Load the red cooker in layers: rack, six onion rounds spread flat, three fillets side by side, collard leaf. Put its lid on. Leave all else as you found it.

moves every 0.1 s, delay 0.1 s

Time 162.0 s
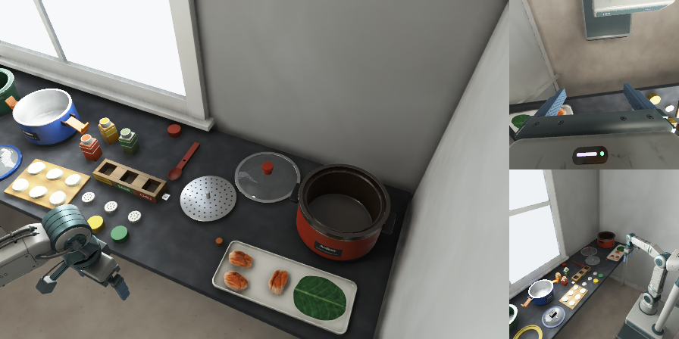C550 R415719346500600499412500547110e346664291

hold
R500499500
R500496500e500496500
R500491500e500491500
R500486500e500485500
R500482500e500482500
R500479500e500479500
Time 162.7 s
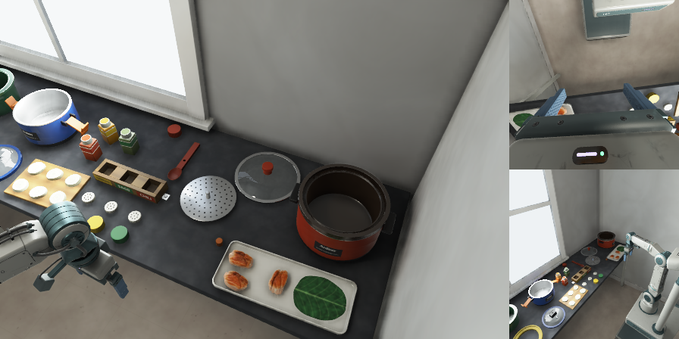C550 R415716346500600499412500547110e346661291

R500475500e500478500
R500473500e500478500
R500476500e500479500
R500479500e500479500
R500479500e500479500
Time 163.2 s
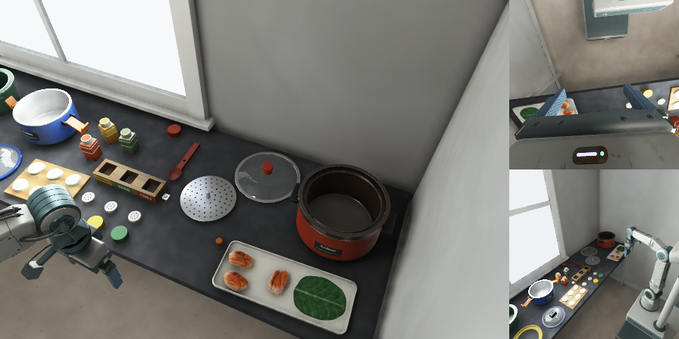C550 R415703346500600500412500547110e346650291

R500478500e500479500
R500480500e500479500
R500479500e500479500
R500479500e500479500
R500479500e500479500
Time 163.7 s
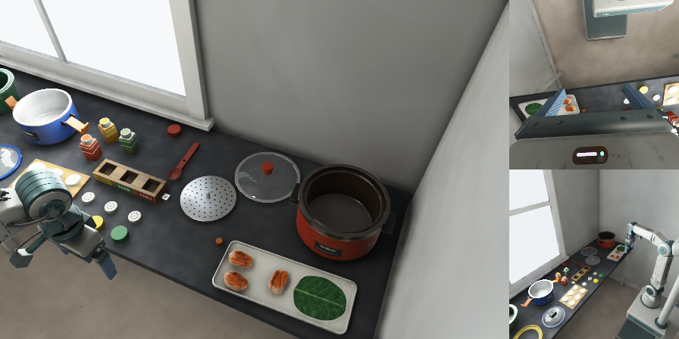C550 R415693346500600499412500547110e346639291

R500479500e500479500
R500479500e500479500
R500479500e500479500
R500480500e500479500
R500479500e500479500
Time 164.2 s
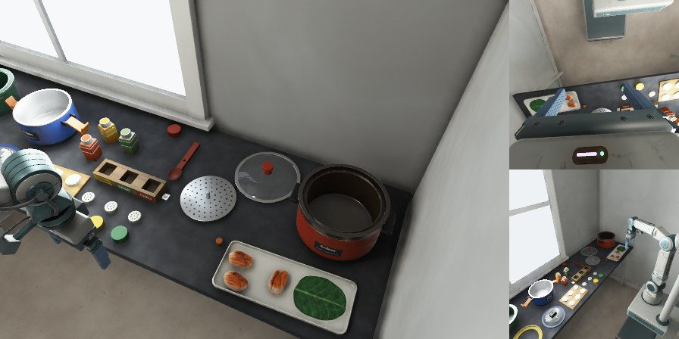C550 R415681346500600499412500547110e346628291

R500479500e500479500
R500479500e500479500
R500480500e500479500
R500480500e500479500
R500479500e500479500
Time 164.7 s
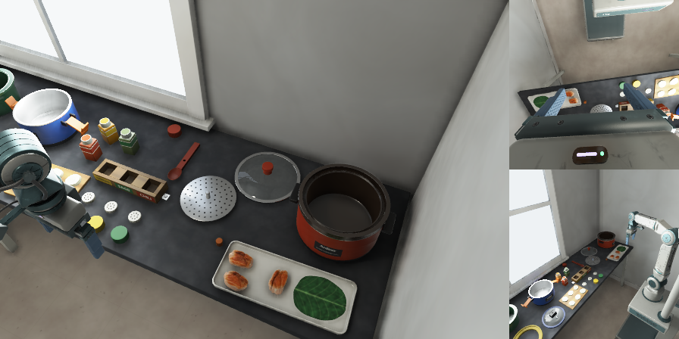C550 R415670346500600499412500547110e346617291

R500479500e500479500
R500479500e500479500
R500480500e500479500
R500479500e500479500
R500479500e500479500
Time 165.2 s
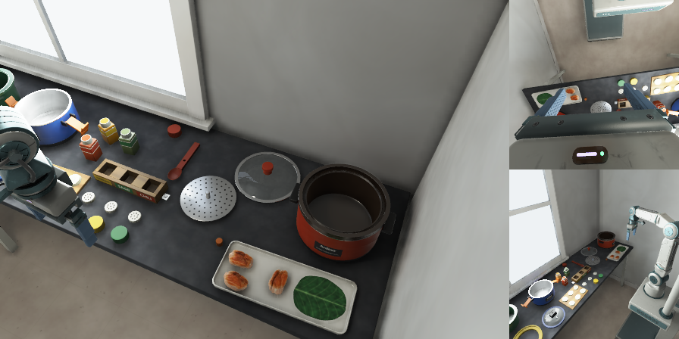C550 R415659346500600499412500547110e346606291

R500479500e500479500
R500482500e500479500
R500486500e500479500
R500491500e500486500
Re500494500
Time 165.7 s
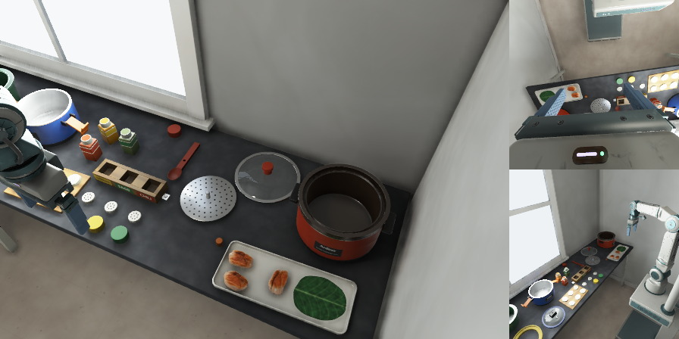C550 R415650346500600499412500547110e346595291

R500498500
hold
hold
hold
B501500500
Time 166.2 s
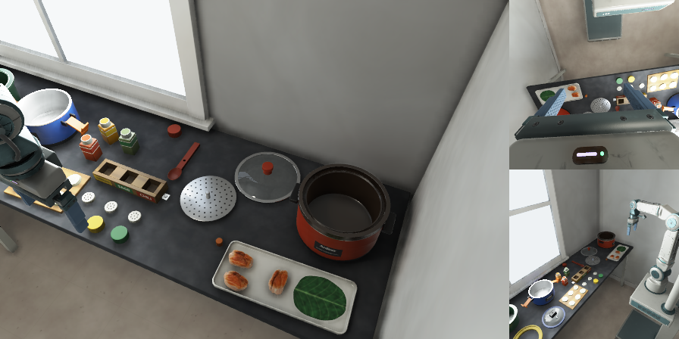C550 R415649346500600499412500547110e346594291

B506500499
R501500500 B514500497
B525500495
B534500493
B543500492
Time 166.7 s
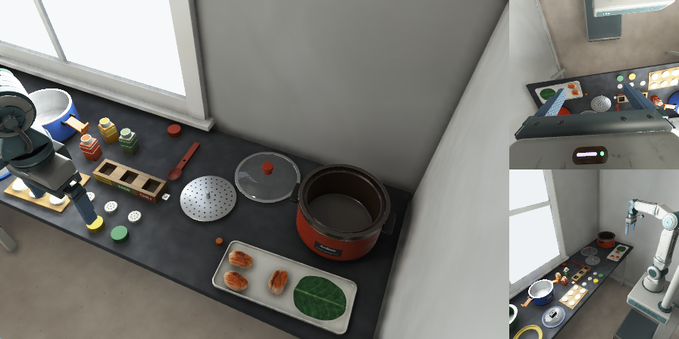C550 R419649351500600500412500548110e349594296

B550500491
B557499490
B562499488
B567499488
B570499489
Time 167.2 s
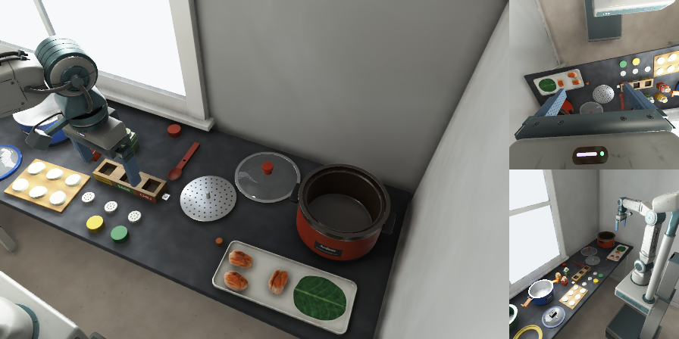C550 R435649373500600500414500551110e362594319

B572499488
B573499488
B573499489
B570499489
B567499489
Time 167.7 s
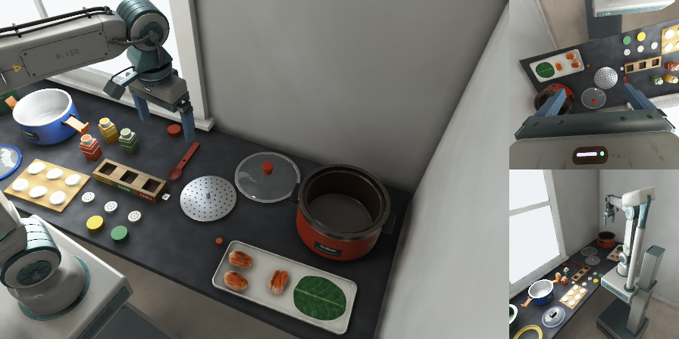C550 R456649398500600500416500555110e383594350

B563499489
B557500490
B550500492
B543500493
B535500493
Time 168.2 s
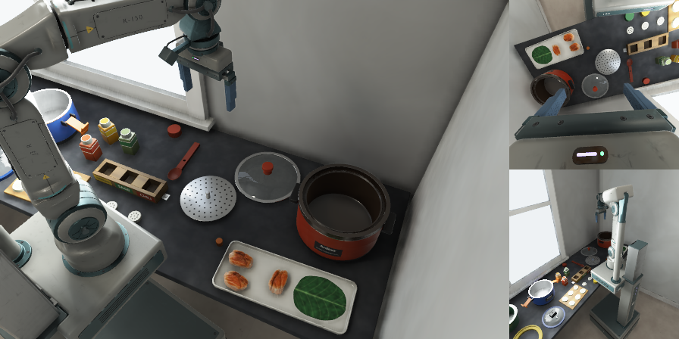C550 R477649423500600499418500558110e401594376

B525500495
B516500497
hold
hold
hold
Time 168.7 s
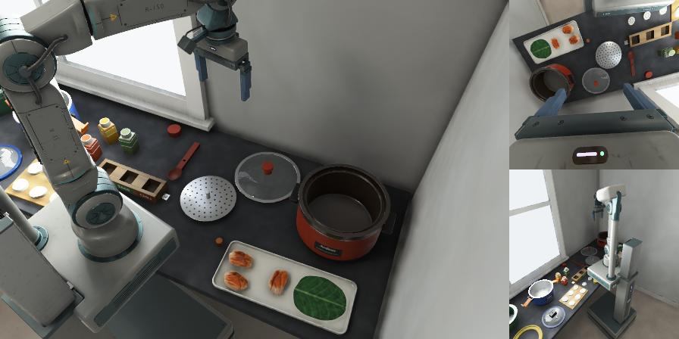C550 R484649430500600499419500559110e408594385

hold
hold
R497512502500501500495
R494526503500503500488
R490540506500505500500
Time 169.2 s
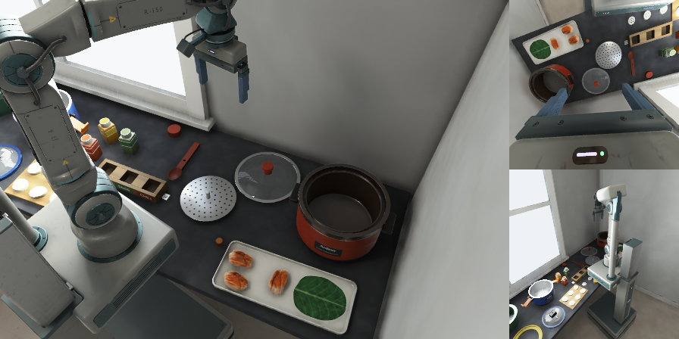C550 R483652430500600500420500560098e407594385

R489548508500506500492
R488552508500506500500
R488553507500506500492
R487553507500506500500
R487553508501506500493
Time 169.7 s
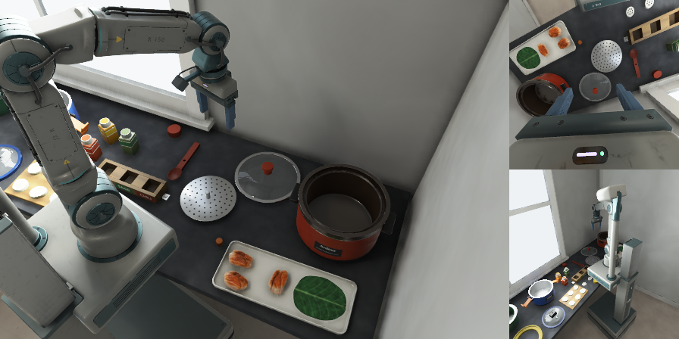C550 R477677434500600499427500568082e407594385

R487553508501506500500
R488552508500506500492
R488552508500506500500
R488553508500506500492
R487553508500506500500
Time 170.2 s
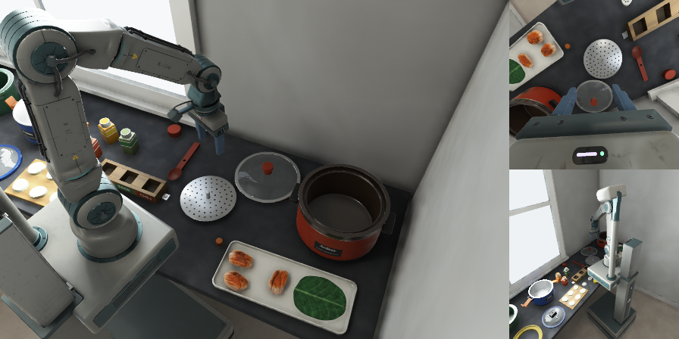C550 R470705438499600500434500575059e414595392

R488553507501506500491
R489553507501507499500
R489553507500507499494
R490553507500506500500
R491553506500504500500
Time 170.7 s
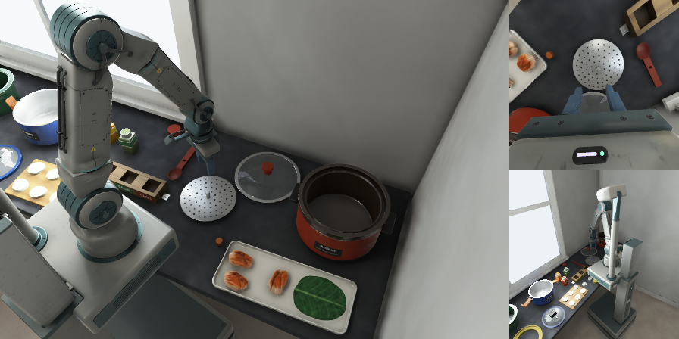C550 R464733441500600499444501583044e428599406

R493553504501503500500
R494551503
R497542502
R499530501
R500515500
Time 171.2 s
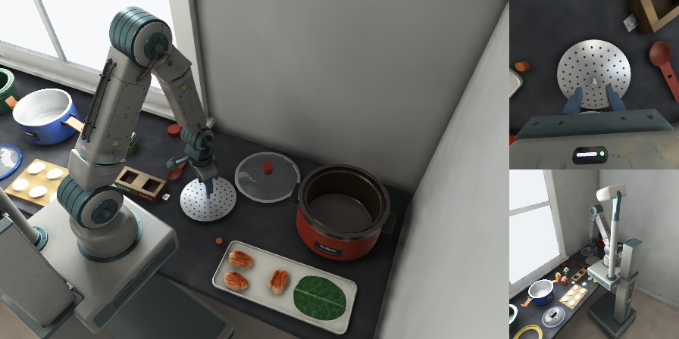C550 R461758443500600500447500585044e445613426

hold
hold
hold
R501510501499499500496
R502521501
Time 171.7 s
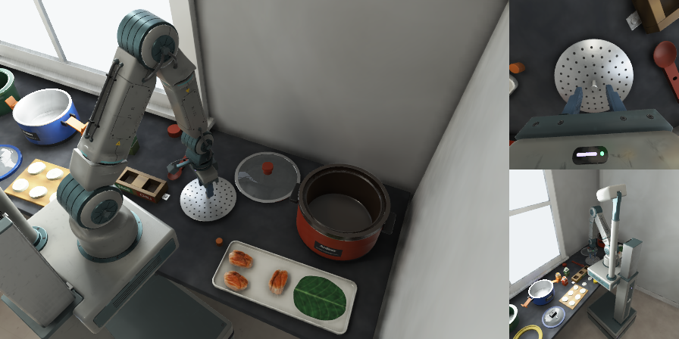C550 R461760443500600500447500585042e448615429

R502526501
R501522500
R500513499
hold
hold
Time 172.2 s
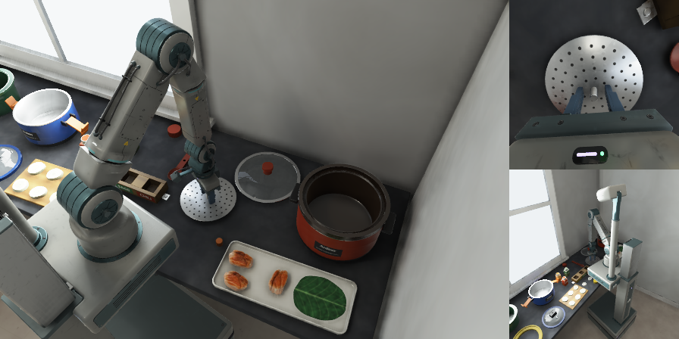C550 R461770443500600500446500584040e454624436

R500500500500500500460
hold
hold
hold
R500495500
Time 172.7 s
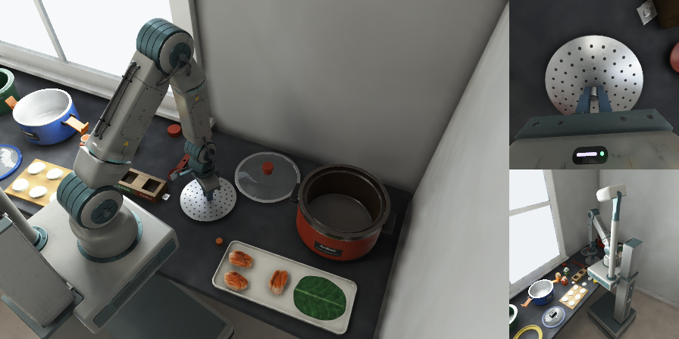C550 R461770443500600500446500584013e454624436

R500485500
R500472500
R500460500
R500454500
R500453499
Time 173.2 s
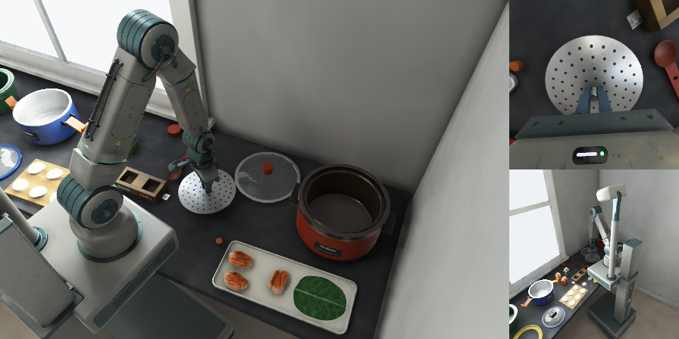C550 R461758444500600500446500584013e448616429

R500459500
R500469500
R500482500
R501492500
hold
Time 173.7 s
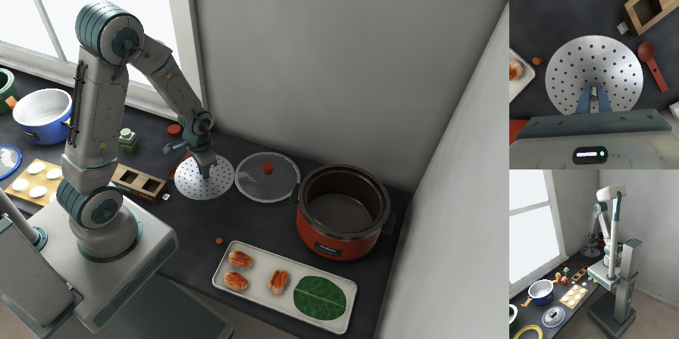C550 R461742443500600500446500584013e435604416

hold
hold
R504487499
R511474497
R526468492500502500500
R540472488500504500500
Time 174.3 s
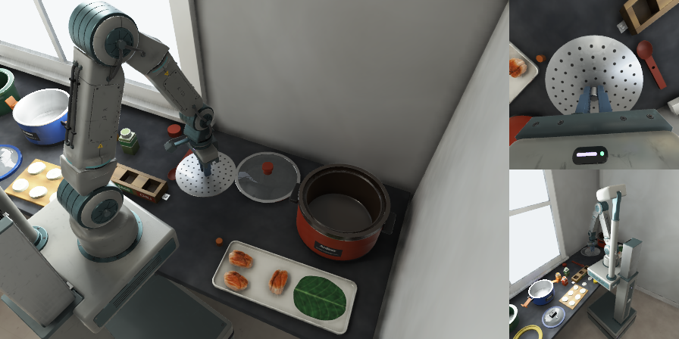C550 R464737443500600500446500584013e432602412

R551480486500506500500
R555487484500507499500
R556493483500507499500
R557496484500507500500
R557498484500507500500
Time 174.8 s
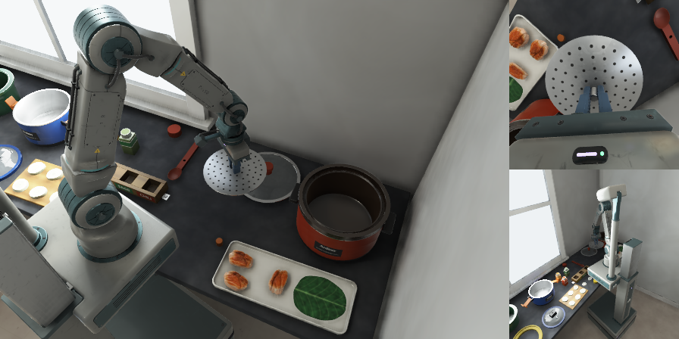C550 R488727436500600500455500589013e438602407

R556498484500506499500
R556498484500506499500
R556497484500506499500
R556498484500506500500
R556498484500506500500
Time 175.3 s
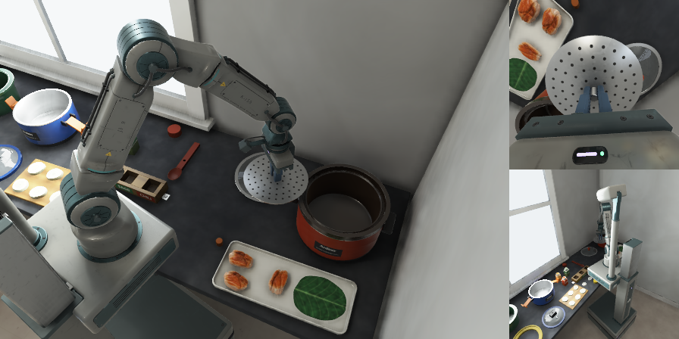C550 R518726427500600500465500594013e454610407

R556498484500507499500
R556498484500507499500
R555497484500506499500
R553498485500505499500
R544498488500505499500
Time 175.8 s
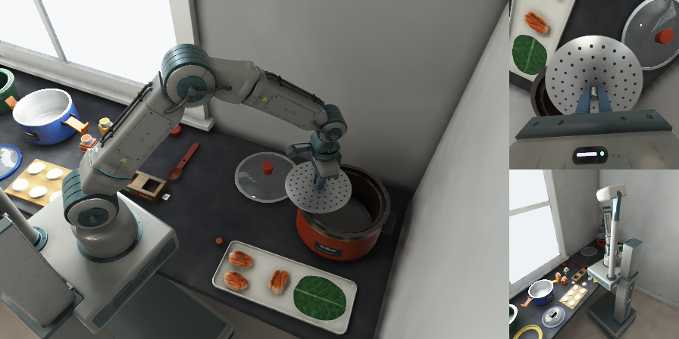C550 R547725419500600500476500597013e471623406

R531498491
R516498496500502499500
hold
hold
hold
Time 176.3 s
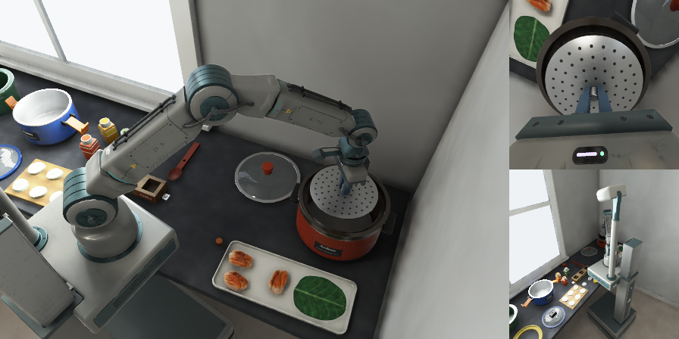C550 R561725415501600500482501598013e480632405

R504511499
R508524497
R507540498
R503548499
R500552500
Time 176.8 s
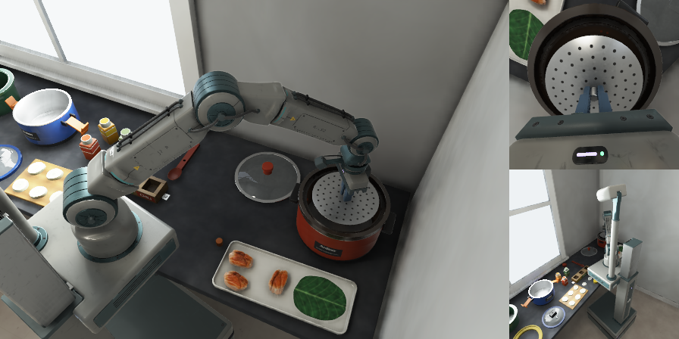C550 R563734414501600500482501598013e484637405

R500550500
R500539500
R500527500
R500517500
R500515500501500500519
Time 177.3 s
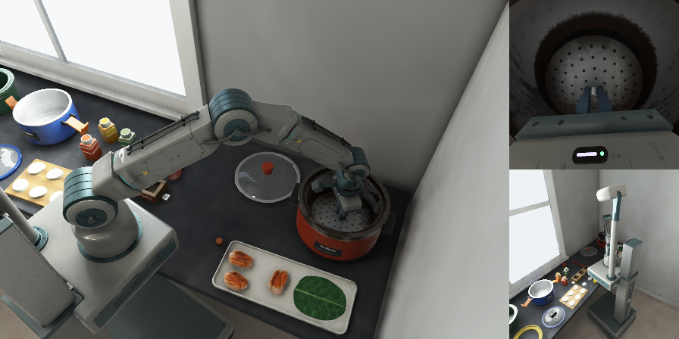C550 R563757414501600499482501598013e490649407

R500508500
R499503500
hold
hold
hold
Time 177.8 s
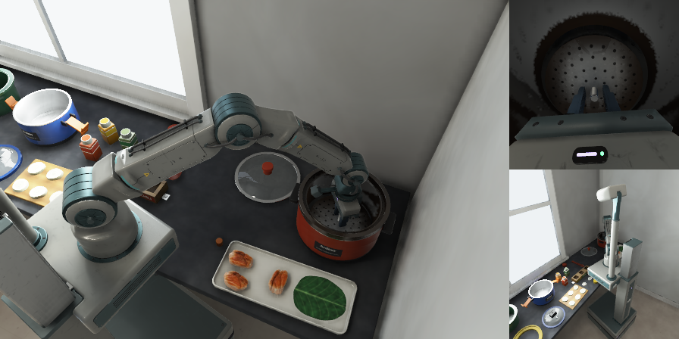C550 R563760414501600500482500598032e491651406

R500488500
R500473500
R500457500
R497450501
R487450505
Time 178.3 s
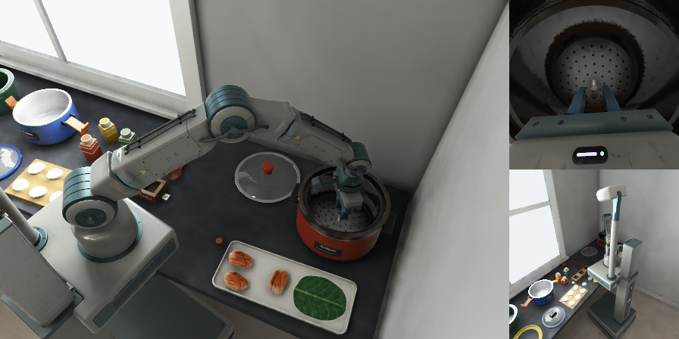C550 R563751414501600500482500598032e488645406

R473457509
R458471514
R450484518
R446494519
R445498519
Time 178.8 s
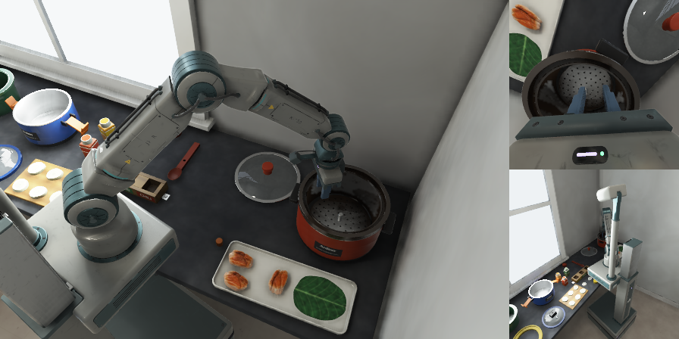C550 R545732421501600500482500598032e474626408

R444502519
R444503520
R445504520
R445503519500500501500
R445503519
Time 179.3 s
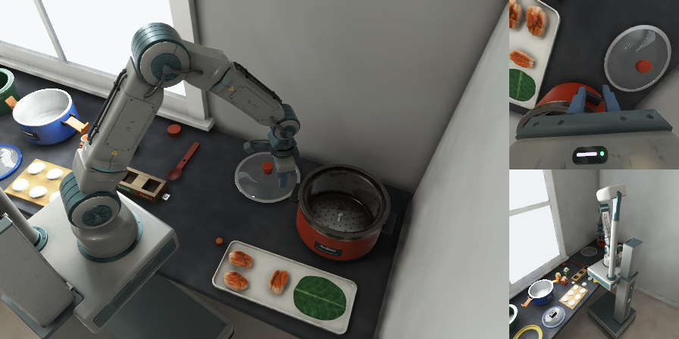C550 R516733431501600500482500598032e457613412

R445503519
R444504520
R444504520
R445503520
R445503519
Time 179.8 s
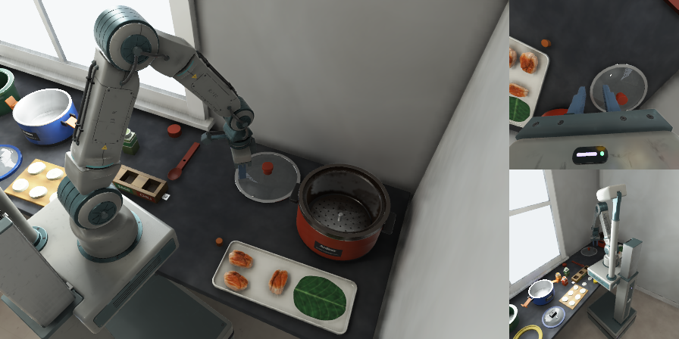C550 R487735441501600500482500598032e442606415

R445503519
R444504519500500501500
R444504520
R444503520
R444503519
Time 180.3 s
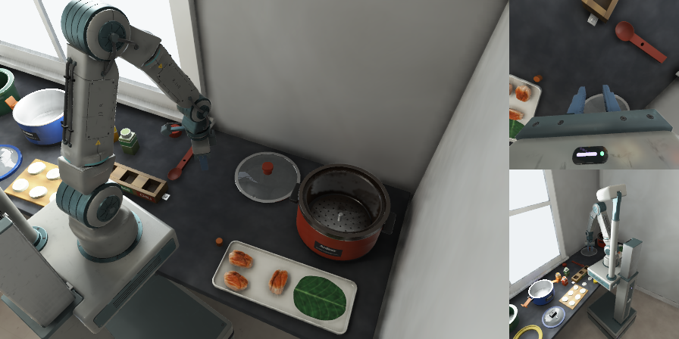C550 R461737450501600500482500598032e429603418

R444504518
R444504517
R443503515500500501500
R443503513
R442503511500500501507
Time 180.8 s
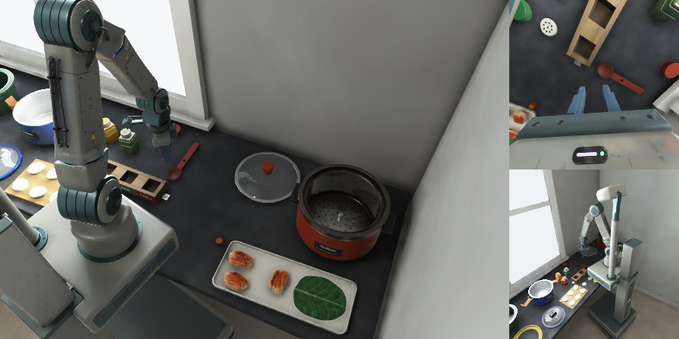C550 R429738460500600500482500598032e415602422

R441504508
R441503507500500501507
R441503505
R441503503500500500506
R441504500
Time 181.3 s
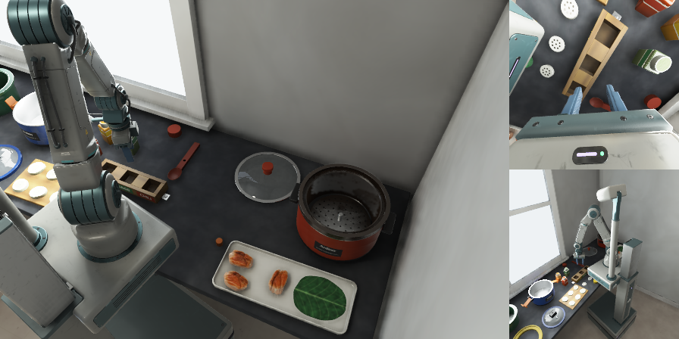C550 R399740464500600499482501598052e401603424

R441504499500500501507
R442504498
R442505497500500501509
R442508497
R443512497500500500503
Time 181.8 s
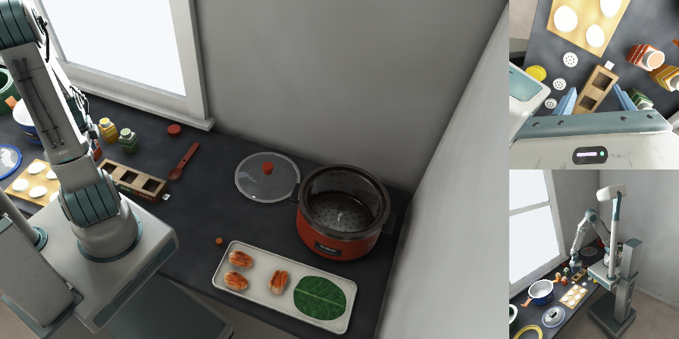C550 R368743463500600499482501598068e385605425

R447520497
R454527497
R470530499
R485526500
R496516500
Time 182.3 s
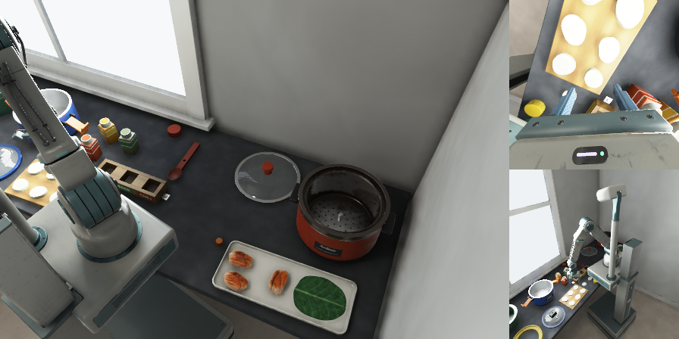C550 R346755462501600499482501598071e367615430

hold
hold
hold
hold
hold
R500505499500496501497
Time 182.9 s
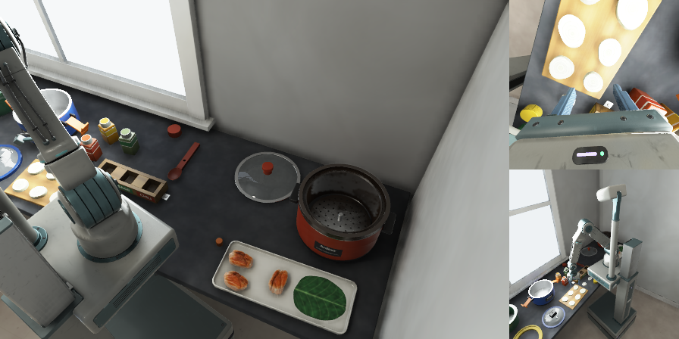C550 R346758462500600499482501598071e364618433

R501511499500493501500
R501516499501491500500
R501517498501491500497
R500517498500493500500
R501515500500497500497
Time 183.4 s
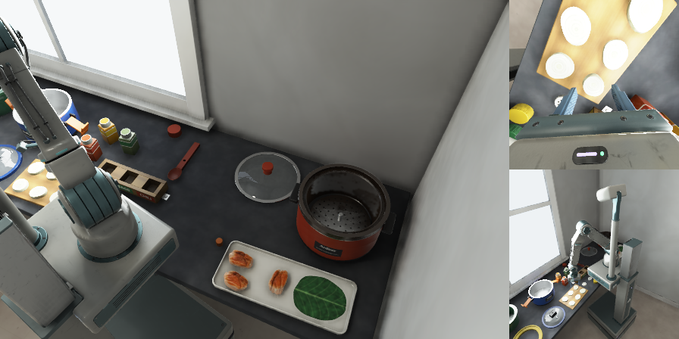C550 R346763461500600500471500596065e363621437

R501514501
R501513499
R500510500
R500507500
hold
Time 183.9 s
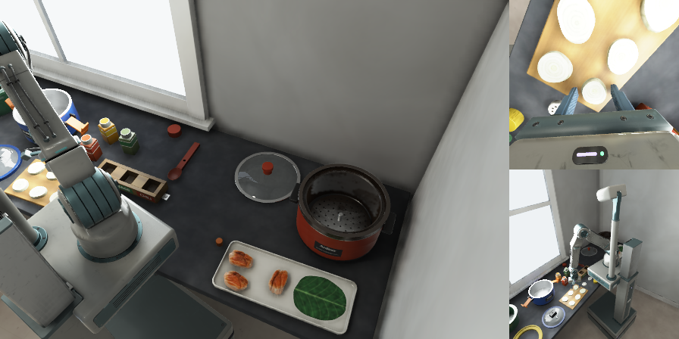C550 R346770461500600500468500595062e361627441

hold
hold
R500502500501500501497
R500501500501500501496
hold
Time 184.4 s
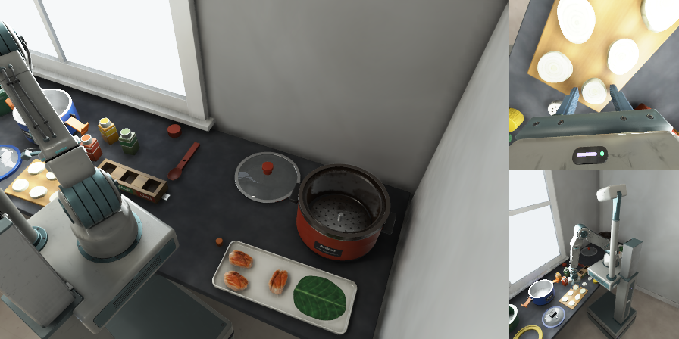C550 R346770461500600500468500595058e361627441

R500502500500500500497
hold
R500502500501500500497
hold
R500502500500500501497
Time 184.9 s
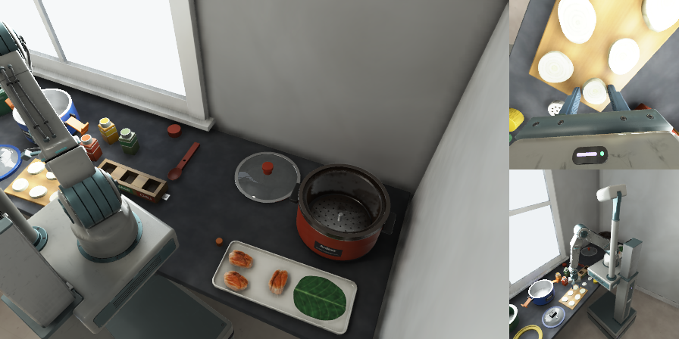C550 R346770461500600500468500595052e360627441

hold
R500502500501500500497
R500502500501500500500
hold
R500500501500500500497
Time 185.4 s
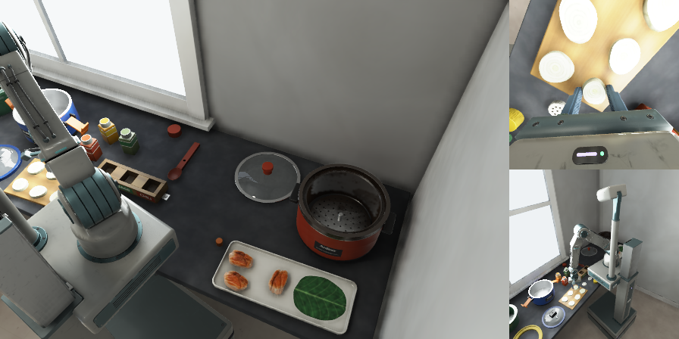C550 R346770461500600500468500595046e360627441

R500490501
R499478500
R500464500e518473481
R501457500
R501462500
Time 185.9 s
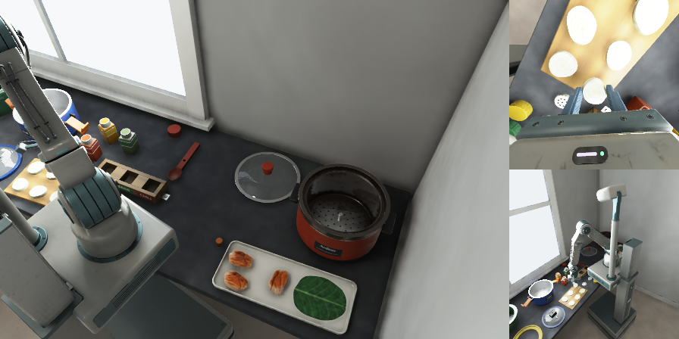C550 R346762461500600500468500595046e364621436

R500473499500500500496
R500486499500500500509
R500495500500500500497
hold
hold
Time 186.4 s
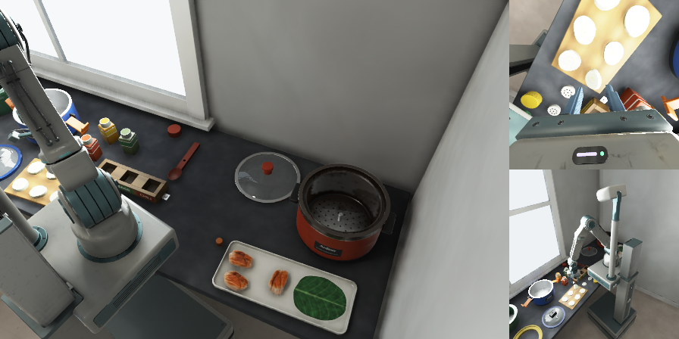C550 R346750461500600500468500595042e370613429

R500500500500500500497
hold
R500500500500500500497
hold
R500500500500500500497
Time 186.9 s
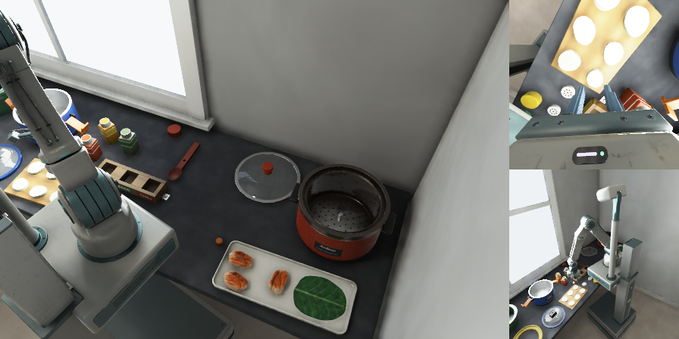C550 R346750461500600500468500595036e370613429

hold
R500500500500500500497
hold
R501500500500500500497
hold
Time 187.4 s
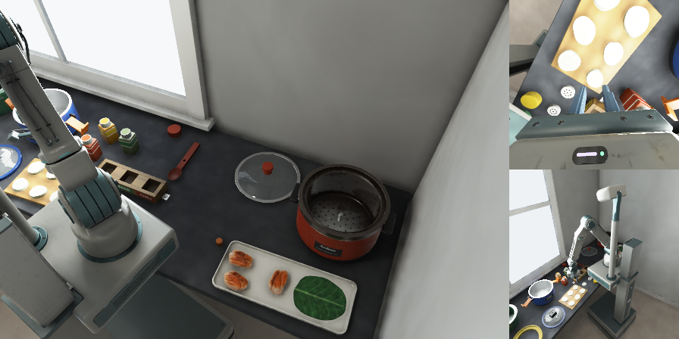C550 R346750461500600500468500595027e370613429

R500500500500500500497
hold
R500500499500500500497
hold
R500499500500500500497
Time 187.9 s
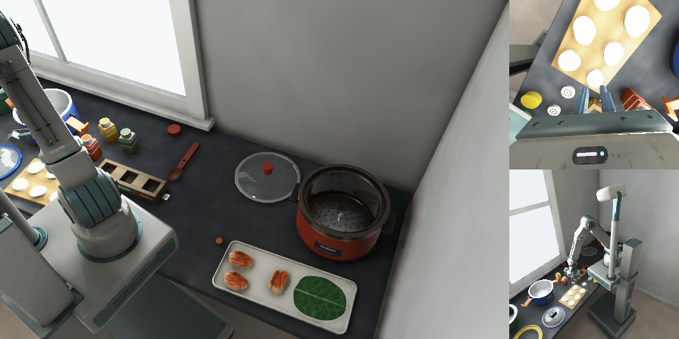C550 R346750461500600500468500595021e370613429

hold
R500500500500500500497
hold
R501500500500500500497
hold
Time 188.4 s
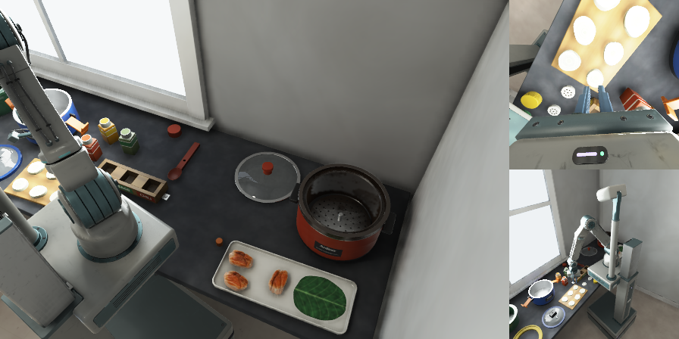C550 R346750461500600500468500595012e370613429

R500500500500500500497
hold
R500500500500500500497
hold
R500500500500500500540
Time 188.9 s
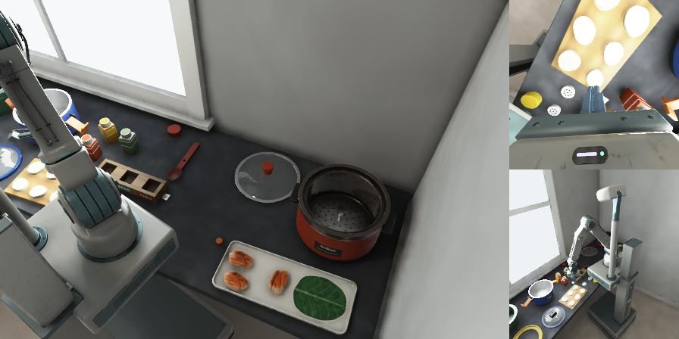C550 R346750461500600500468500595000e370613429

R500506500500500500540
R501514500500500500540
R501520501500500500522
R501521501
R501521501
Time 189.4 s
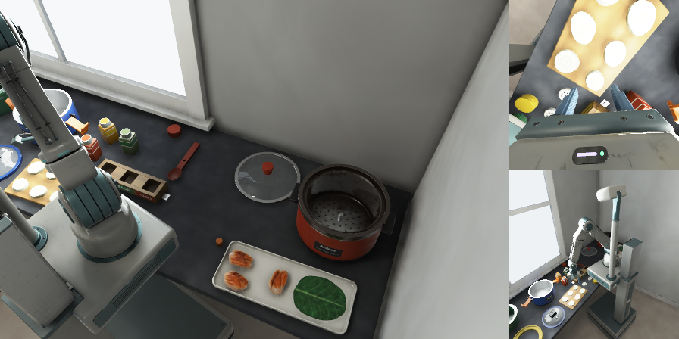C550 R346756461500600500468500595062e368616432

R501520500
R500519500
R500518500500500500496
R500517500
R500516500
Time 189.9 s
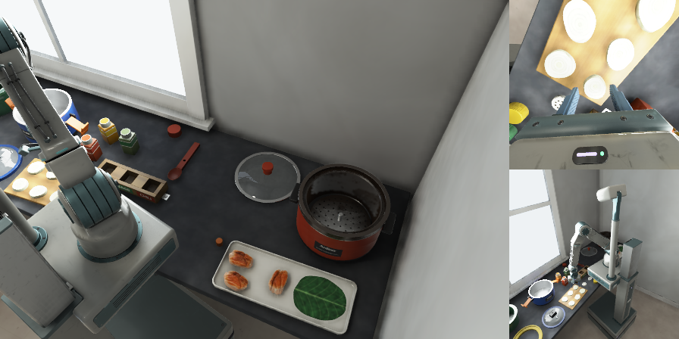C550 R347766462500600500468500595058e363623438

R500513500
R500509500
R500504500
hold
hold
R500504500501500500497
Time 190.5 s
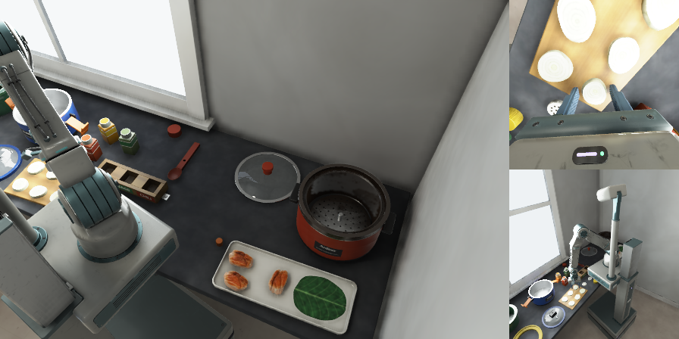C550 R347770462500600500468501595058e361627442

hold
R500504500500500500497
hold
R500504500501500500497
hold
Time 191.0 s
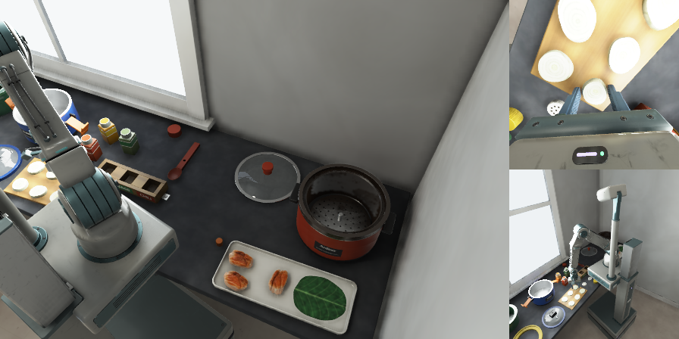C550 R347770462500600500468501595052e361627441

R500504500500500501497
hold
hold
R500504500501500500500
hold
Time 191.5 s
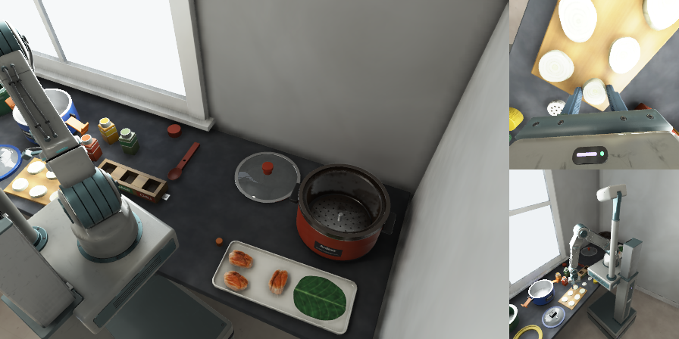C550 R347770462500600499468500595047e361627442

R500504500501500500497
R500504500500500500496
hold
hold
R500492501
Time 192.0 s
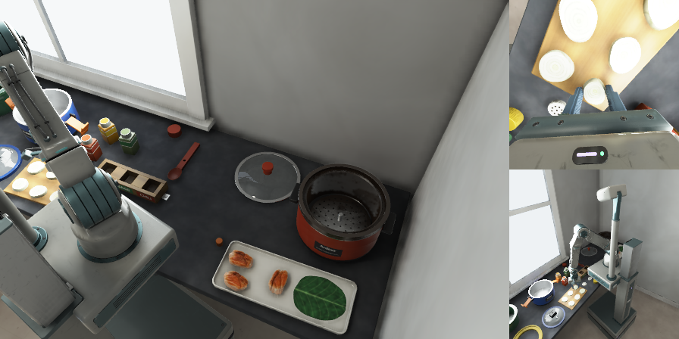C550 R347770461500600500468501595044e361627441

R500479501
R500464500
R501456499
R500461500
R500472500
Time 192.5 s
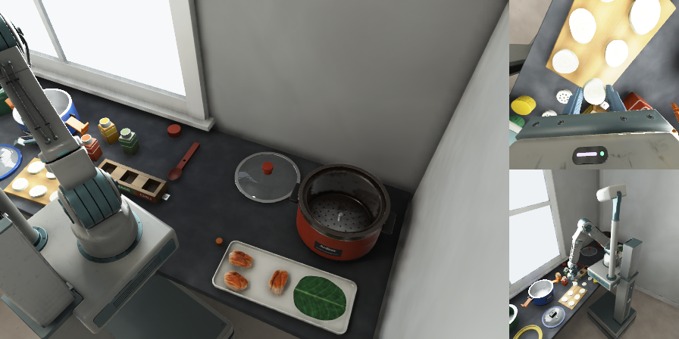C550 R347755462500600500468500595044e366618434

R500486500500500500500
R500495500
hold
R500500500
R502498500
R510492500
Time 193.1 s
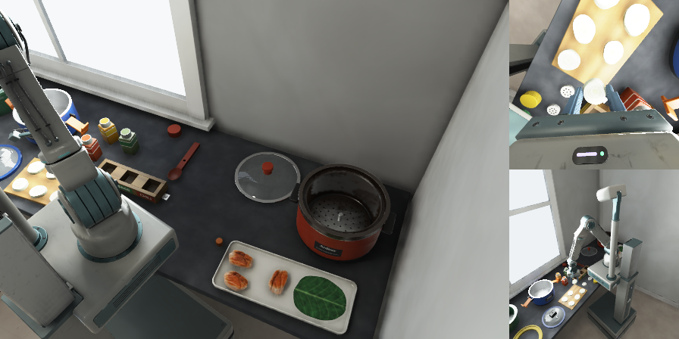C550 R347750462500600500468500595044e369613429

R522485501
R538483502500501501500
R550486503
R557490504500501501500
R558492503500501501500
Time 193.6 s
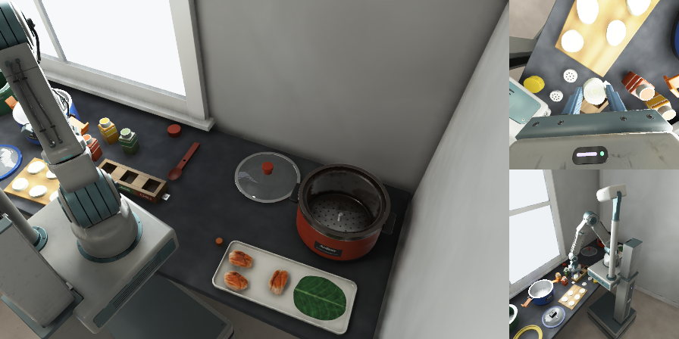C550 R358744462499600500468500595044e381607426

R558493503499502501500
R557494503
R557494502500501500500
R558494500500501500500
R558494498500501501500
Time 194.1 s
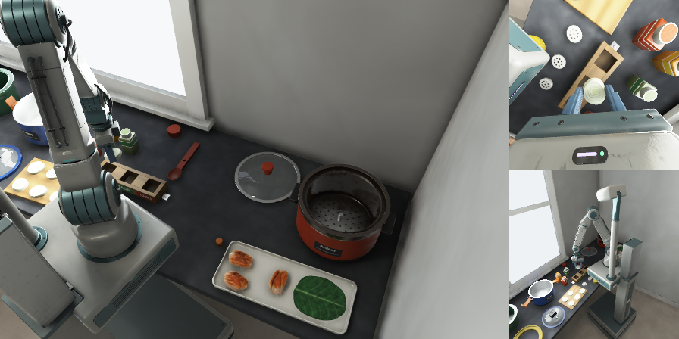C550 R390740464497600499471500596044e399603425

R558495496499501501500
R557494494
R557494492500501500500
R557494489500502501500
R557495487
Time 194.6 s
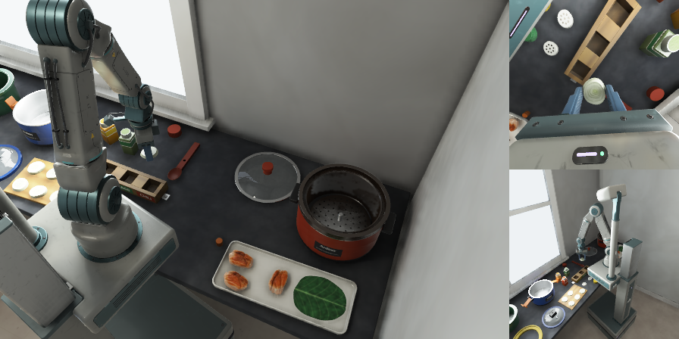C550 R420737461495600499472500596044e413601421

R556494485
R555494483499501500500
R554494480
R554495479500502501500
R553494478
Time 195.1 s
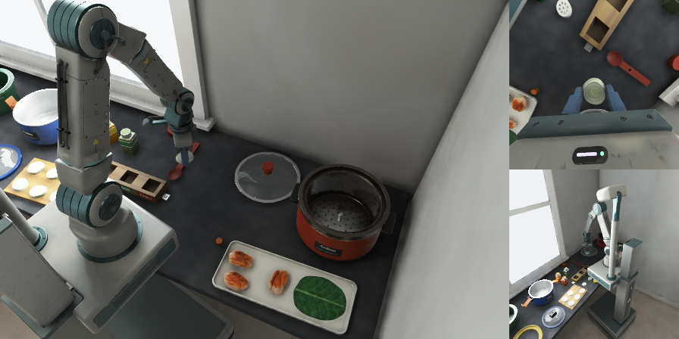C550 R446734454493600498474500597044e425601416

R553494477499501501500
R553495477499501500500e524505493
R553495478499501500500
R553494477500501501500
R553494478500501501500
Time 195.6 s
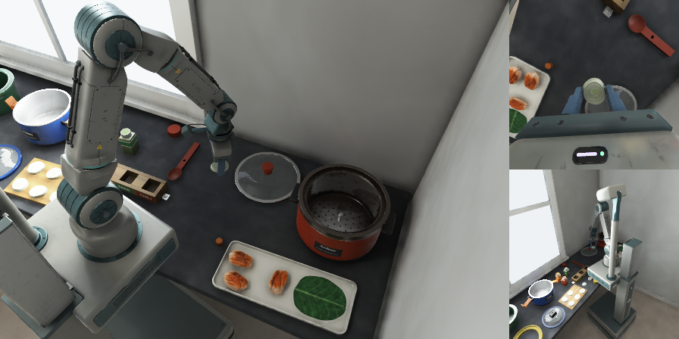C550 R476731441491600498477500597044e437603412

R553494478
R553494477499501500500
R552494477499502501500
R553495478
R553495478500501501500
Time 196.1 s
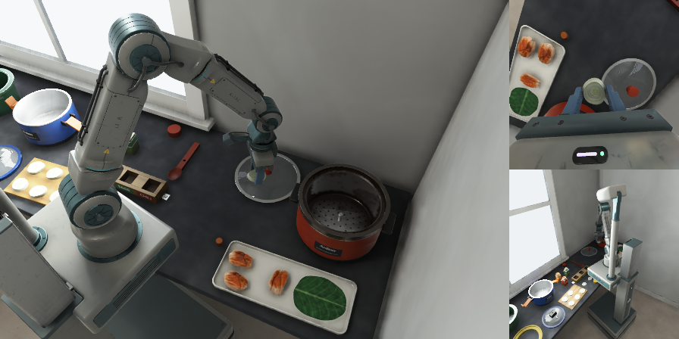C550 R503728430489599498479500598044e450608410

R553495477500501501500
R552498477
R552502478499502500500
R551509479499502501500
R548518480
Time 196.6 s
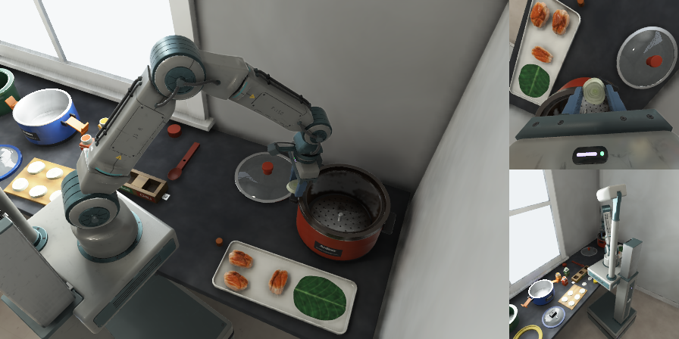C550 R531727418487599498481500598044e466619408

R536533485
R522545491
R510551497
R503550499
R500539500
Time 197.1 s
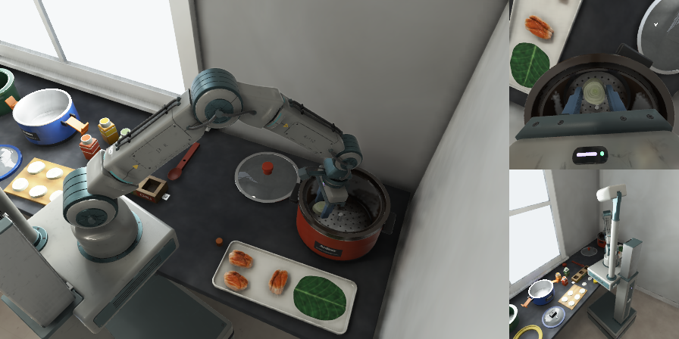C550 R547745411486599497482500598044e483637407

R499527500
R500519501
R500516500500500500507
R500510500
hold
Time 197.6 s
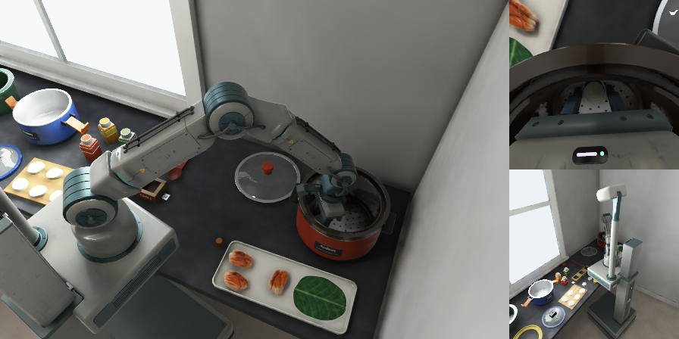C550 R547759411486599498482500598051e488645407

hold
R501488500
R503474501
R503458501
R499451501
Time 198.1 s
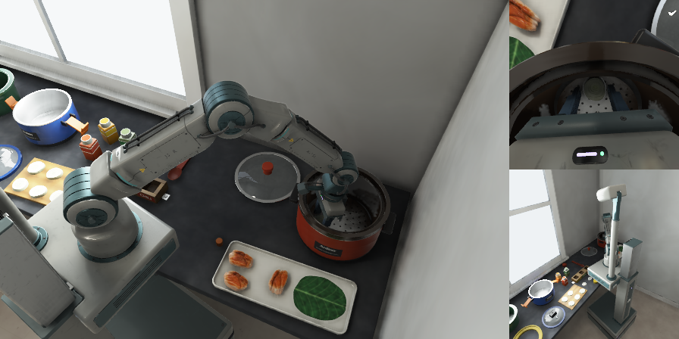C550 R548755411486599498482500598051e487643407

R489449504
R477455509
R463469516500500499500
R453483520500499499500
R448494522
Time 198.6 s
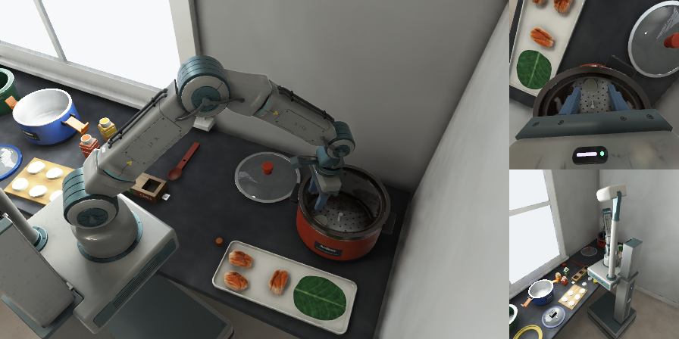C550 R540733415487599498482500598051e474626407

R447500522500499500500
R447503522501499499500
R447503522
R447503523500499500500
R447504523500499500500
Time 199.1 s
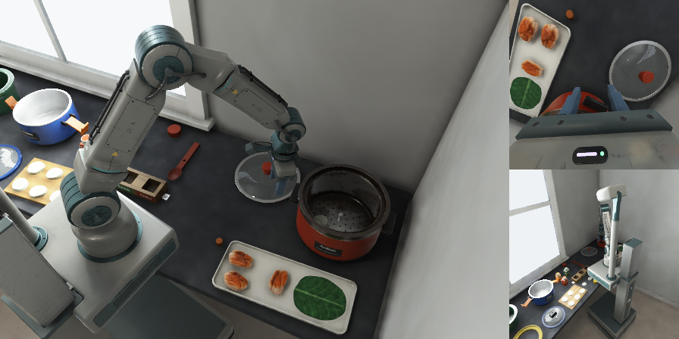C550 R512732426489599498480500598051e457613411

R447504523
R447503522500499499500
R447503522
R447503522501499500500
R447503522501499500500
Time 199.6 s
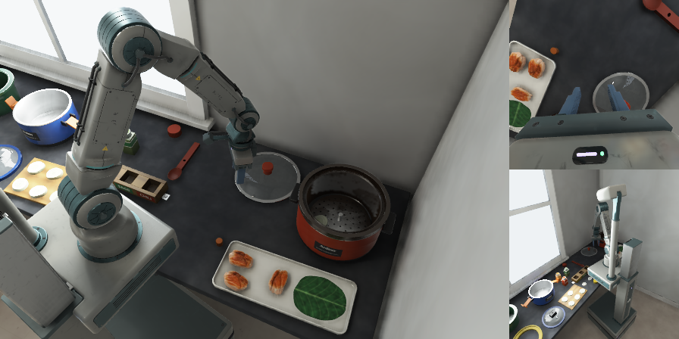C550 R485734438491600498478500598051e442606414

R447503522500499499500
R446503523500499499500
R446503523
R447503522501499500500
R447503522
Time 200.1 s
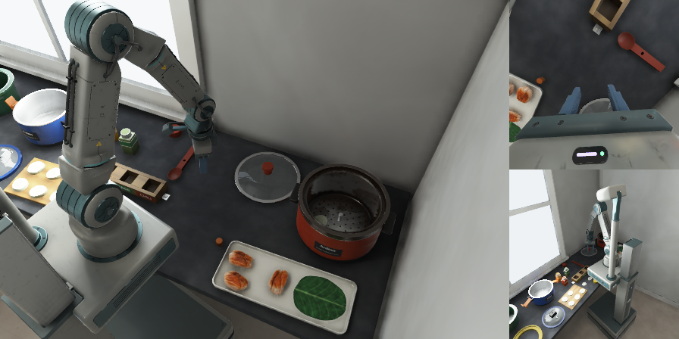C550 R457736450493600498477500597051e429602417

R446503521500498499500
R446503519
R445503516
R444503513501499500500
R443503510
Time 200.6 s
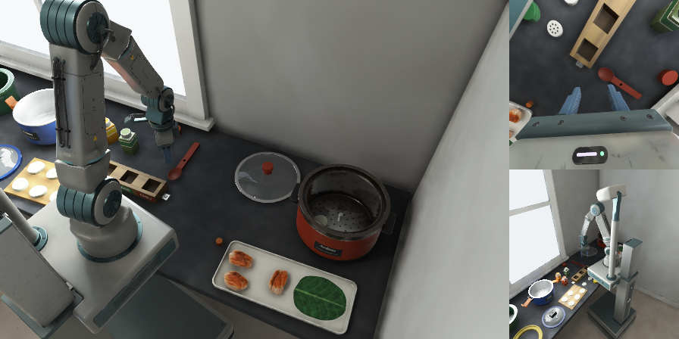C550 R429737460494600498475501597051e417602421

R442503507501499499503
R442504504
R442504501500499500500
R443503498500499500500
R443503495501499500504
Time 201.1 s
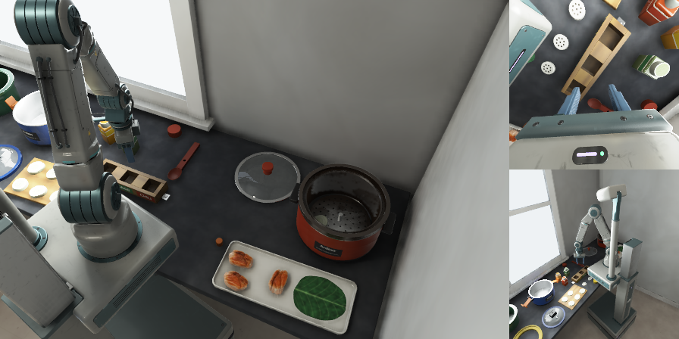C550 R399739463496600499473500596054e404602424

R443503491501499499500
R443503489500499499500
R443503489
R443503489500499500503
R444503488
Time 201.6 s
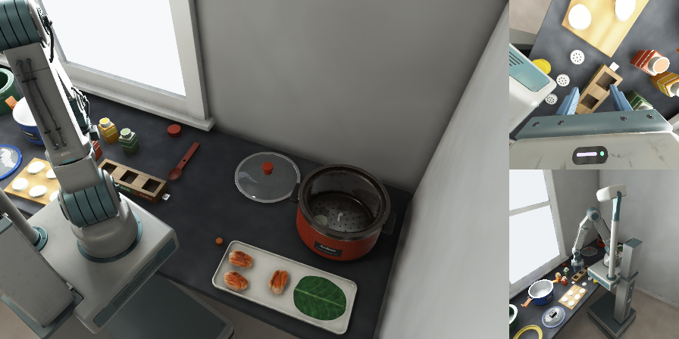C550 R370741459498600499472500596058e387604423

R444503488500499500500
R444503488500499500500
R444505488500498499505
R446512489
R449521490501499499500
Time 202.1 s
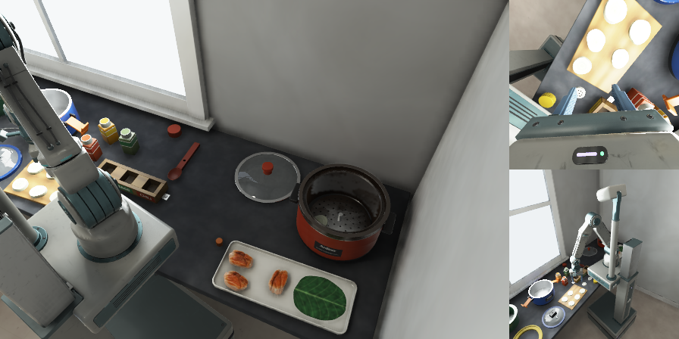C550 R341743453500600499470501595066e370608420

R459533492
R470541494
R484540497
R494531499
R500516499
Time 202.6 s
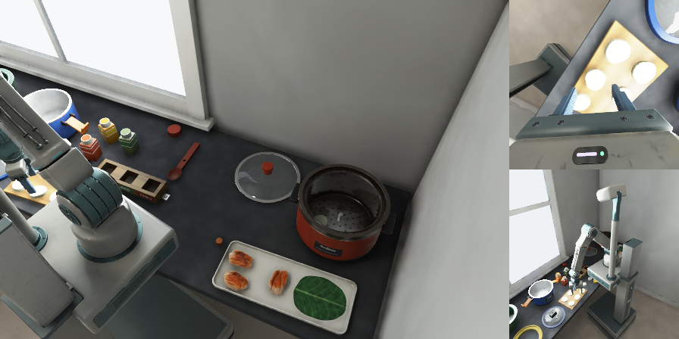C550 R322759449501600500469500595066e351622423

R501505500
hold
hold
R497506501500500501497
R495512501499500501500
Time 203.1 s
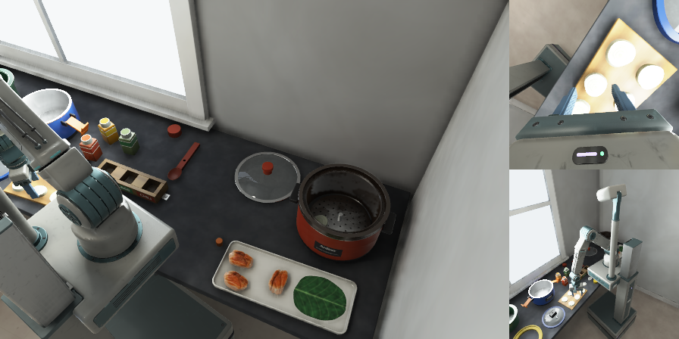C550 R322764449501600500469500595066e349625425

R496515501499500500497
R499514501
R500510500
R500507500
hold
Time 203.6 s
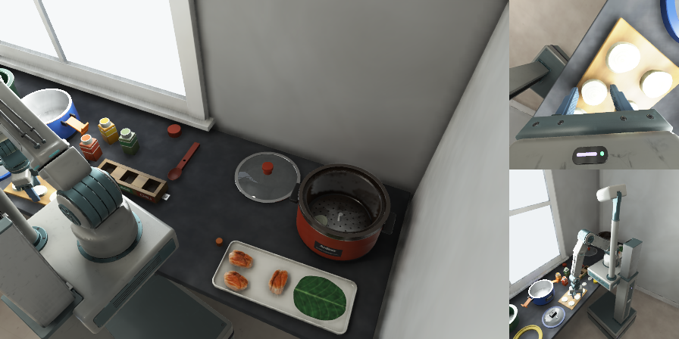C550 R320770450500600499469501595060e346630428

hold
R501503500500500500497
hold
hold
R500503500500500500497
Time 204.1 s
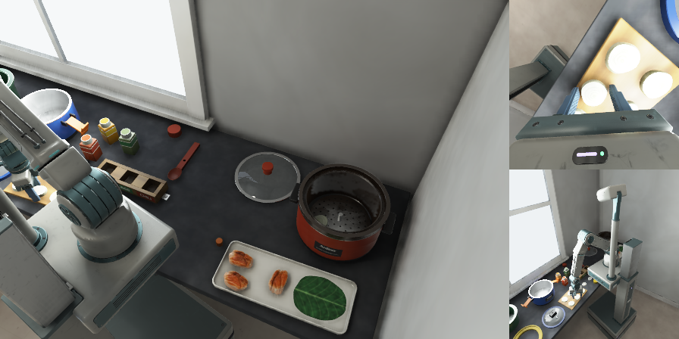C550 R320770450500600500469500595057e345630428

hold
R500503500500500500497
hold
R500503500500500500497
hold
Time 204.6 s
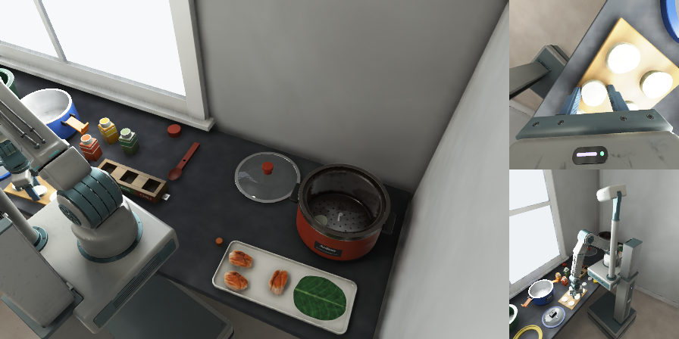C550 R320770450500600500469500595048e345630428

R501503500500500501497
hold
hold
R500497500
R500486500
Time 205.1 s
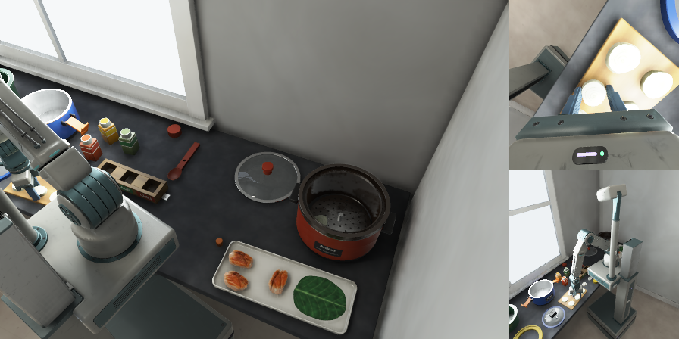C550 R320770450500600499469500595046e346630429

R500471500500500500497
R501458500500500500496
R501457500
R500466500
R500479500
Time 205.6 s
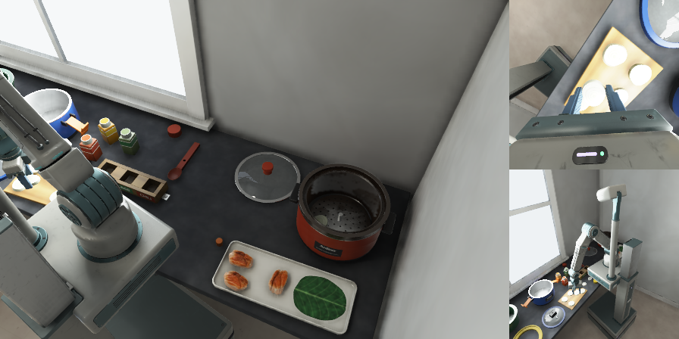C550 R320754450499600500469500595043e353620422

R500491500
hold
R500500500
hold
R506495501e507496503
R515488503e516490501
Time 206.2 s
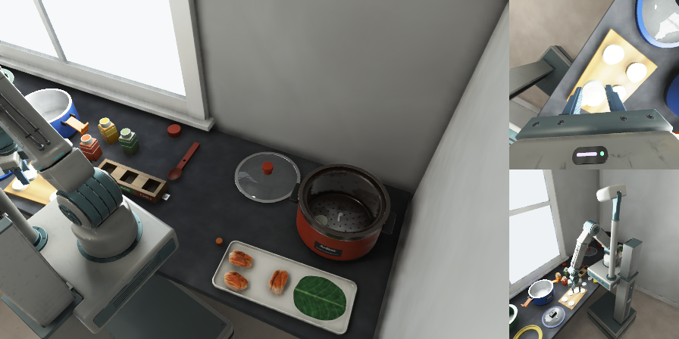C550 R320750450500600499469501595043e355616420

R530484506500502500500
R545485508500506501500
R554488510500509501500
R557491512500510501500
R557494512501509501500
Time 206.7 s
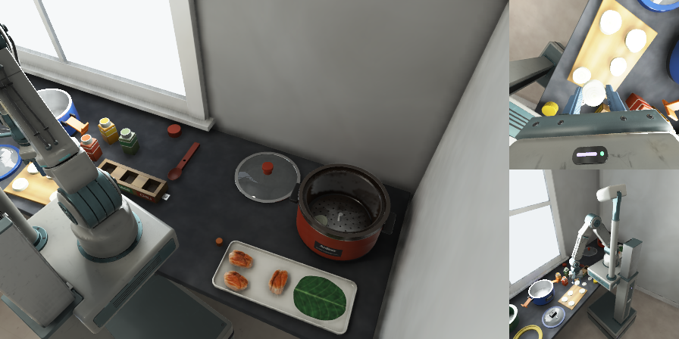C550 R340743454498600500477500597043e368609420

R557495511501509501500
R558495511500508501500
R558495511500508501500
R557495511500508501500
R557495511501509501500
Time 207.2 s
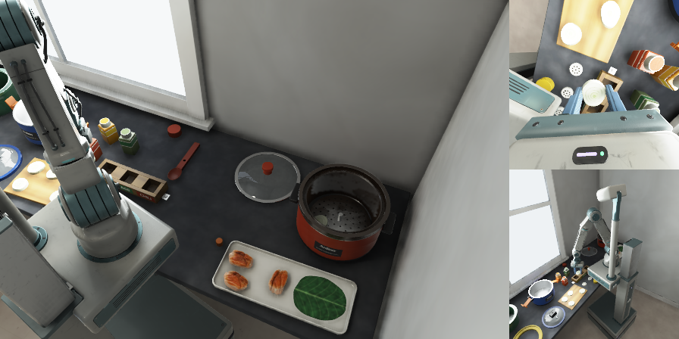C550 R370740459496600501493499600043e386603421

R558494509501509500500
R559495507500508500500
R558495505500508501500
R558495503500508501500
R558494500501508501500
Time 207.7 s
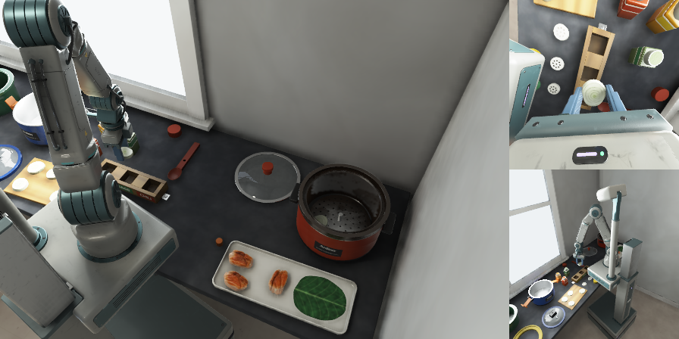C550 R400738463494600502508498600043e401601421

R558494497501509501500
R558495495500509501500
R558495493500508500500
R558495490500508500500
R557495488500509501500
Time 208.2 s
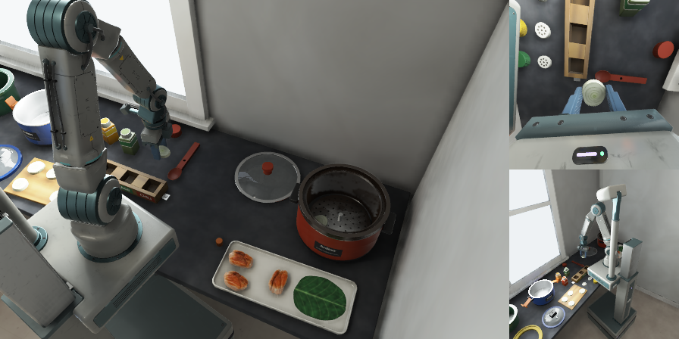C550 R430735461492600504523498597043e414600418

R557495486500509501500
R557495485500508500500
R556495484500508500500
R556495485501508501500
R556495485501508501500
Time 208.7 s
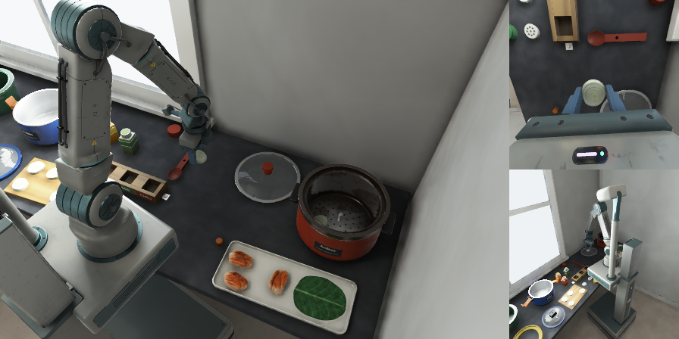C550 R459732453491599506537498593043e425601416

R556495484500508501500
R556495484500508501500
R556495485500508501500
R556495485500509501500
R556495485500509501500
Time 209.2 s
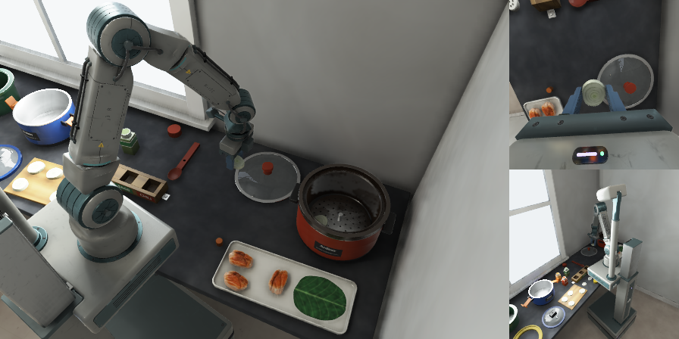C550 R488729445489599508551498586043e438605417

R556495484500508500500
R556495484501508500500
R556495485501508501500
R556495485500508501500
R556497485500509501500
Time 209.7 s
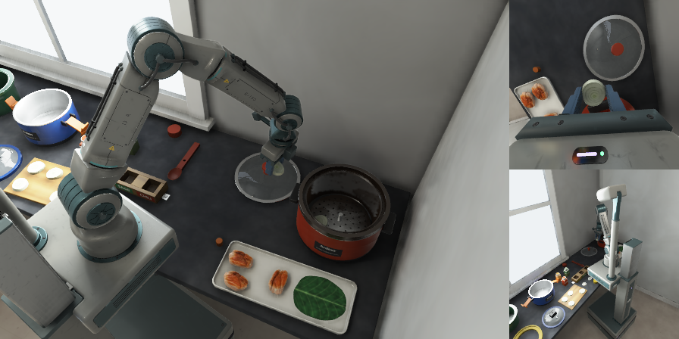C550 R517727437489599510563499578043e454613418

R556499485501510501500
R555504485501510501500
R554512485500509501500
R545525487500506500500
R532540491
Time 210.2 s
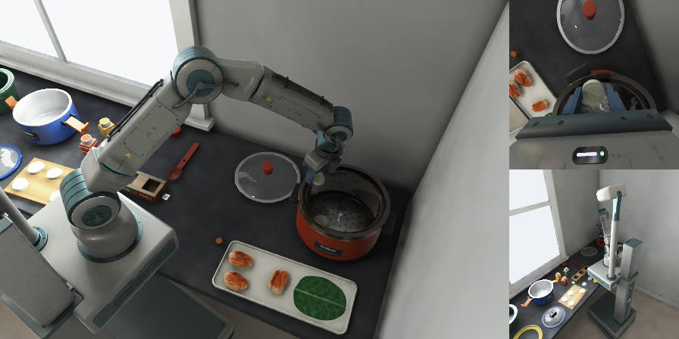C550 R545729429488599512575501566043e472629417

R518549495500501499500
R507552499
R501546501
R499534501
R500523500
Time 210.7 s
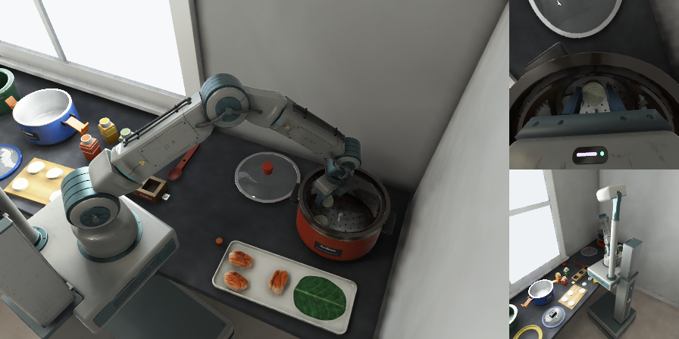C550 R552753427489599513576500565043e485646417

R500517500
R500513500501500500507
hold
R499502500500500500500
hold
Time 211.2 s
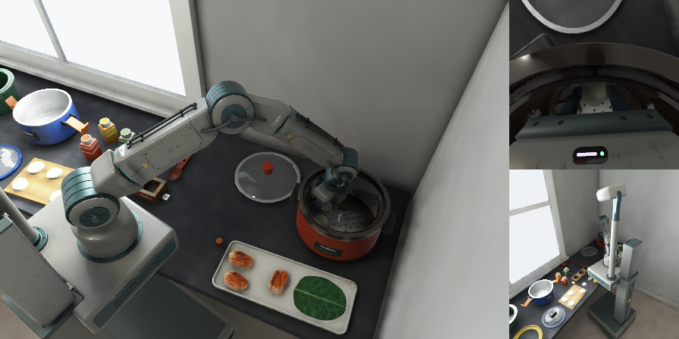C550 R552760427489598514576500565050e487650417

hold
hold
R501487498
R502472497
R502457497
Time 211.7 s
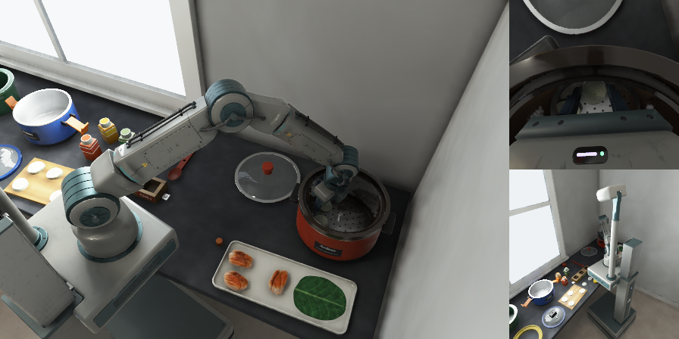C550 R552757427489599513576500565050e487649417

R499450500
R489450503500499500500
R478456506500497500500
R470471508500491500500
R468485509501484499500
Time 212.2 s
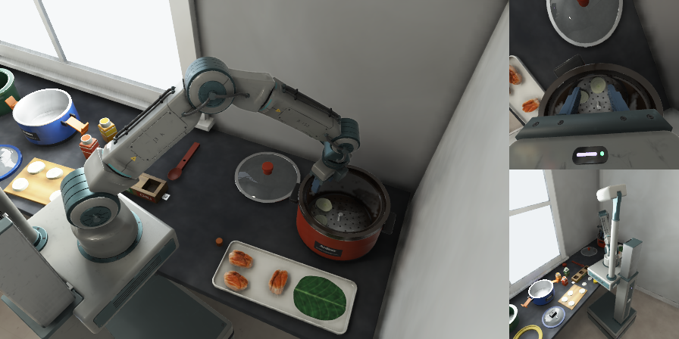C550 R547733428489599513574499567050e478634416

R463495510501480499500
R459498511501480499500
R454501513501480499500
R452502514501480499500
R451503514501480499500
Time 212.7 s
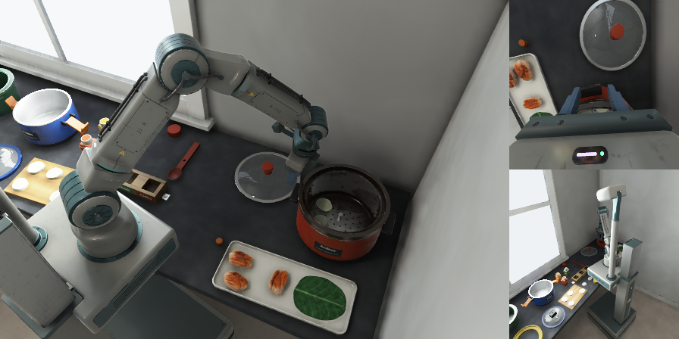C550 R526732434487599511546496589050e465621416

R450503513501480499500
R450503513501480499500
R451503513500481499500
R451503514500480499500
R451503514501480499500
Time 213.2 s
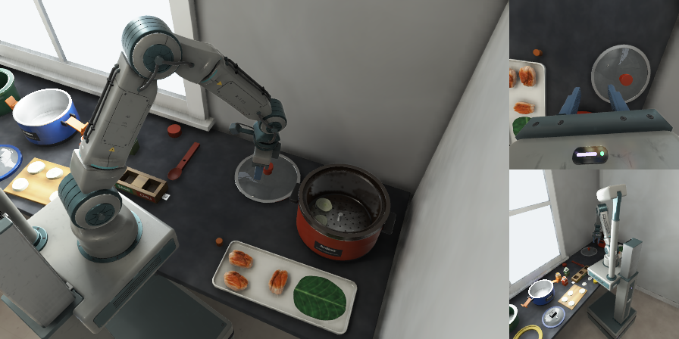C550 R500733441486599507512494599050e452612416

R451503514501480499500
R451503514501481499500
R451503514501480499500
R451502513501480499500
R451502513501480499500
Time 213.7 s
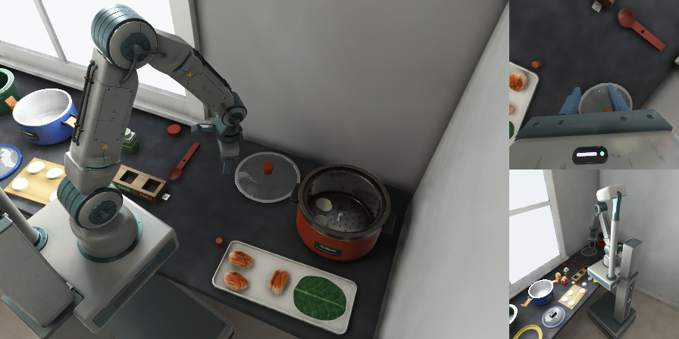C550 R477735448487599505480493598050e441606416

R451503514501480499500
R451503514501480499500
R451503514501480499500
R451503514501481499500
R451503514501481499500
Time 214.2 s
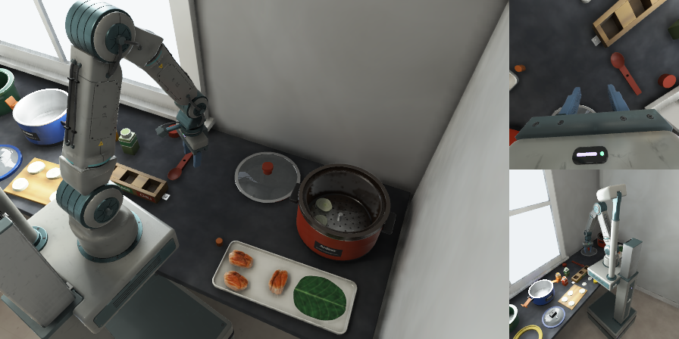C550 R452736455488599502446492584050e431603417

R451503513501480499500
R451503513501480499500
R451503512501480499500
R451503510502480499500
R452503506502480499500
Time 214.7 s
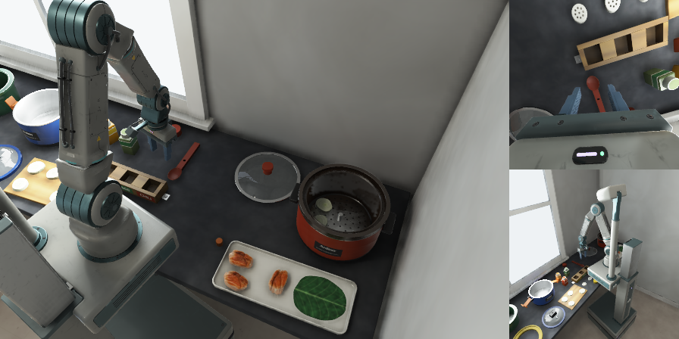C550 R424738462491600499418493556050e421602421

R452503504501480499500
R452503502501480499500
R452503500501481499503
R453503496501481499500
R452503494501480499500
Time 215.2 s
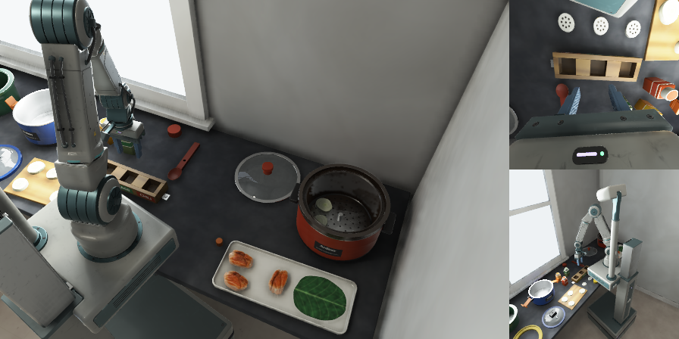C550 R401739464493600498404494527054e411602424

R452503491501480499500
R452503488501480499505
R452503485501480499500
R453503483501480499500
R453503481501480499500
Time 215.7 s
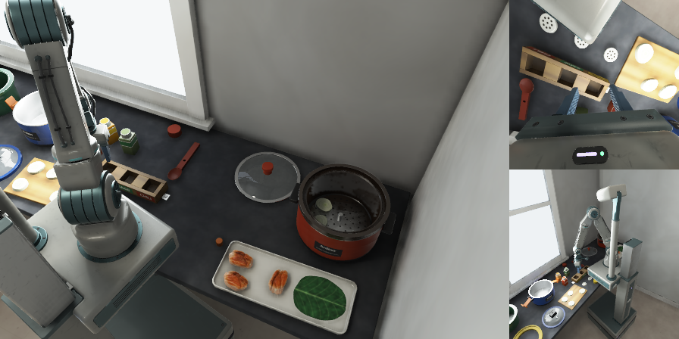C550 R374741458497600498401497487058e399603426

R454503480501480499504
R456505480501480499500
R459507482501480499503
R464512484501480499500
R468518486501482499500
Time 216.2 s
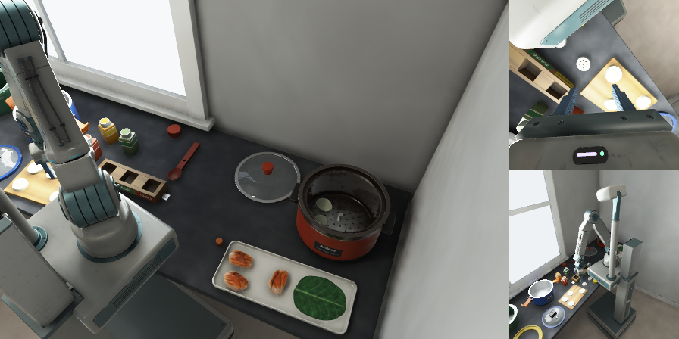C550 R352744448500600500412500453065e384605425

R472530488500488500500
R476540490500495500500
R485539494
R494531497
R500516499
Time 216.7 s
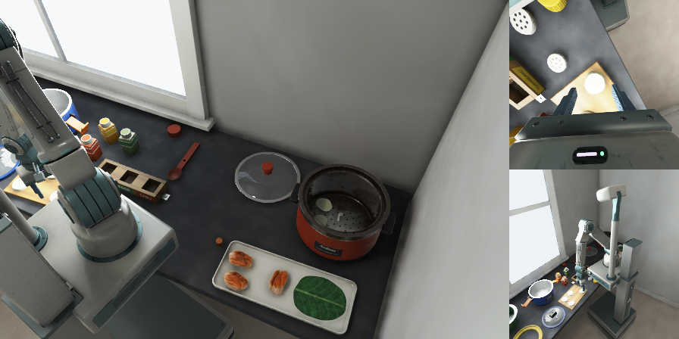C550 R340761443501600500420501441065e365617431

R501506500
R500500500
hold
hold
hold
R500507500500500500497
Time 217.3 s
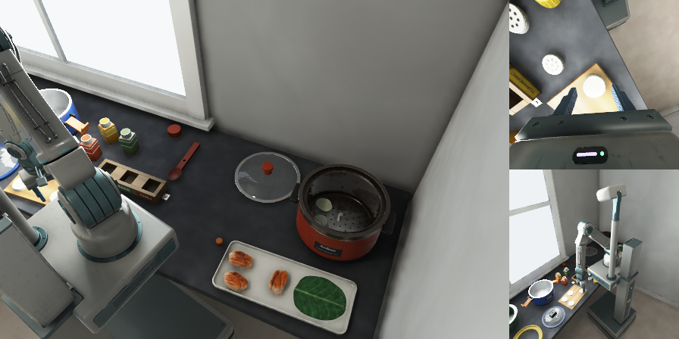C550 R340763443500600500419500441065e361620432

R500513500500500500496
R500516500
R500514501500500500497
R500511500
R500507500
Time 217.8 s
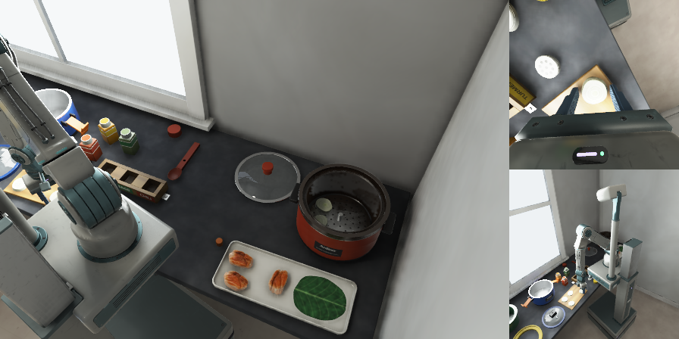C550 R340770443500600500419500441058e356624434

R500504500
R500504500500500500497
hold
R500504500500500500497
hold
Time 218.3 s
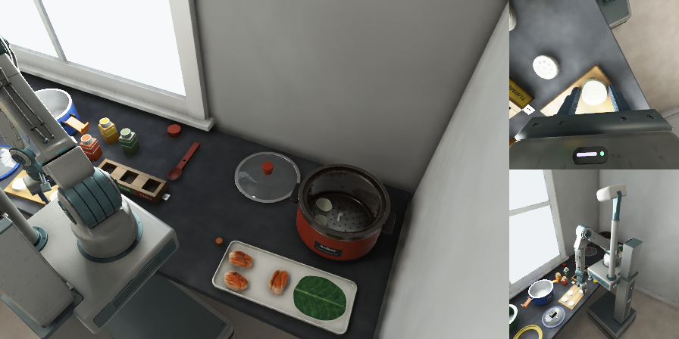C550 R340770443500600500419500441056e355625434

R500504500501500500497
hold
R501504500500500500497
hold
R501498500
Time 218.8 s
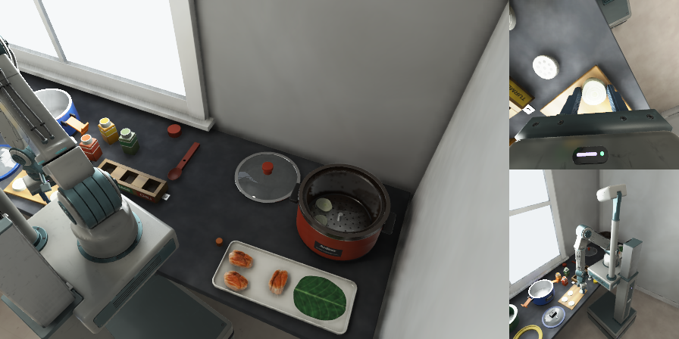C550 R340770443500600500420500441049e355625434

R501487500
R500471500
R500458500500500500497
R501457500500500500496
R500466500
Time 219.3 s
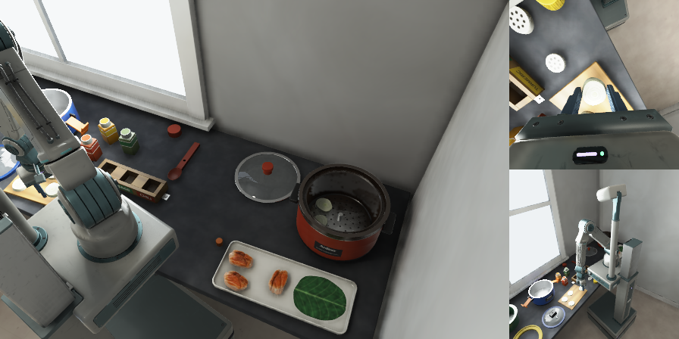C550 R340760443500600500420500441047e364617431

R500479500
R500491500
hold
hold
R509492504
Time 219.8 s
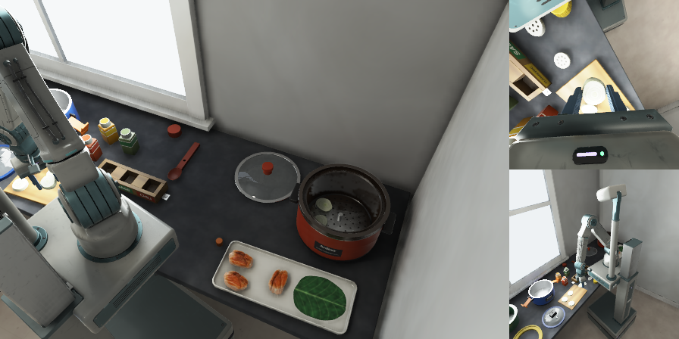C550 R340750443500600500420500441046e372611427

R520485509
R536484515500503500500
R547488519499506500500
R552491523499508500500
R553493523499508500500
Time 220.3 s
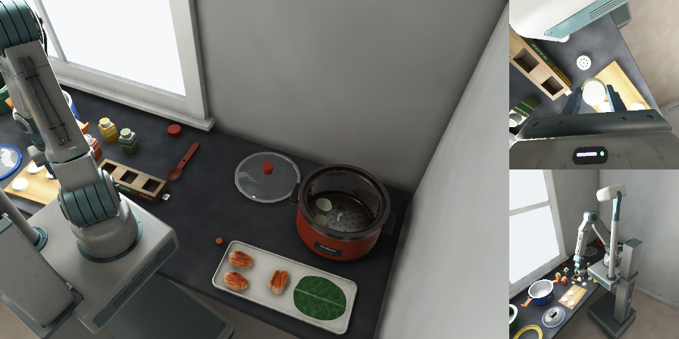C550 R353744449500600500417500444046e384606426

R553494522499508499500
R553495522499507499500
R554496522499507500500
R555496519499507500500
R556495515499507499500
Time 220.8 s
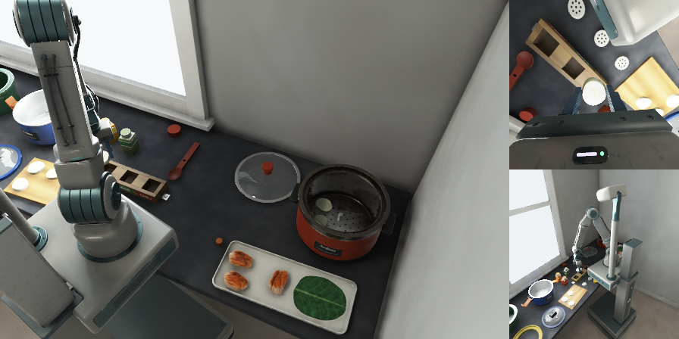C550 R380741460500600497410499456046e401604428

R556495511499507499500
R557495506499507499500
R558495501499507499500
R557495496499508499500
R557495492499508500500
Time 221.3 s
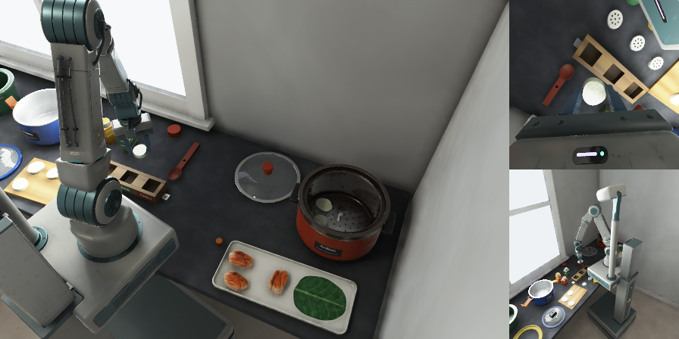C550 R413739465500600495405498469046e416603425

R556496487499507500500
R555496482499507499500
R553496478499507499500
R553495476499507499500
R553495475499507499500
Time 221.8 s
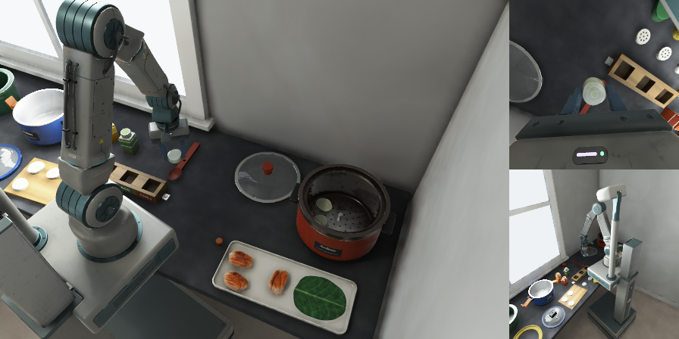C550 R441737456499600494402498481046e426602418

R552495475499506499500
R551496475499506500500
R552496475499507500500
R552496474498507499500
R551496474499507499500
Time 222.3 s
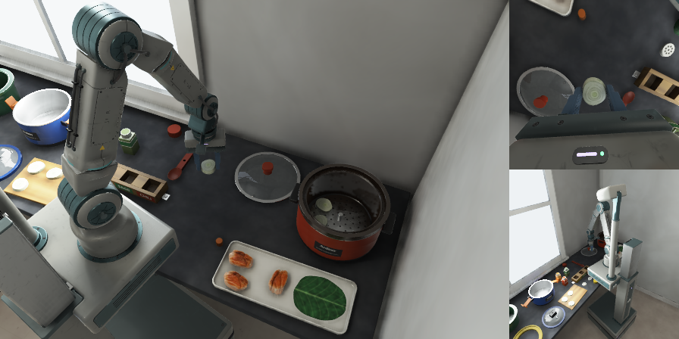C550 R468734443498600492400498494046e435602411

R551496474499507500500
R552495475499507500500
R552495474498506499500
R551496475499506499500
R551496474499507499500
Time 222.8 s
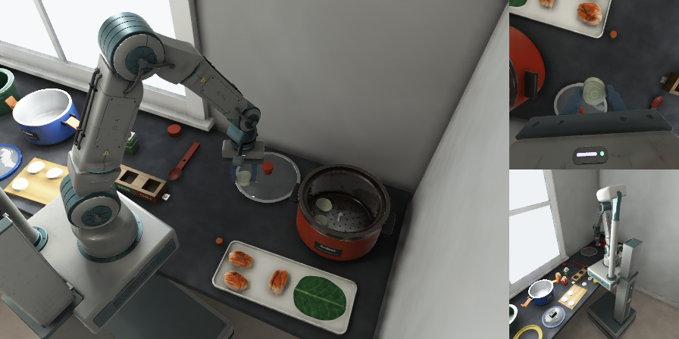C550 R494732430498599490400498505046e446605407

R552496475499507499500
R552495475499506500500
R551496475499506500500
R551496474499507499500
R551496475499507499500
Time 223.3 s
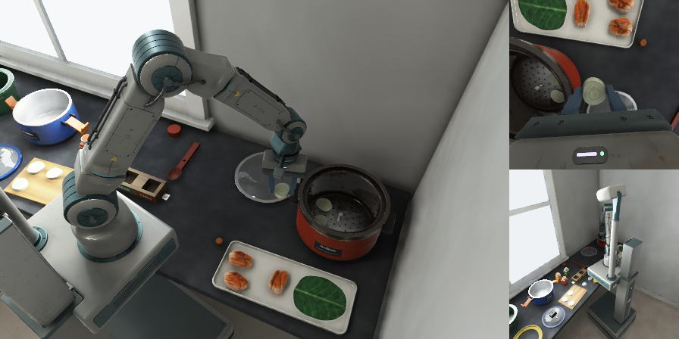C550 R521730416496599489402498517046e459612403

R551497475499507499500
R551501475498508500500
R551507475498508500500
R549514476499507499500
R539527480500505499500
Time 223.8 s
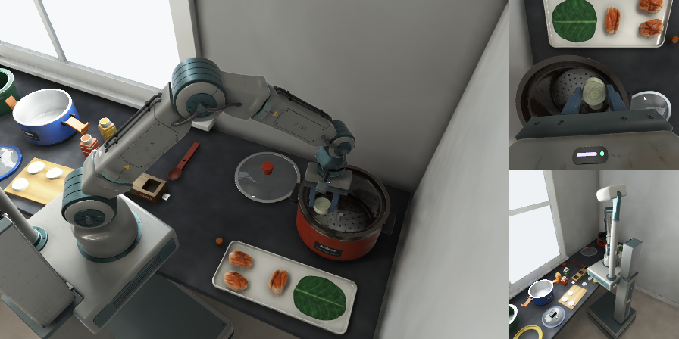C550 R548731403495599487405499531046e475625400

R527540487
R514548494
R505548499
R500538500
R499527501
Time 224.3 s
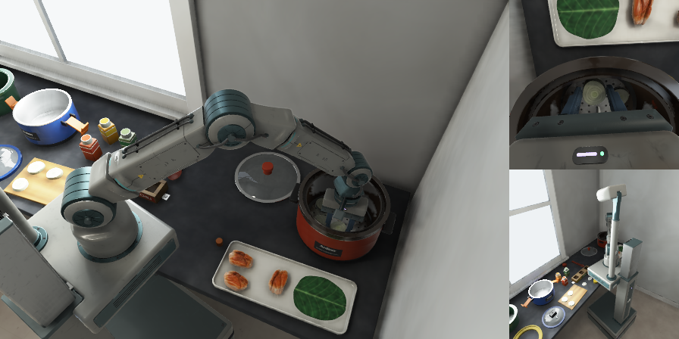C550 R558750398495599488406499534046e488642398

R500519500
R499516500500500500507
R500509500
hold
hold
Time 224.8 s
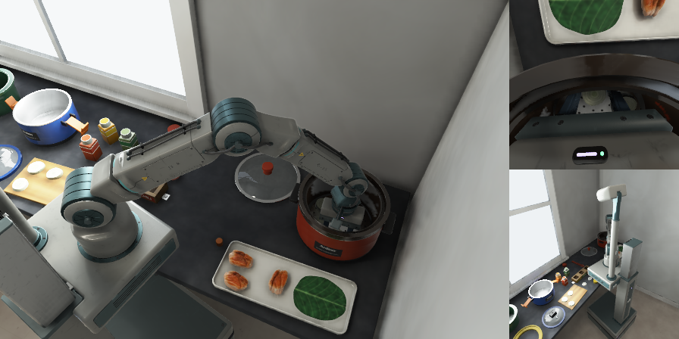C550 R558760398495599487406500534053e491648399

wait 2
R500487502
R501473503
R501458503
R498451502
R488451506
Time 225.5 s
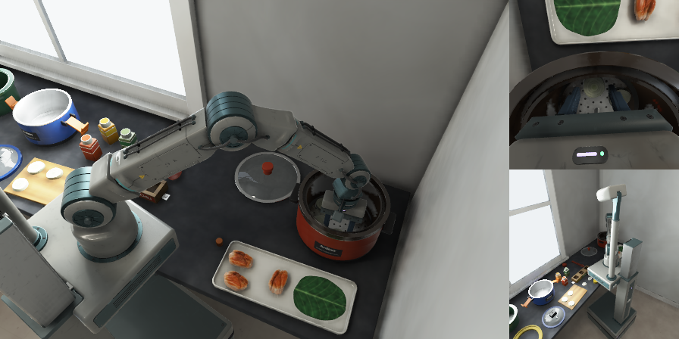C550 R558751399495599487406500534053e488643399

R474458512
R461471519500504500500
R452483523500508499500
R448494525500510499500
R447498525501510500500
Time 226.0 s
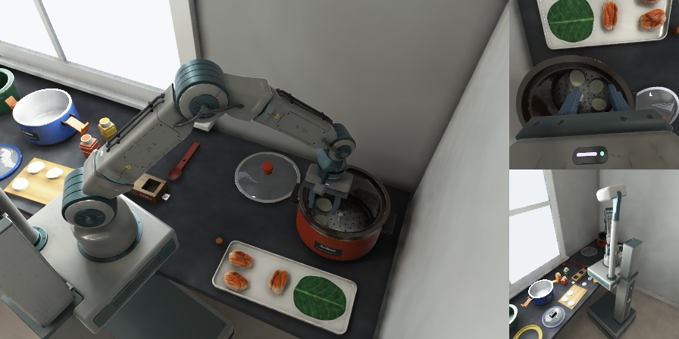C550 R543732406496599488408501539053e474624401

R448501525501509500500
R448503525501508500500
R447504526501507500500
R447503526501507500500
R448503526500508500500
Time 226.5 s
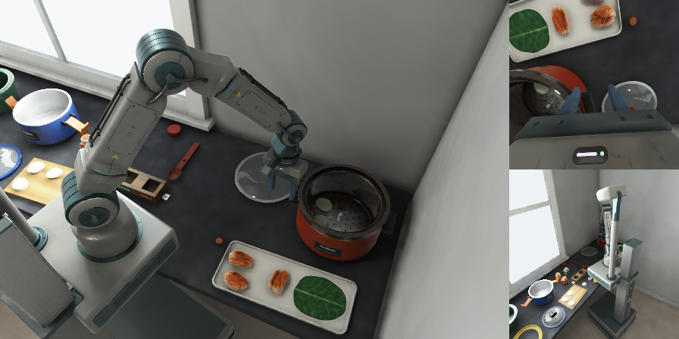C550 R516733420495599490415501553053e458613407

R448503526500508500500
R448504526501507500500
R448503525501507499500
R447503525501508499500
R447503526501508500500
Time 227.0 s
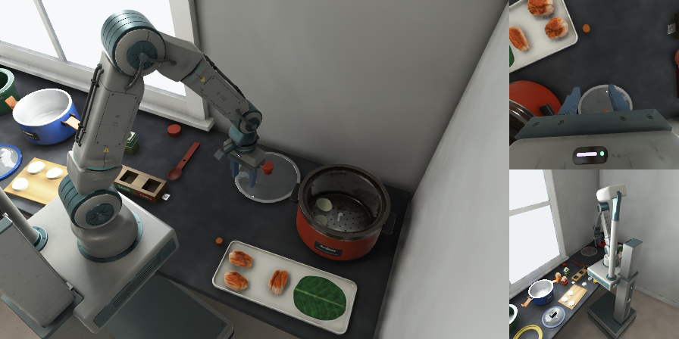C550 R492734432495600491422502562053e444606412

R448503526501508500500
R448503525501507500500
R447504525501507500500
R447503525501508500500
R447503525501508500500
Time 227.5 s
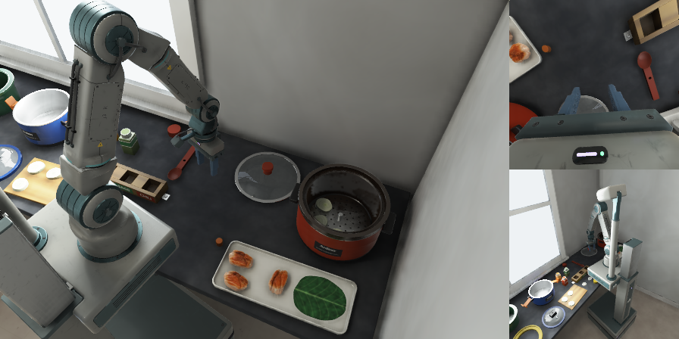C550 R461736446496600493432502574053e431603416

R446503523501508500500
R446503521501508500500
R445503519501508500500
R444503517501507499500
R443503515500507499503
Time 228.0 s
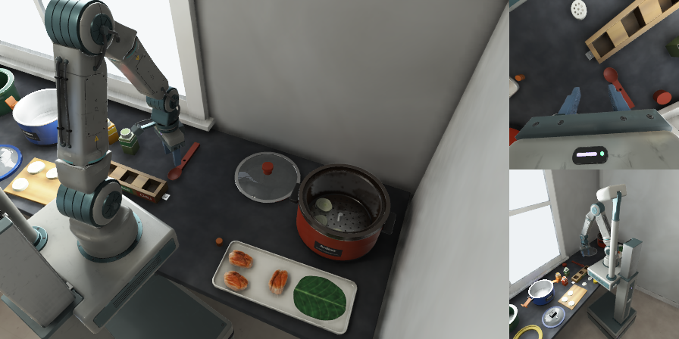C550 R434738458496600495444502583053e419602421

R443503513501508500500
R443503511501508500500
R443503508501508500500
R442503507501508500500
R442504505501508500500
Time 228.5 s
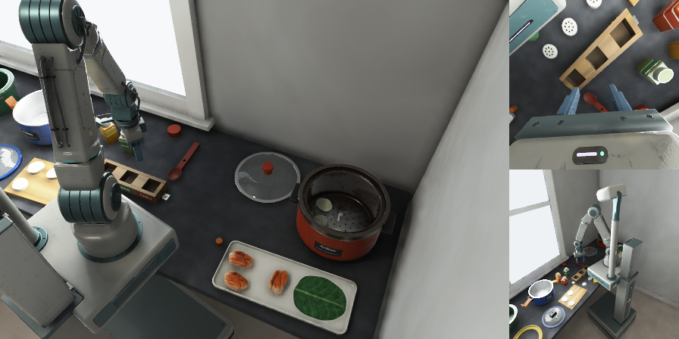C550 R404739464498600496455502589056e405603425

R442503503500508500503
R442503503500508500500
R442503502501507500500
R442503503501507500500
R442503503501508500503
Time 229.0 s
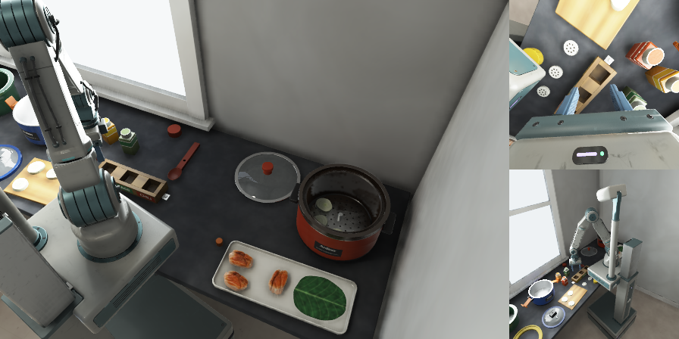C550 R374741466498600498468502595059e388605427

R442505503501509500500
R443508502501509500500
R445514502501509499500
R448521502500509499500
R455532502500506500500
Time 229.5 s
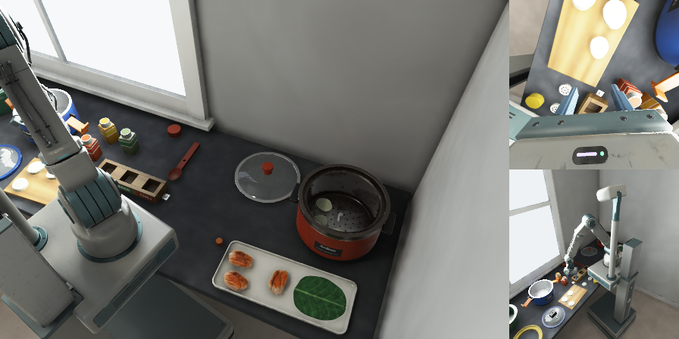C550 R345745468500600500484500599062e369612427

R465539502501502501503
R480538501
R492530500
R499516500500500500500
R500505500
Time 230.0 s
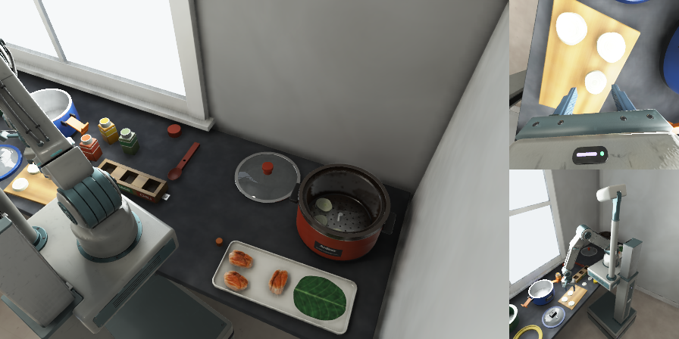C550 R329762468500600500489500599065e354626434

hold
hold
hold
hold
R500506501500500500497
R499513503
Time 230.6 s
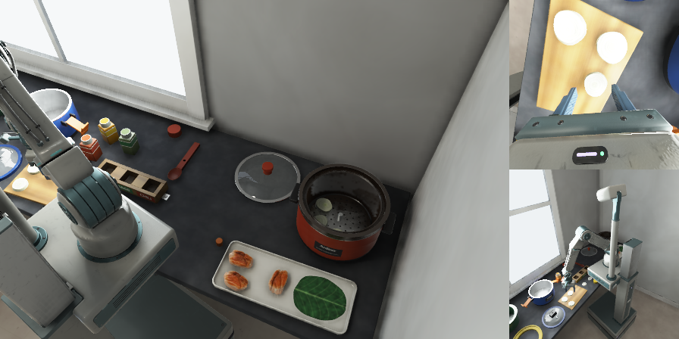C550 R329764468500600500489500599065e353627434

R499516503500500500497
R500514501
R501510499
R500507500
hold
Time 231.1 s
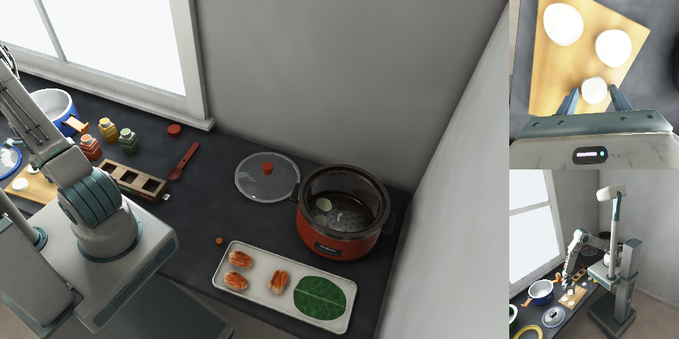C550 R329770469500600500489500599059e351632438

hold
R500503500500500500497
R500503500500500501496
hold
R500503500500500500497
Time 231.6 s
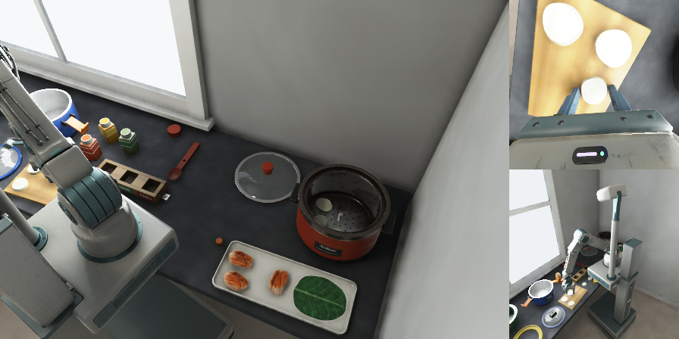C550 R329770469500600500489500599055e351632438

hold
R500503500500500500497
hold
R500503500500500500497
hold
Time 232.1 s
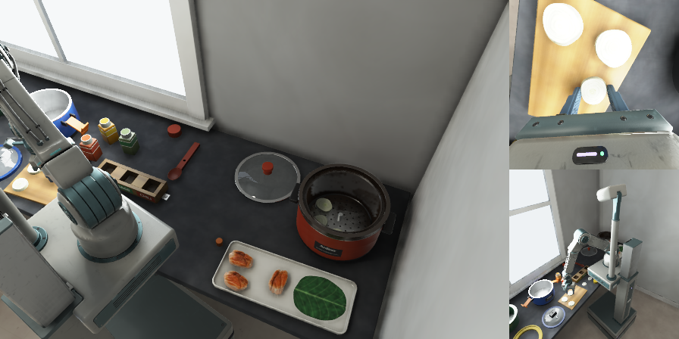C550 R329770469500600500489500599049e351632438

hold
R500497501
R500486500
R500471500500500501497
R501458499500500501496
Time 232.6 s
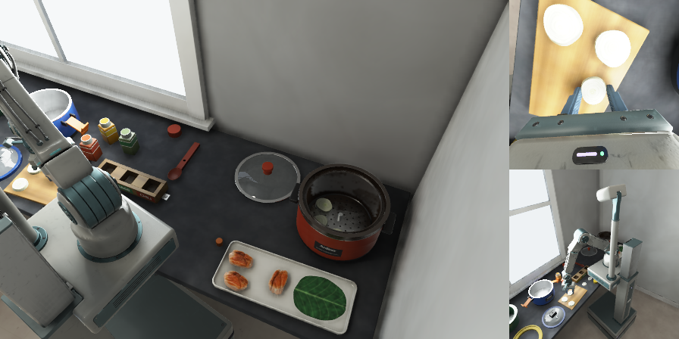C550 R329768469500600499489501599047e351631437

R501457500
R500466500
R500479500
R500491500
hold
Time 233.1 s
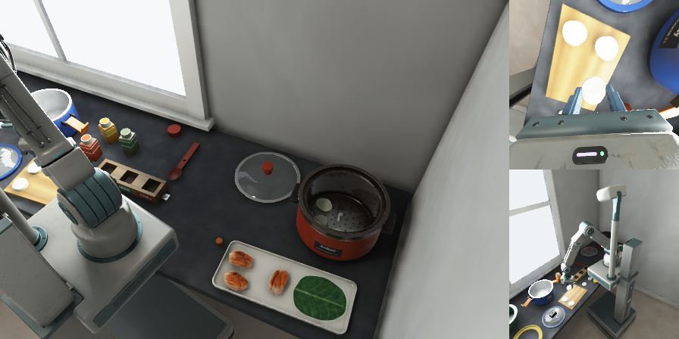C550 R329751469499600500489500599044e358619429

hold
R511492499
R524485498
R541483498
R552488497500500499500
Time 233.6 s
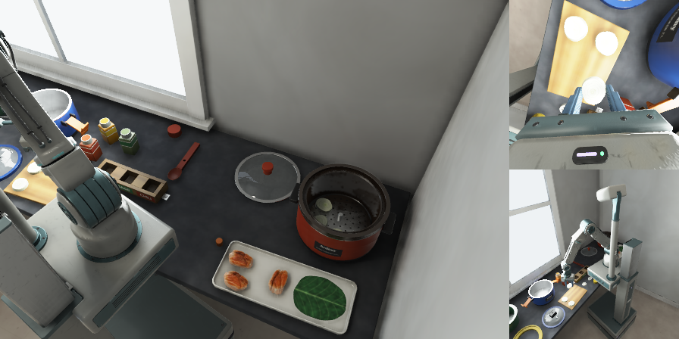C550 R333747469500600500489500599044e362616427

R558492497
R559494497500499499500
R560495497500499499500
R560495497500499498500
R560496497
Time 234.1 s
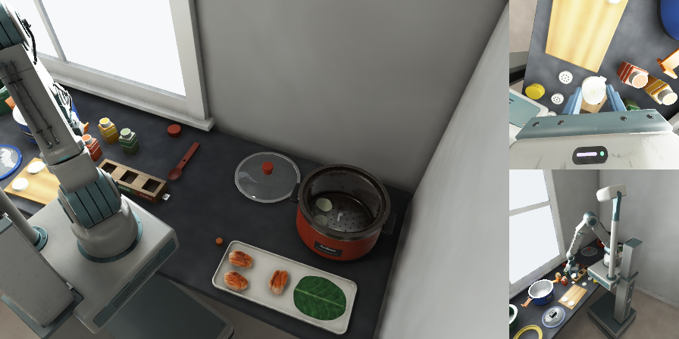C550 R362743467500600500488500599044e378608426

R559496497
R559496496500500499500
R559496496
R559496495
R560496494500500498500
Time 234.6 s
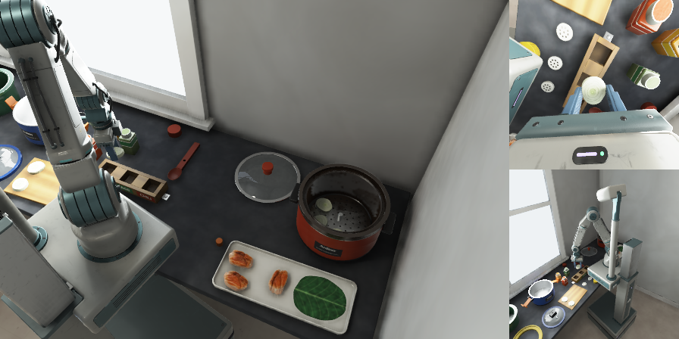C550 R393740465502600500487500599044e393603425

R559495493
R558496492500499498500
R559496490
R559496489
R558496488500500499500
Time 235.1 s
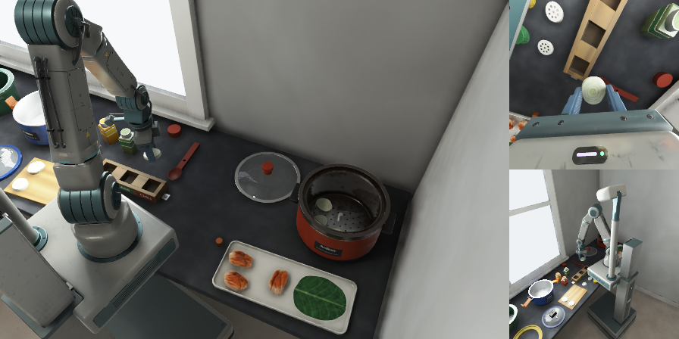C550 R423738461504600500486500599044e408602423

R558496487
R558496485500499499500
R558496484500499498500
R557496484
R556495484
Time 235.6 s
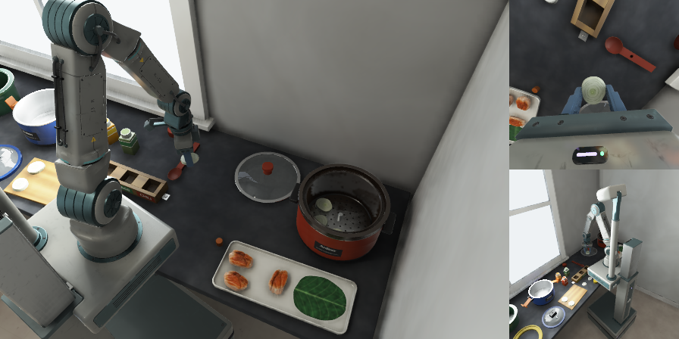C550 R453736454505600500485500599044e421602420

R557495484500500499500
R557496483
R557496483500500499500
R557496483500499498500
R557496483
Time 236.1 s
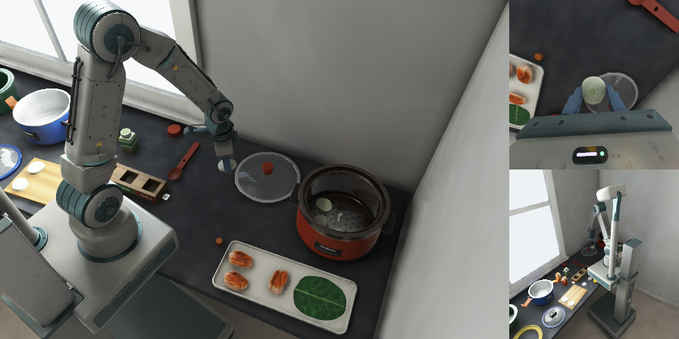C550 R482734446506600501485500599044e435604418

R556496484
R556495484501500499500
R556495483
R557496483500500499500
R557496483
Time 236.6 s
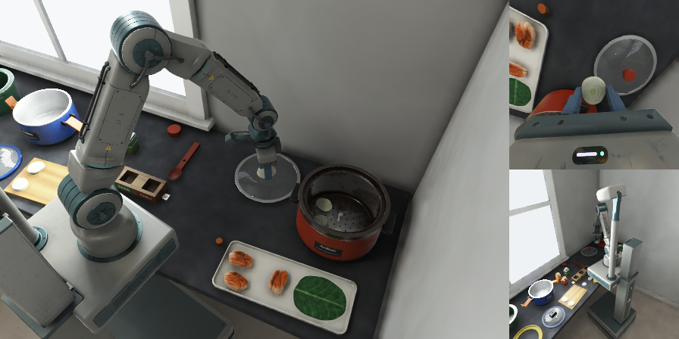C550 R512732437507600501484500599044e449610415

R557496484500499498500
R556495483
R556496483
R556496483500500499500
R556498484
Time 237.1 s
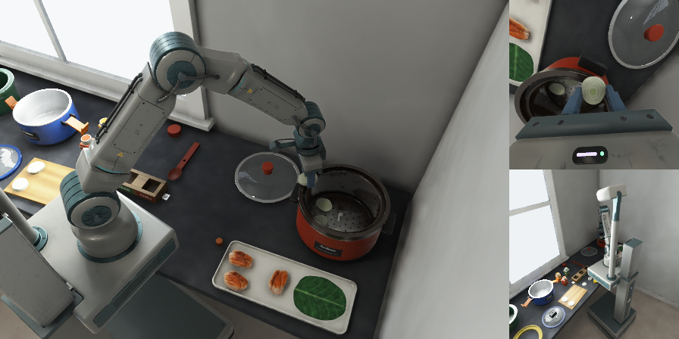C550 R541730428509600501483500599044e466620413

R556499484500499498500
R556505484
R554512484
R545526487
R534539491
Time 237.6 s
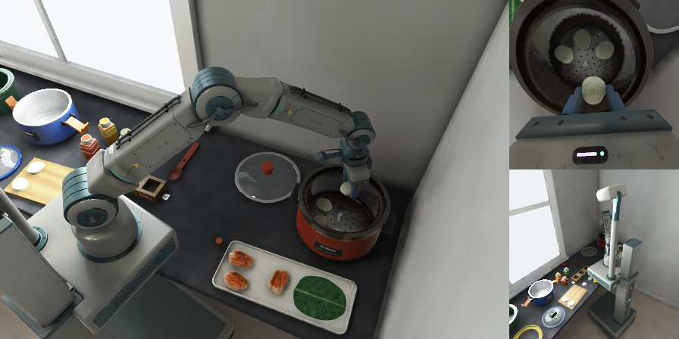C550 R570731420510600501482500598044e484639409

R518548496
R507550499
R500540500
R499528500
R500520500
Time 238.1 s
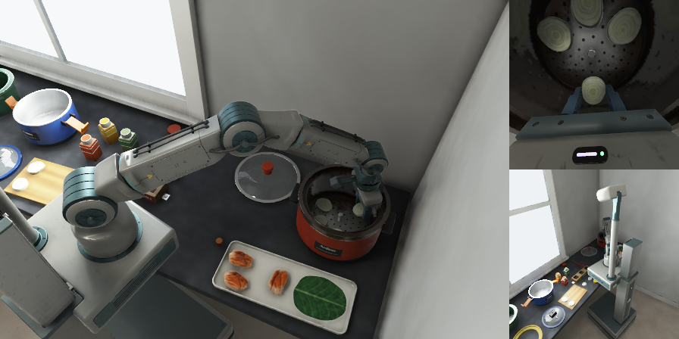C550 R579754417510600501482500598044e494658407

R500517500500500499507
R500510501
hold
hold
hold
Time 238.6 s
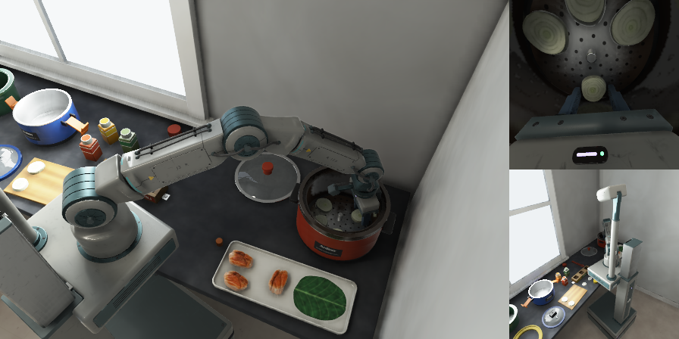C550 R579759417512599502482501598051e495661407

hold
R496491500
R495477500
R498458500
R496450500
R485451504
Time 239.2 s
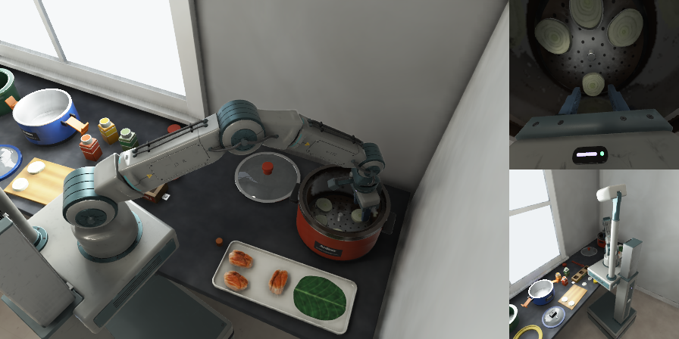C550 R578753417511599502482500598051e492655407

R470459509500499501500
R456472514500494501500
R448485515499489501500
R445495516499487501500
R444499517499488501500
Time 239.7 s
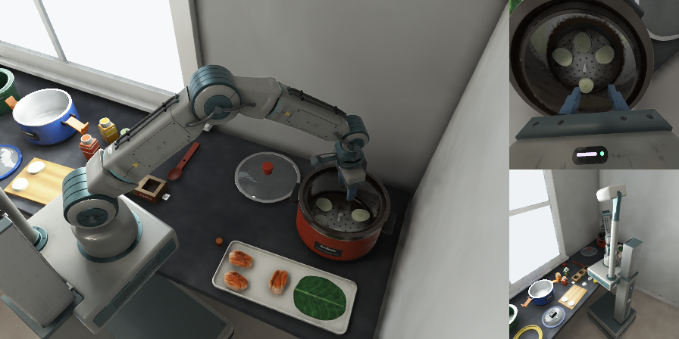C550 R562733422510599502474501597051e479633409

R444501517499489501500
R444502517499489501500
R443503517499490501500
R443503517499490501500
R442503517499490502500
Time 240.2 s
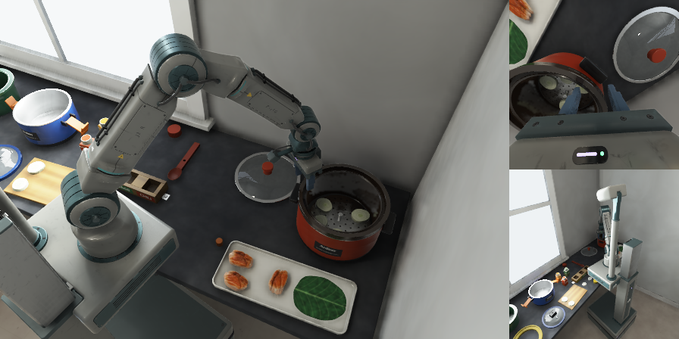C550 R536733430509600503457502590051e463617411

R440505518499490502500
R444504517500491501500
R445503516500491501500
R444502516499490501500
R444502517499490501500
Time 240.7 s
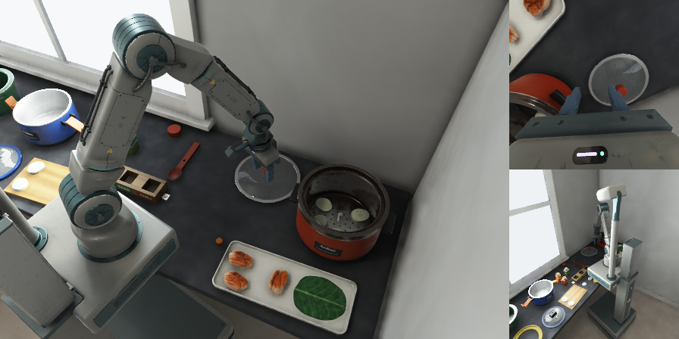C550 R504735439508600503440502580051e448608413

R444503517499490501500
R444503517500490501500
R444503517500490501500
R444503517499490501500
R444503517499490501500
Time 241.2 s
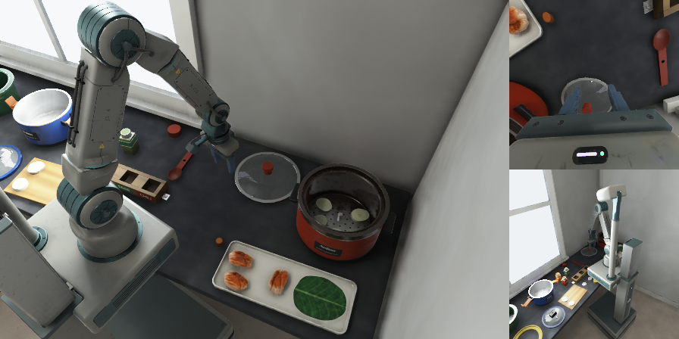C550 R475736448507600503426503568051e435603415

R444503517499490501500
R444502516500491501500
R443502516500490501500
R443503515499490501500
R443503514499490501500
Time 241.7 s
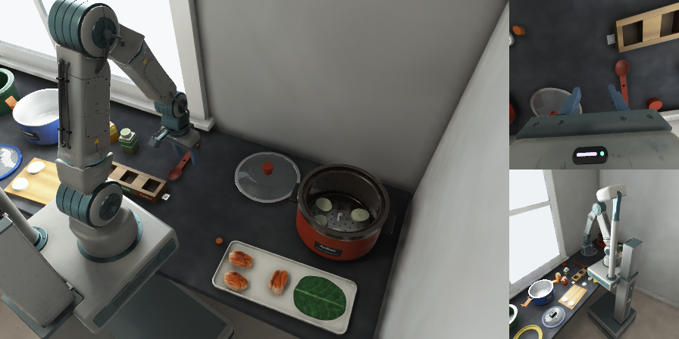C550 R448737456505600503417503555051e422601418

R442503512499490501500
R442503510500490501500
R442503507500490501500
R442503506499490501503
R441503504499490501500
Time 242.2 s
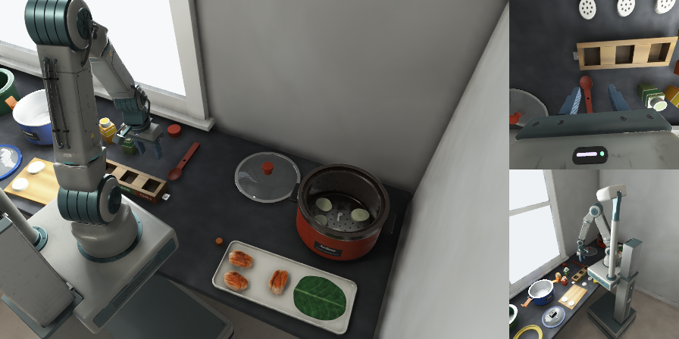C550 R416739462504600503407503537051e410601422

R441503502499490501500
R441502500500490501500
R441502498500490501500
R441503497499490501500
R441503496499490501503
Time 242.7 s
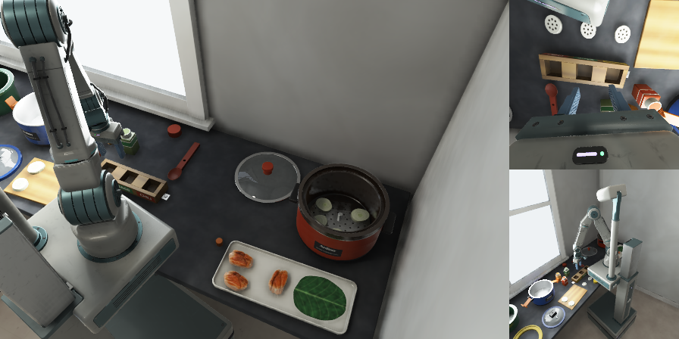C550 R385740463503600502402503520054e396603425

R442503495499490501500
R442503494499490501500
R442502495499490501500
R442502495500490501503
R442503495500490501500
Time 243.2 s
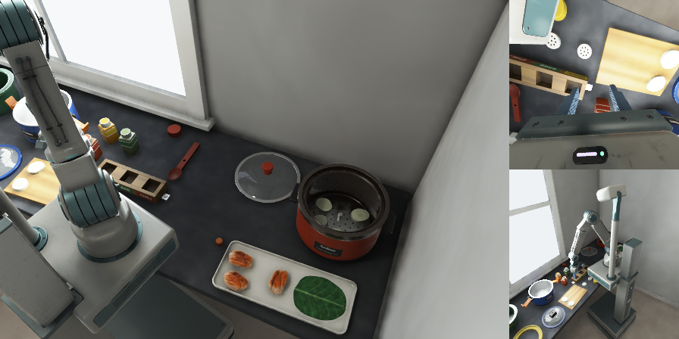C550 R355742461502600500400502502057e383607427

R442503495499490501500
R442505495499489501500
R442508495499488501504
R444514495499488501500
R447520496499488501500
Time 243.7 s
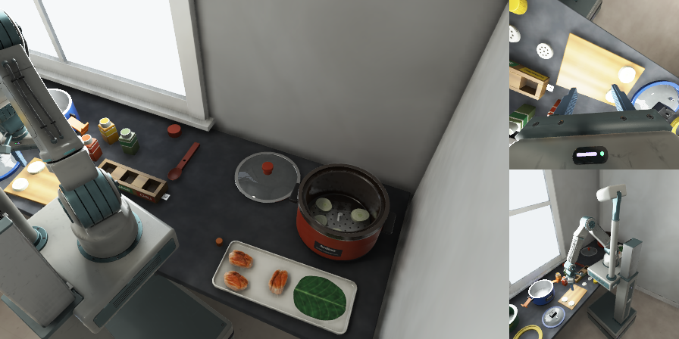C550 R325744459501600499401501483064e368615430

R455531496500492501500
R465539497
R480538499
R492530500
R499516500500500501500
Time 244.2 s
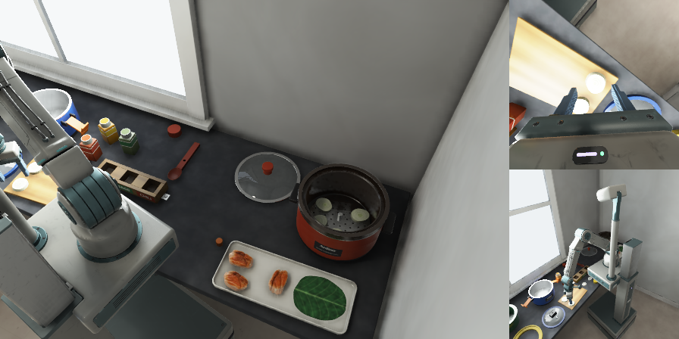C550 R304760457501600499404501472064e351630436

hold
hold
hold
hold
R500500500
R500503501
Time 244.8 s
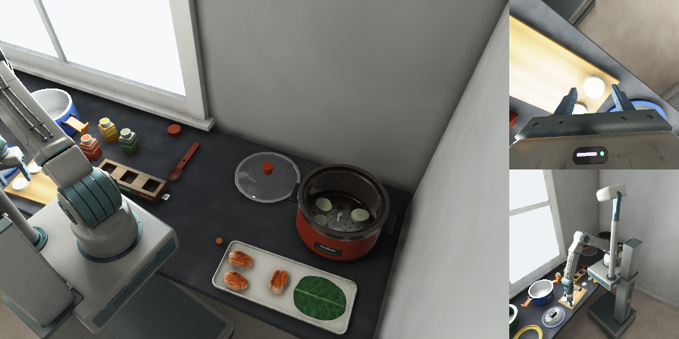C550 R303764457500600499404500472064e349633437

R500509503501500500500
R500512503502500500497
R500512502
R500510501
R500508501500500500497
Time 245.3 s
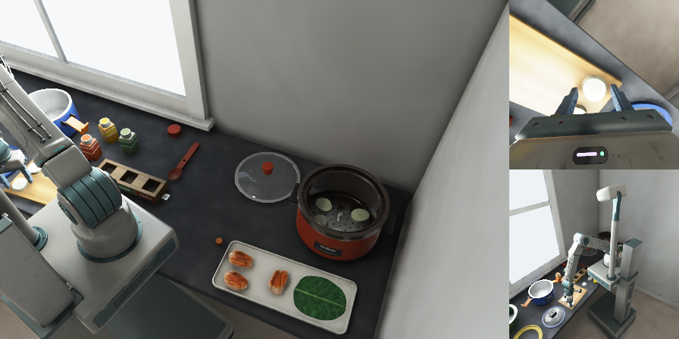C550 R303769458500600500404500472061e347636437

R500505500
R500503499
hold
R500503499500500500497
hold
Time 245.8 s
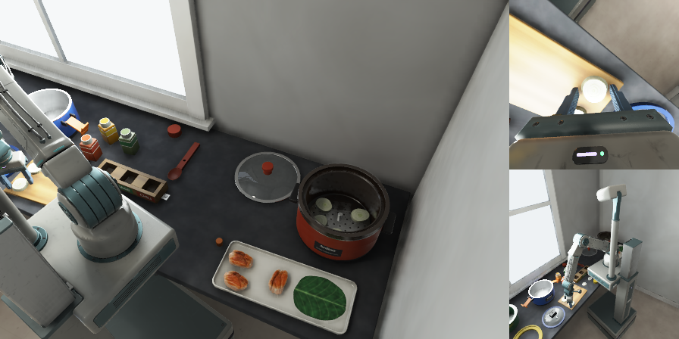C550 R303770458500600500404500472055e346637438

R500503499500500500497
hold
R501503499500500500497
hold
R501503499500500500497
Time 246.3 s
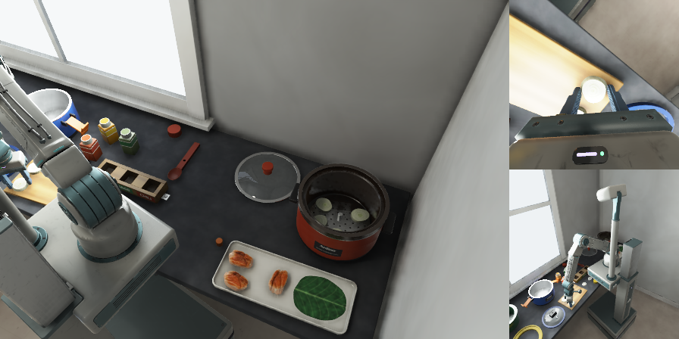C550 R303770458500600501404500472050e346637437

hold
R500502499
R500492499
R500479499499500500497
R501463500500500500496
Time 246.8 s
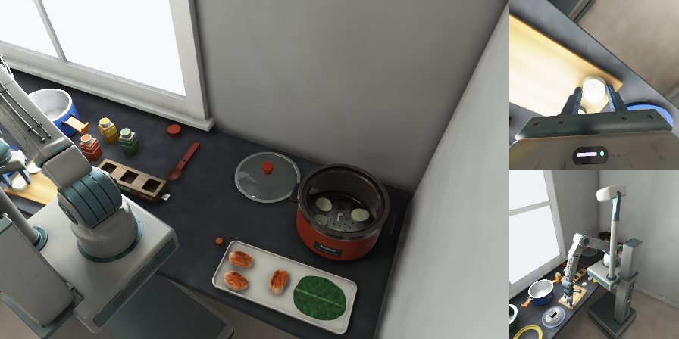C550 R303768458500600500404500471047e346636437

R501456500
R500461499
R500472499
R500486500
R500495500
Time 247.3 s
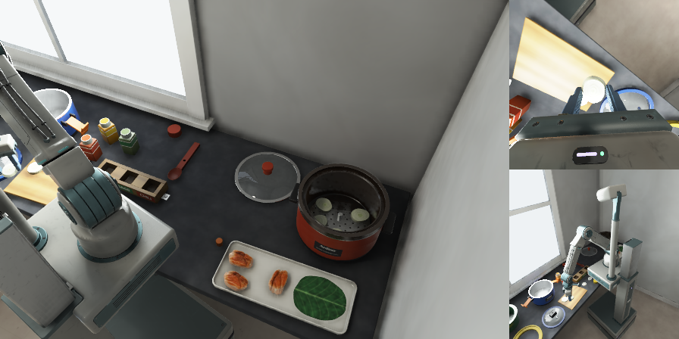C550 R303751458500600501404500471045e354625432

hold
hold
R511492501
R524485502500501500500
R540483503500502500500
R551487504501504500500
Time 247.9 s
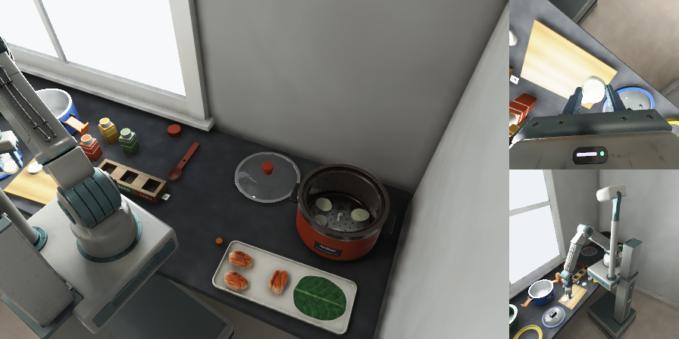C550 R308747458500600501404500472045e358621431

R558491505501505500500
R560494504501505500500
R560495504501504499500
R559496505501504499500
R559496505501504499500
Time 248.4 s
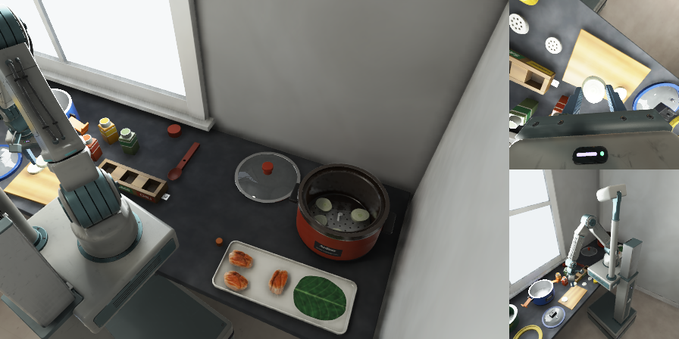C550 R336743460500600502402501479045e375610428

R559496505501504500500
R559496504501504500500
R559496504501504500500
R559496504501504499500
R559496505501504499500
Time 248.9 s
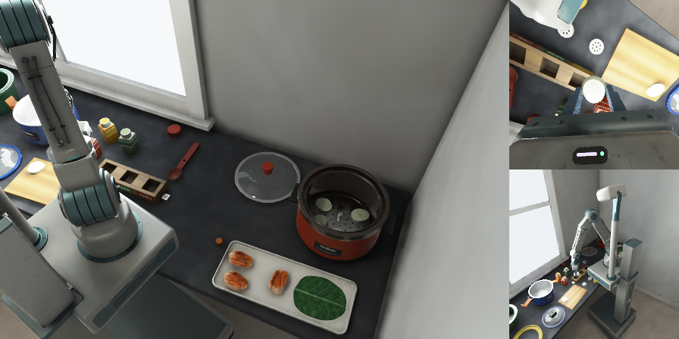C550 R367740463500600504401501486045e391604425

R560496504501504499500
R560496502501504500500
R560496500501504500500
R560496500501504499500
R559496498501504499500
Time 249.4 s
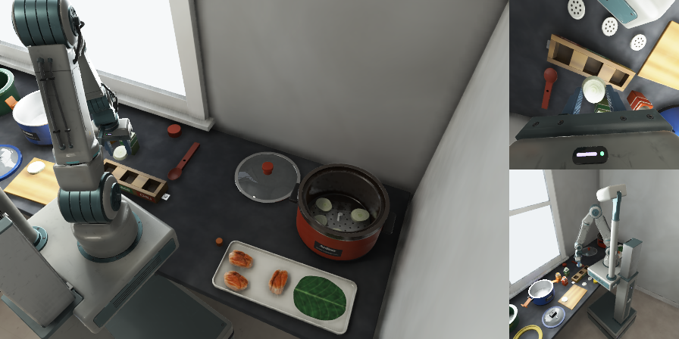C550 R398738464500600506400501493045e406601422

R559496496501504499500
R559496494501504500500
R559496493501504500500
R559496491501504499500
R559496489501504499500
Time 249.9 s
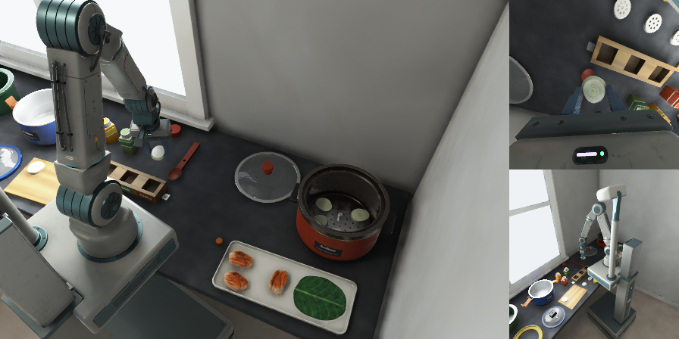C550 R428737462501600508400501500045e420600416

R558496488501504499500
R559496488501504500500
R558496487501504500500
R558495486501505499500
R558495486501504499500
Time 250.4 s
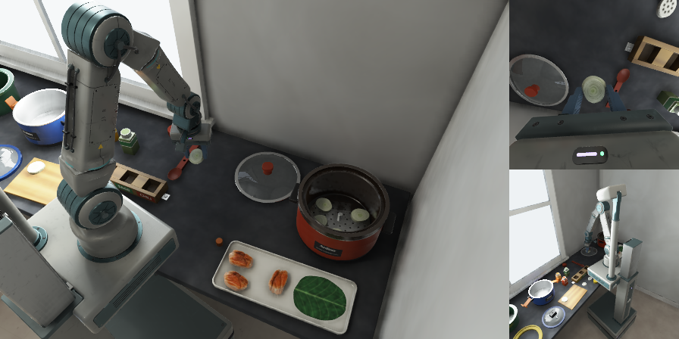C550 R455735456501600509400501507045e433601410

R558496487501504499500
R558496487501504500500
R557496487501504500500
R557496487501504499500e528511489
R558496487501504499500e528512489
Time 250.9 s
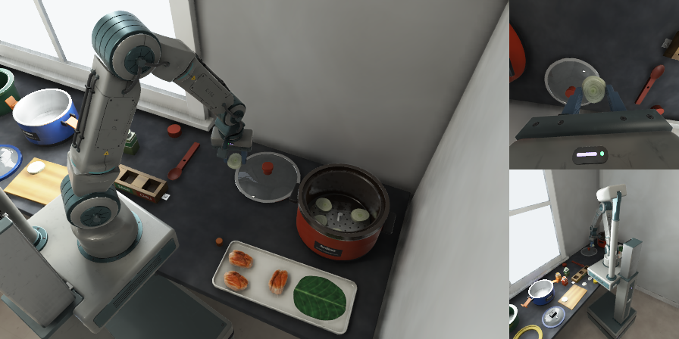C550 R488732449502599511401501515045e446605406

R558496486501504500500
R557496487501504500500
R557496487501504499500
R557496487501504499500
R558496486501504500500
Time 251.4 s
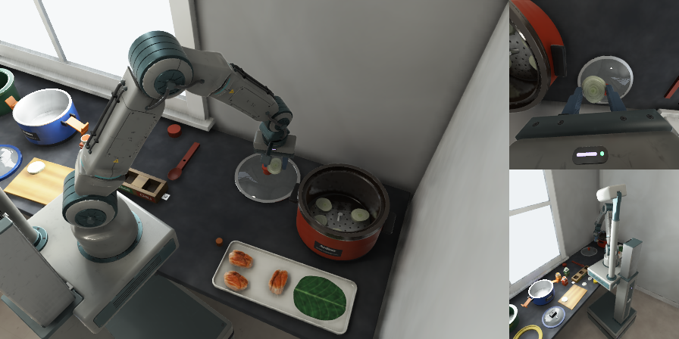C550 R518730442504599513402501522045e460612401

R558496486502504500500
R558498487502505499500
R557500487501505499500
R556505488501505500500
R554512488501505500500
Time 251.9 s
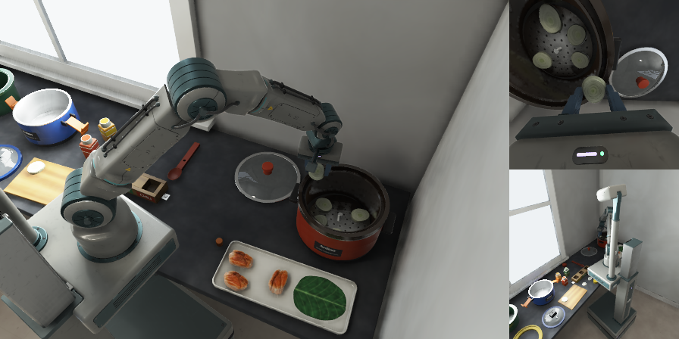C550 R548729435505599515404500529045e475625398

R546526489501503499500
R535538492
R519548496
R507550499
R500540500
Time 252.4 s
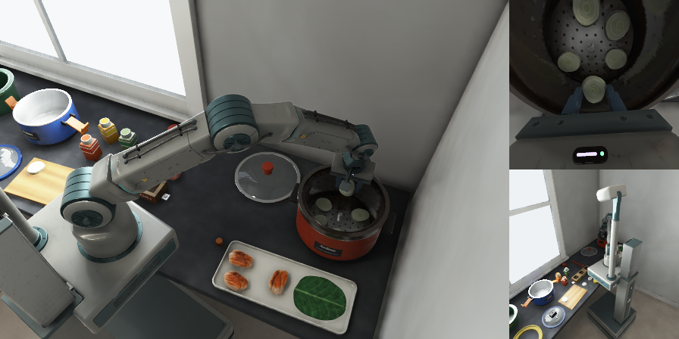C550 R569744430505599516406499533045e490646398

R499528501
R500520501
R500516501500500500507
R500510500
hold
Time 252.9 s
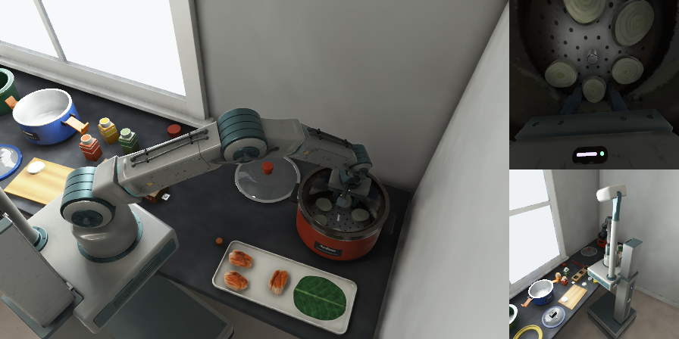C550 R569759430505599516406500534052e494655398

hold
hold
R499487498
R498473497
R499457497
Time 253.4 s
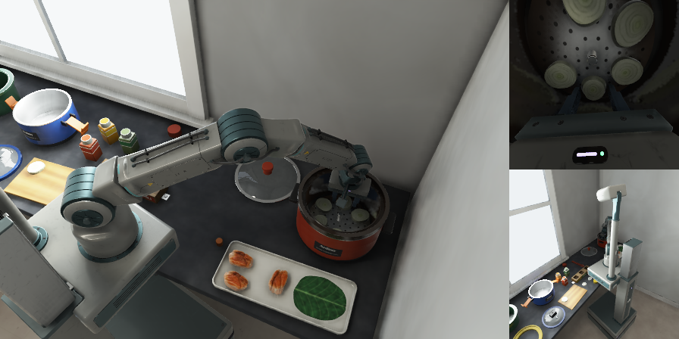C550 R569757430505599516406500534052e494654398

R498450499
R491447501
R480450504
R465460506500501500500
R453473509499502501500
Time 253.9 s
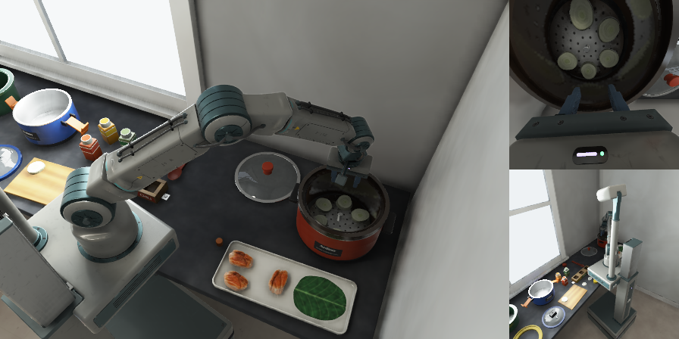C550 R563732430506599516406500534052e486638397

R445485510499502501500
R443492510499502501503
R442496510499502501500
R443498510499502501500
R442499510499502501500
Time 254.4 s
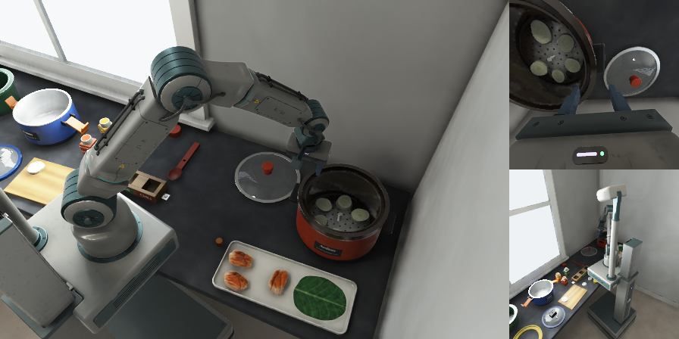C550 R535726435506599514407500537055e468617398

R442500510499502501500
R442499511499501501500
R442499511499501501500
R442499510499502501500
R442500510499502501500
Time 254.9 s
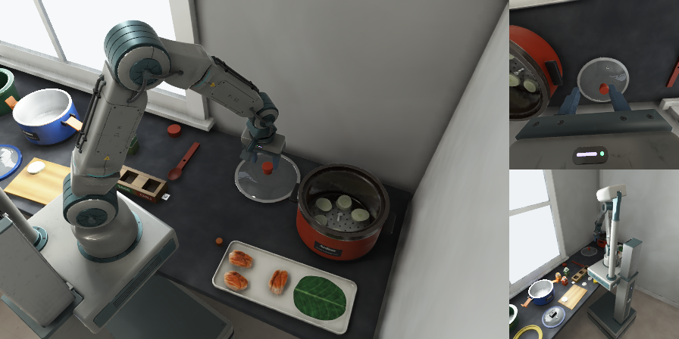C550 R508725440506599513408500540055e450606400

R443500510499502502500
R443500511499502502503
R442499511
R442499511499501501500
R442499510499502501500
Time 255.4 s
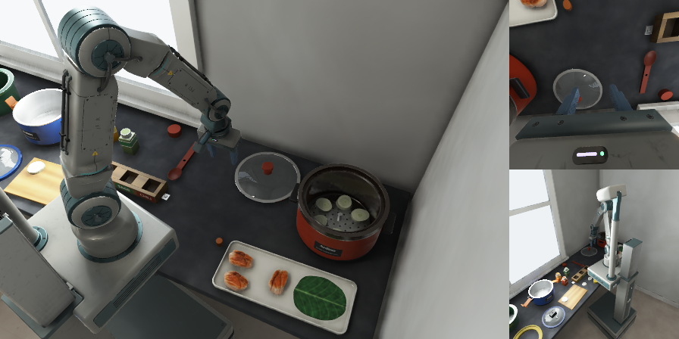C550 R474725446505599511410500543058e433599401

R442500510499502501500
R442500510499501501500
R442499511499501501500
R442499511499502501500
R442500510499502501503
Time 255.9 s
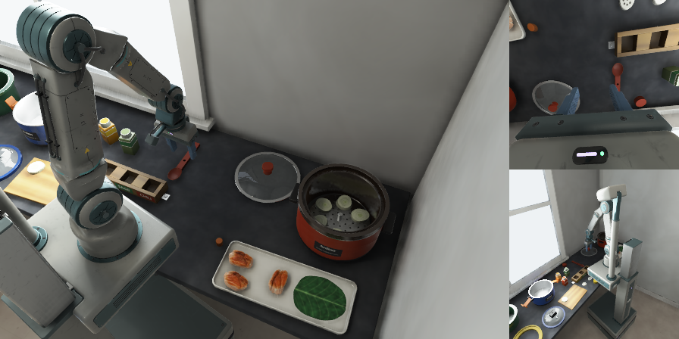C550 R444725451504600508411500546058e418596400

R442500510499502501500
R442499511499502501500
R442499511499502502500
R441500511
R441500510499502501500
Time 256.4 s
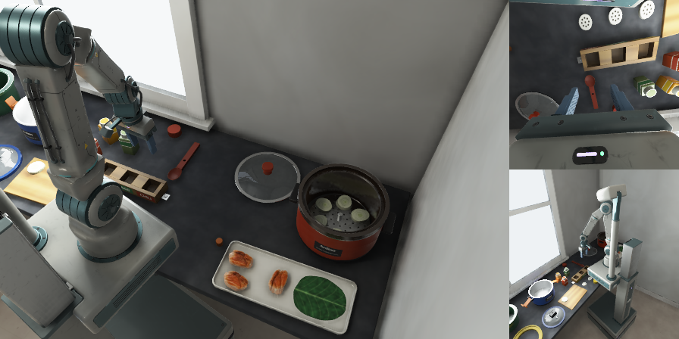C550 R418725456504600506413500549061e410595400

R441499511499502501500
R442499511499502502500
R442500511499502502500
R442500510499502501500
R441500510499502501503
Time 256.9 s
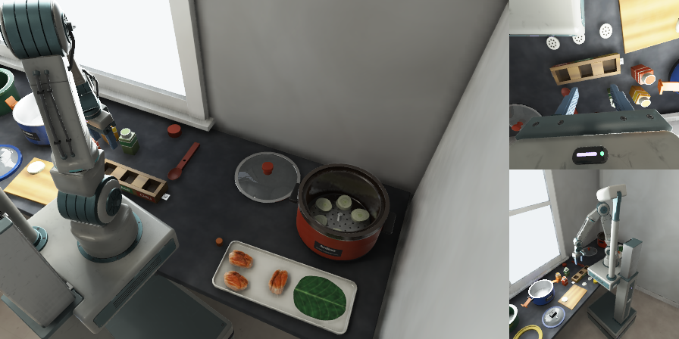C550 R384724462503600504414500552061e407597408

R442499510499502501500
R442499511499502501500
R442499510499502501500
R442500510
R443500510499501501500
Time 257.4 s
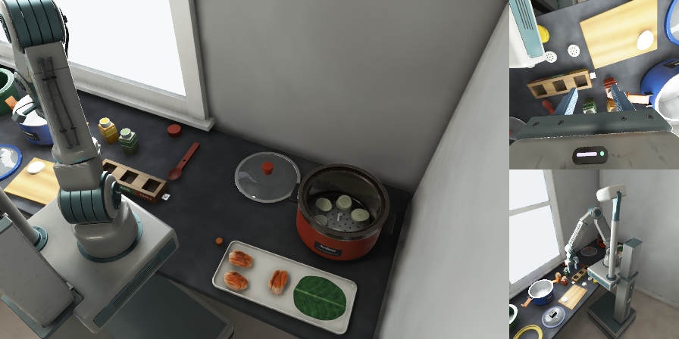C550 R354724467502600502416501555064e398602422

R443501510499502502500
R443506510
R445513510499502501503e470524529
R449523509499502501500e468529530
R455533508499502501500
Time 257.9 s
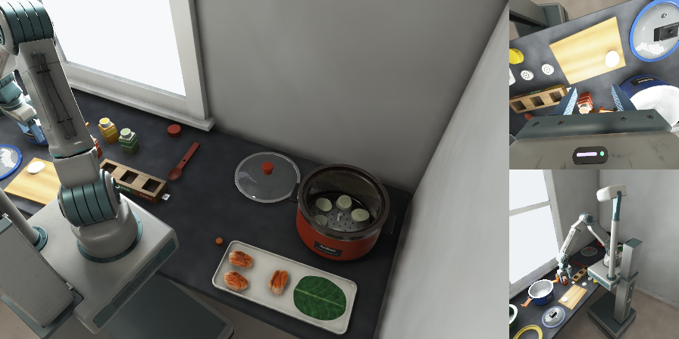C550 R325728473501600500418501557067e384611436

R465543506
R474550505
R485555503
R493555502
R498545500
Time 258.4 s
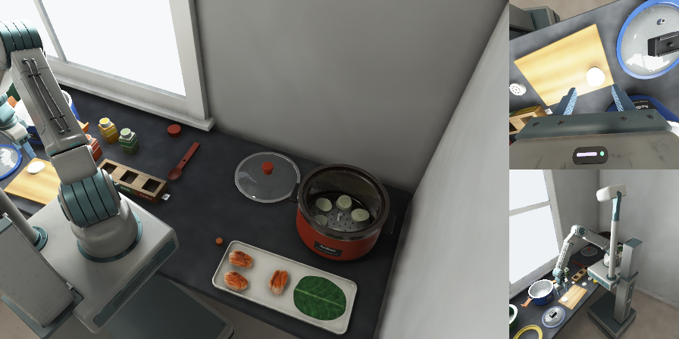C550 R310752475501600499419501558067e367629448

R501532500
R501516500
R501506500
hold
hold
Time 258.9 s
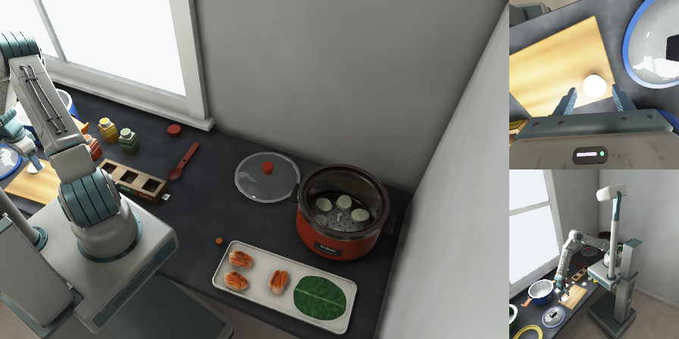C550 R310764475500600500419500558067e361638452

R500505501500500500497
R499512501
R499515501500500500497e496512506
R499513500e497509505
R500510499500500500497e498507503
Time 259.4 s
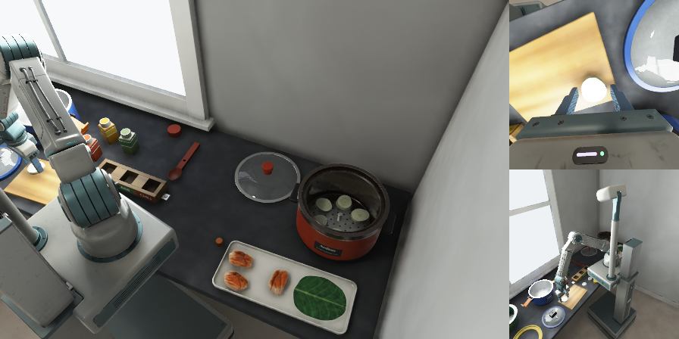C550 R310768476501600500419501558061e360640453

R500507499
hold
R500502500500500500497
hold
R501502500500500500497
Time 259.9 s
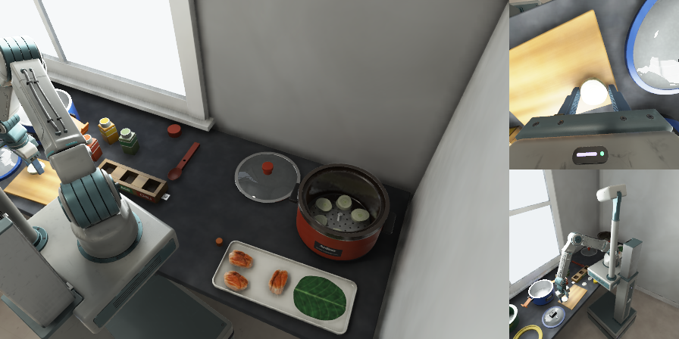C550 R310770476500600500419500558054e360642454

hold
R501502500500500500497
hold
R500501500
R500491500500500500497
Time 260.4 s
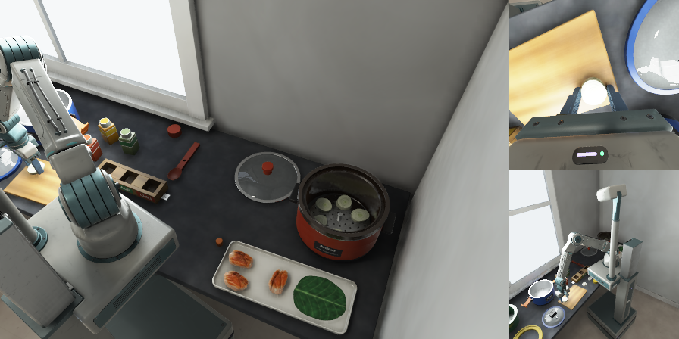C550 R310770476500600500419500558049e360642454

R500478500
R501463500
R501456500
R500461500
R500472499
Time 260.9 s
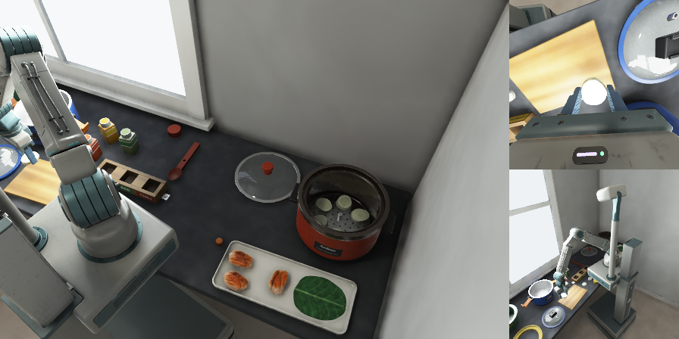C550 R310755476500600500419500558047e364634450

R500485500
hold
hold
hold
R511493498
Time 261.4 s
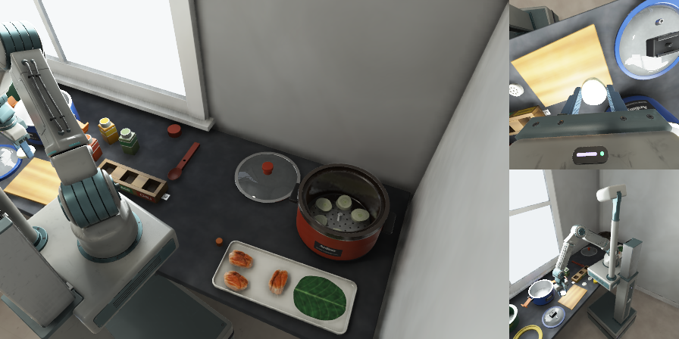C550 R310750476500600500419500558047e367630448

R524486497500501500500
R539484496501506500500
R550489495500510499500e529475489
R556493494500513499500e530477489
R558494494500513499500e529479488
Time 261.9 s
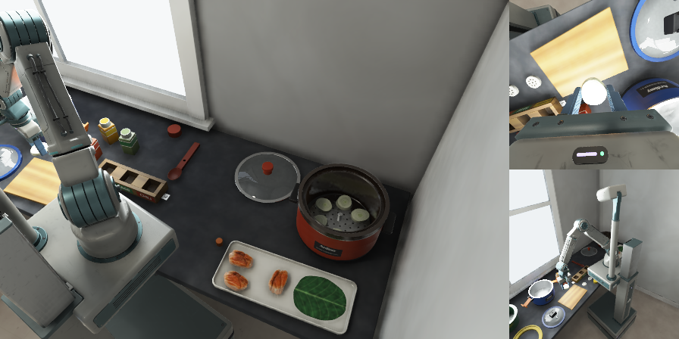C550 R327744474501600500425501566047e376621444

R558495494500512499500
R557496494500511499500
R558497494500511499500
R558497494500511499500
R558497494499511499500
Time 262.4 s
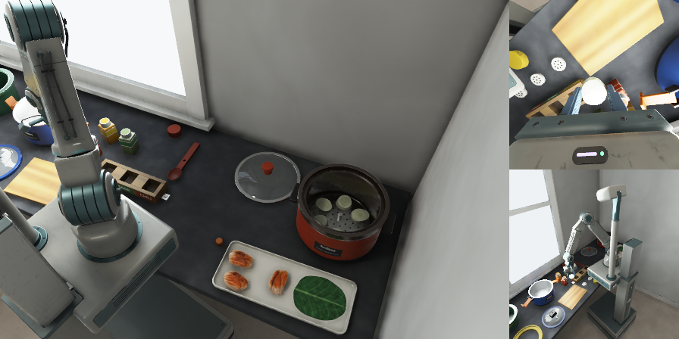C550 R357742471502600500440501580047e390611437

R558497494499511498500
R557497494500511498500
R557497493500511499500
R557497493500511499500
R559497494500511499500
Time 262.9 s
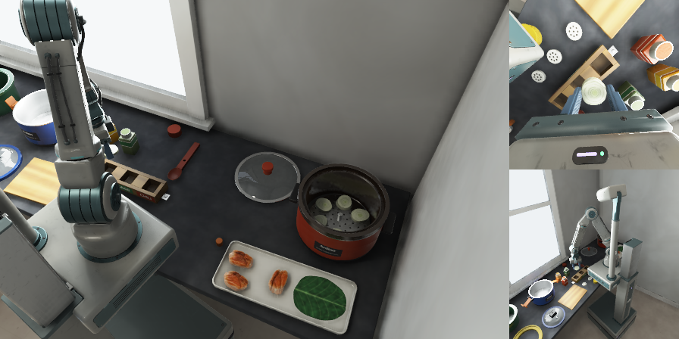C550 R387741467503600499458502590047e403605430

R557497493500511499500
R557496491500511498500
R557496489500510498500e523496487
R557496489500511499500
R557497487500511499500
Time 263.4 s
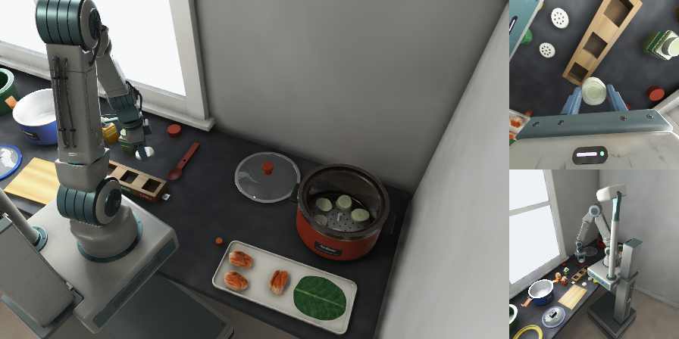C550 R416739463505600499476503597047e414602423

R557497486500511499500
R555497484500511498500
R556497483500511498500
R555497482500511499500
R555496481500511499500
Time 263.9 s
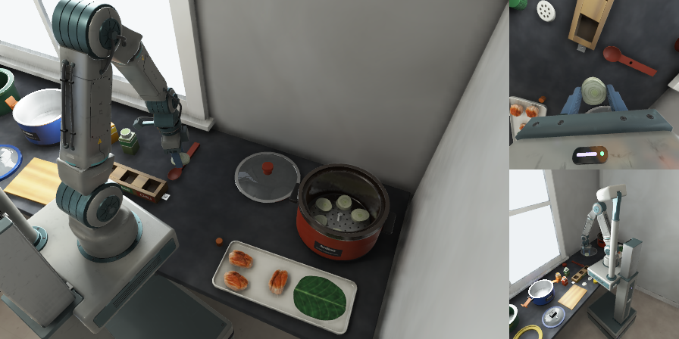C550 R445738455506600498496503600047e425601417

R554496479500511499500
R553497478500511498500
R554497478500511498500
R554497479500510499500
R554496479500510499500
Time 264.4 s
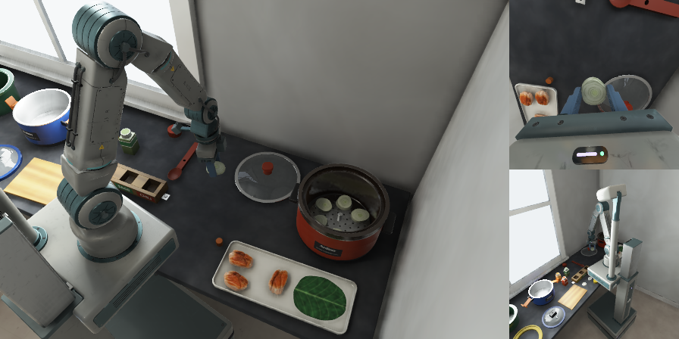C550 R473736444507600497516502599047e435603412

R553497478500511499500e524507491
R553497478499511499500e524508491
R553497478500511499500
R554496478500511498500
R553496478500511498500
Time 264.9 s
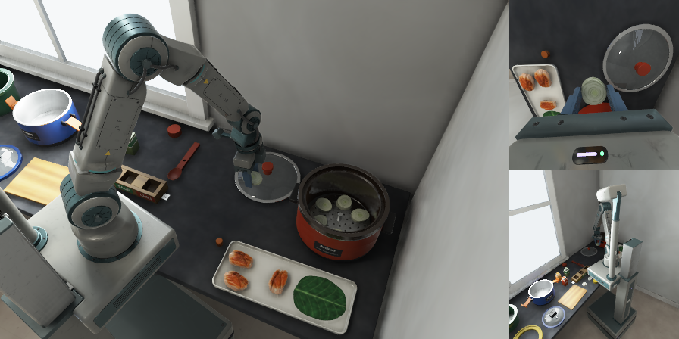C550 R501734432507600495534502594047e448607408

R553497479500511499500
R553497478500511499500
R553497478500511499500
R553497478500510499500
R553497479500510499500
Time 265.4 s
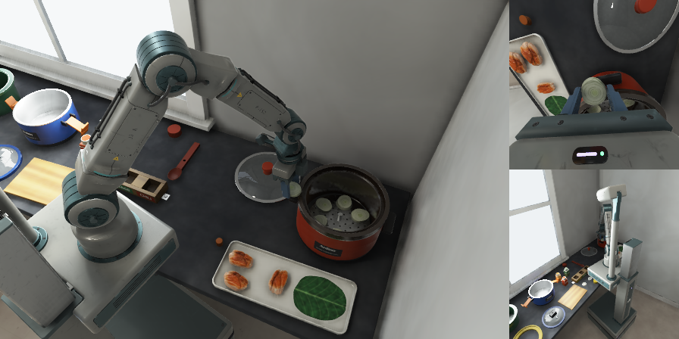C550 R528733421508599493552502585047e460614405

R554497478500511498500
R553498478500512498500e529524492
R553500478500512498500
R553504478500513499500
R551510480500514499500
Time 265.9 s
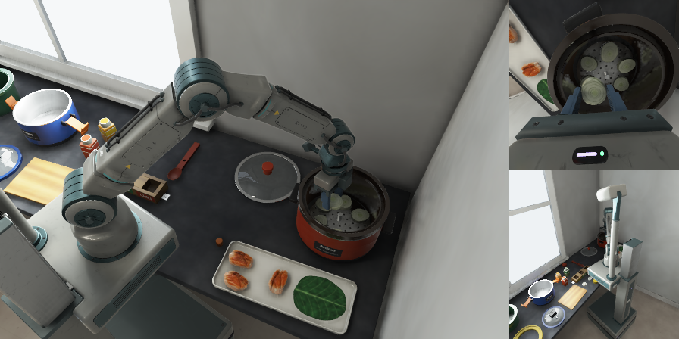C550 R556732409508599492569500573047e476626402

R544522483500509499500
R534535486
R520544492500500499500
R508546498
R500538501500500499500
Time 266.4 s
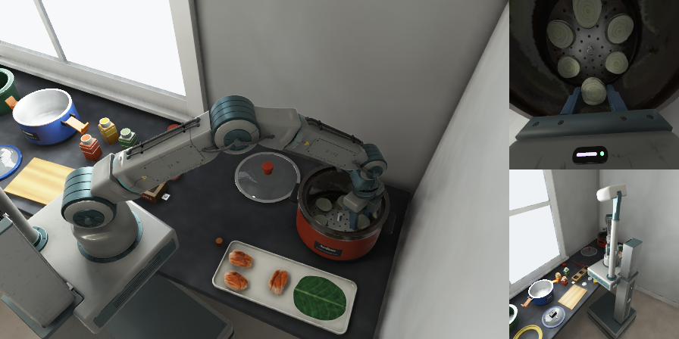C550 R574748402507599491576500565047e491647400

R499527501
R500519500
R500515500500500500507
R500509500
hold
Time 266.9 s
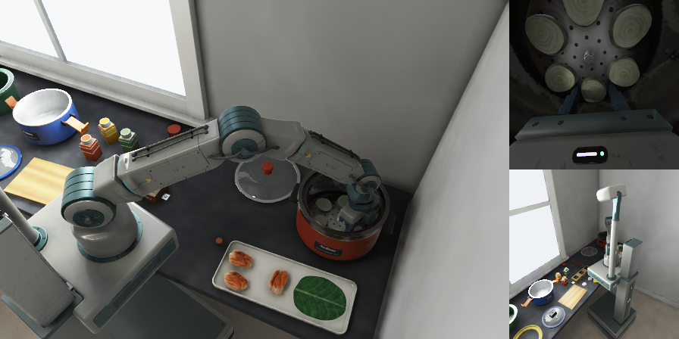C550 R574759402508599490576500564054e494655401

hold
R499504501
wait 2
R498491502
R497476503
R498458502
R496449500
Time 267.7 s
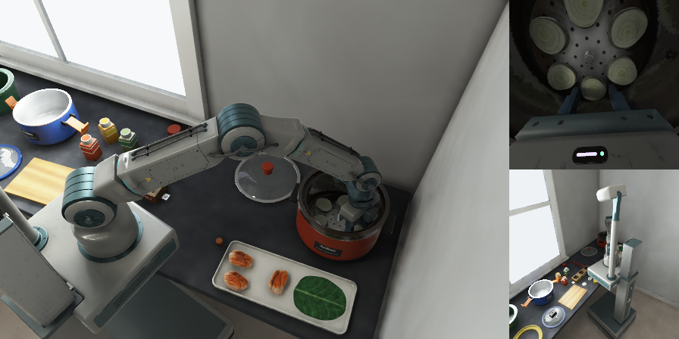C550 R573756403508599490576500565054e493652401

R488447498
R476453495500499500500e475456492
R460467492501496501500
R449482490502492502503
R443495489502490503500
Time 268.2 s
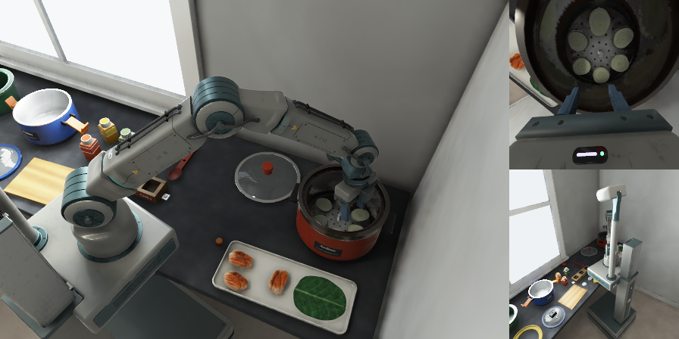C550 R564732401508599491575499566054e481632398

R442501489501490503500
R441505489501490503500
R442507489502491503500
R442508488502492503500
R442509488502492503500
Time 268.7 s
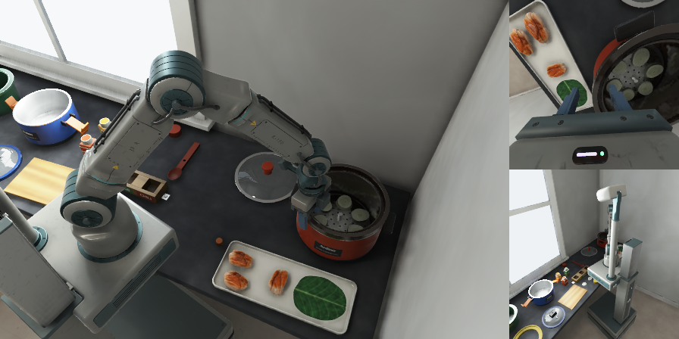C550 R534732396505600496562500578057e465615392

R441511488501491503500
R442513489501490503503
R445518490502489504500
R448525490502490504500
R456535491501494502500
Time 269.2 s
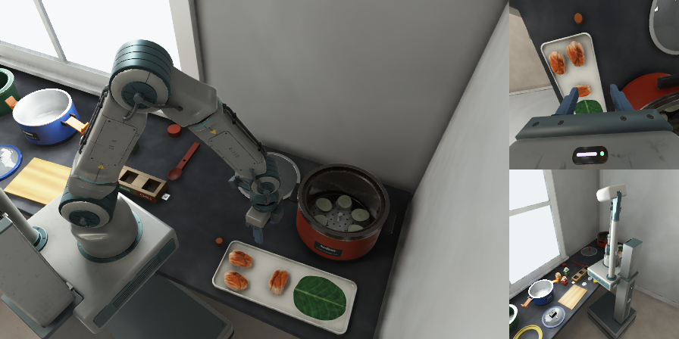C550 R504738390501600500548500588060e454607386

R465542493
R480539495
R492531498
R498517500
R499506500
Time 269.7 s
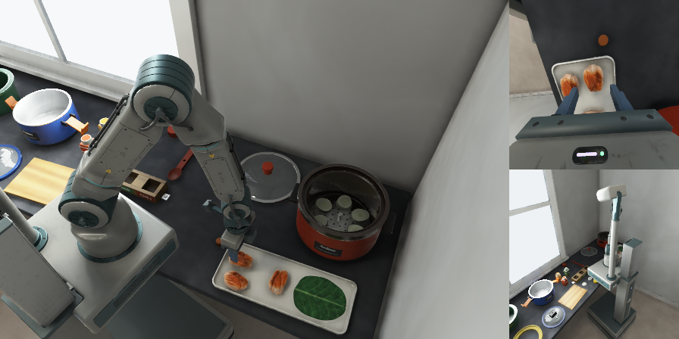C550 R489757387500600501543500590060e464613385

hold
hold
hold
hold
R501509500500497500500
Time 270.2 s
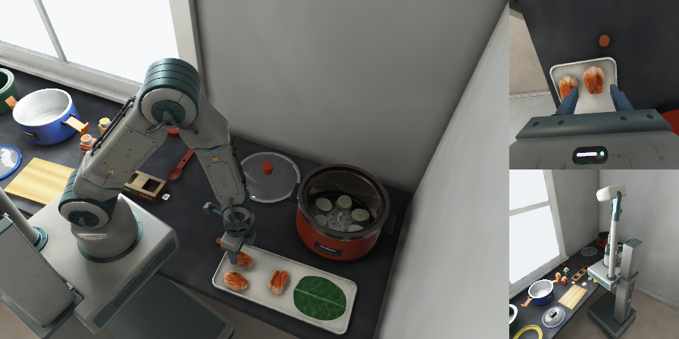C550 R489758387500600501543500590060e465614385

R501519499499495500497
R501524499499496500500
R500523500
R499521500
R500518499
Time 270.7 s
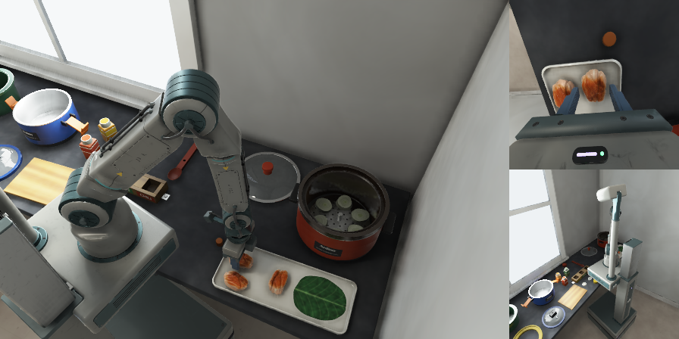C550 R489768387500600500539500592057e473621386

R500511500
R500504500
hold
R500499500500500500497
hold
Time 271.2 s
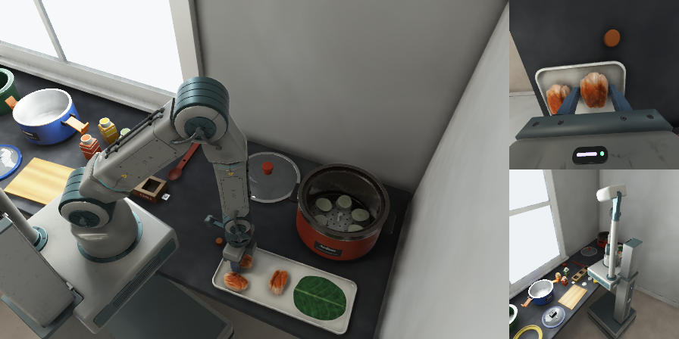C550 R489772387500600500539500592057e477626387

R500500500500500500497
hold
R500500500500500500497
hold
R500500500500500500497
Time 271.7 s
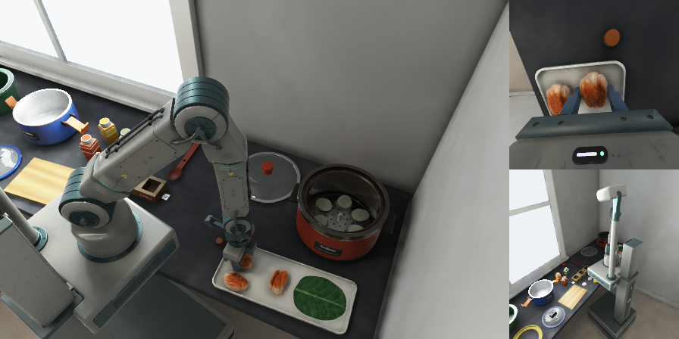C550 R489772387500600500539500592048e477626387

R500500500
R500500500500500500497
hold
R500500500500500500497
hold
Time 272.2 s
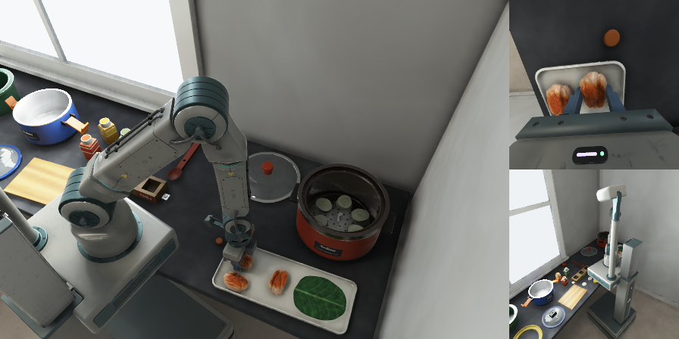C550 R489772387500600500539500592040e477625387

R500500500500500500497
hold
R500500500500500500497
hold
R500498500
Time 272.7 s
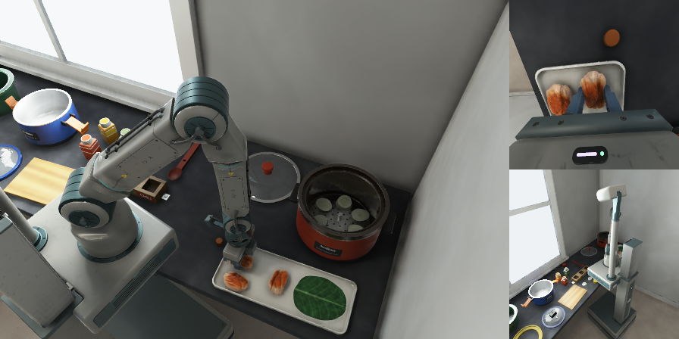C550 R489772387500600500539500592035e477625387

R500489500
R500478500
R500465500500500500497
R499458500500500500496
R499463500
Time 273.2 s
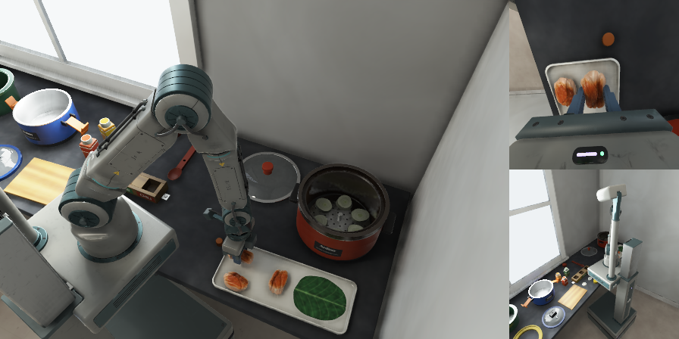C550 R489761387500600500539500592032e470618386

R500473500e475482493
R501486500e487491494
Re496497497
hold
hold
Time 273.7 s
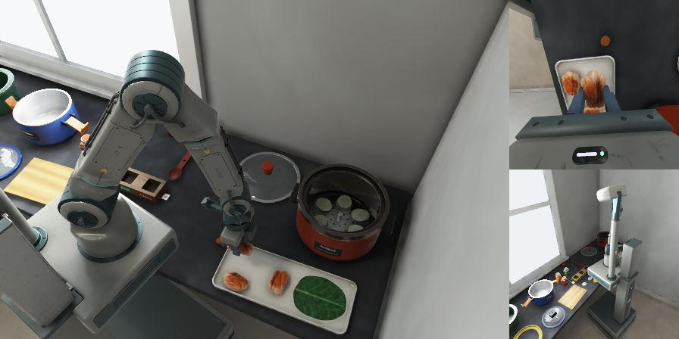C550 R489751387500600500539500592032e459610384

hold
R501487501
R505473503
R515463508
R527462514501498500500
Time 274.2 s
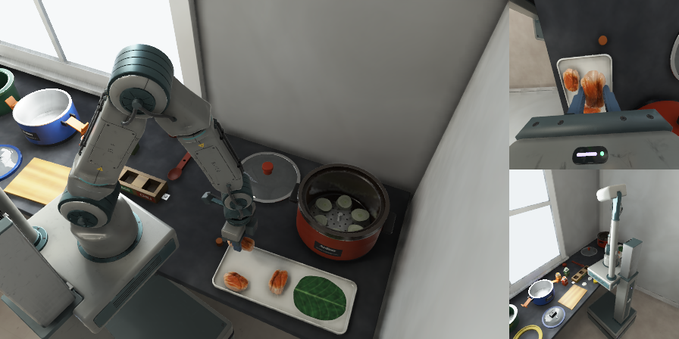C550 R490744387500600500539500592032e454607384

R538469520502493500500
R544477524503488500500
R547485526504487500500
R549491527504487500500
R549495527504488499500
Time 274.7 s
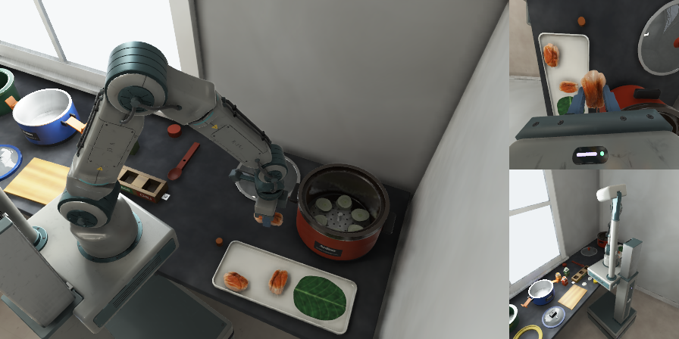C550 R511731399500600504524496597032e453606384

R550496527503489499500
R550497527503490499500
R549497527503490499500
R549498527503489499500
R549499527503488499500
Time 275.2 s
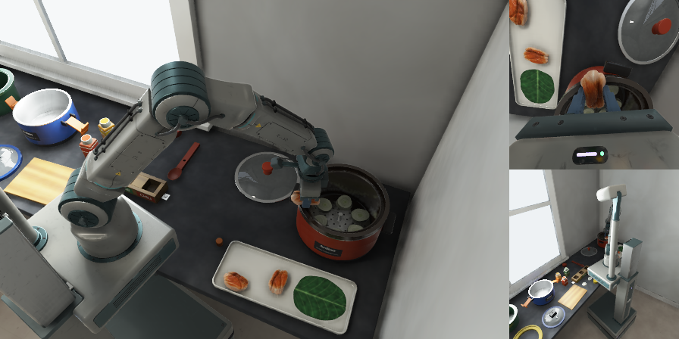C550 R537730413499600510504490599032e469617386

R549502527504487499500
R549505526504486499500e535542503
R546514524503490499500
R540524521502494499500
R525537514
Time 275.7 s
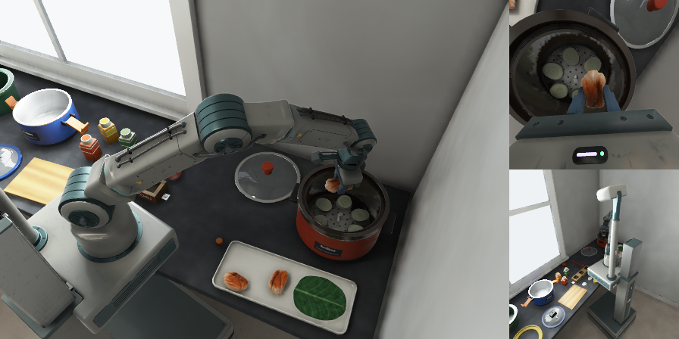C550 R560732424497599514484485598032e486637389

R511545506
R503540501
R501530501
R500521502
R499517502500500500513
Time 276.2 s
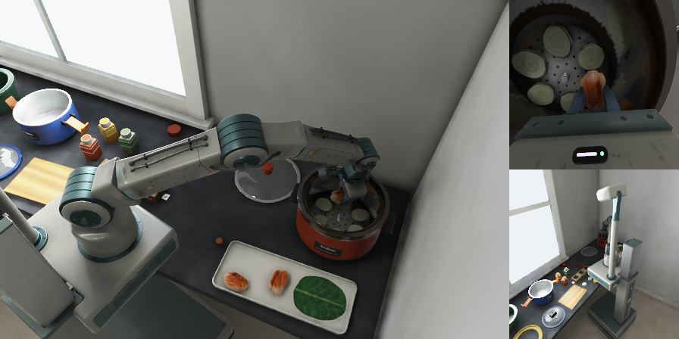C550 R567753428497599515482484597032e494653393

R499509502
hold
R500500500
hold
hold
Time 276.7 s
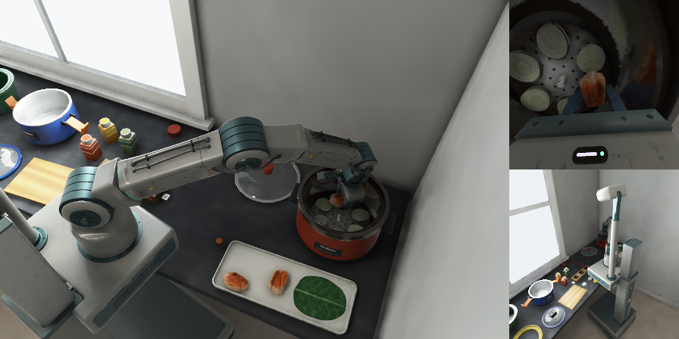C550 R566756429497599515482484597045e495656394

hold
R500487498
R500472497
R500457497
R498450497
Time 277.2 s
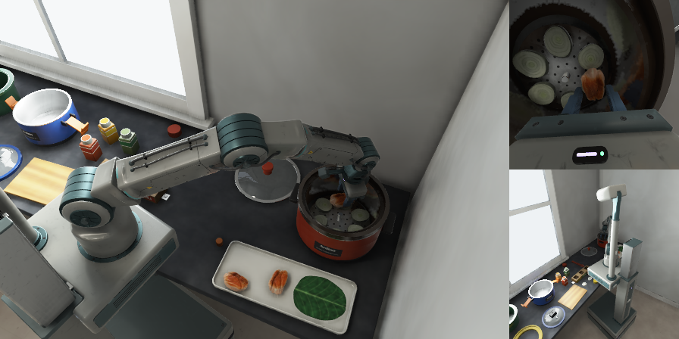C550 R567749428497599515482484597045e494653393

R488451491
R475459483500501500503
R465474475499508500500
R459488470497515501500
R455499467497517502500e469463487
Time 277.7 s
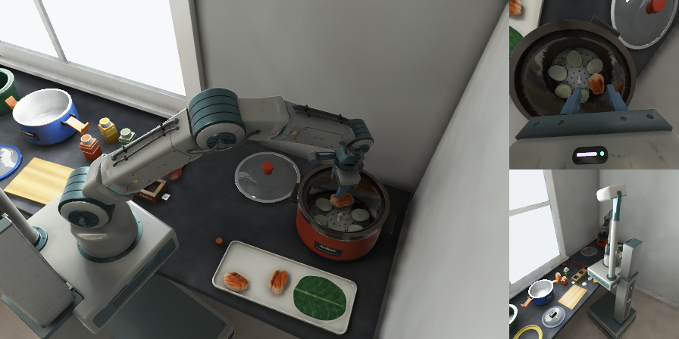C550 R556729420499599515489485598048e483633389

R453504466497516501504e470468487
R453506465497515501500
R453507466497514501500
R452508466497513501500
R452509465497513501503
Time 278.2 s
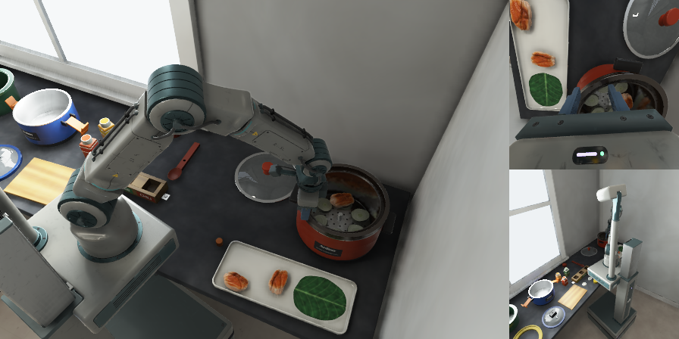C550 R531731403501600509517491598052e467616383

R452509465497514501500
R453509466497514501500
R453509466497514501500
R453511466497514501505
R454515467497516501500
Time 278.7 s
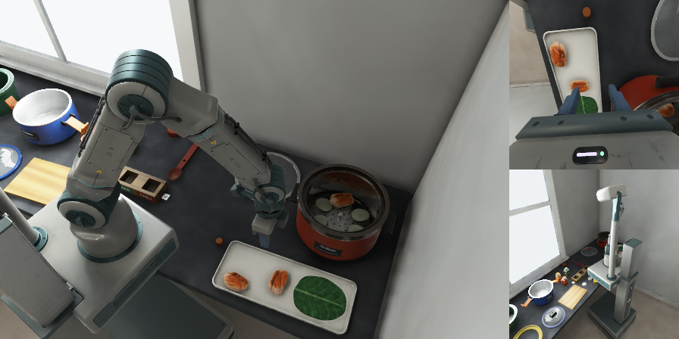C550 R507736385502600504541496591060e454607381

R456521469497517502500
R462529472497512501500
R468536477498506501500
R480535485
R491529493
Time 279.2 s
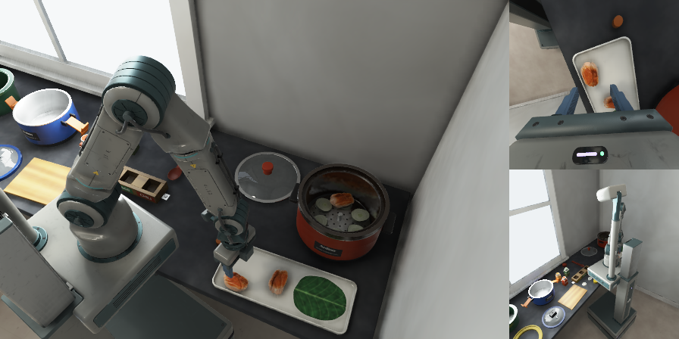C550 R487750371500600500558500581060e455608377

R498517498
hold
hold
hold
R500500500
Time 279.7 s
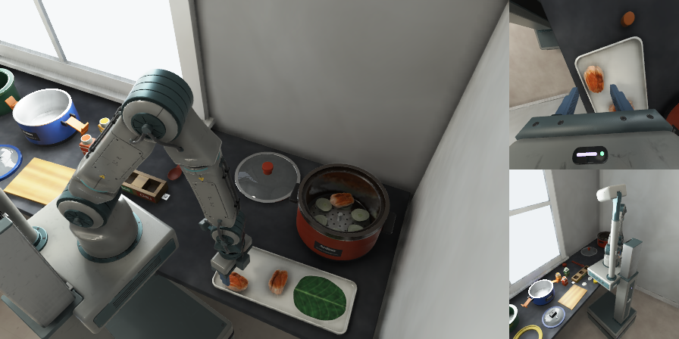C550 R485756370500600500558500581060e462613375

hold
R500504500500497500500
R501511500500493500500
R501518500500491500500
R500523500500492500500
R500524499500495500500
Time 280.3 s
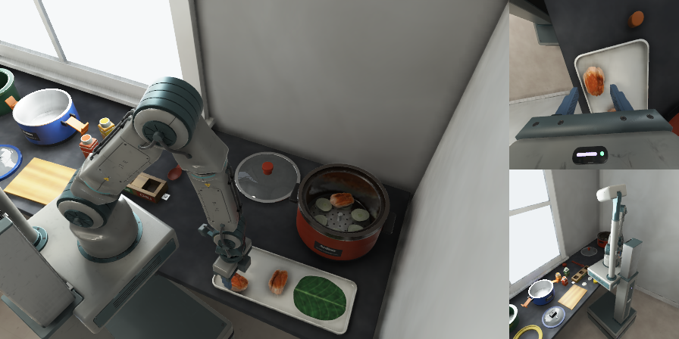C550 R486760370500600500552500586060e466616374

R499522497
R498518496500500500497
R498514496500500500496
R499509497
R499508498501500500497
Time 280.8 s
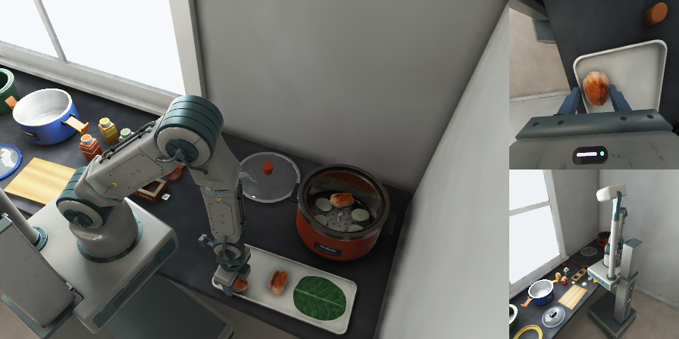C550 R485770369500600500548500588055e474624371

hold
R500508500501500499497
hold
R500508500501500499497
hold
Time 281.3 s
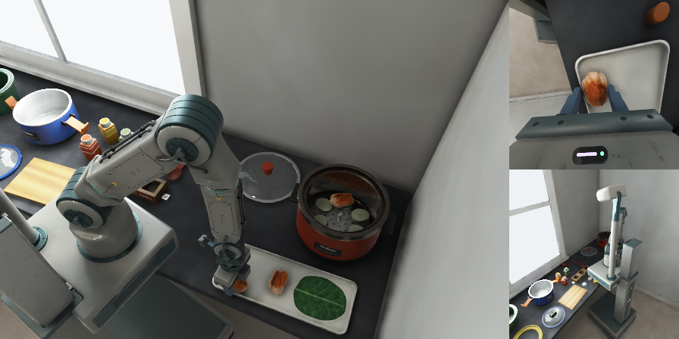C550 R485770368499600499548501588047e474624372

R500508500501500499497
hold
R500508501502500499497
hold
R500508501501500499497
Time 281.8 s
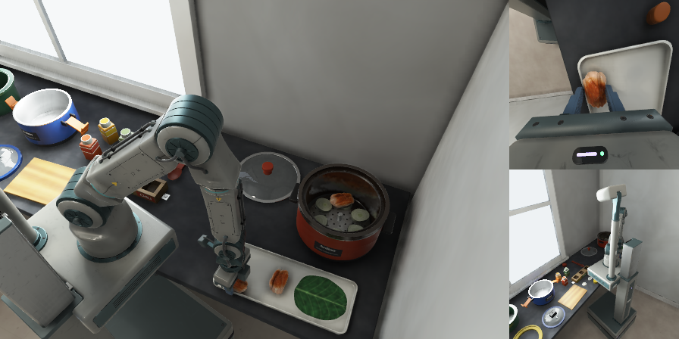C550 R485770368499600499548501588041e474624372

hold
hold
hold
R501508501502500499497
hold
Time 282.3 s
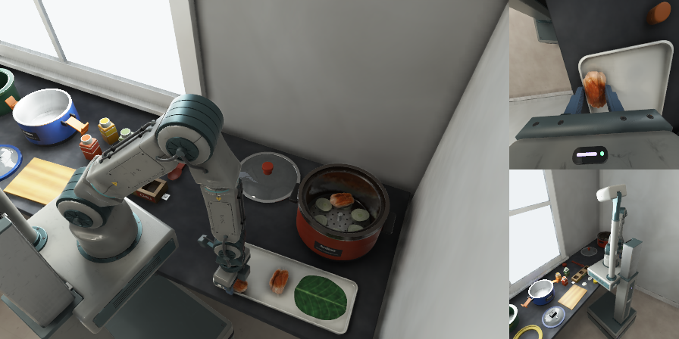C550 R485770368499600499548501588037e474624372

hold
hold
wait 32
R501506501
R501497501
R501485501
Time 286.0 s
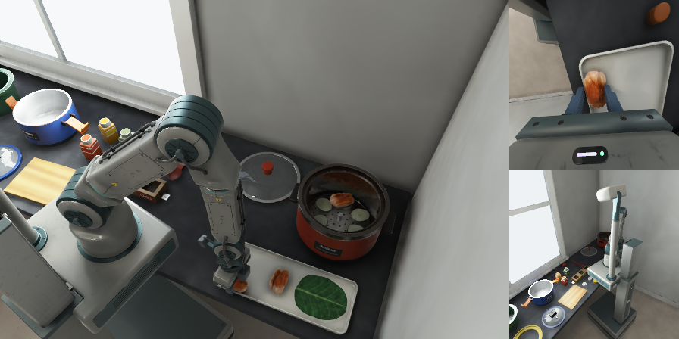C550 R485770368499600499548501588037e474624371

R499469500501500499497
R499458500500500499509
R499462501500500500497
R500473501
R501486500
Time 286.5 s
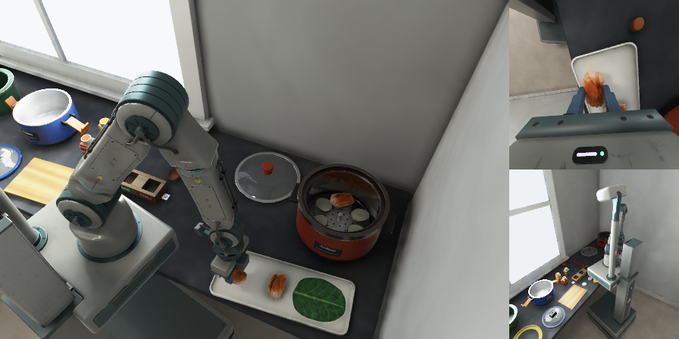C550 R485754368500600500548500588032e460612372

hold
R500500500
hold
hold
hold
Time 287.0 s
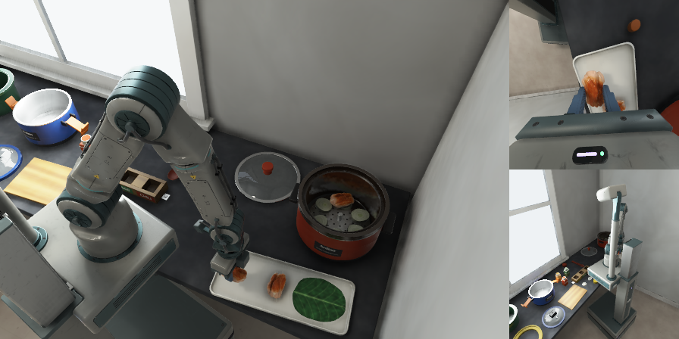C550 R485752368500600500548500588032e457609373

R504487502e489493499
R511474505
R524468510499497500500
R537471516498493500500
R548476520497489500500
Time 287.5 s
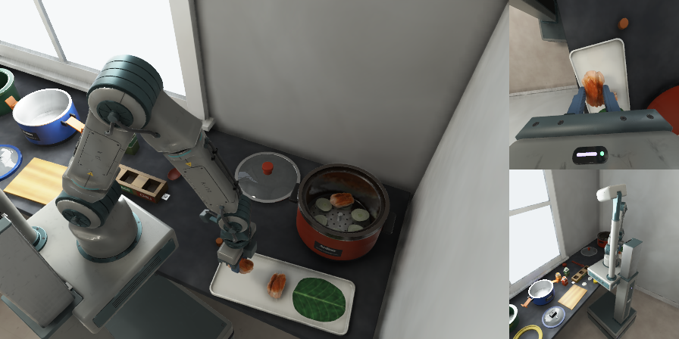C550 R492742371500600499545500589032e451606374

R551482521497486501497
R552487522497486501496
R553490522497487500500
R553491522497488500500
R553491522497488500500
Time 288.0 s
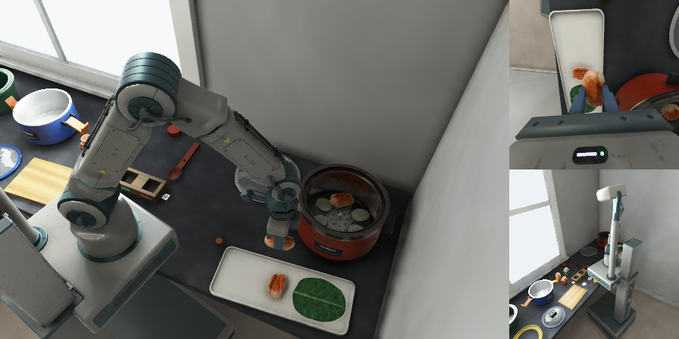C550 R516734381500600494526506596028e458609381

R553492522498488500500
R553492522498488500500e528523506
R553492521497488500500e529526507
R554494522497487500500
R554498522496485500500
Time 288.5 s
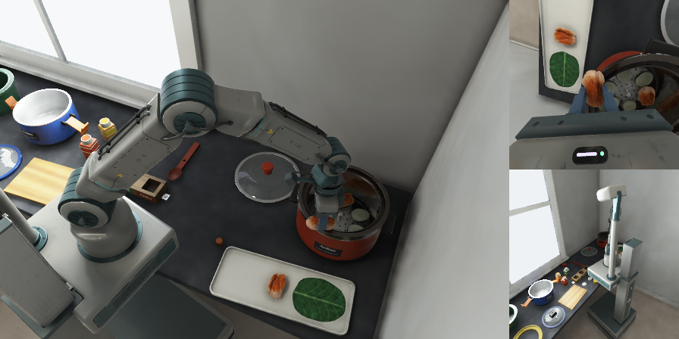C550 R543729392500599490504510599028e472620386

R553502522496484500500
R549512520497488499500
R542524517499494499500
R527539510
R512548504500499499500
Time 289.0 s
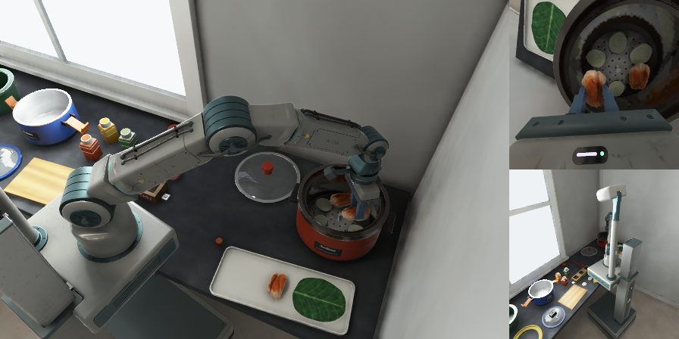C550 R569734402502599485483515597028e489642393

R502544500
R500533499
R500523498
R500518497500500500516
R500510498
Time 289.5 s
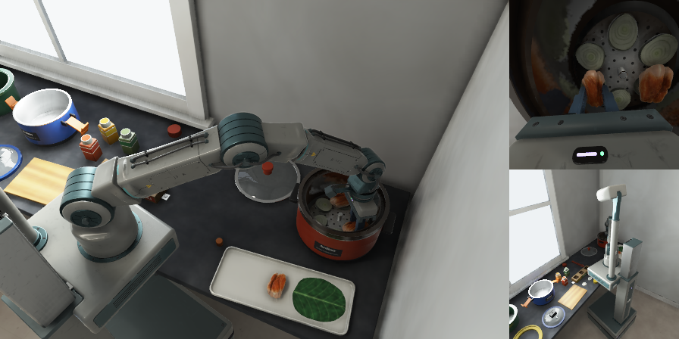C550 R572754403503599485482516597028e494654395

R500504499
hold
hold
hold
hold
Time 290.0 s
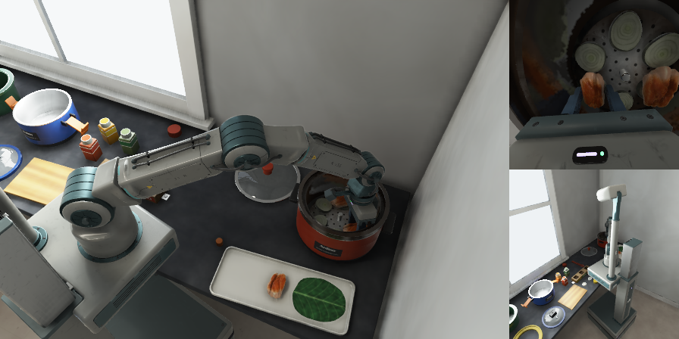C550 R572756403503599485482515597044e495656394

hold
R500488502
R499474503
R499459503
R498453501e489476495
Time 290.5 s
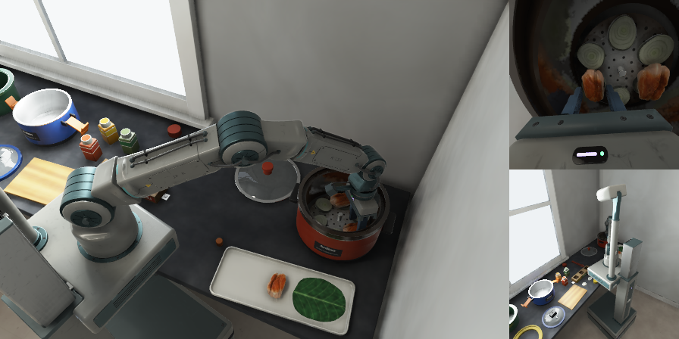C550 R572749403503599485482516597044e494653395

R491452495
R482458487
R476471484501495500500
R475486484501488501504
R475496484502484502500
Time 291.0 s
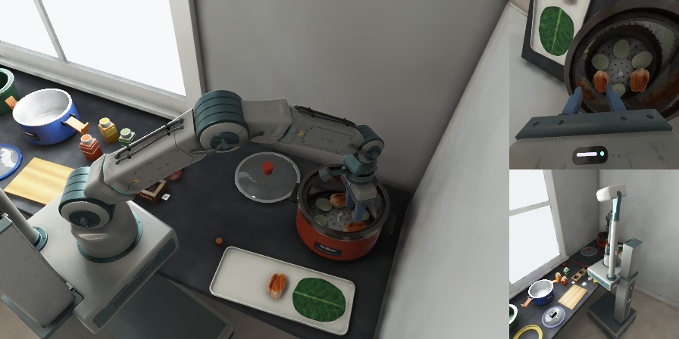C550 R566730400504599485480515597044e485636390

R475499484502482503503
R473500482502481502500
R470502481502481502500
R467504479502482502500
R466506478502482503504
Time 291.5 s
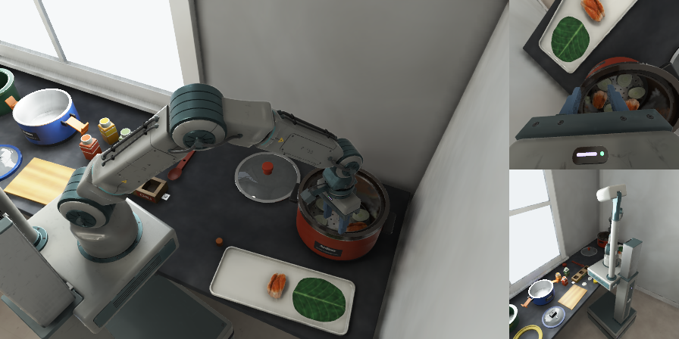C550 R550730390504599491447510584050e476624381

R465507478502481503500
R465507478502481502500e482487475
R466508479502481502500
R469510480502482502504
R472511483503482502500
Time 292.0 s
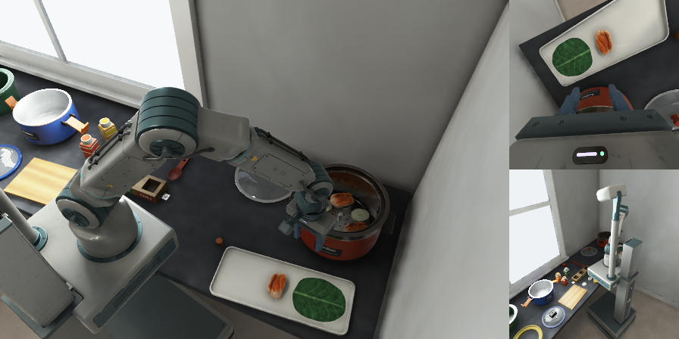C550 R532733379503600496421505561058e466617369

R474513484502482502500
R475515483502483502500
R476520485502485502500
R476530485501491502500
R478539486500497501503
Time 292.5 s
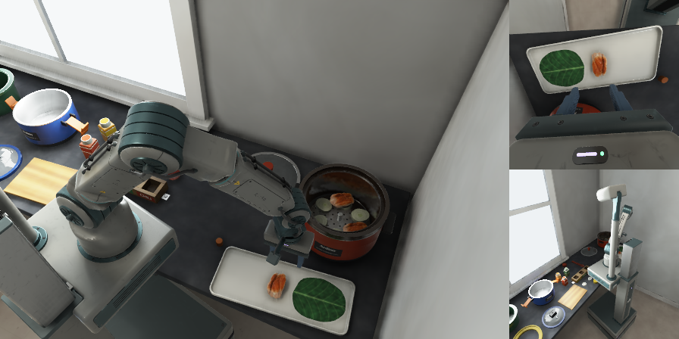C550 R519742370501600500407500536058e462616359

R486538491
R494529496
R499515499
hold
hold
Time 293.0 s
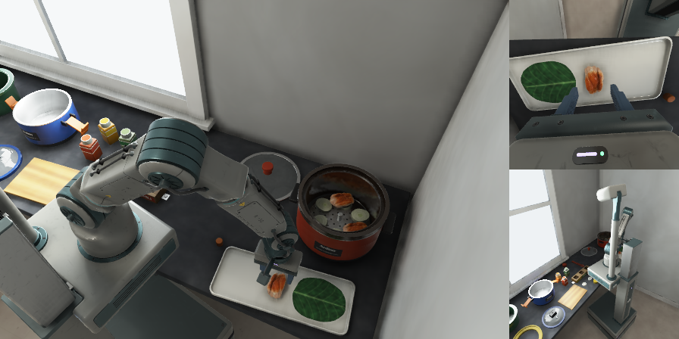C550 R514756367500600500406500535061e468622357

hold
R500500500
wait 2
R500511501500501500497
R501523501500503500496
R501529501500503500500
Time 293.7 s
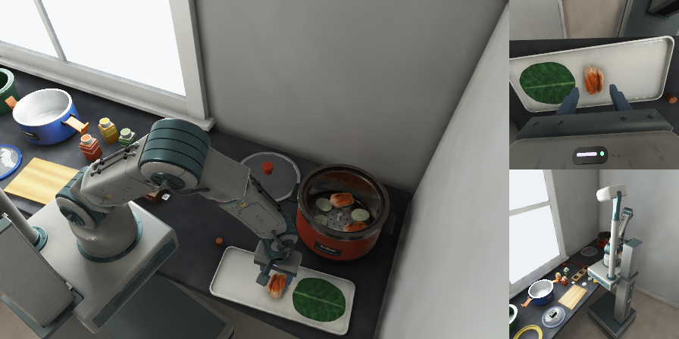C550 R514759367500600500407500536057e469623357

R501527501500502500497
R500523501
R500520501
R500512499
R500504500
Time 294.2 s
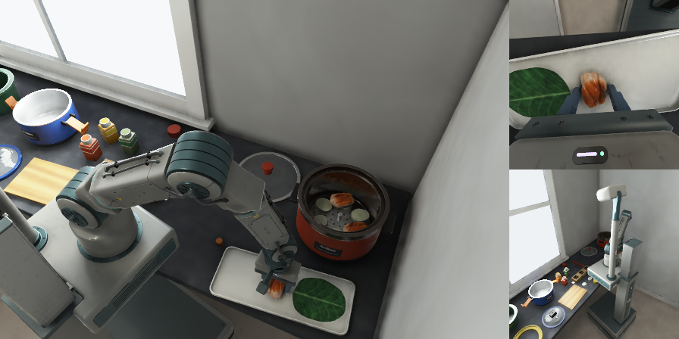C550 R514771368500600500408500539054e478632359

hold
R500500500500500500497
R500500500500500500496
hold
R500499500500500500497
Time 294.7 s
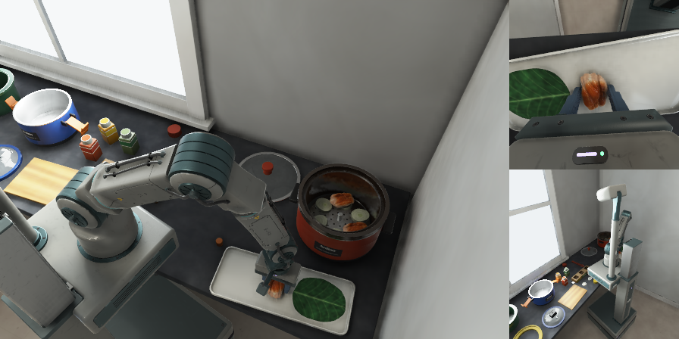C550 R514772368500600500408500539050e479633359

R500500500
R500500500500500500497
hold
R500500500500500500497
hold
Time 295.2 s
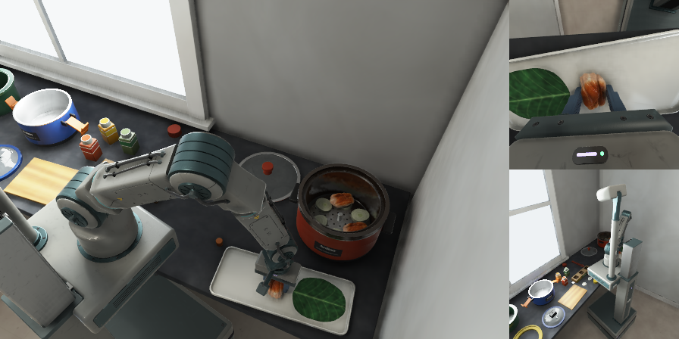C550 R514772368500600500408500539041e479633359

R500500500500500500497
hold
R500500500500500500497
hold
R500500500500500500497
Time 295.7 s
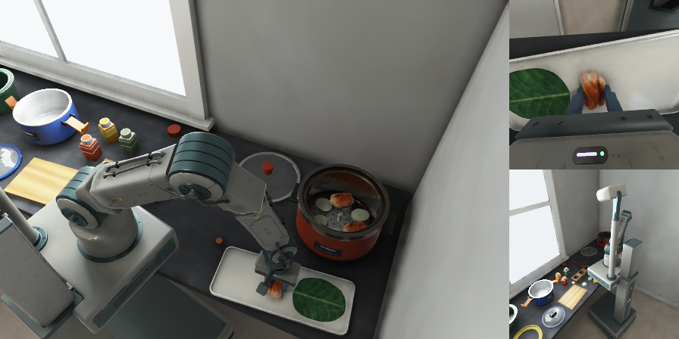C550 R514772368500600500408500539036e479633359

hold
R499500500500500500497
R500498500
R500489500
R500478500
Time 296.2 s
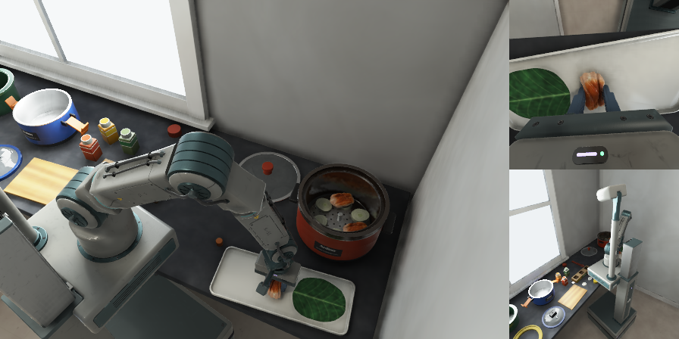C550 R514771368500600500408500539031e478633359

R499465500
R499458500
R500463501
R500474500
R500487500500500500500
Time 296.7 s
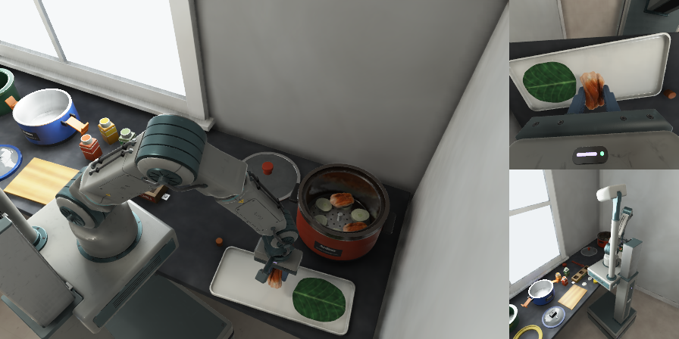C550 R514754368500600500408500539031e468622358

R500495500
hold
hold
R502487501500500500497e492495498
R505473503500500500496e485489499
R513463510e485487504
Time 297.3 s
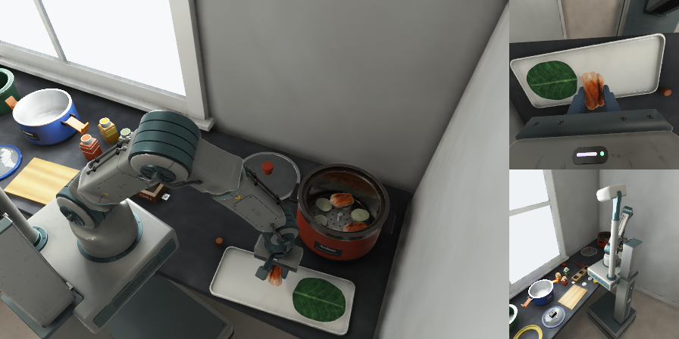C550 R514750368500600500408500539030e465619358

R521463518500502500500
R526471522500508500500
R526480522500514500500
R527487522500518500500
R530490524500519500500
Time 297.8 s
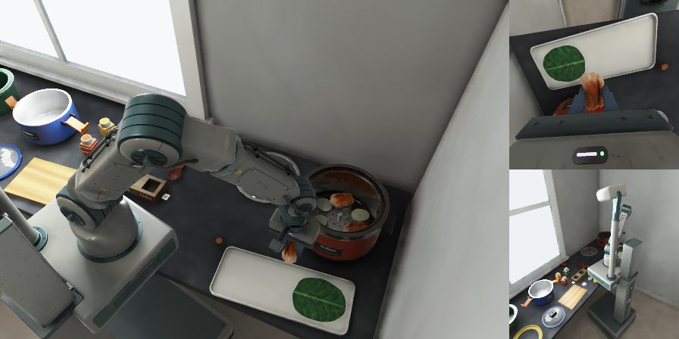C550 R525734376500600500412500548028e462615363

R535493527500519500500
R538494530500519500500
R540496532501519500500
R540497533500519500500
R540498533500519500500
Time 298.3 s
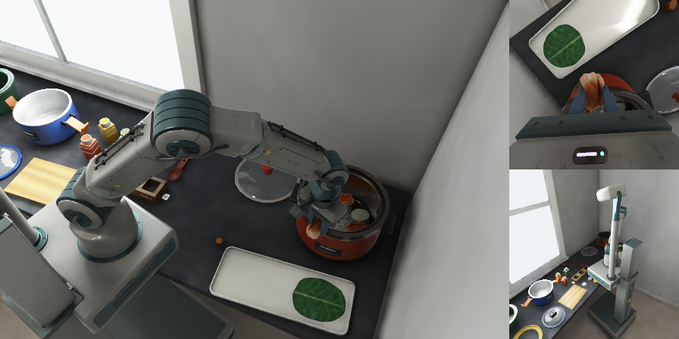C550 R543730390500600500434500575028e472622373

R539498532500519499500e524526521
R536499529500519499500
R533501526500519500500
R529503524500519500500
R527506522500518499500
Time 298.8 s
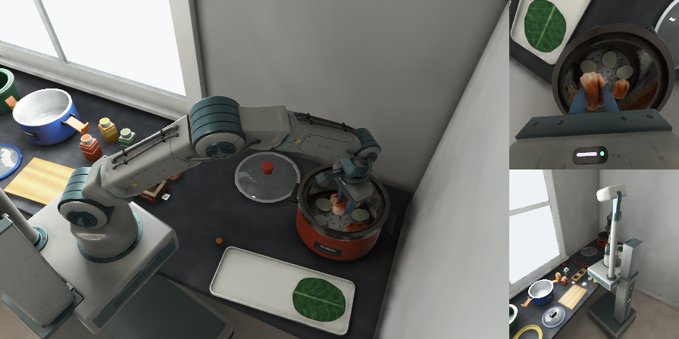C550 R562730406499600500463500593028e485636385

R528514523500512499500
R529524523501506500500
R520538516500502500500
R509545506500501499500
R501539500
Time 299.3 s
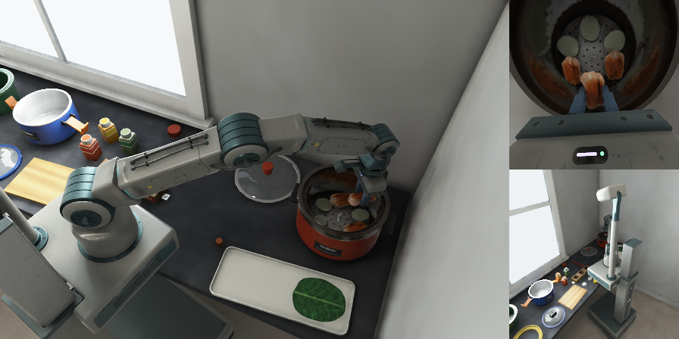C550 R576740417499600500482500598028e495656395

R500530500
R500522500
R500517500500500500516
R500509500
hold
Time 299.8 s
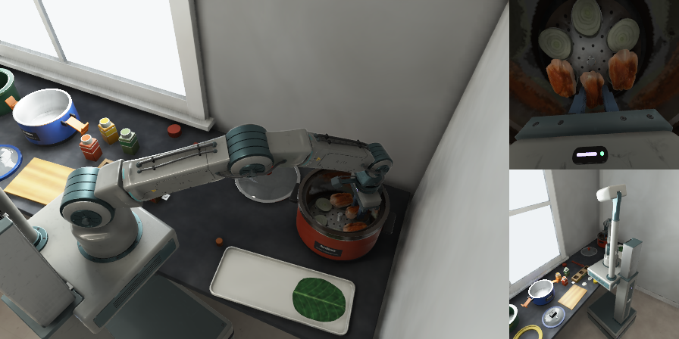C550 R576755417500600500482500598028e498664396

R500500500
hold
hold
hold
hold
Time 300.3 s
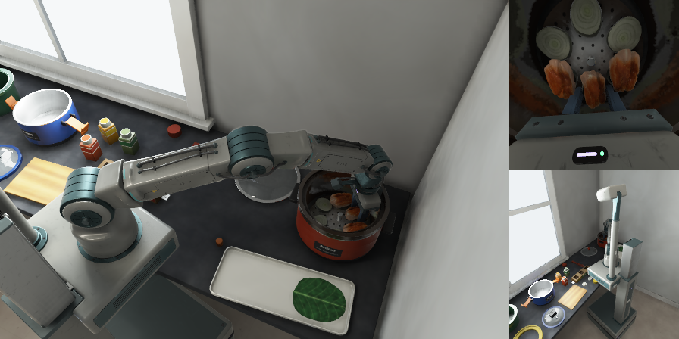C550 R576757417500600500482500598044e498665396

R500487500
R500473500
R499458500
R498451498
R494451489
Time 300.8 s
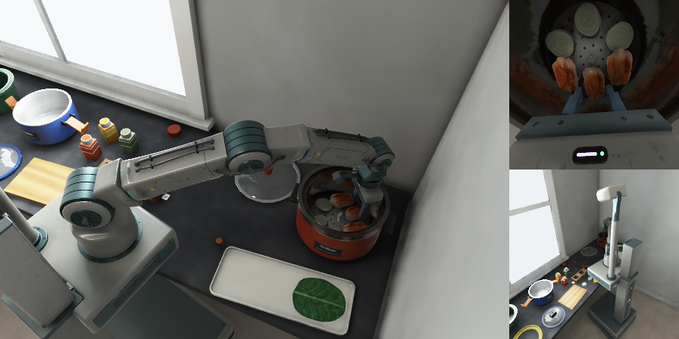C550 R576747417500600500482500598044e496659396

R487458477
R480472463500506500500e482459474
R475486454500512500497e480462470
R473497450500514500500
R473503450500513500500
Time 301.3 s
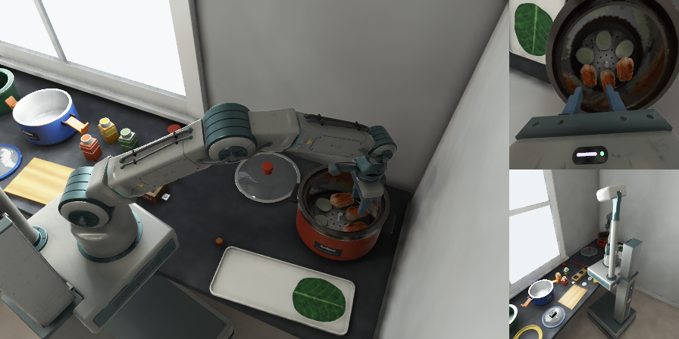C550 R569729403500600500490500600041e488640386

R473506450500512500500
R472508449500512501497
R473509449500512501500
R473512451500512500500
R474518453500512500500
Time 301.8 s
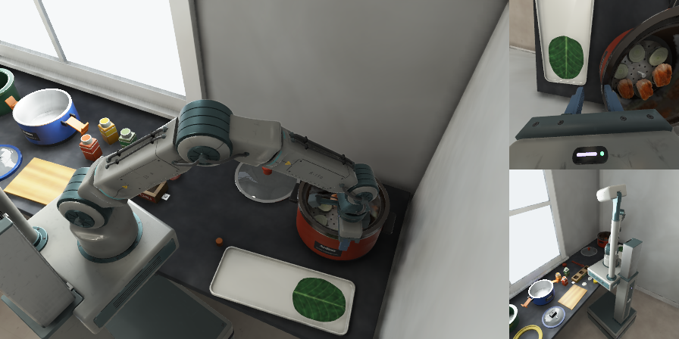C550 R554732377500600500513500599038e479628374

R475524455500512500500
R479532460500510500500e501506479
R482540466500507500497e506513479
R487548475e513521482
R491551483499501500500e516526487
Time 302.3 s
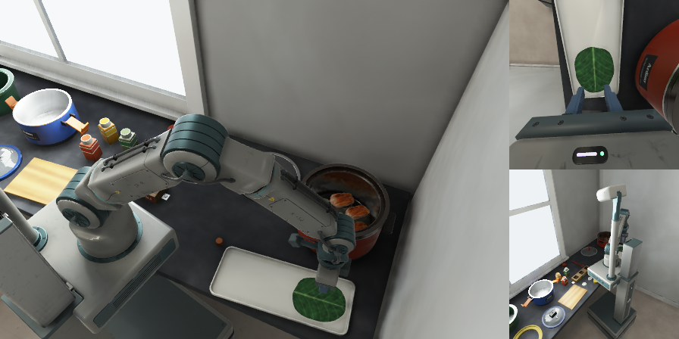C550 R542746356501600500531499595035e477629364

R495543492
R498531497
R500515499
R500506500
hold
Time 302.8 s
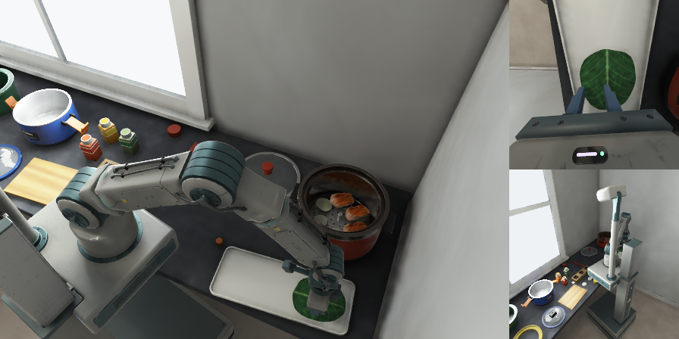C550 R540765351500600500532500595035e483639360

hold
R500504500500503501500
R501509500500506501500
R501514500
R501515500
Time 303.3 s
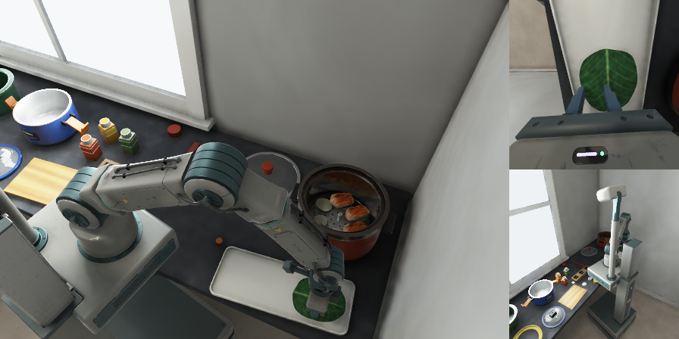C550 R540767351500600500536501593035e484641360

R500512500
R500508500
hold
hold
R500502500500500500497
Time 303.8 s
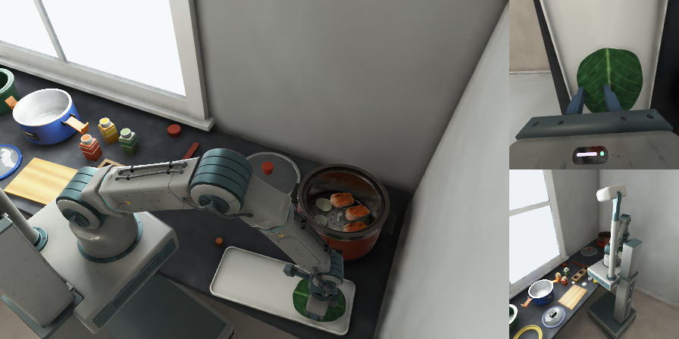C550 R540772351500600500537500593035e486644360

hold
R499502500500500500497
hold
R499502500500500500497
hold
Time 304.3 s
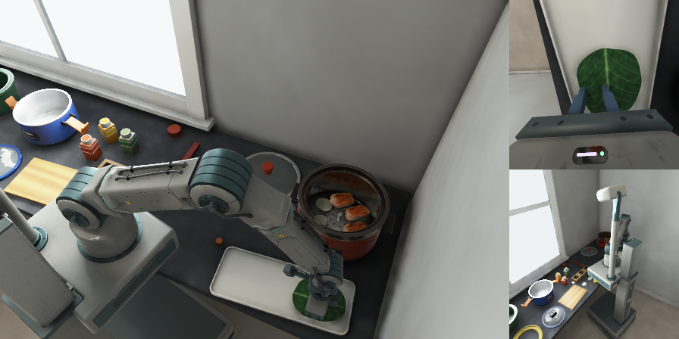C550 R540772351500600500537500593029e486644360

R500502500500500500497
hold
R499502500500500501497
hold
R500502501500500500497
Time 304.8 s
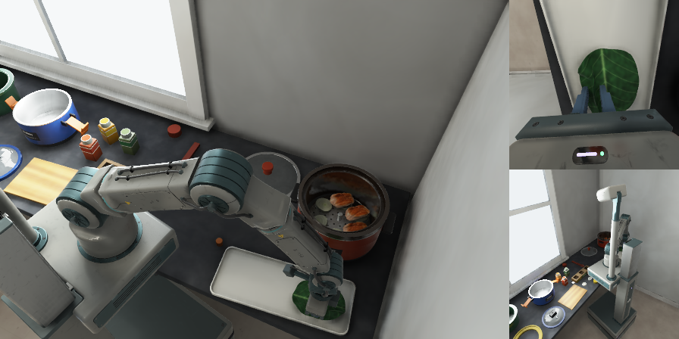C550 R540772351500600500537500593021e486644360

hold
R499502500500500500497
hold
R499502500500500500497
hold
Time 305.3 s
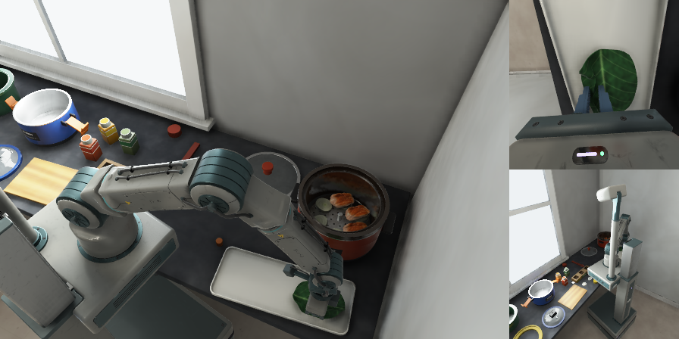C550 R540772351500600500537500593015e486644360

R500502500500500500497
hold
R499502500500500501497
hold
R499502500500500500497
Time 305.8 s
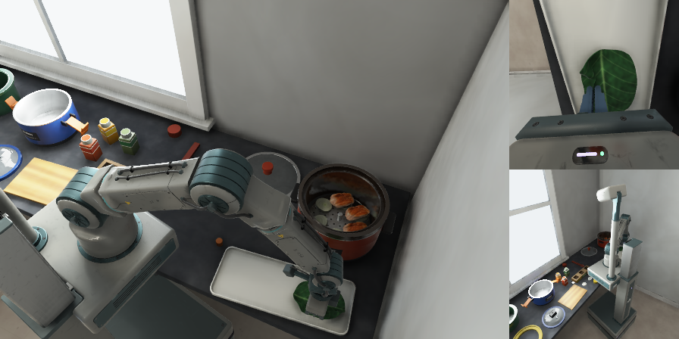C550 R540772351500600500537500593003e486644360

hold
R500501501
R500493501500500500507
R499483500
R499470500500500500507
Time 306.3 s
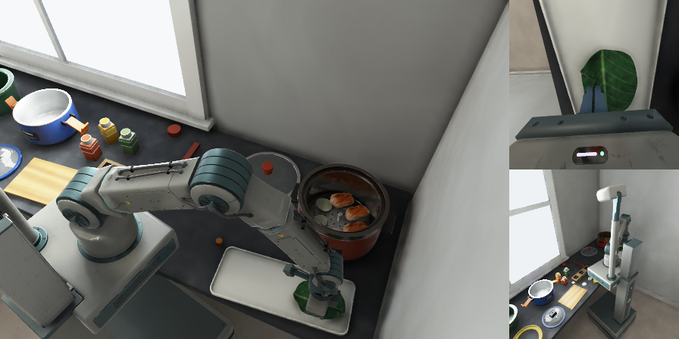C550 R540771351500600500537500593003e486644360

R499461500
R500455500
R500455500
R500463500
R500473501
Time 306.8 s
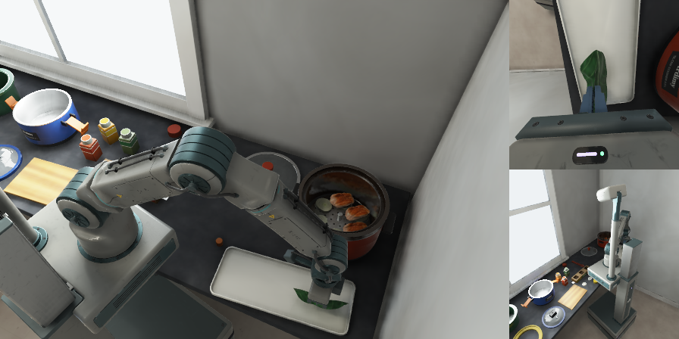C550 R540752351500600500537500593003e478631362

R500486500
R500494500
hold
hold
hold
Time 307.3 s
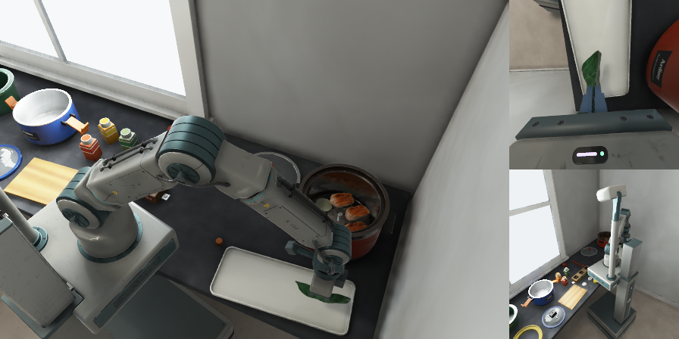C550 R540744351500600500537500593003e475627363

hold
hold
hold
hold
hold
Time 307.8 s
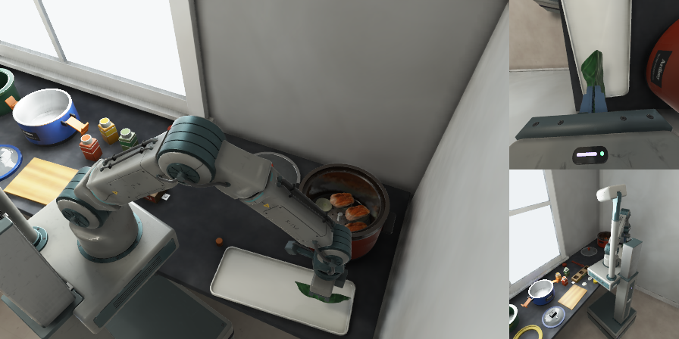C550 R540744351500600500537500593003e475627363

hold
hold
hold
hold
hold
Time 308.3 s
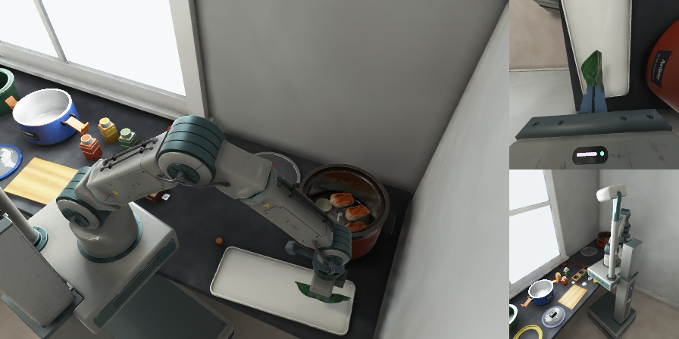C550 R540744351500600500537500593003e475627363

hold
hold
hold
hold
hold
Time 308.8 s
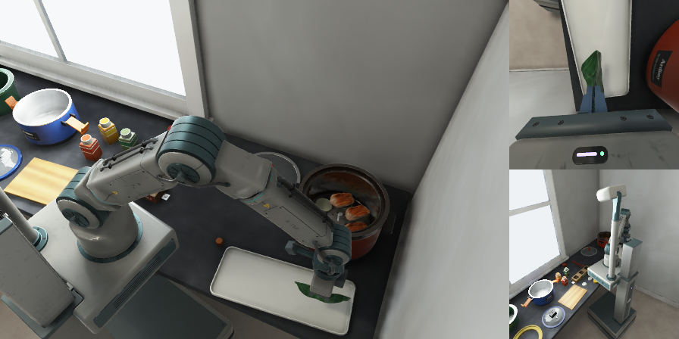C550 R540744351500600500537500593003e475627363

hold
hold
R500487501
R501472503
R505457509
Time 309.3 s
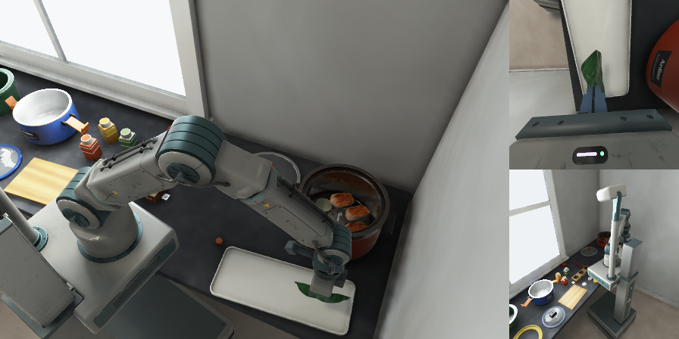C550 R540744351500600500537500593003e474627363

R508453516e487484509
R513458523500505501500
R514467527500510501500
R516476530501515500500
R517482531501518499500
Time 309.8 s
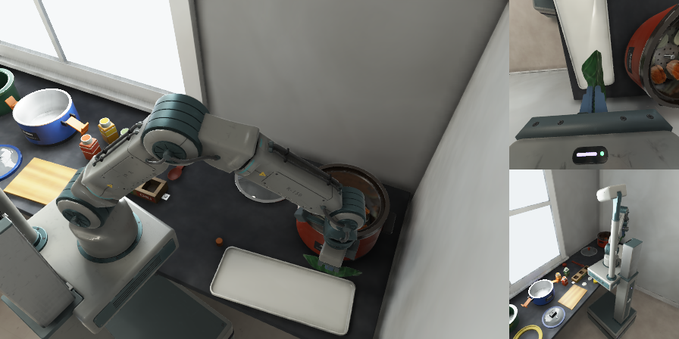C550 R545722360499600500543501590003e469620369

R519487533500519500500
R521490537500519500500
R522492541500520500500
R523494543500520500500
R524495544500519500500
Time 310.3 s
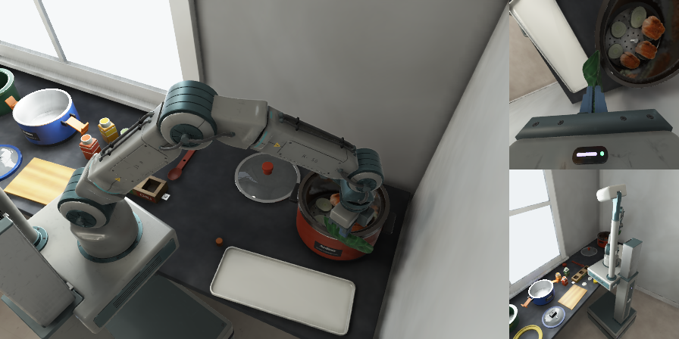C550 R555715378500600500571500571003e474622380

R524497544500519500500
R522498542500519499500
R521499539500520499500
R519500534501520500500
R518503531501519500500
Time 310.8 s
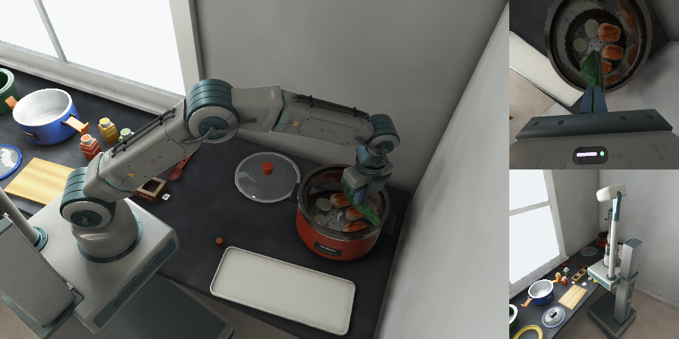C550 R567713400500600500591500542003e482632393

R517508531500516500500
R517515532500512499500
R514530526500507499500
R510543517
R503547508e509520502
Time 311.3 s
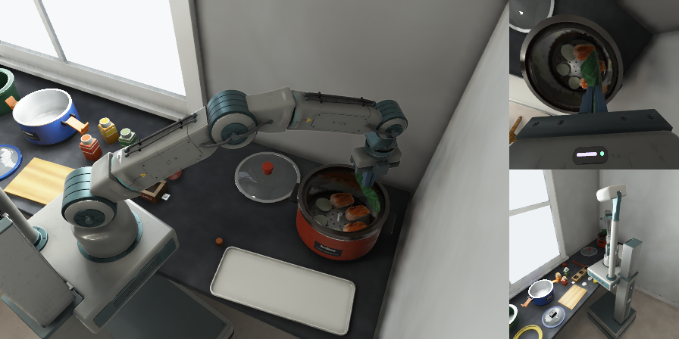C550 R576720415500600500598500518003e490647402

R496542502
R486530497
R479520496
R475515496
R474515495
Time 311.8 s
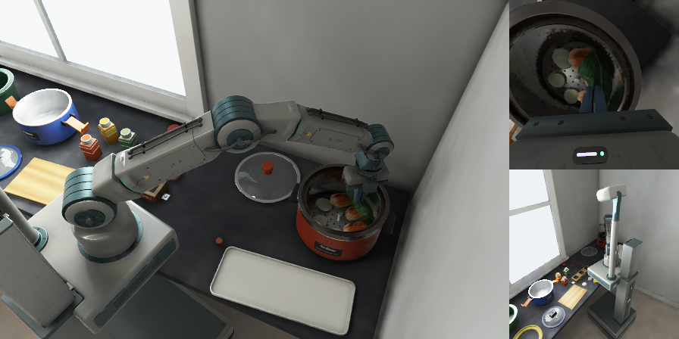C550 R572739416500600500598500518003e491649403

R480516496
R488517498
R497517500
R502516500500500501525
R503510500
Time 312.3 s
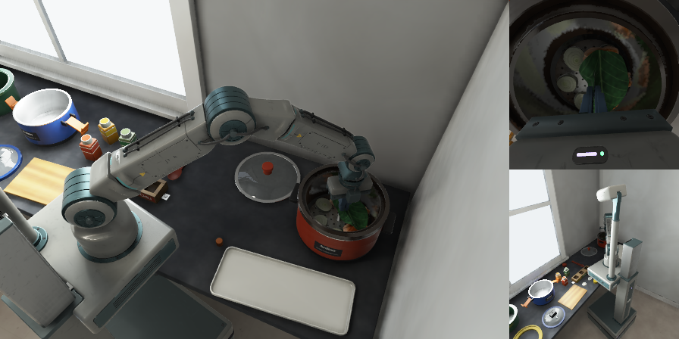C550 R564747415500600500598500518003e488644403

hold
hold
hold
hold
hold
R500487500
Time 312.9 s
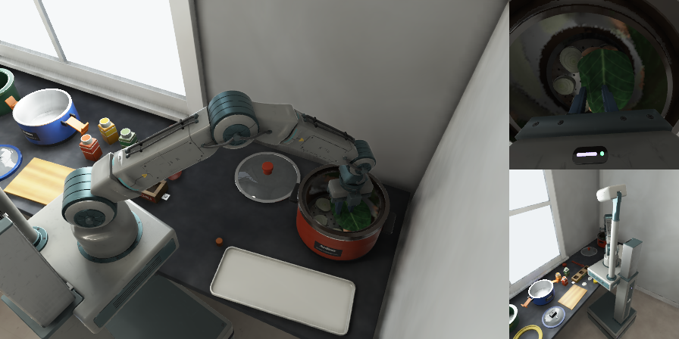C550 R565750415500600500598500518028e490647403

R499472500
R498457501
R495453504500500500503
R486462514500497500500
R475478523500493500503
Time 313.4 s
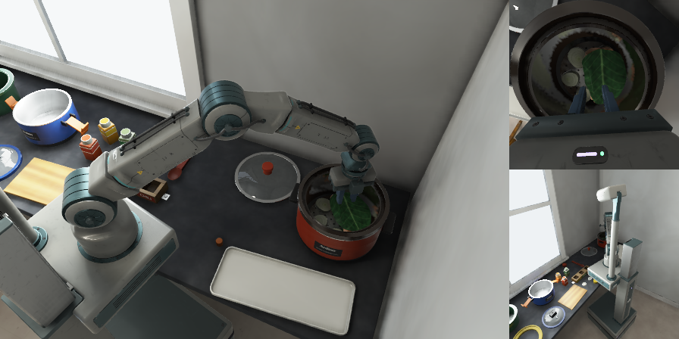C550 R564735416500600500598500518031e485639403

R472491526500487500500
R474497523500483500505
R475502523500481500500e489487502
R473504525500480500504
R470505528500480500500
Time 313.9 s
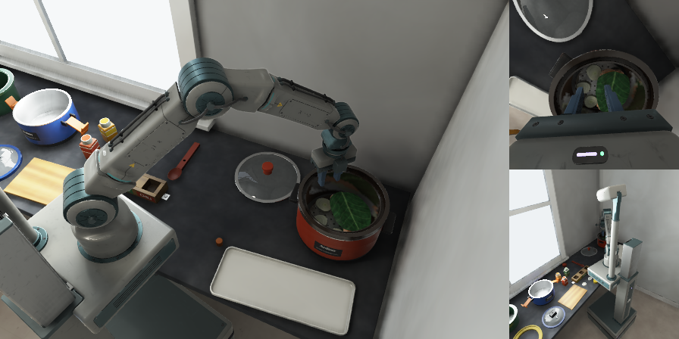C550 R551729428500600500591500541039e476628406

R468506530500480500505
R466507532500480500500
R465508532500480500505
R466509531500480500500
R467510530500480500504
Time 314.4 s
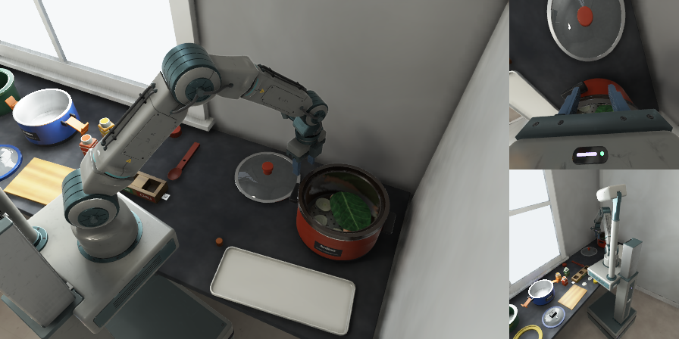C550 R536732442500600500573499568053e470623411

R470510528500480500500
R472511526500480500505
R475513523500480500500
R477515522500481500500e502504507
R476523522500487501500
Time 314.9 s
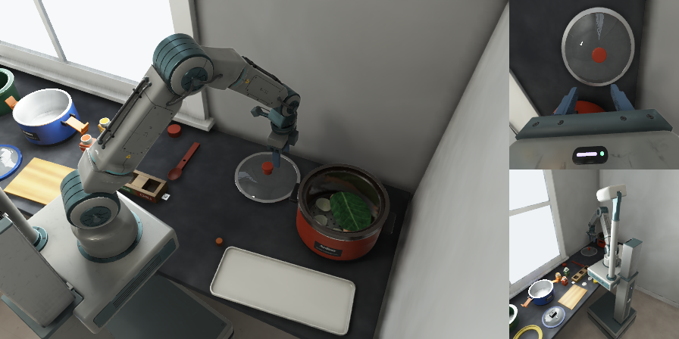C550 R519738457501600501541499591062e466622416

R476531522500493500500
R482534516
R491528508
R498516501
R500506500
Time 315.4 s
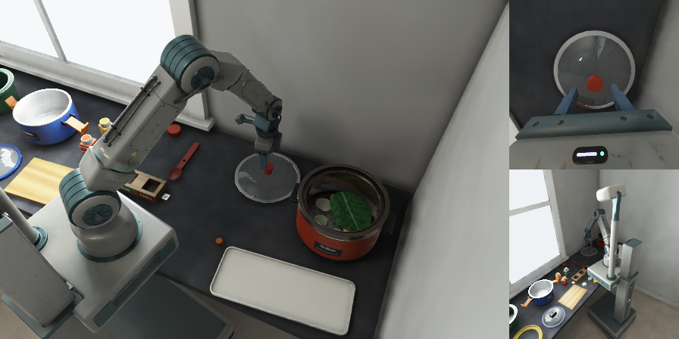C550 R509752466501600500529499596062e468628424

hold
hold
hold
hold
R502508500500500501500
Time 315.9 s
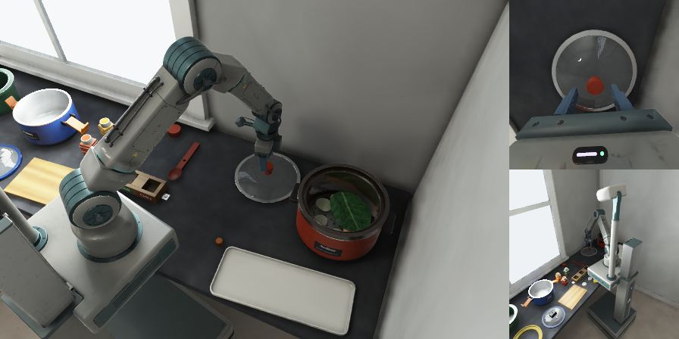C550 R509754466501600501529499596062e469629424

R504517500499500501500
R504522500
R501519501
R499512500
hold
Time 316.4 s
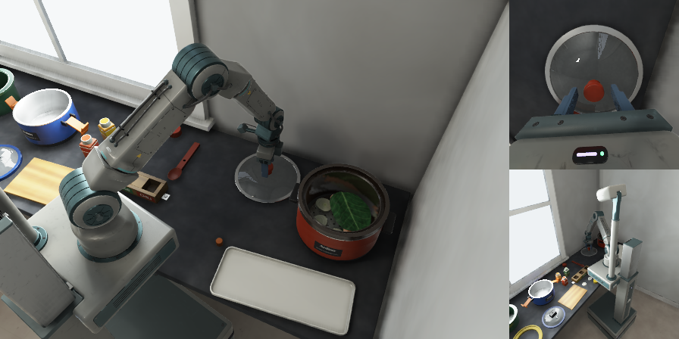C550 R510762466500600500529501596062e472634427

hold
R500499500500500500460
R500499500500500500460
R500500500500500500460
R500500500500500500490
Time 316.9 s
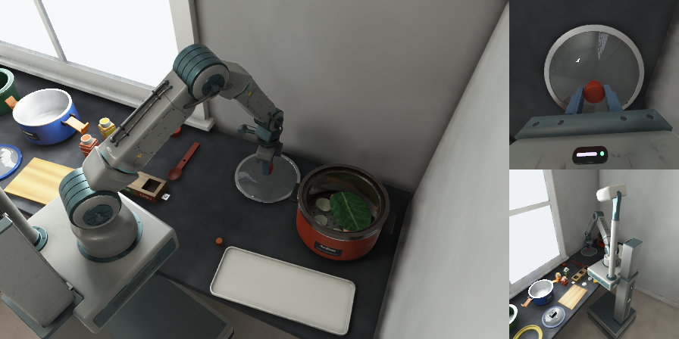C550 R510763466500600500529501596037e472635427

R500498500500500500490
R500490500500500500490
R500478500
R500464500
R500454499
R500450500
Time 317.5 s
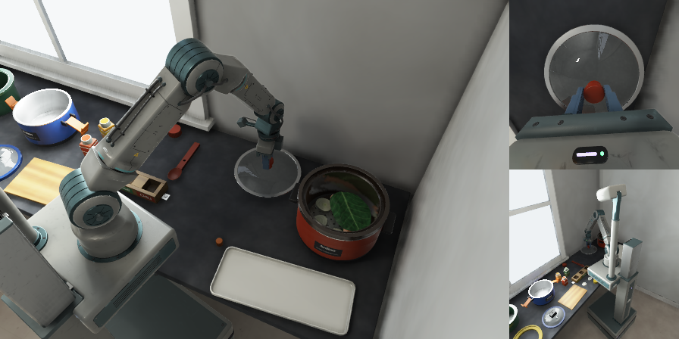C550 R511753466500600500529501596037e470630425

R500453500e485478484
R500463500
R500474499
R500486500
hold
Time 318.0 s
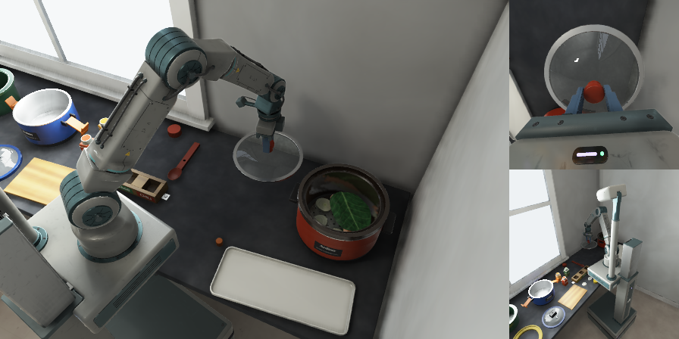C550 R511735466500600500529501596037e462620419

hold
hold
hold
R501484499
R503470496
R512460488
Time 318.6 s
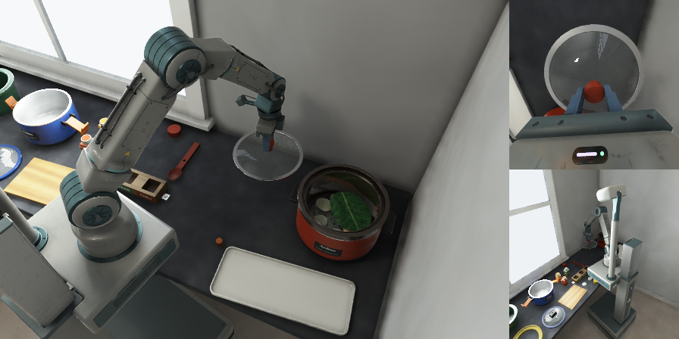C550 R511732466499600499529501596037e461619418

R521460478
R531467469500496500500
R536478463500491500500
R539489460500489499500
R541496460500491499500
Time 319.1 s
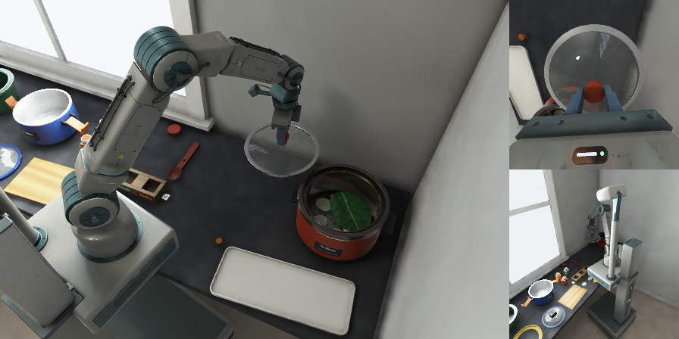C550 R522715454499600500523500597037e460615409

R540500460500492500500e522512479
R540502459500492500500
R540503459501492500500
R540503459500492499500
R540503460500493499500
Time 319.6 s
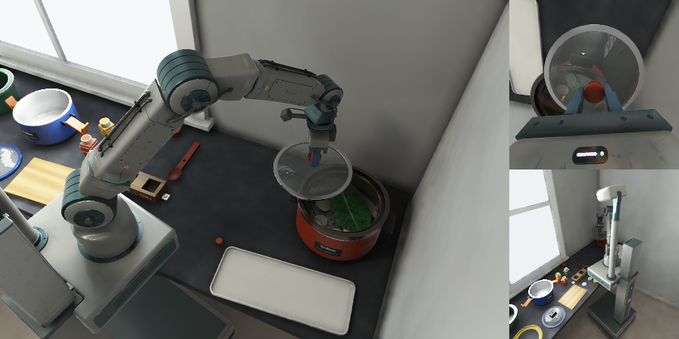C550 R544716433499600500507500600037e471621399

R538502462500493500500
R531501469500494500500
R522501478500496499500
R510499489500498499500
R503498496
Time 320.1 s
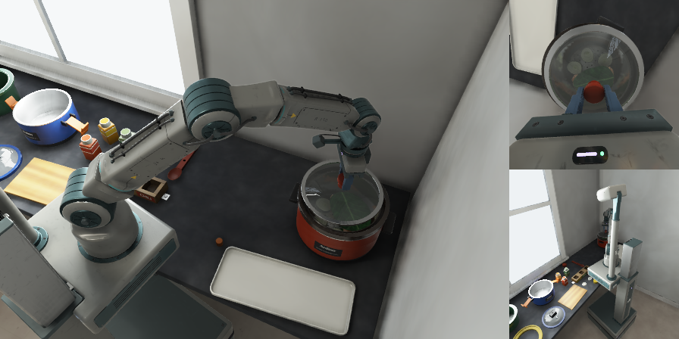C550 R560718417499600500496500600037e481630391

hold
hold
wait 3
R499498501
hold
hold
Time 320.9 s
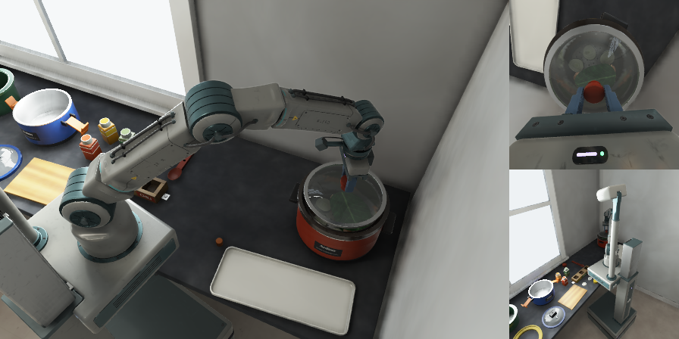C550 R562718415500600500495500600037e481631391

hold
R500503499
R500509498
R500511498
R499510499
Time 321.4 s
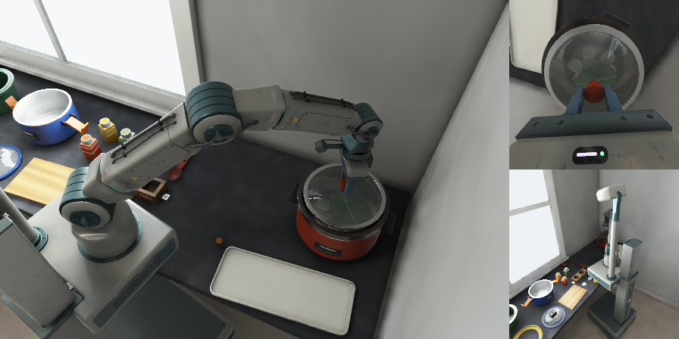C550 R562721415500600500495500600037e482632391

R499509500
R499508500
R500504500
hold
hold
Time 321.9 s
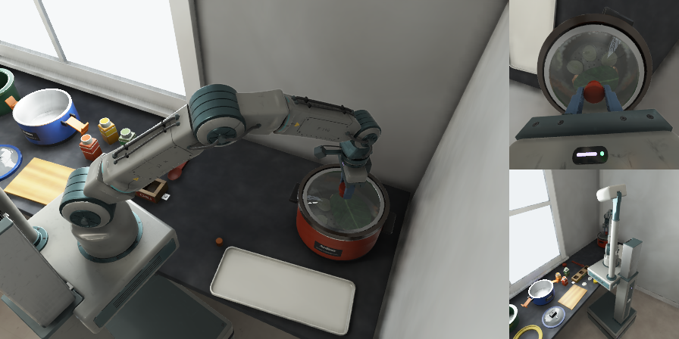C550 R562725414500600500495500600037e483633391

hold
R500500500500500500525
hold
hold
R499500500
R499493500
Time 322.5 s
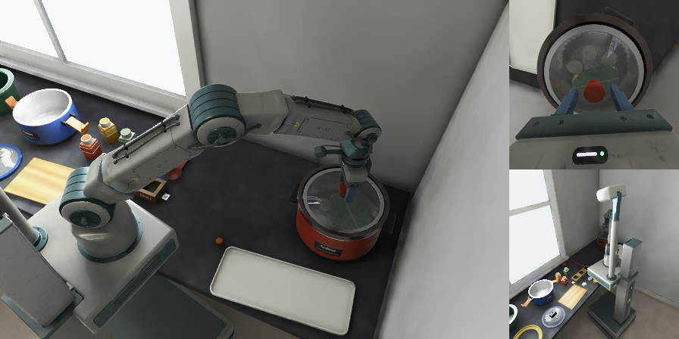C550 R562725415500600500495500600062e483633391

R499480500
R494466499
R485457497
R474454495e472467490
R466457493
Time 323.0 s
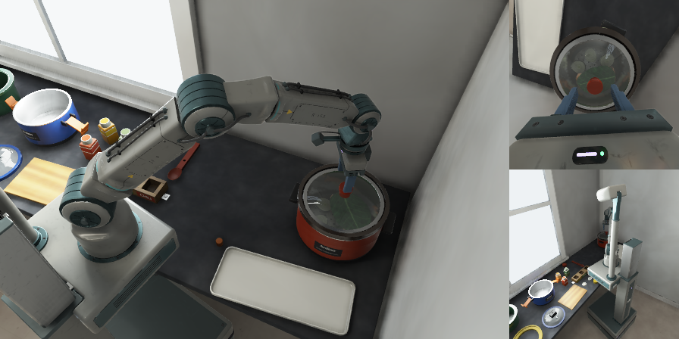C550 R559713414500600500495500600062e478627391

R466465493
R473474496
R483485498
R493494499
R499499499
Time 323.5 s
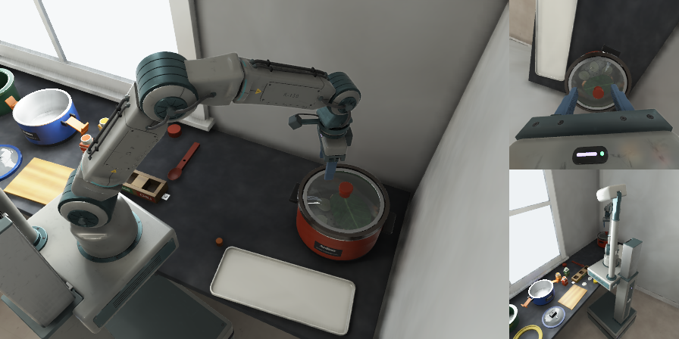C550 R544696411500600500495500600062e464613387

hold
hold
hold
hold
hold
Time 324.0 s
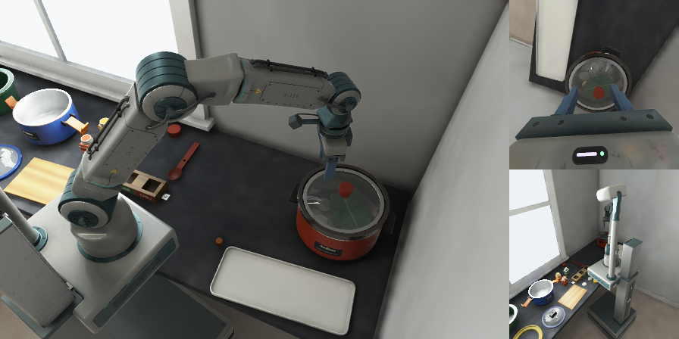C550 R545696411500600500495500600062e463613387

hold
hold
hold
hold
hold
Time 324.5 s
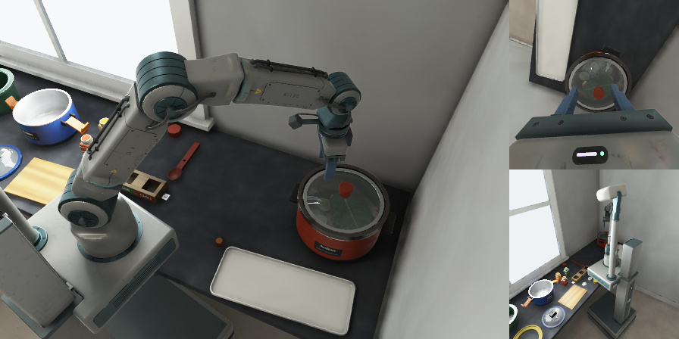C550 R545696411500600500495500600062e463613387

done
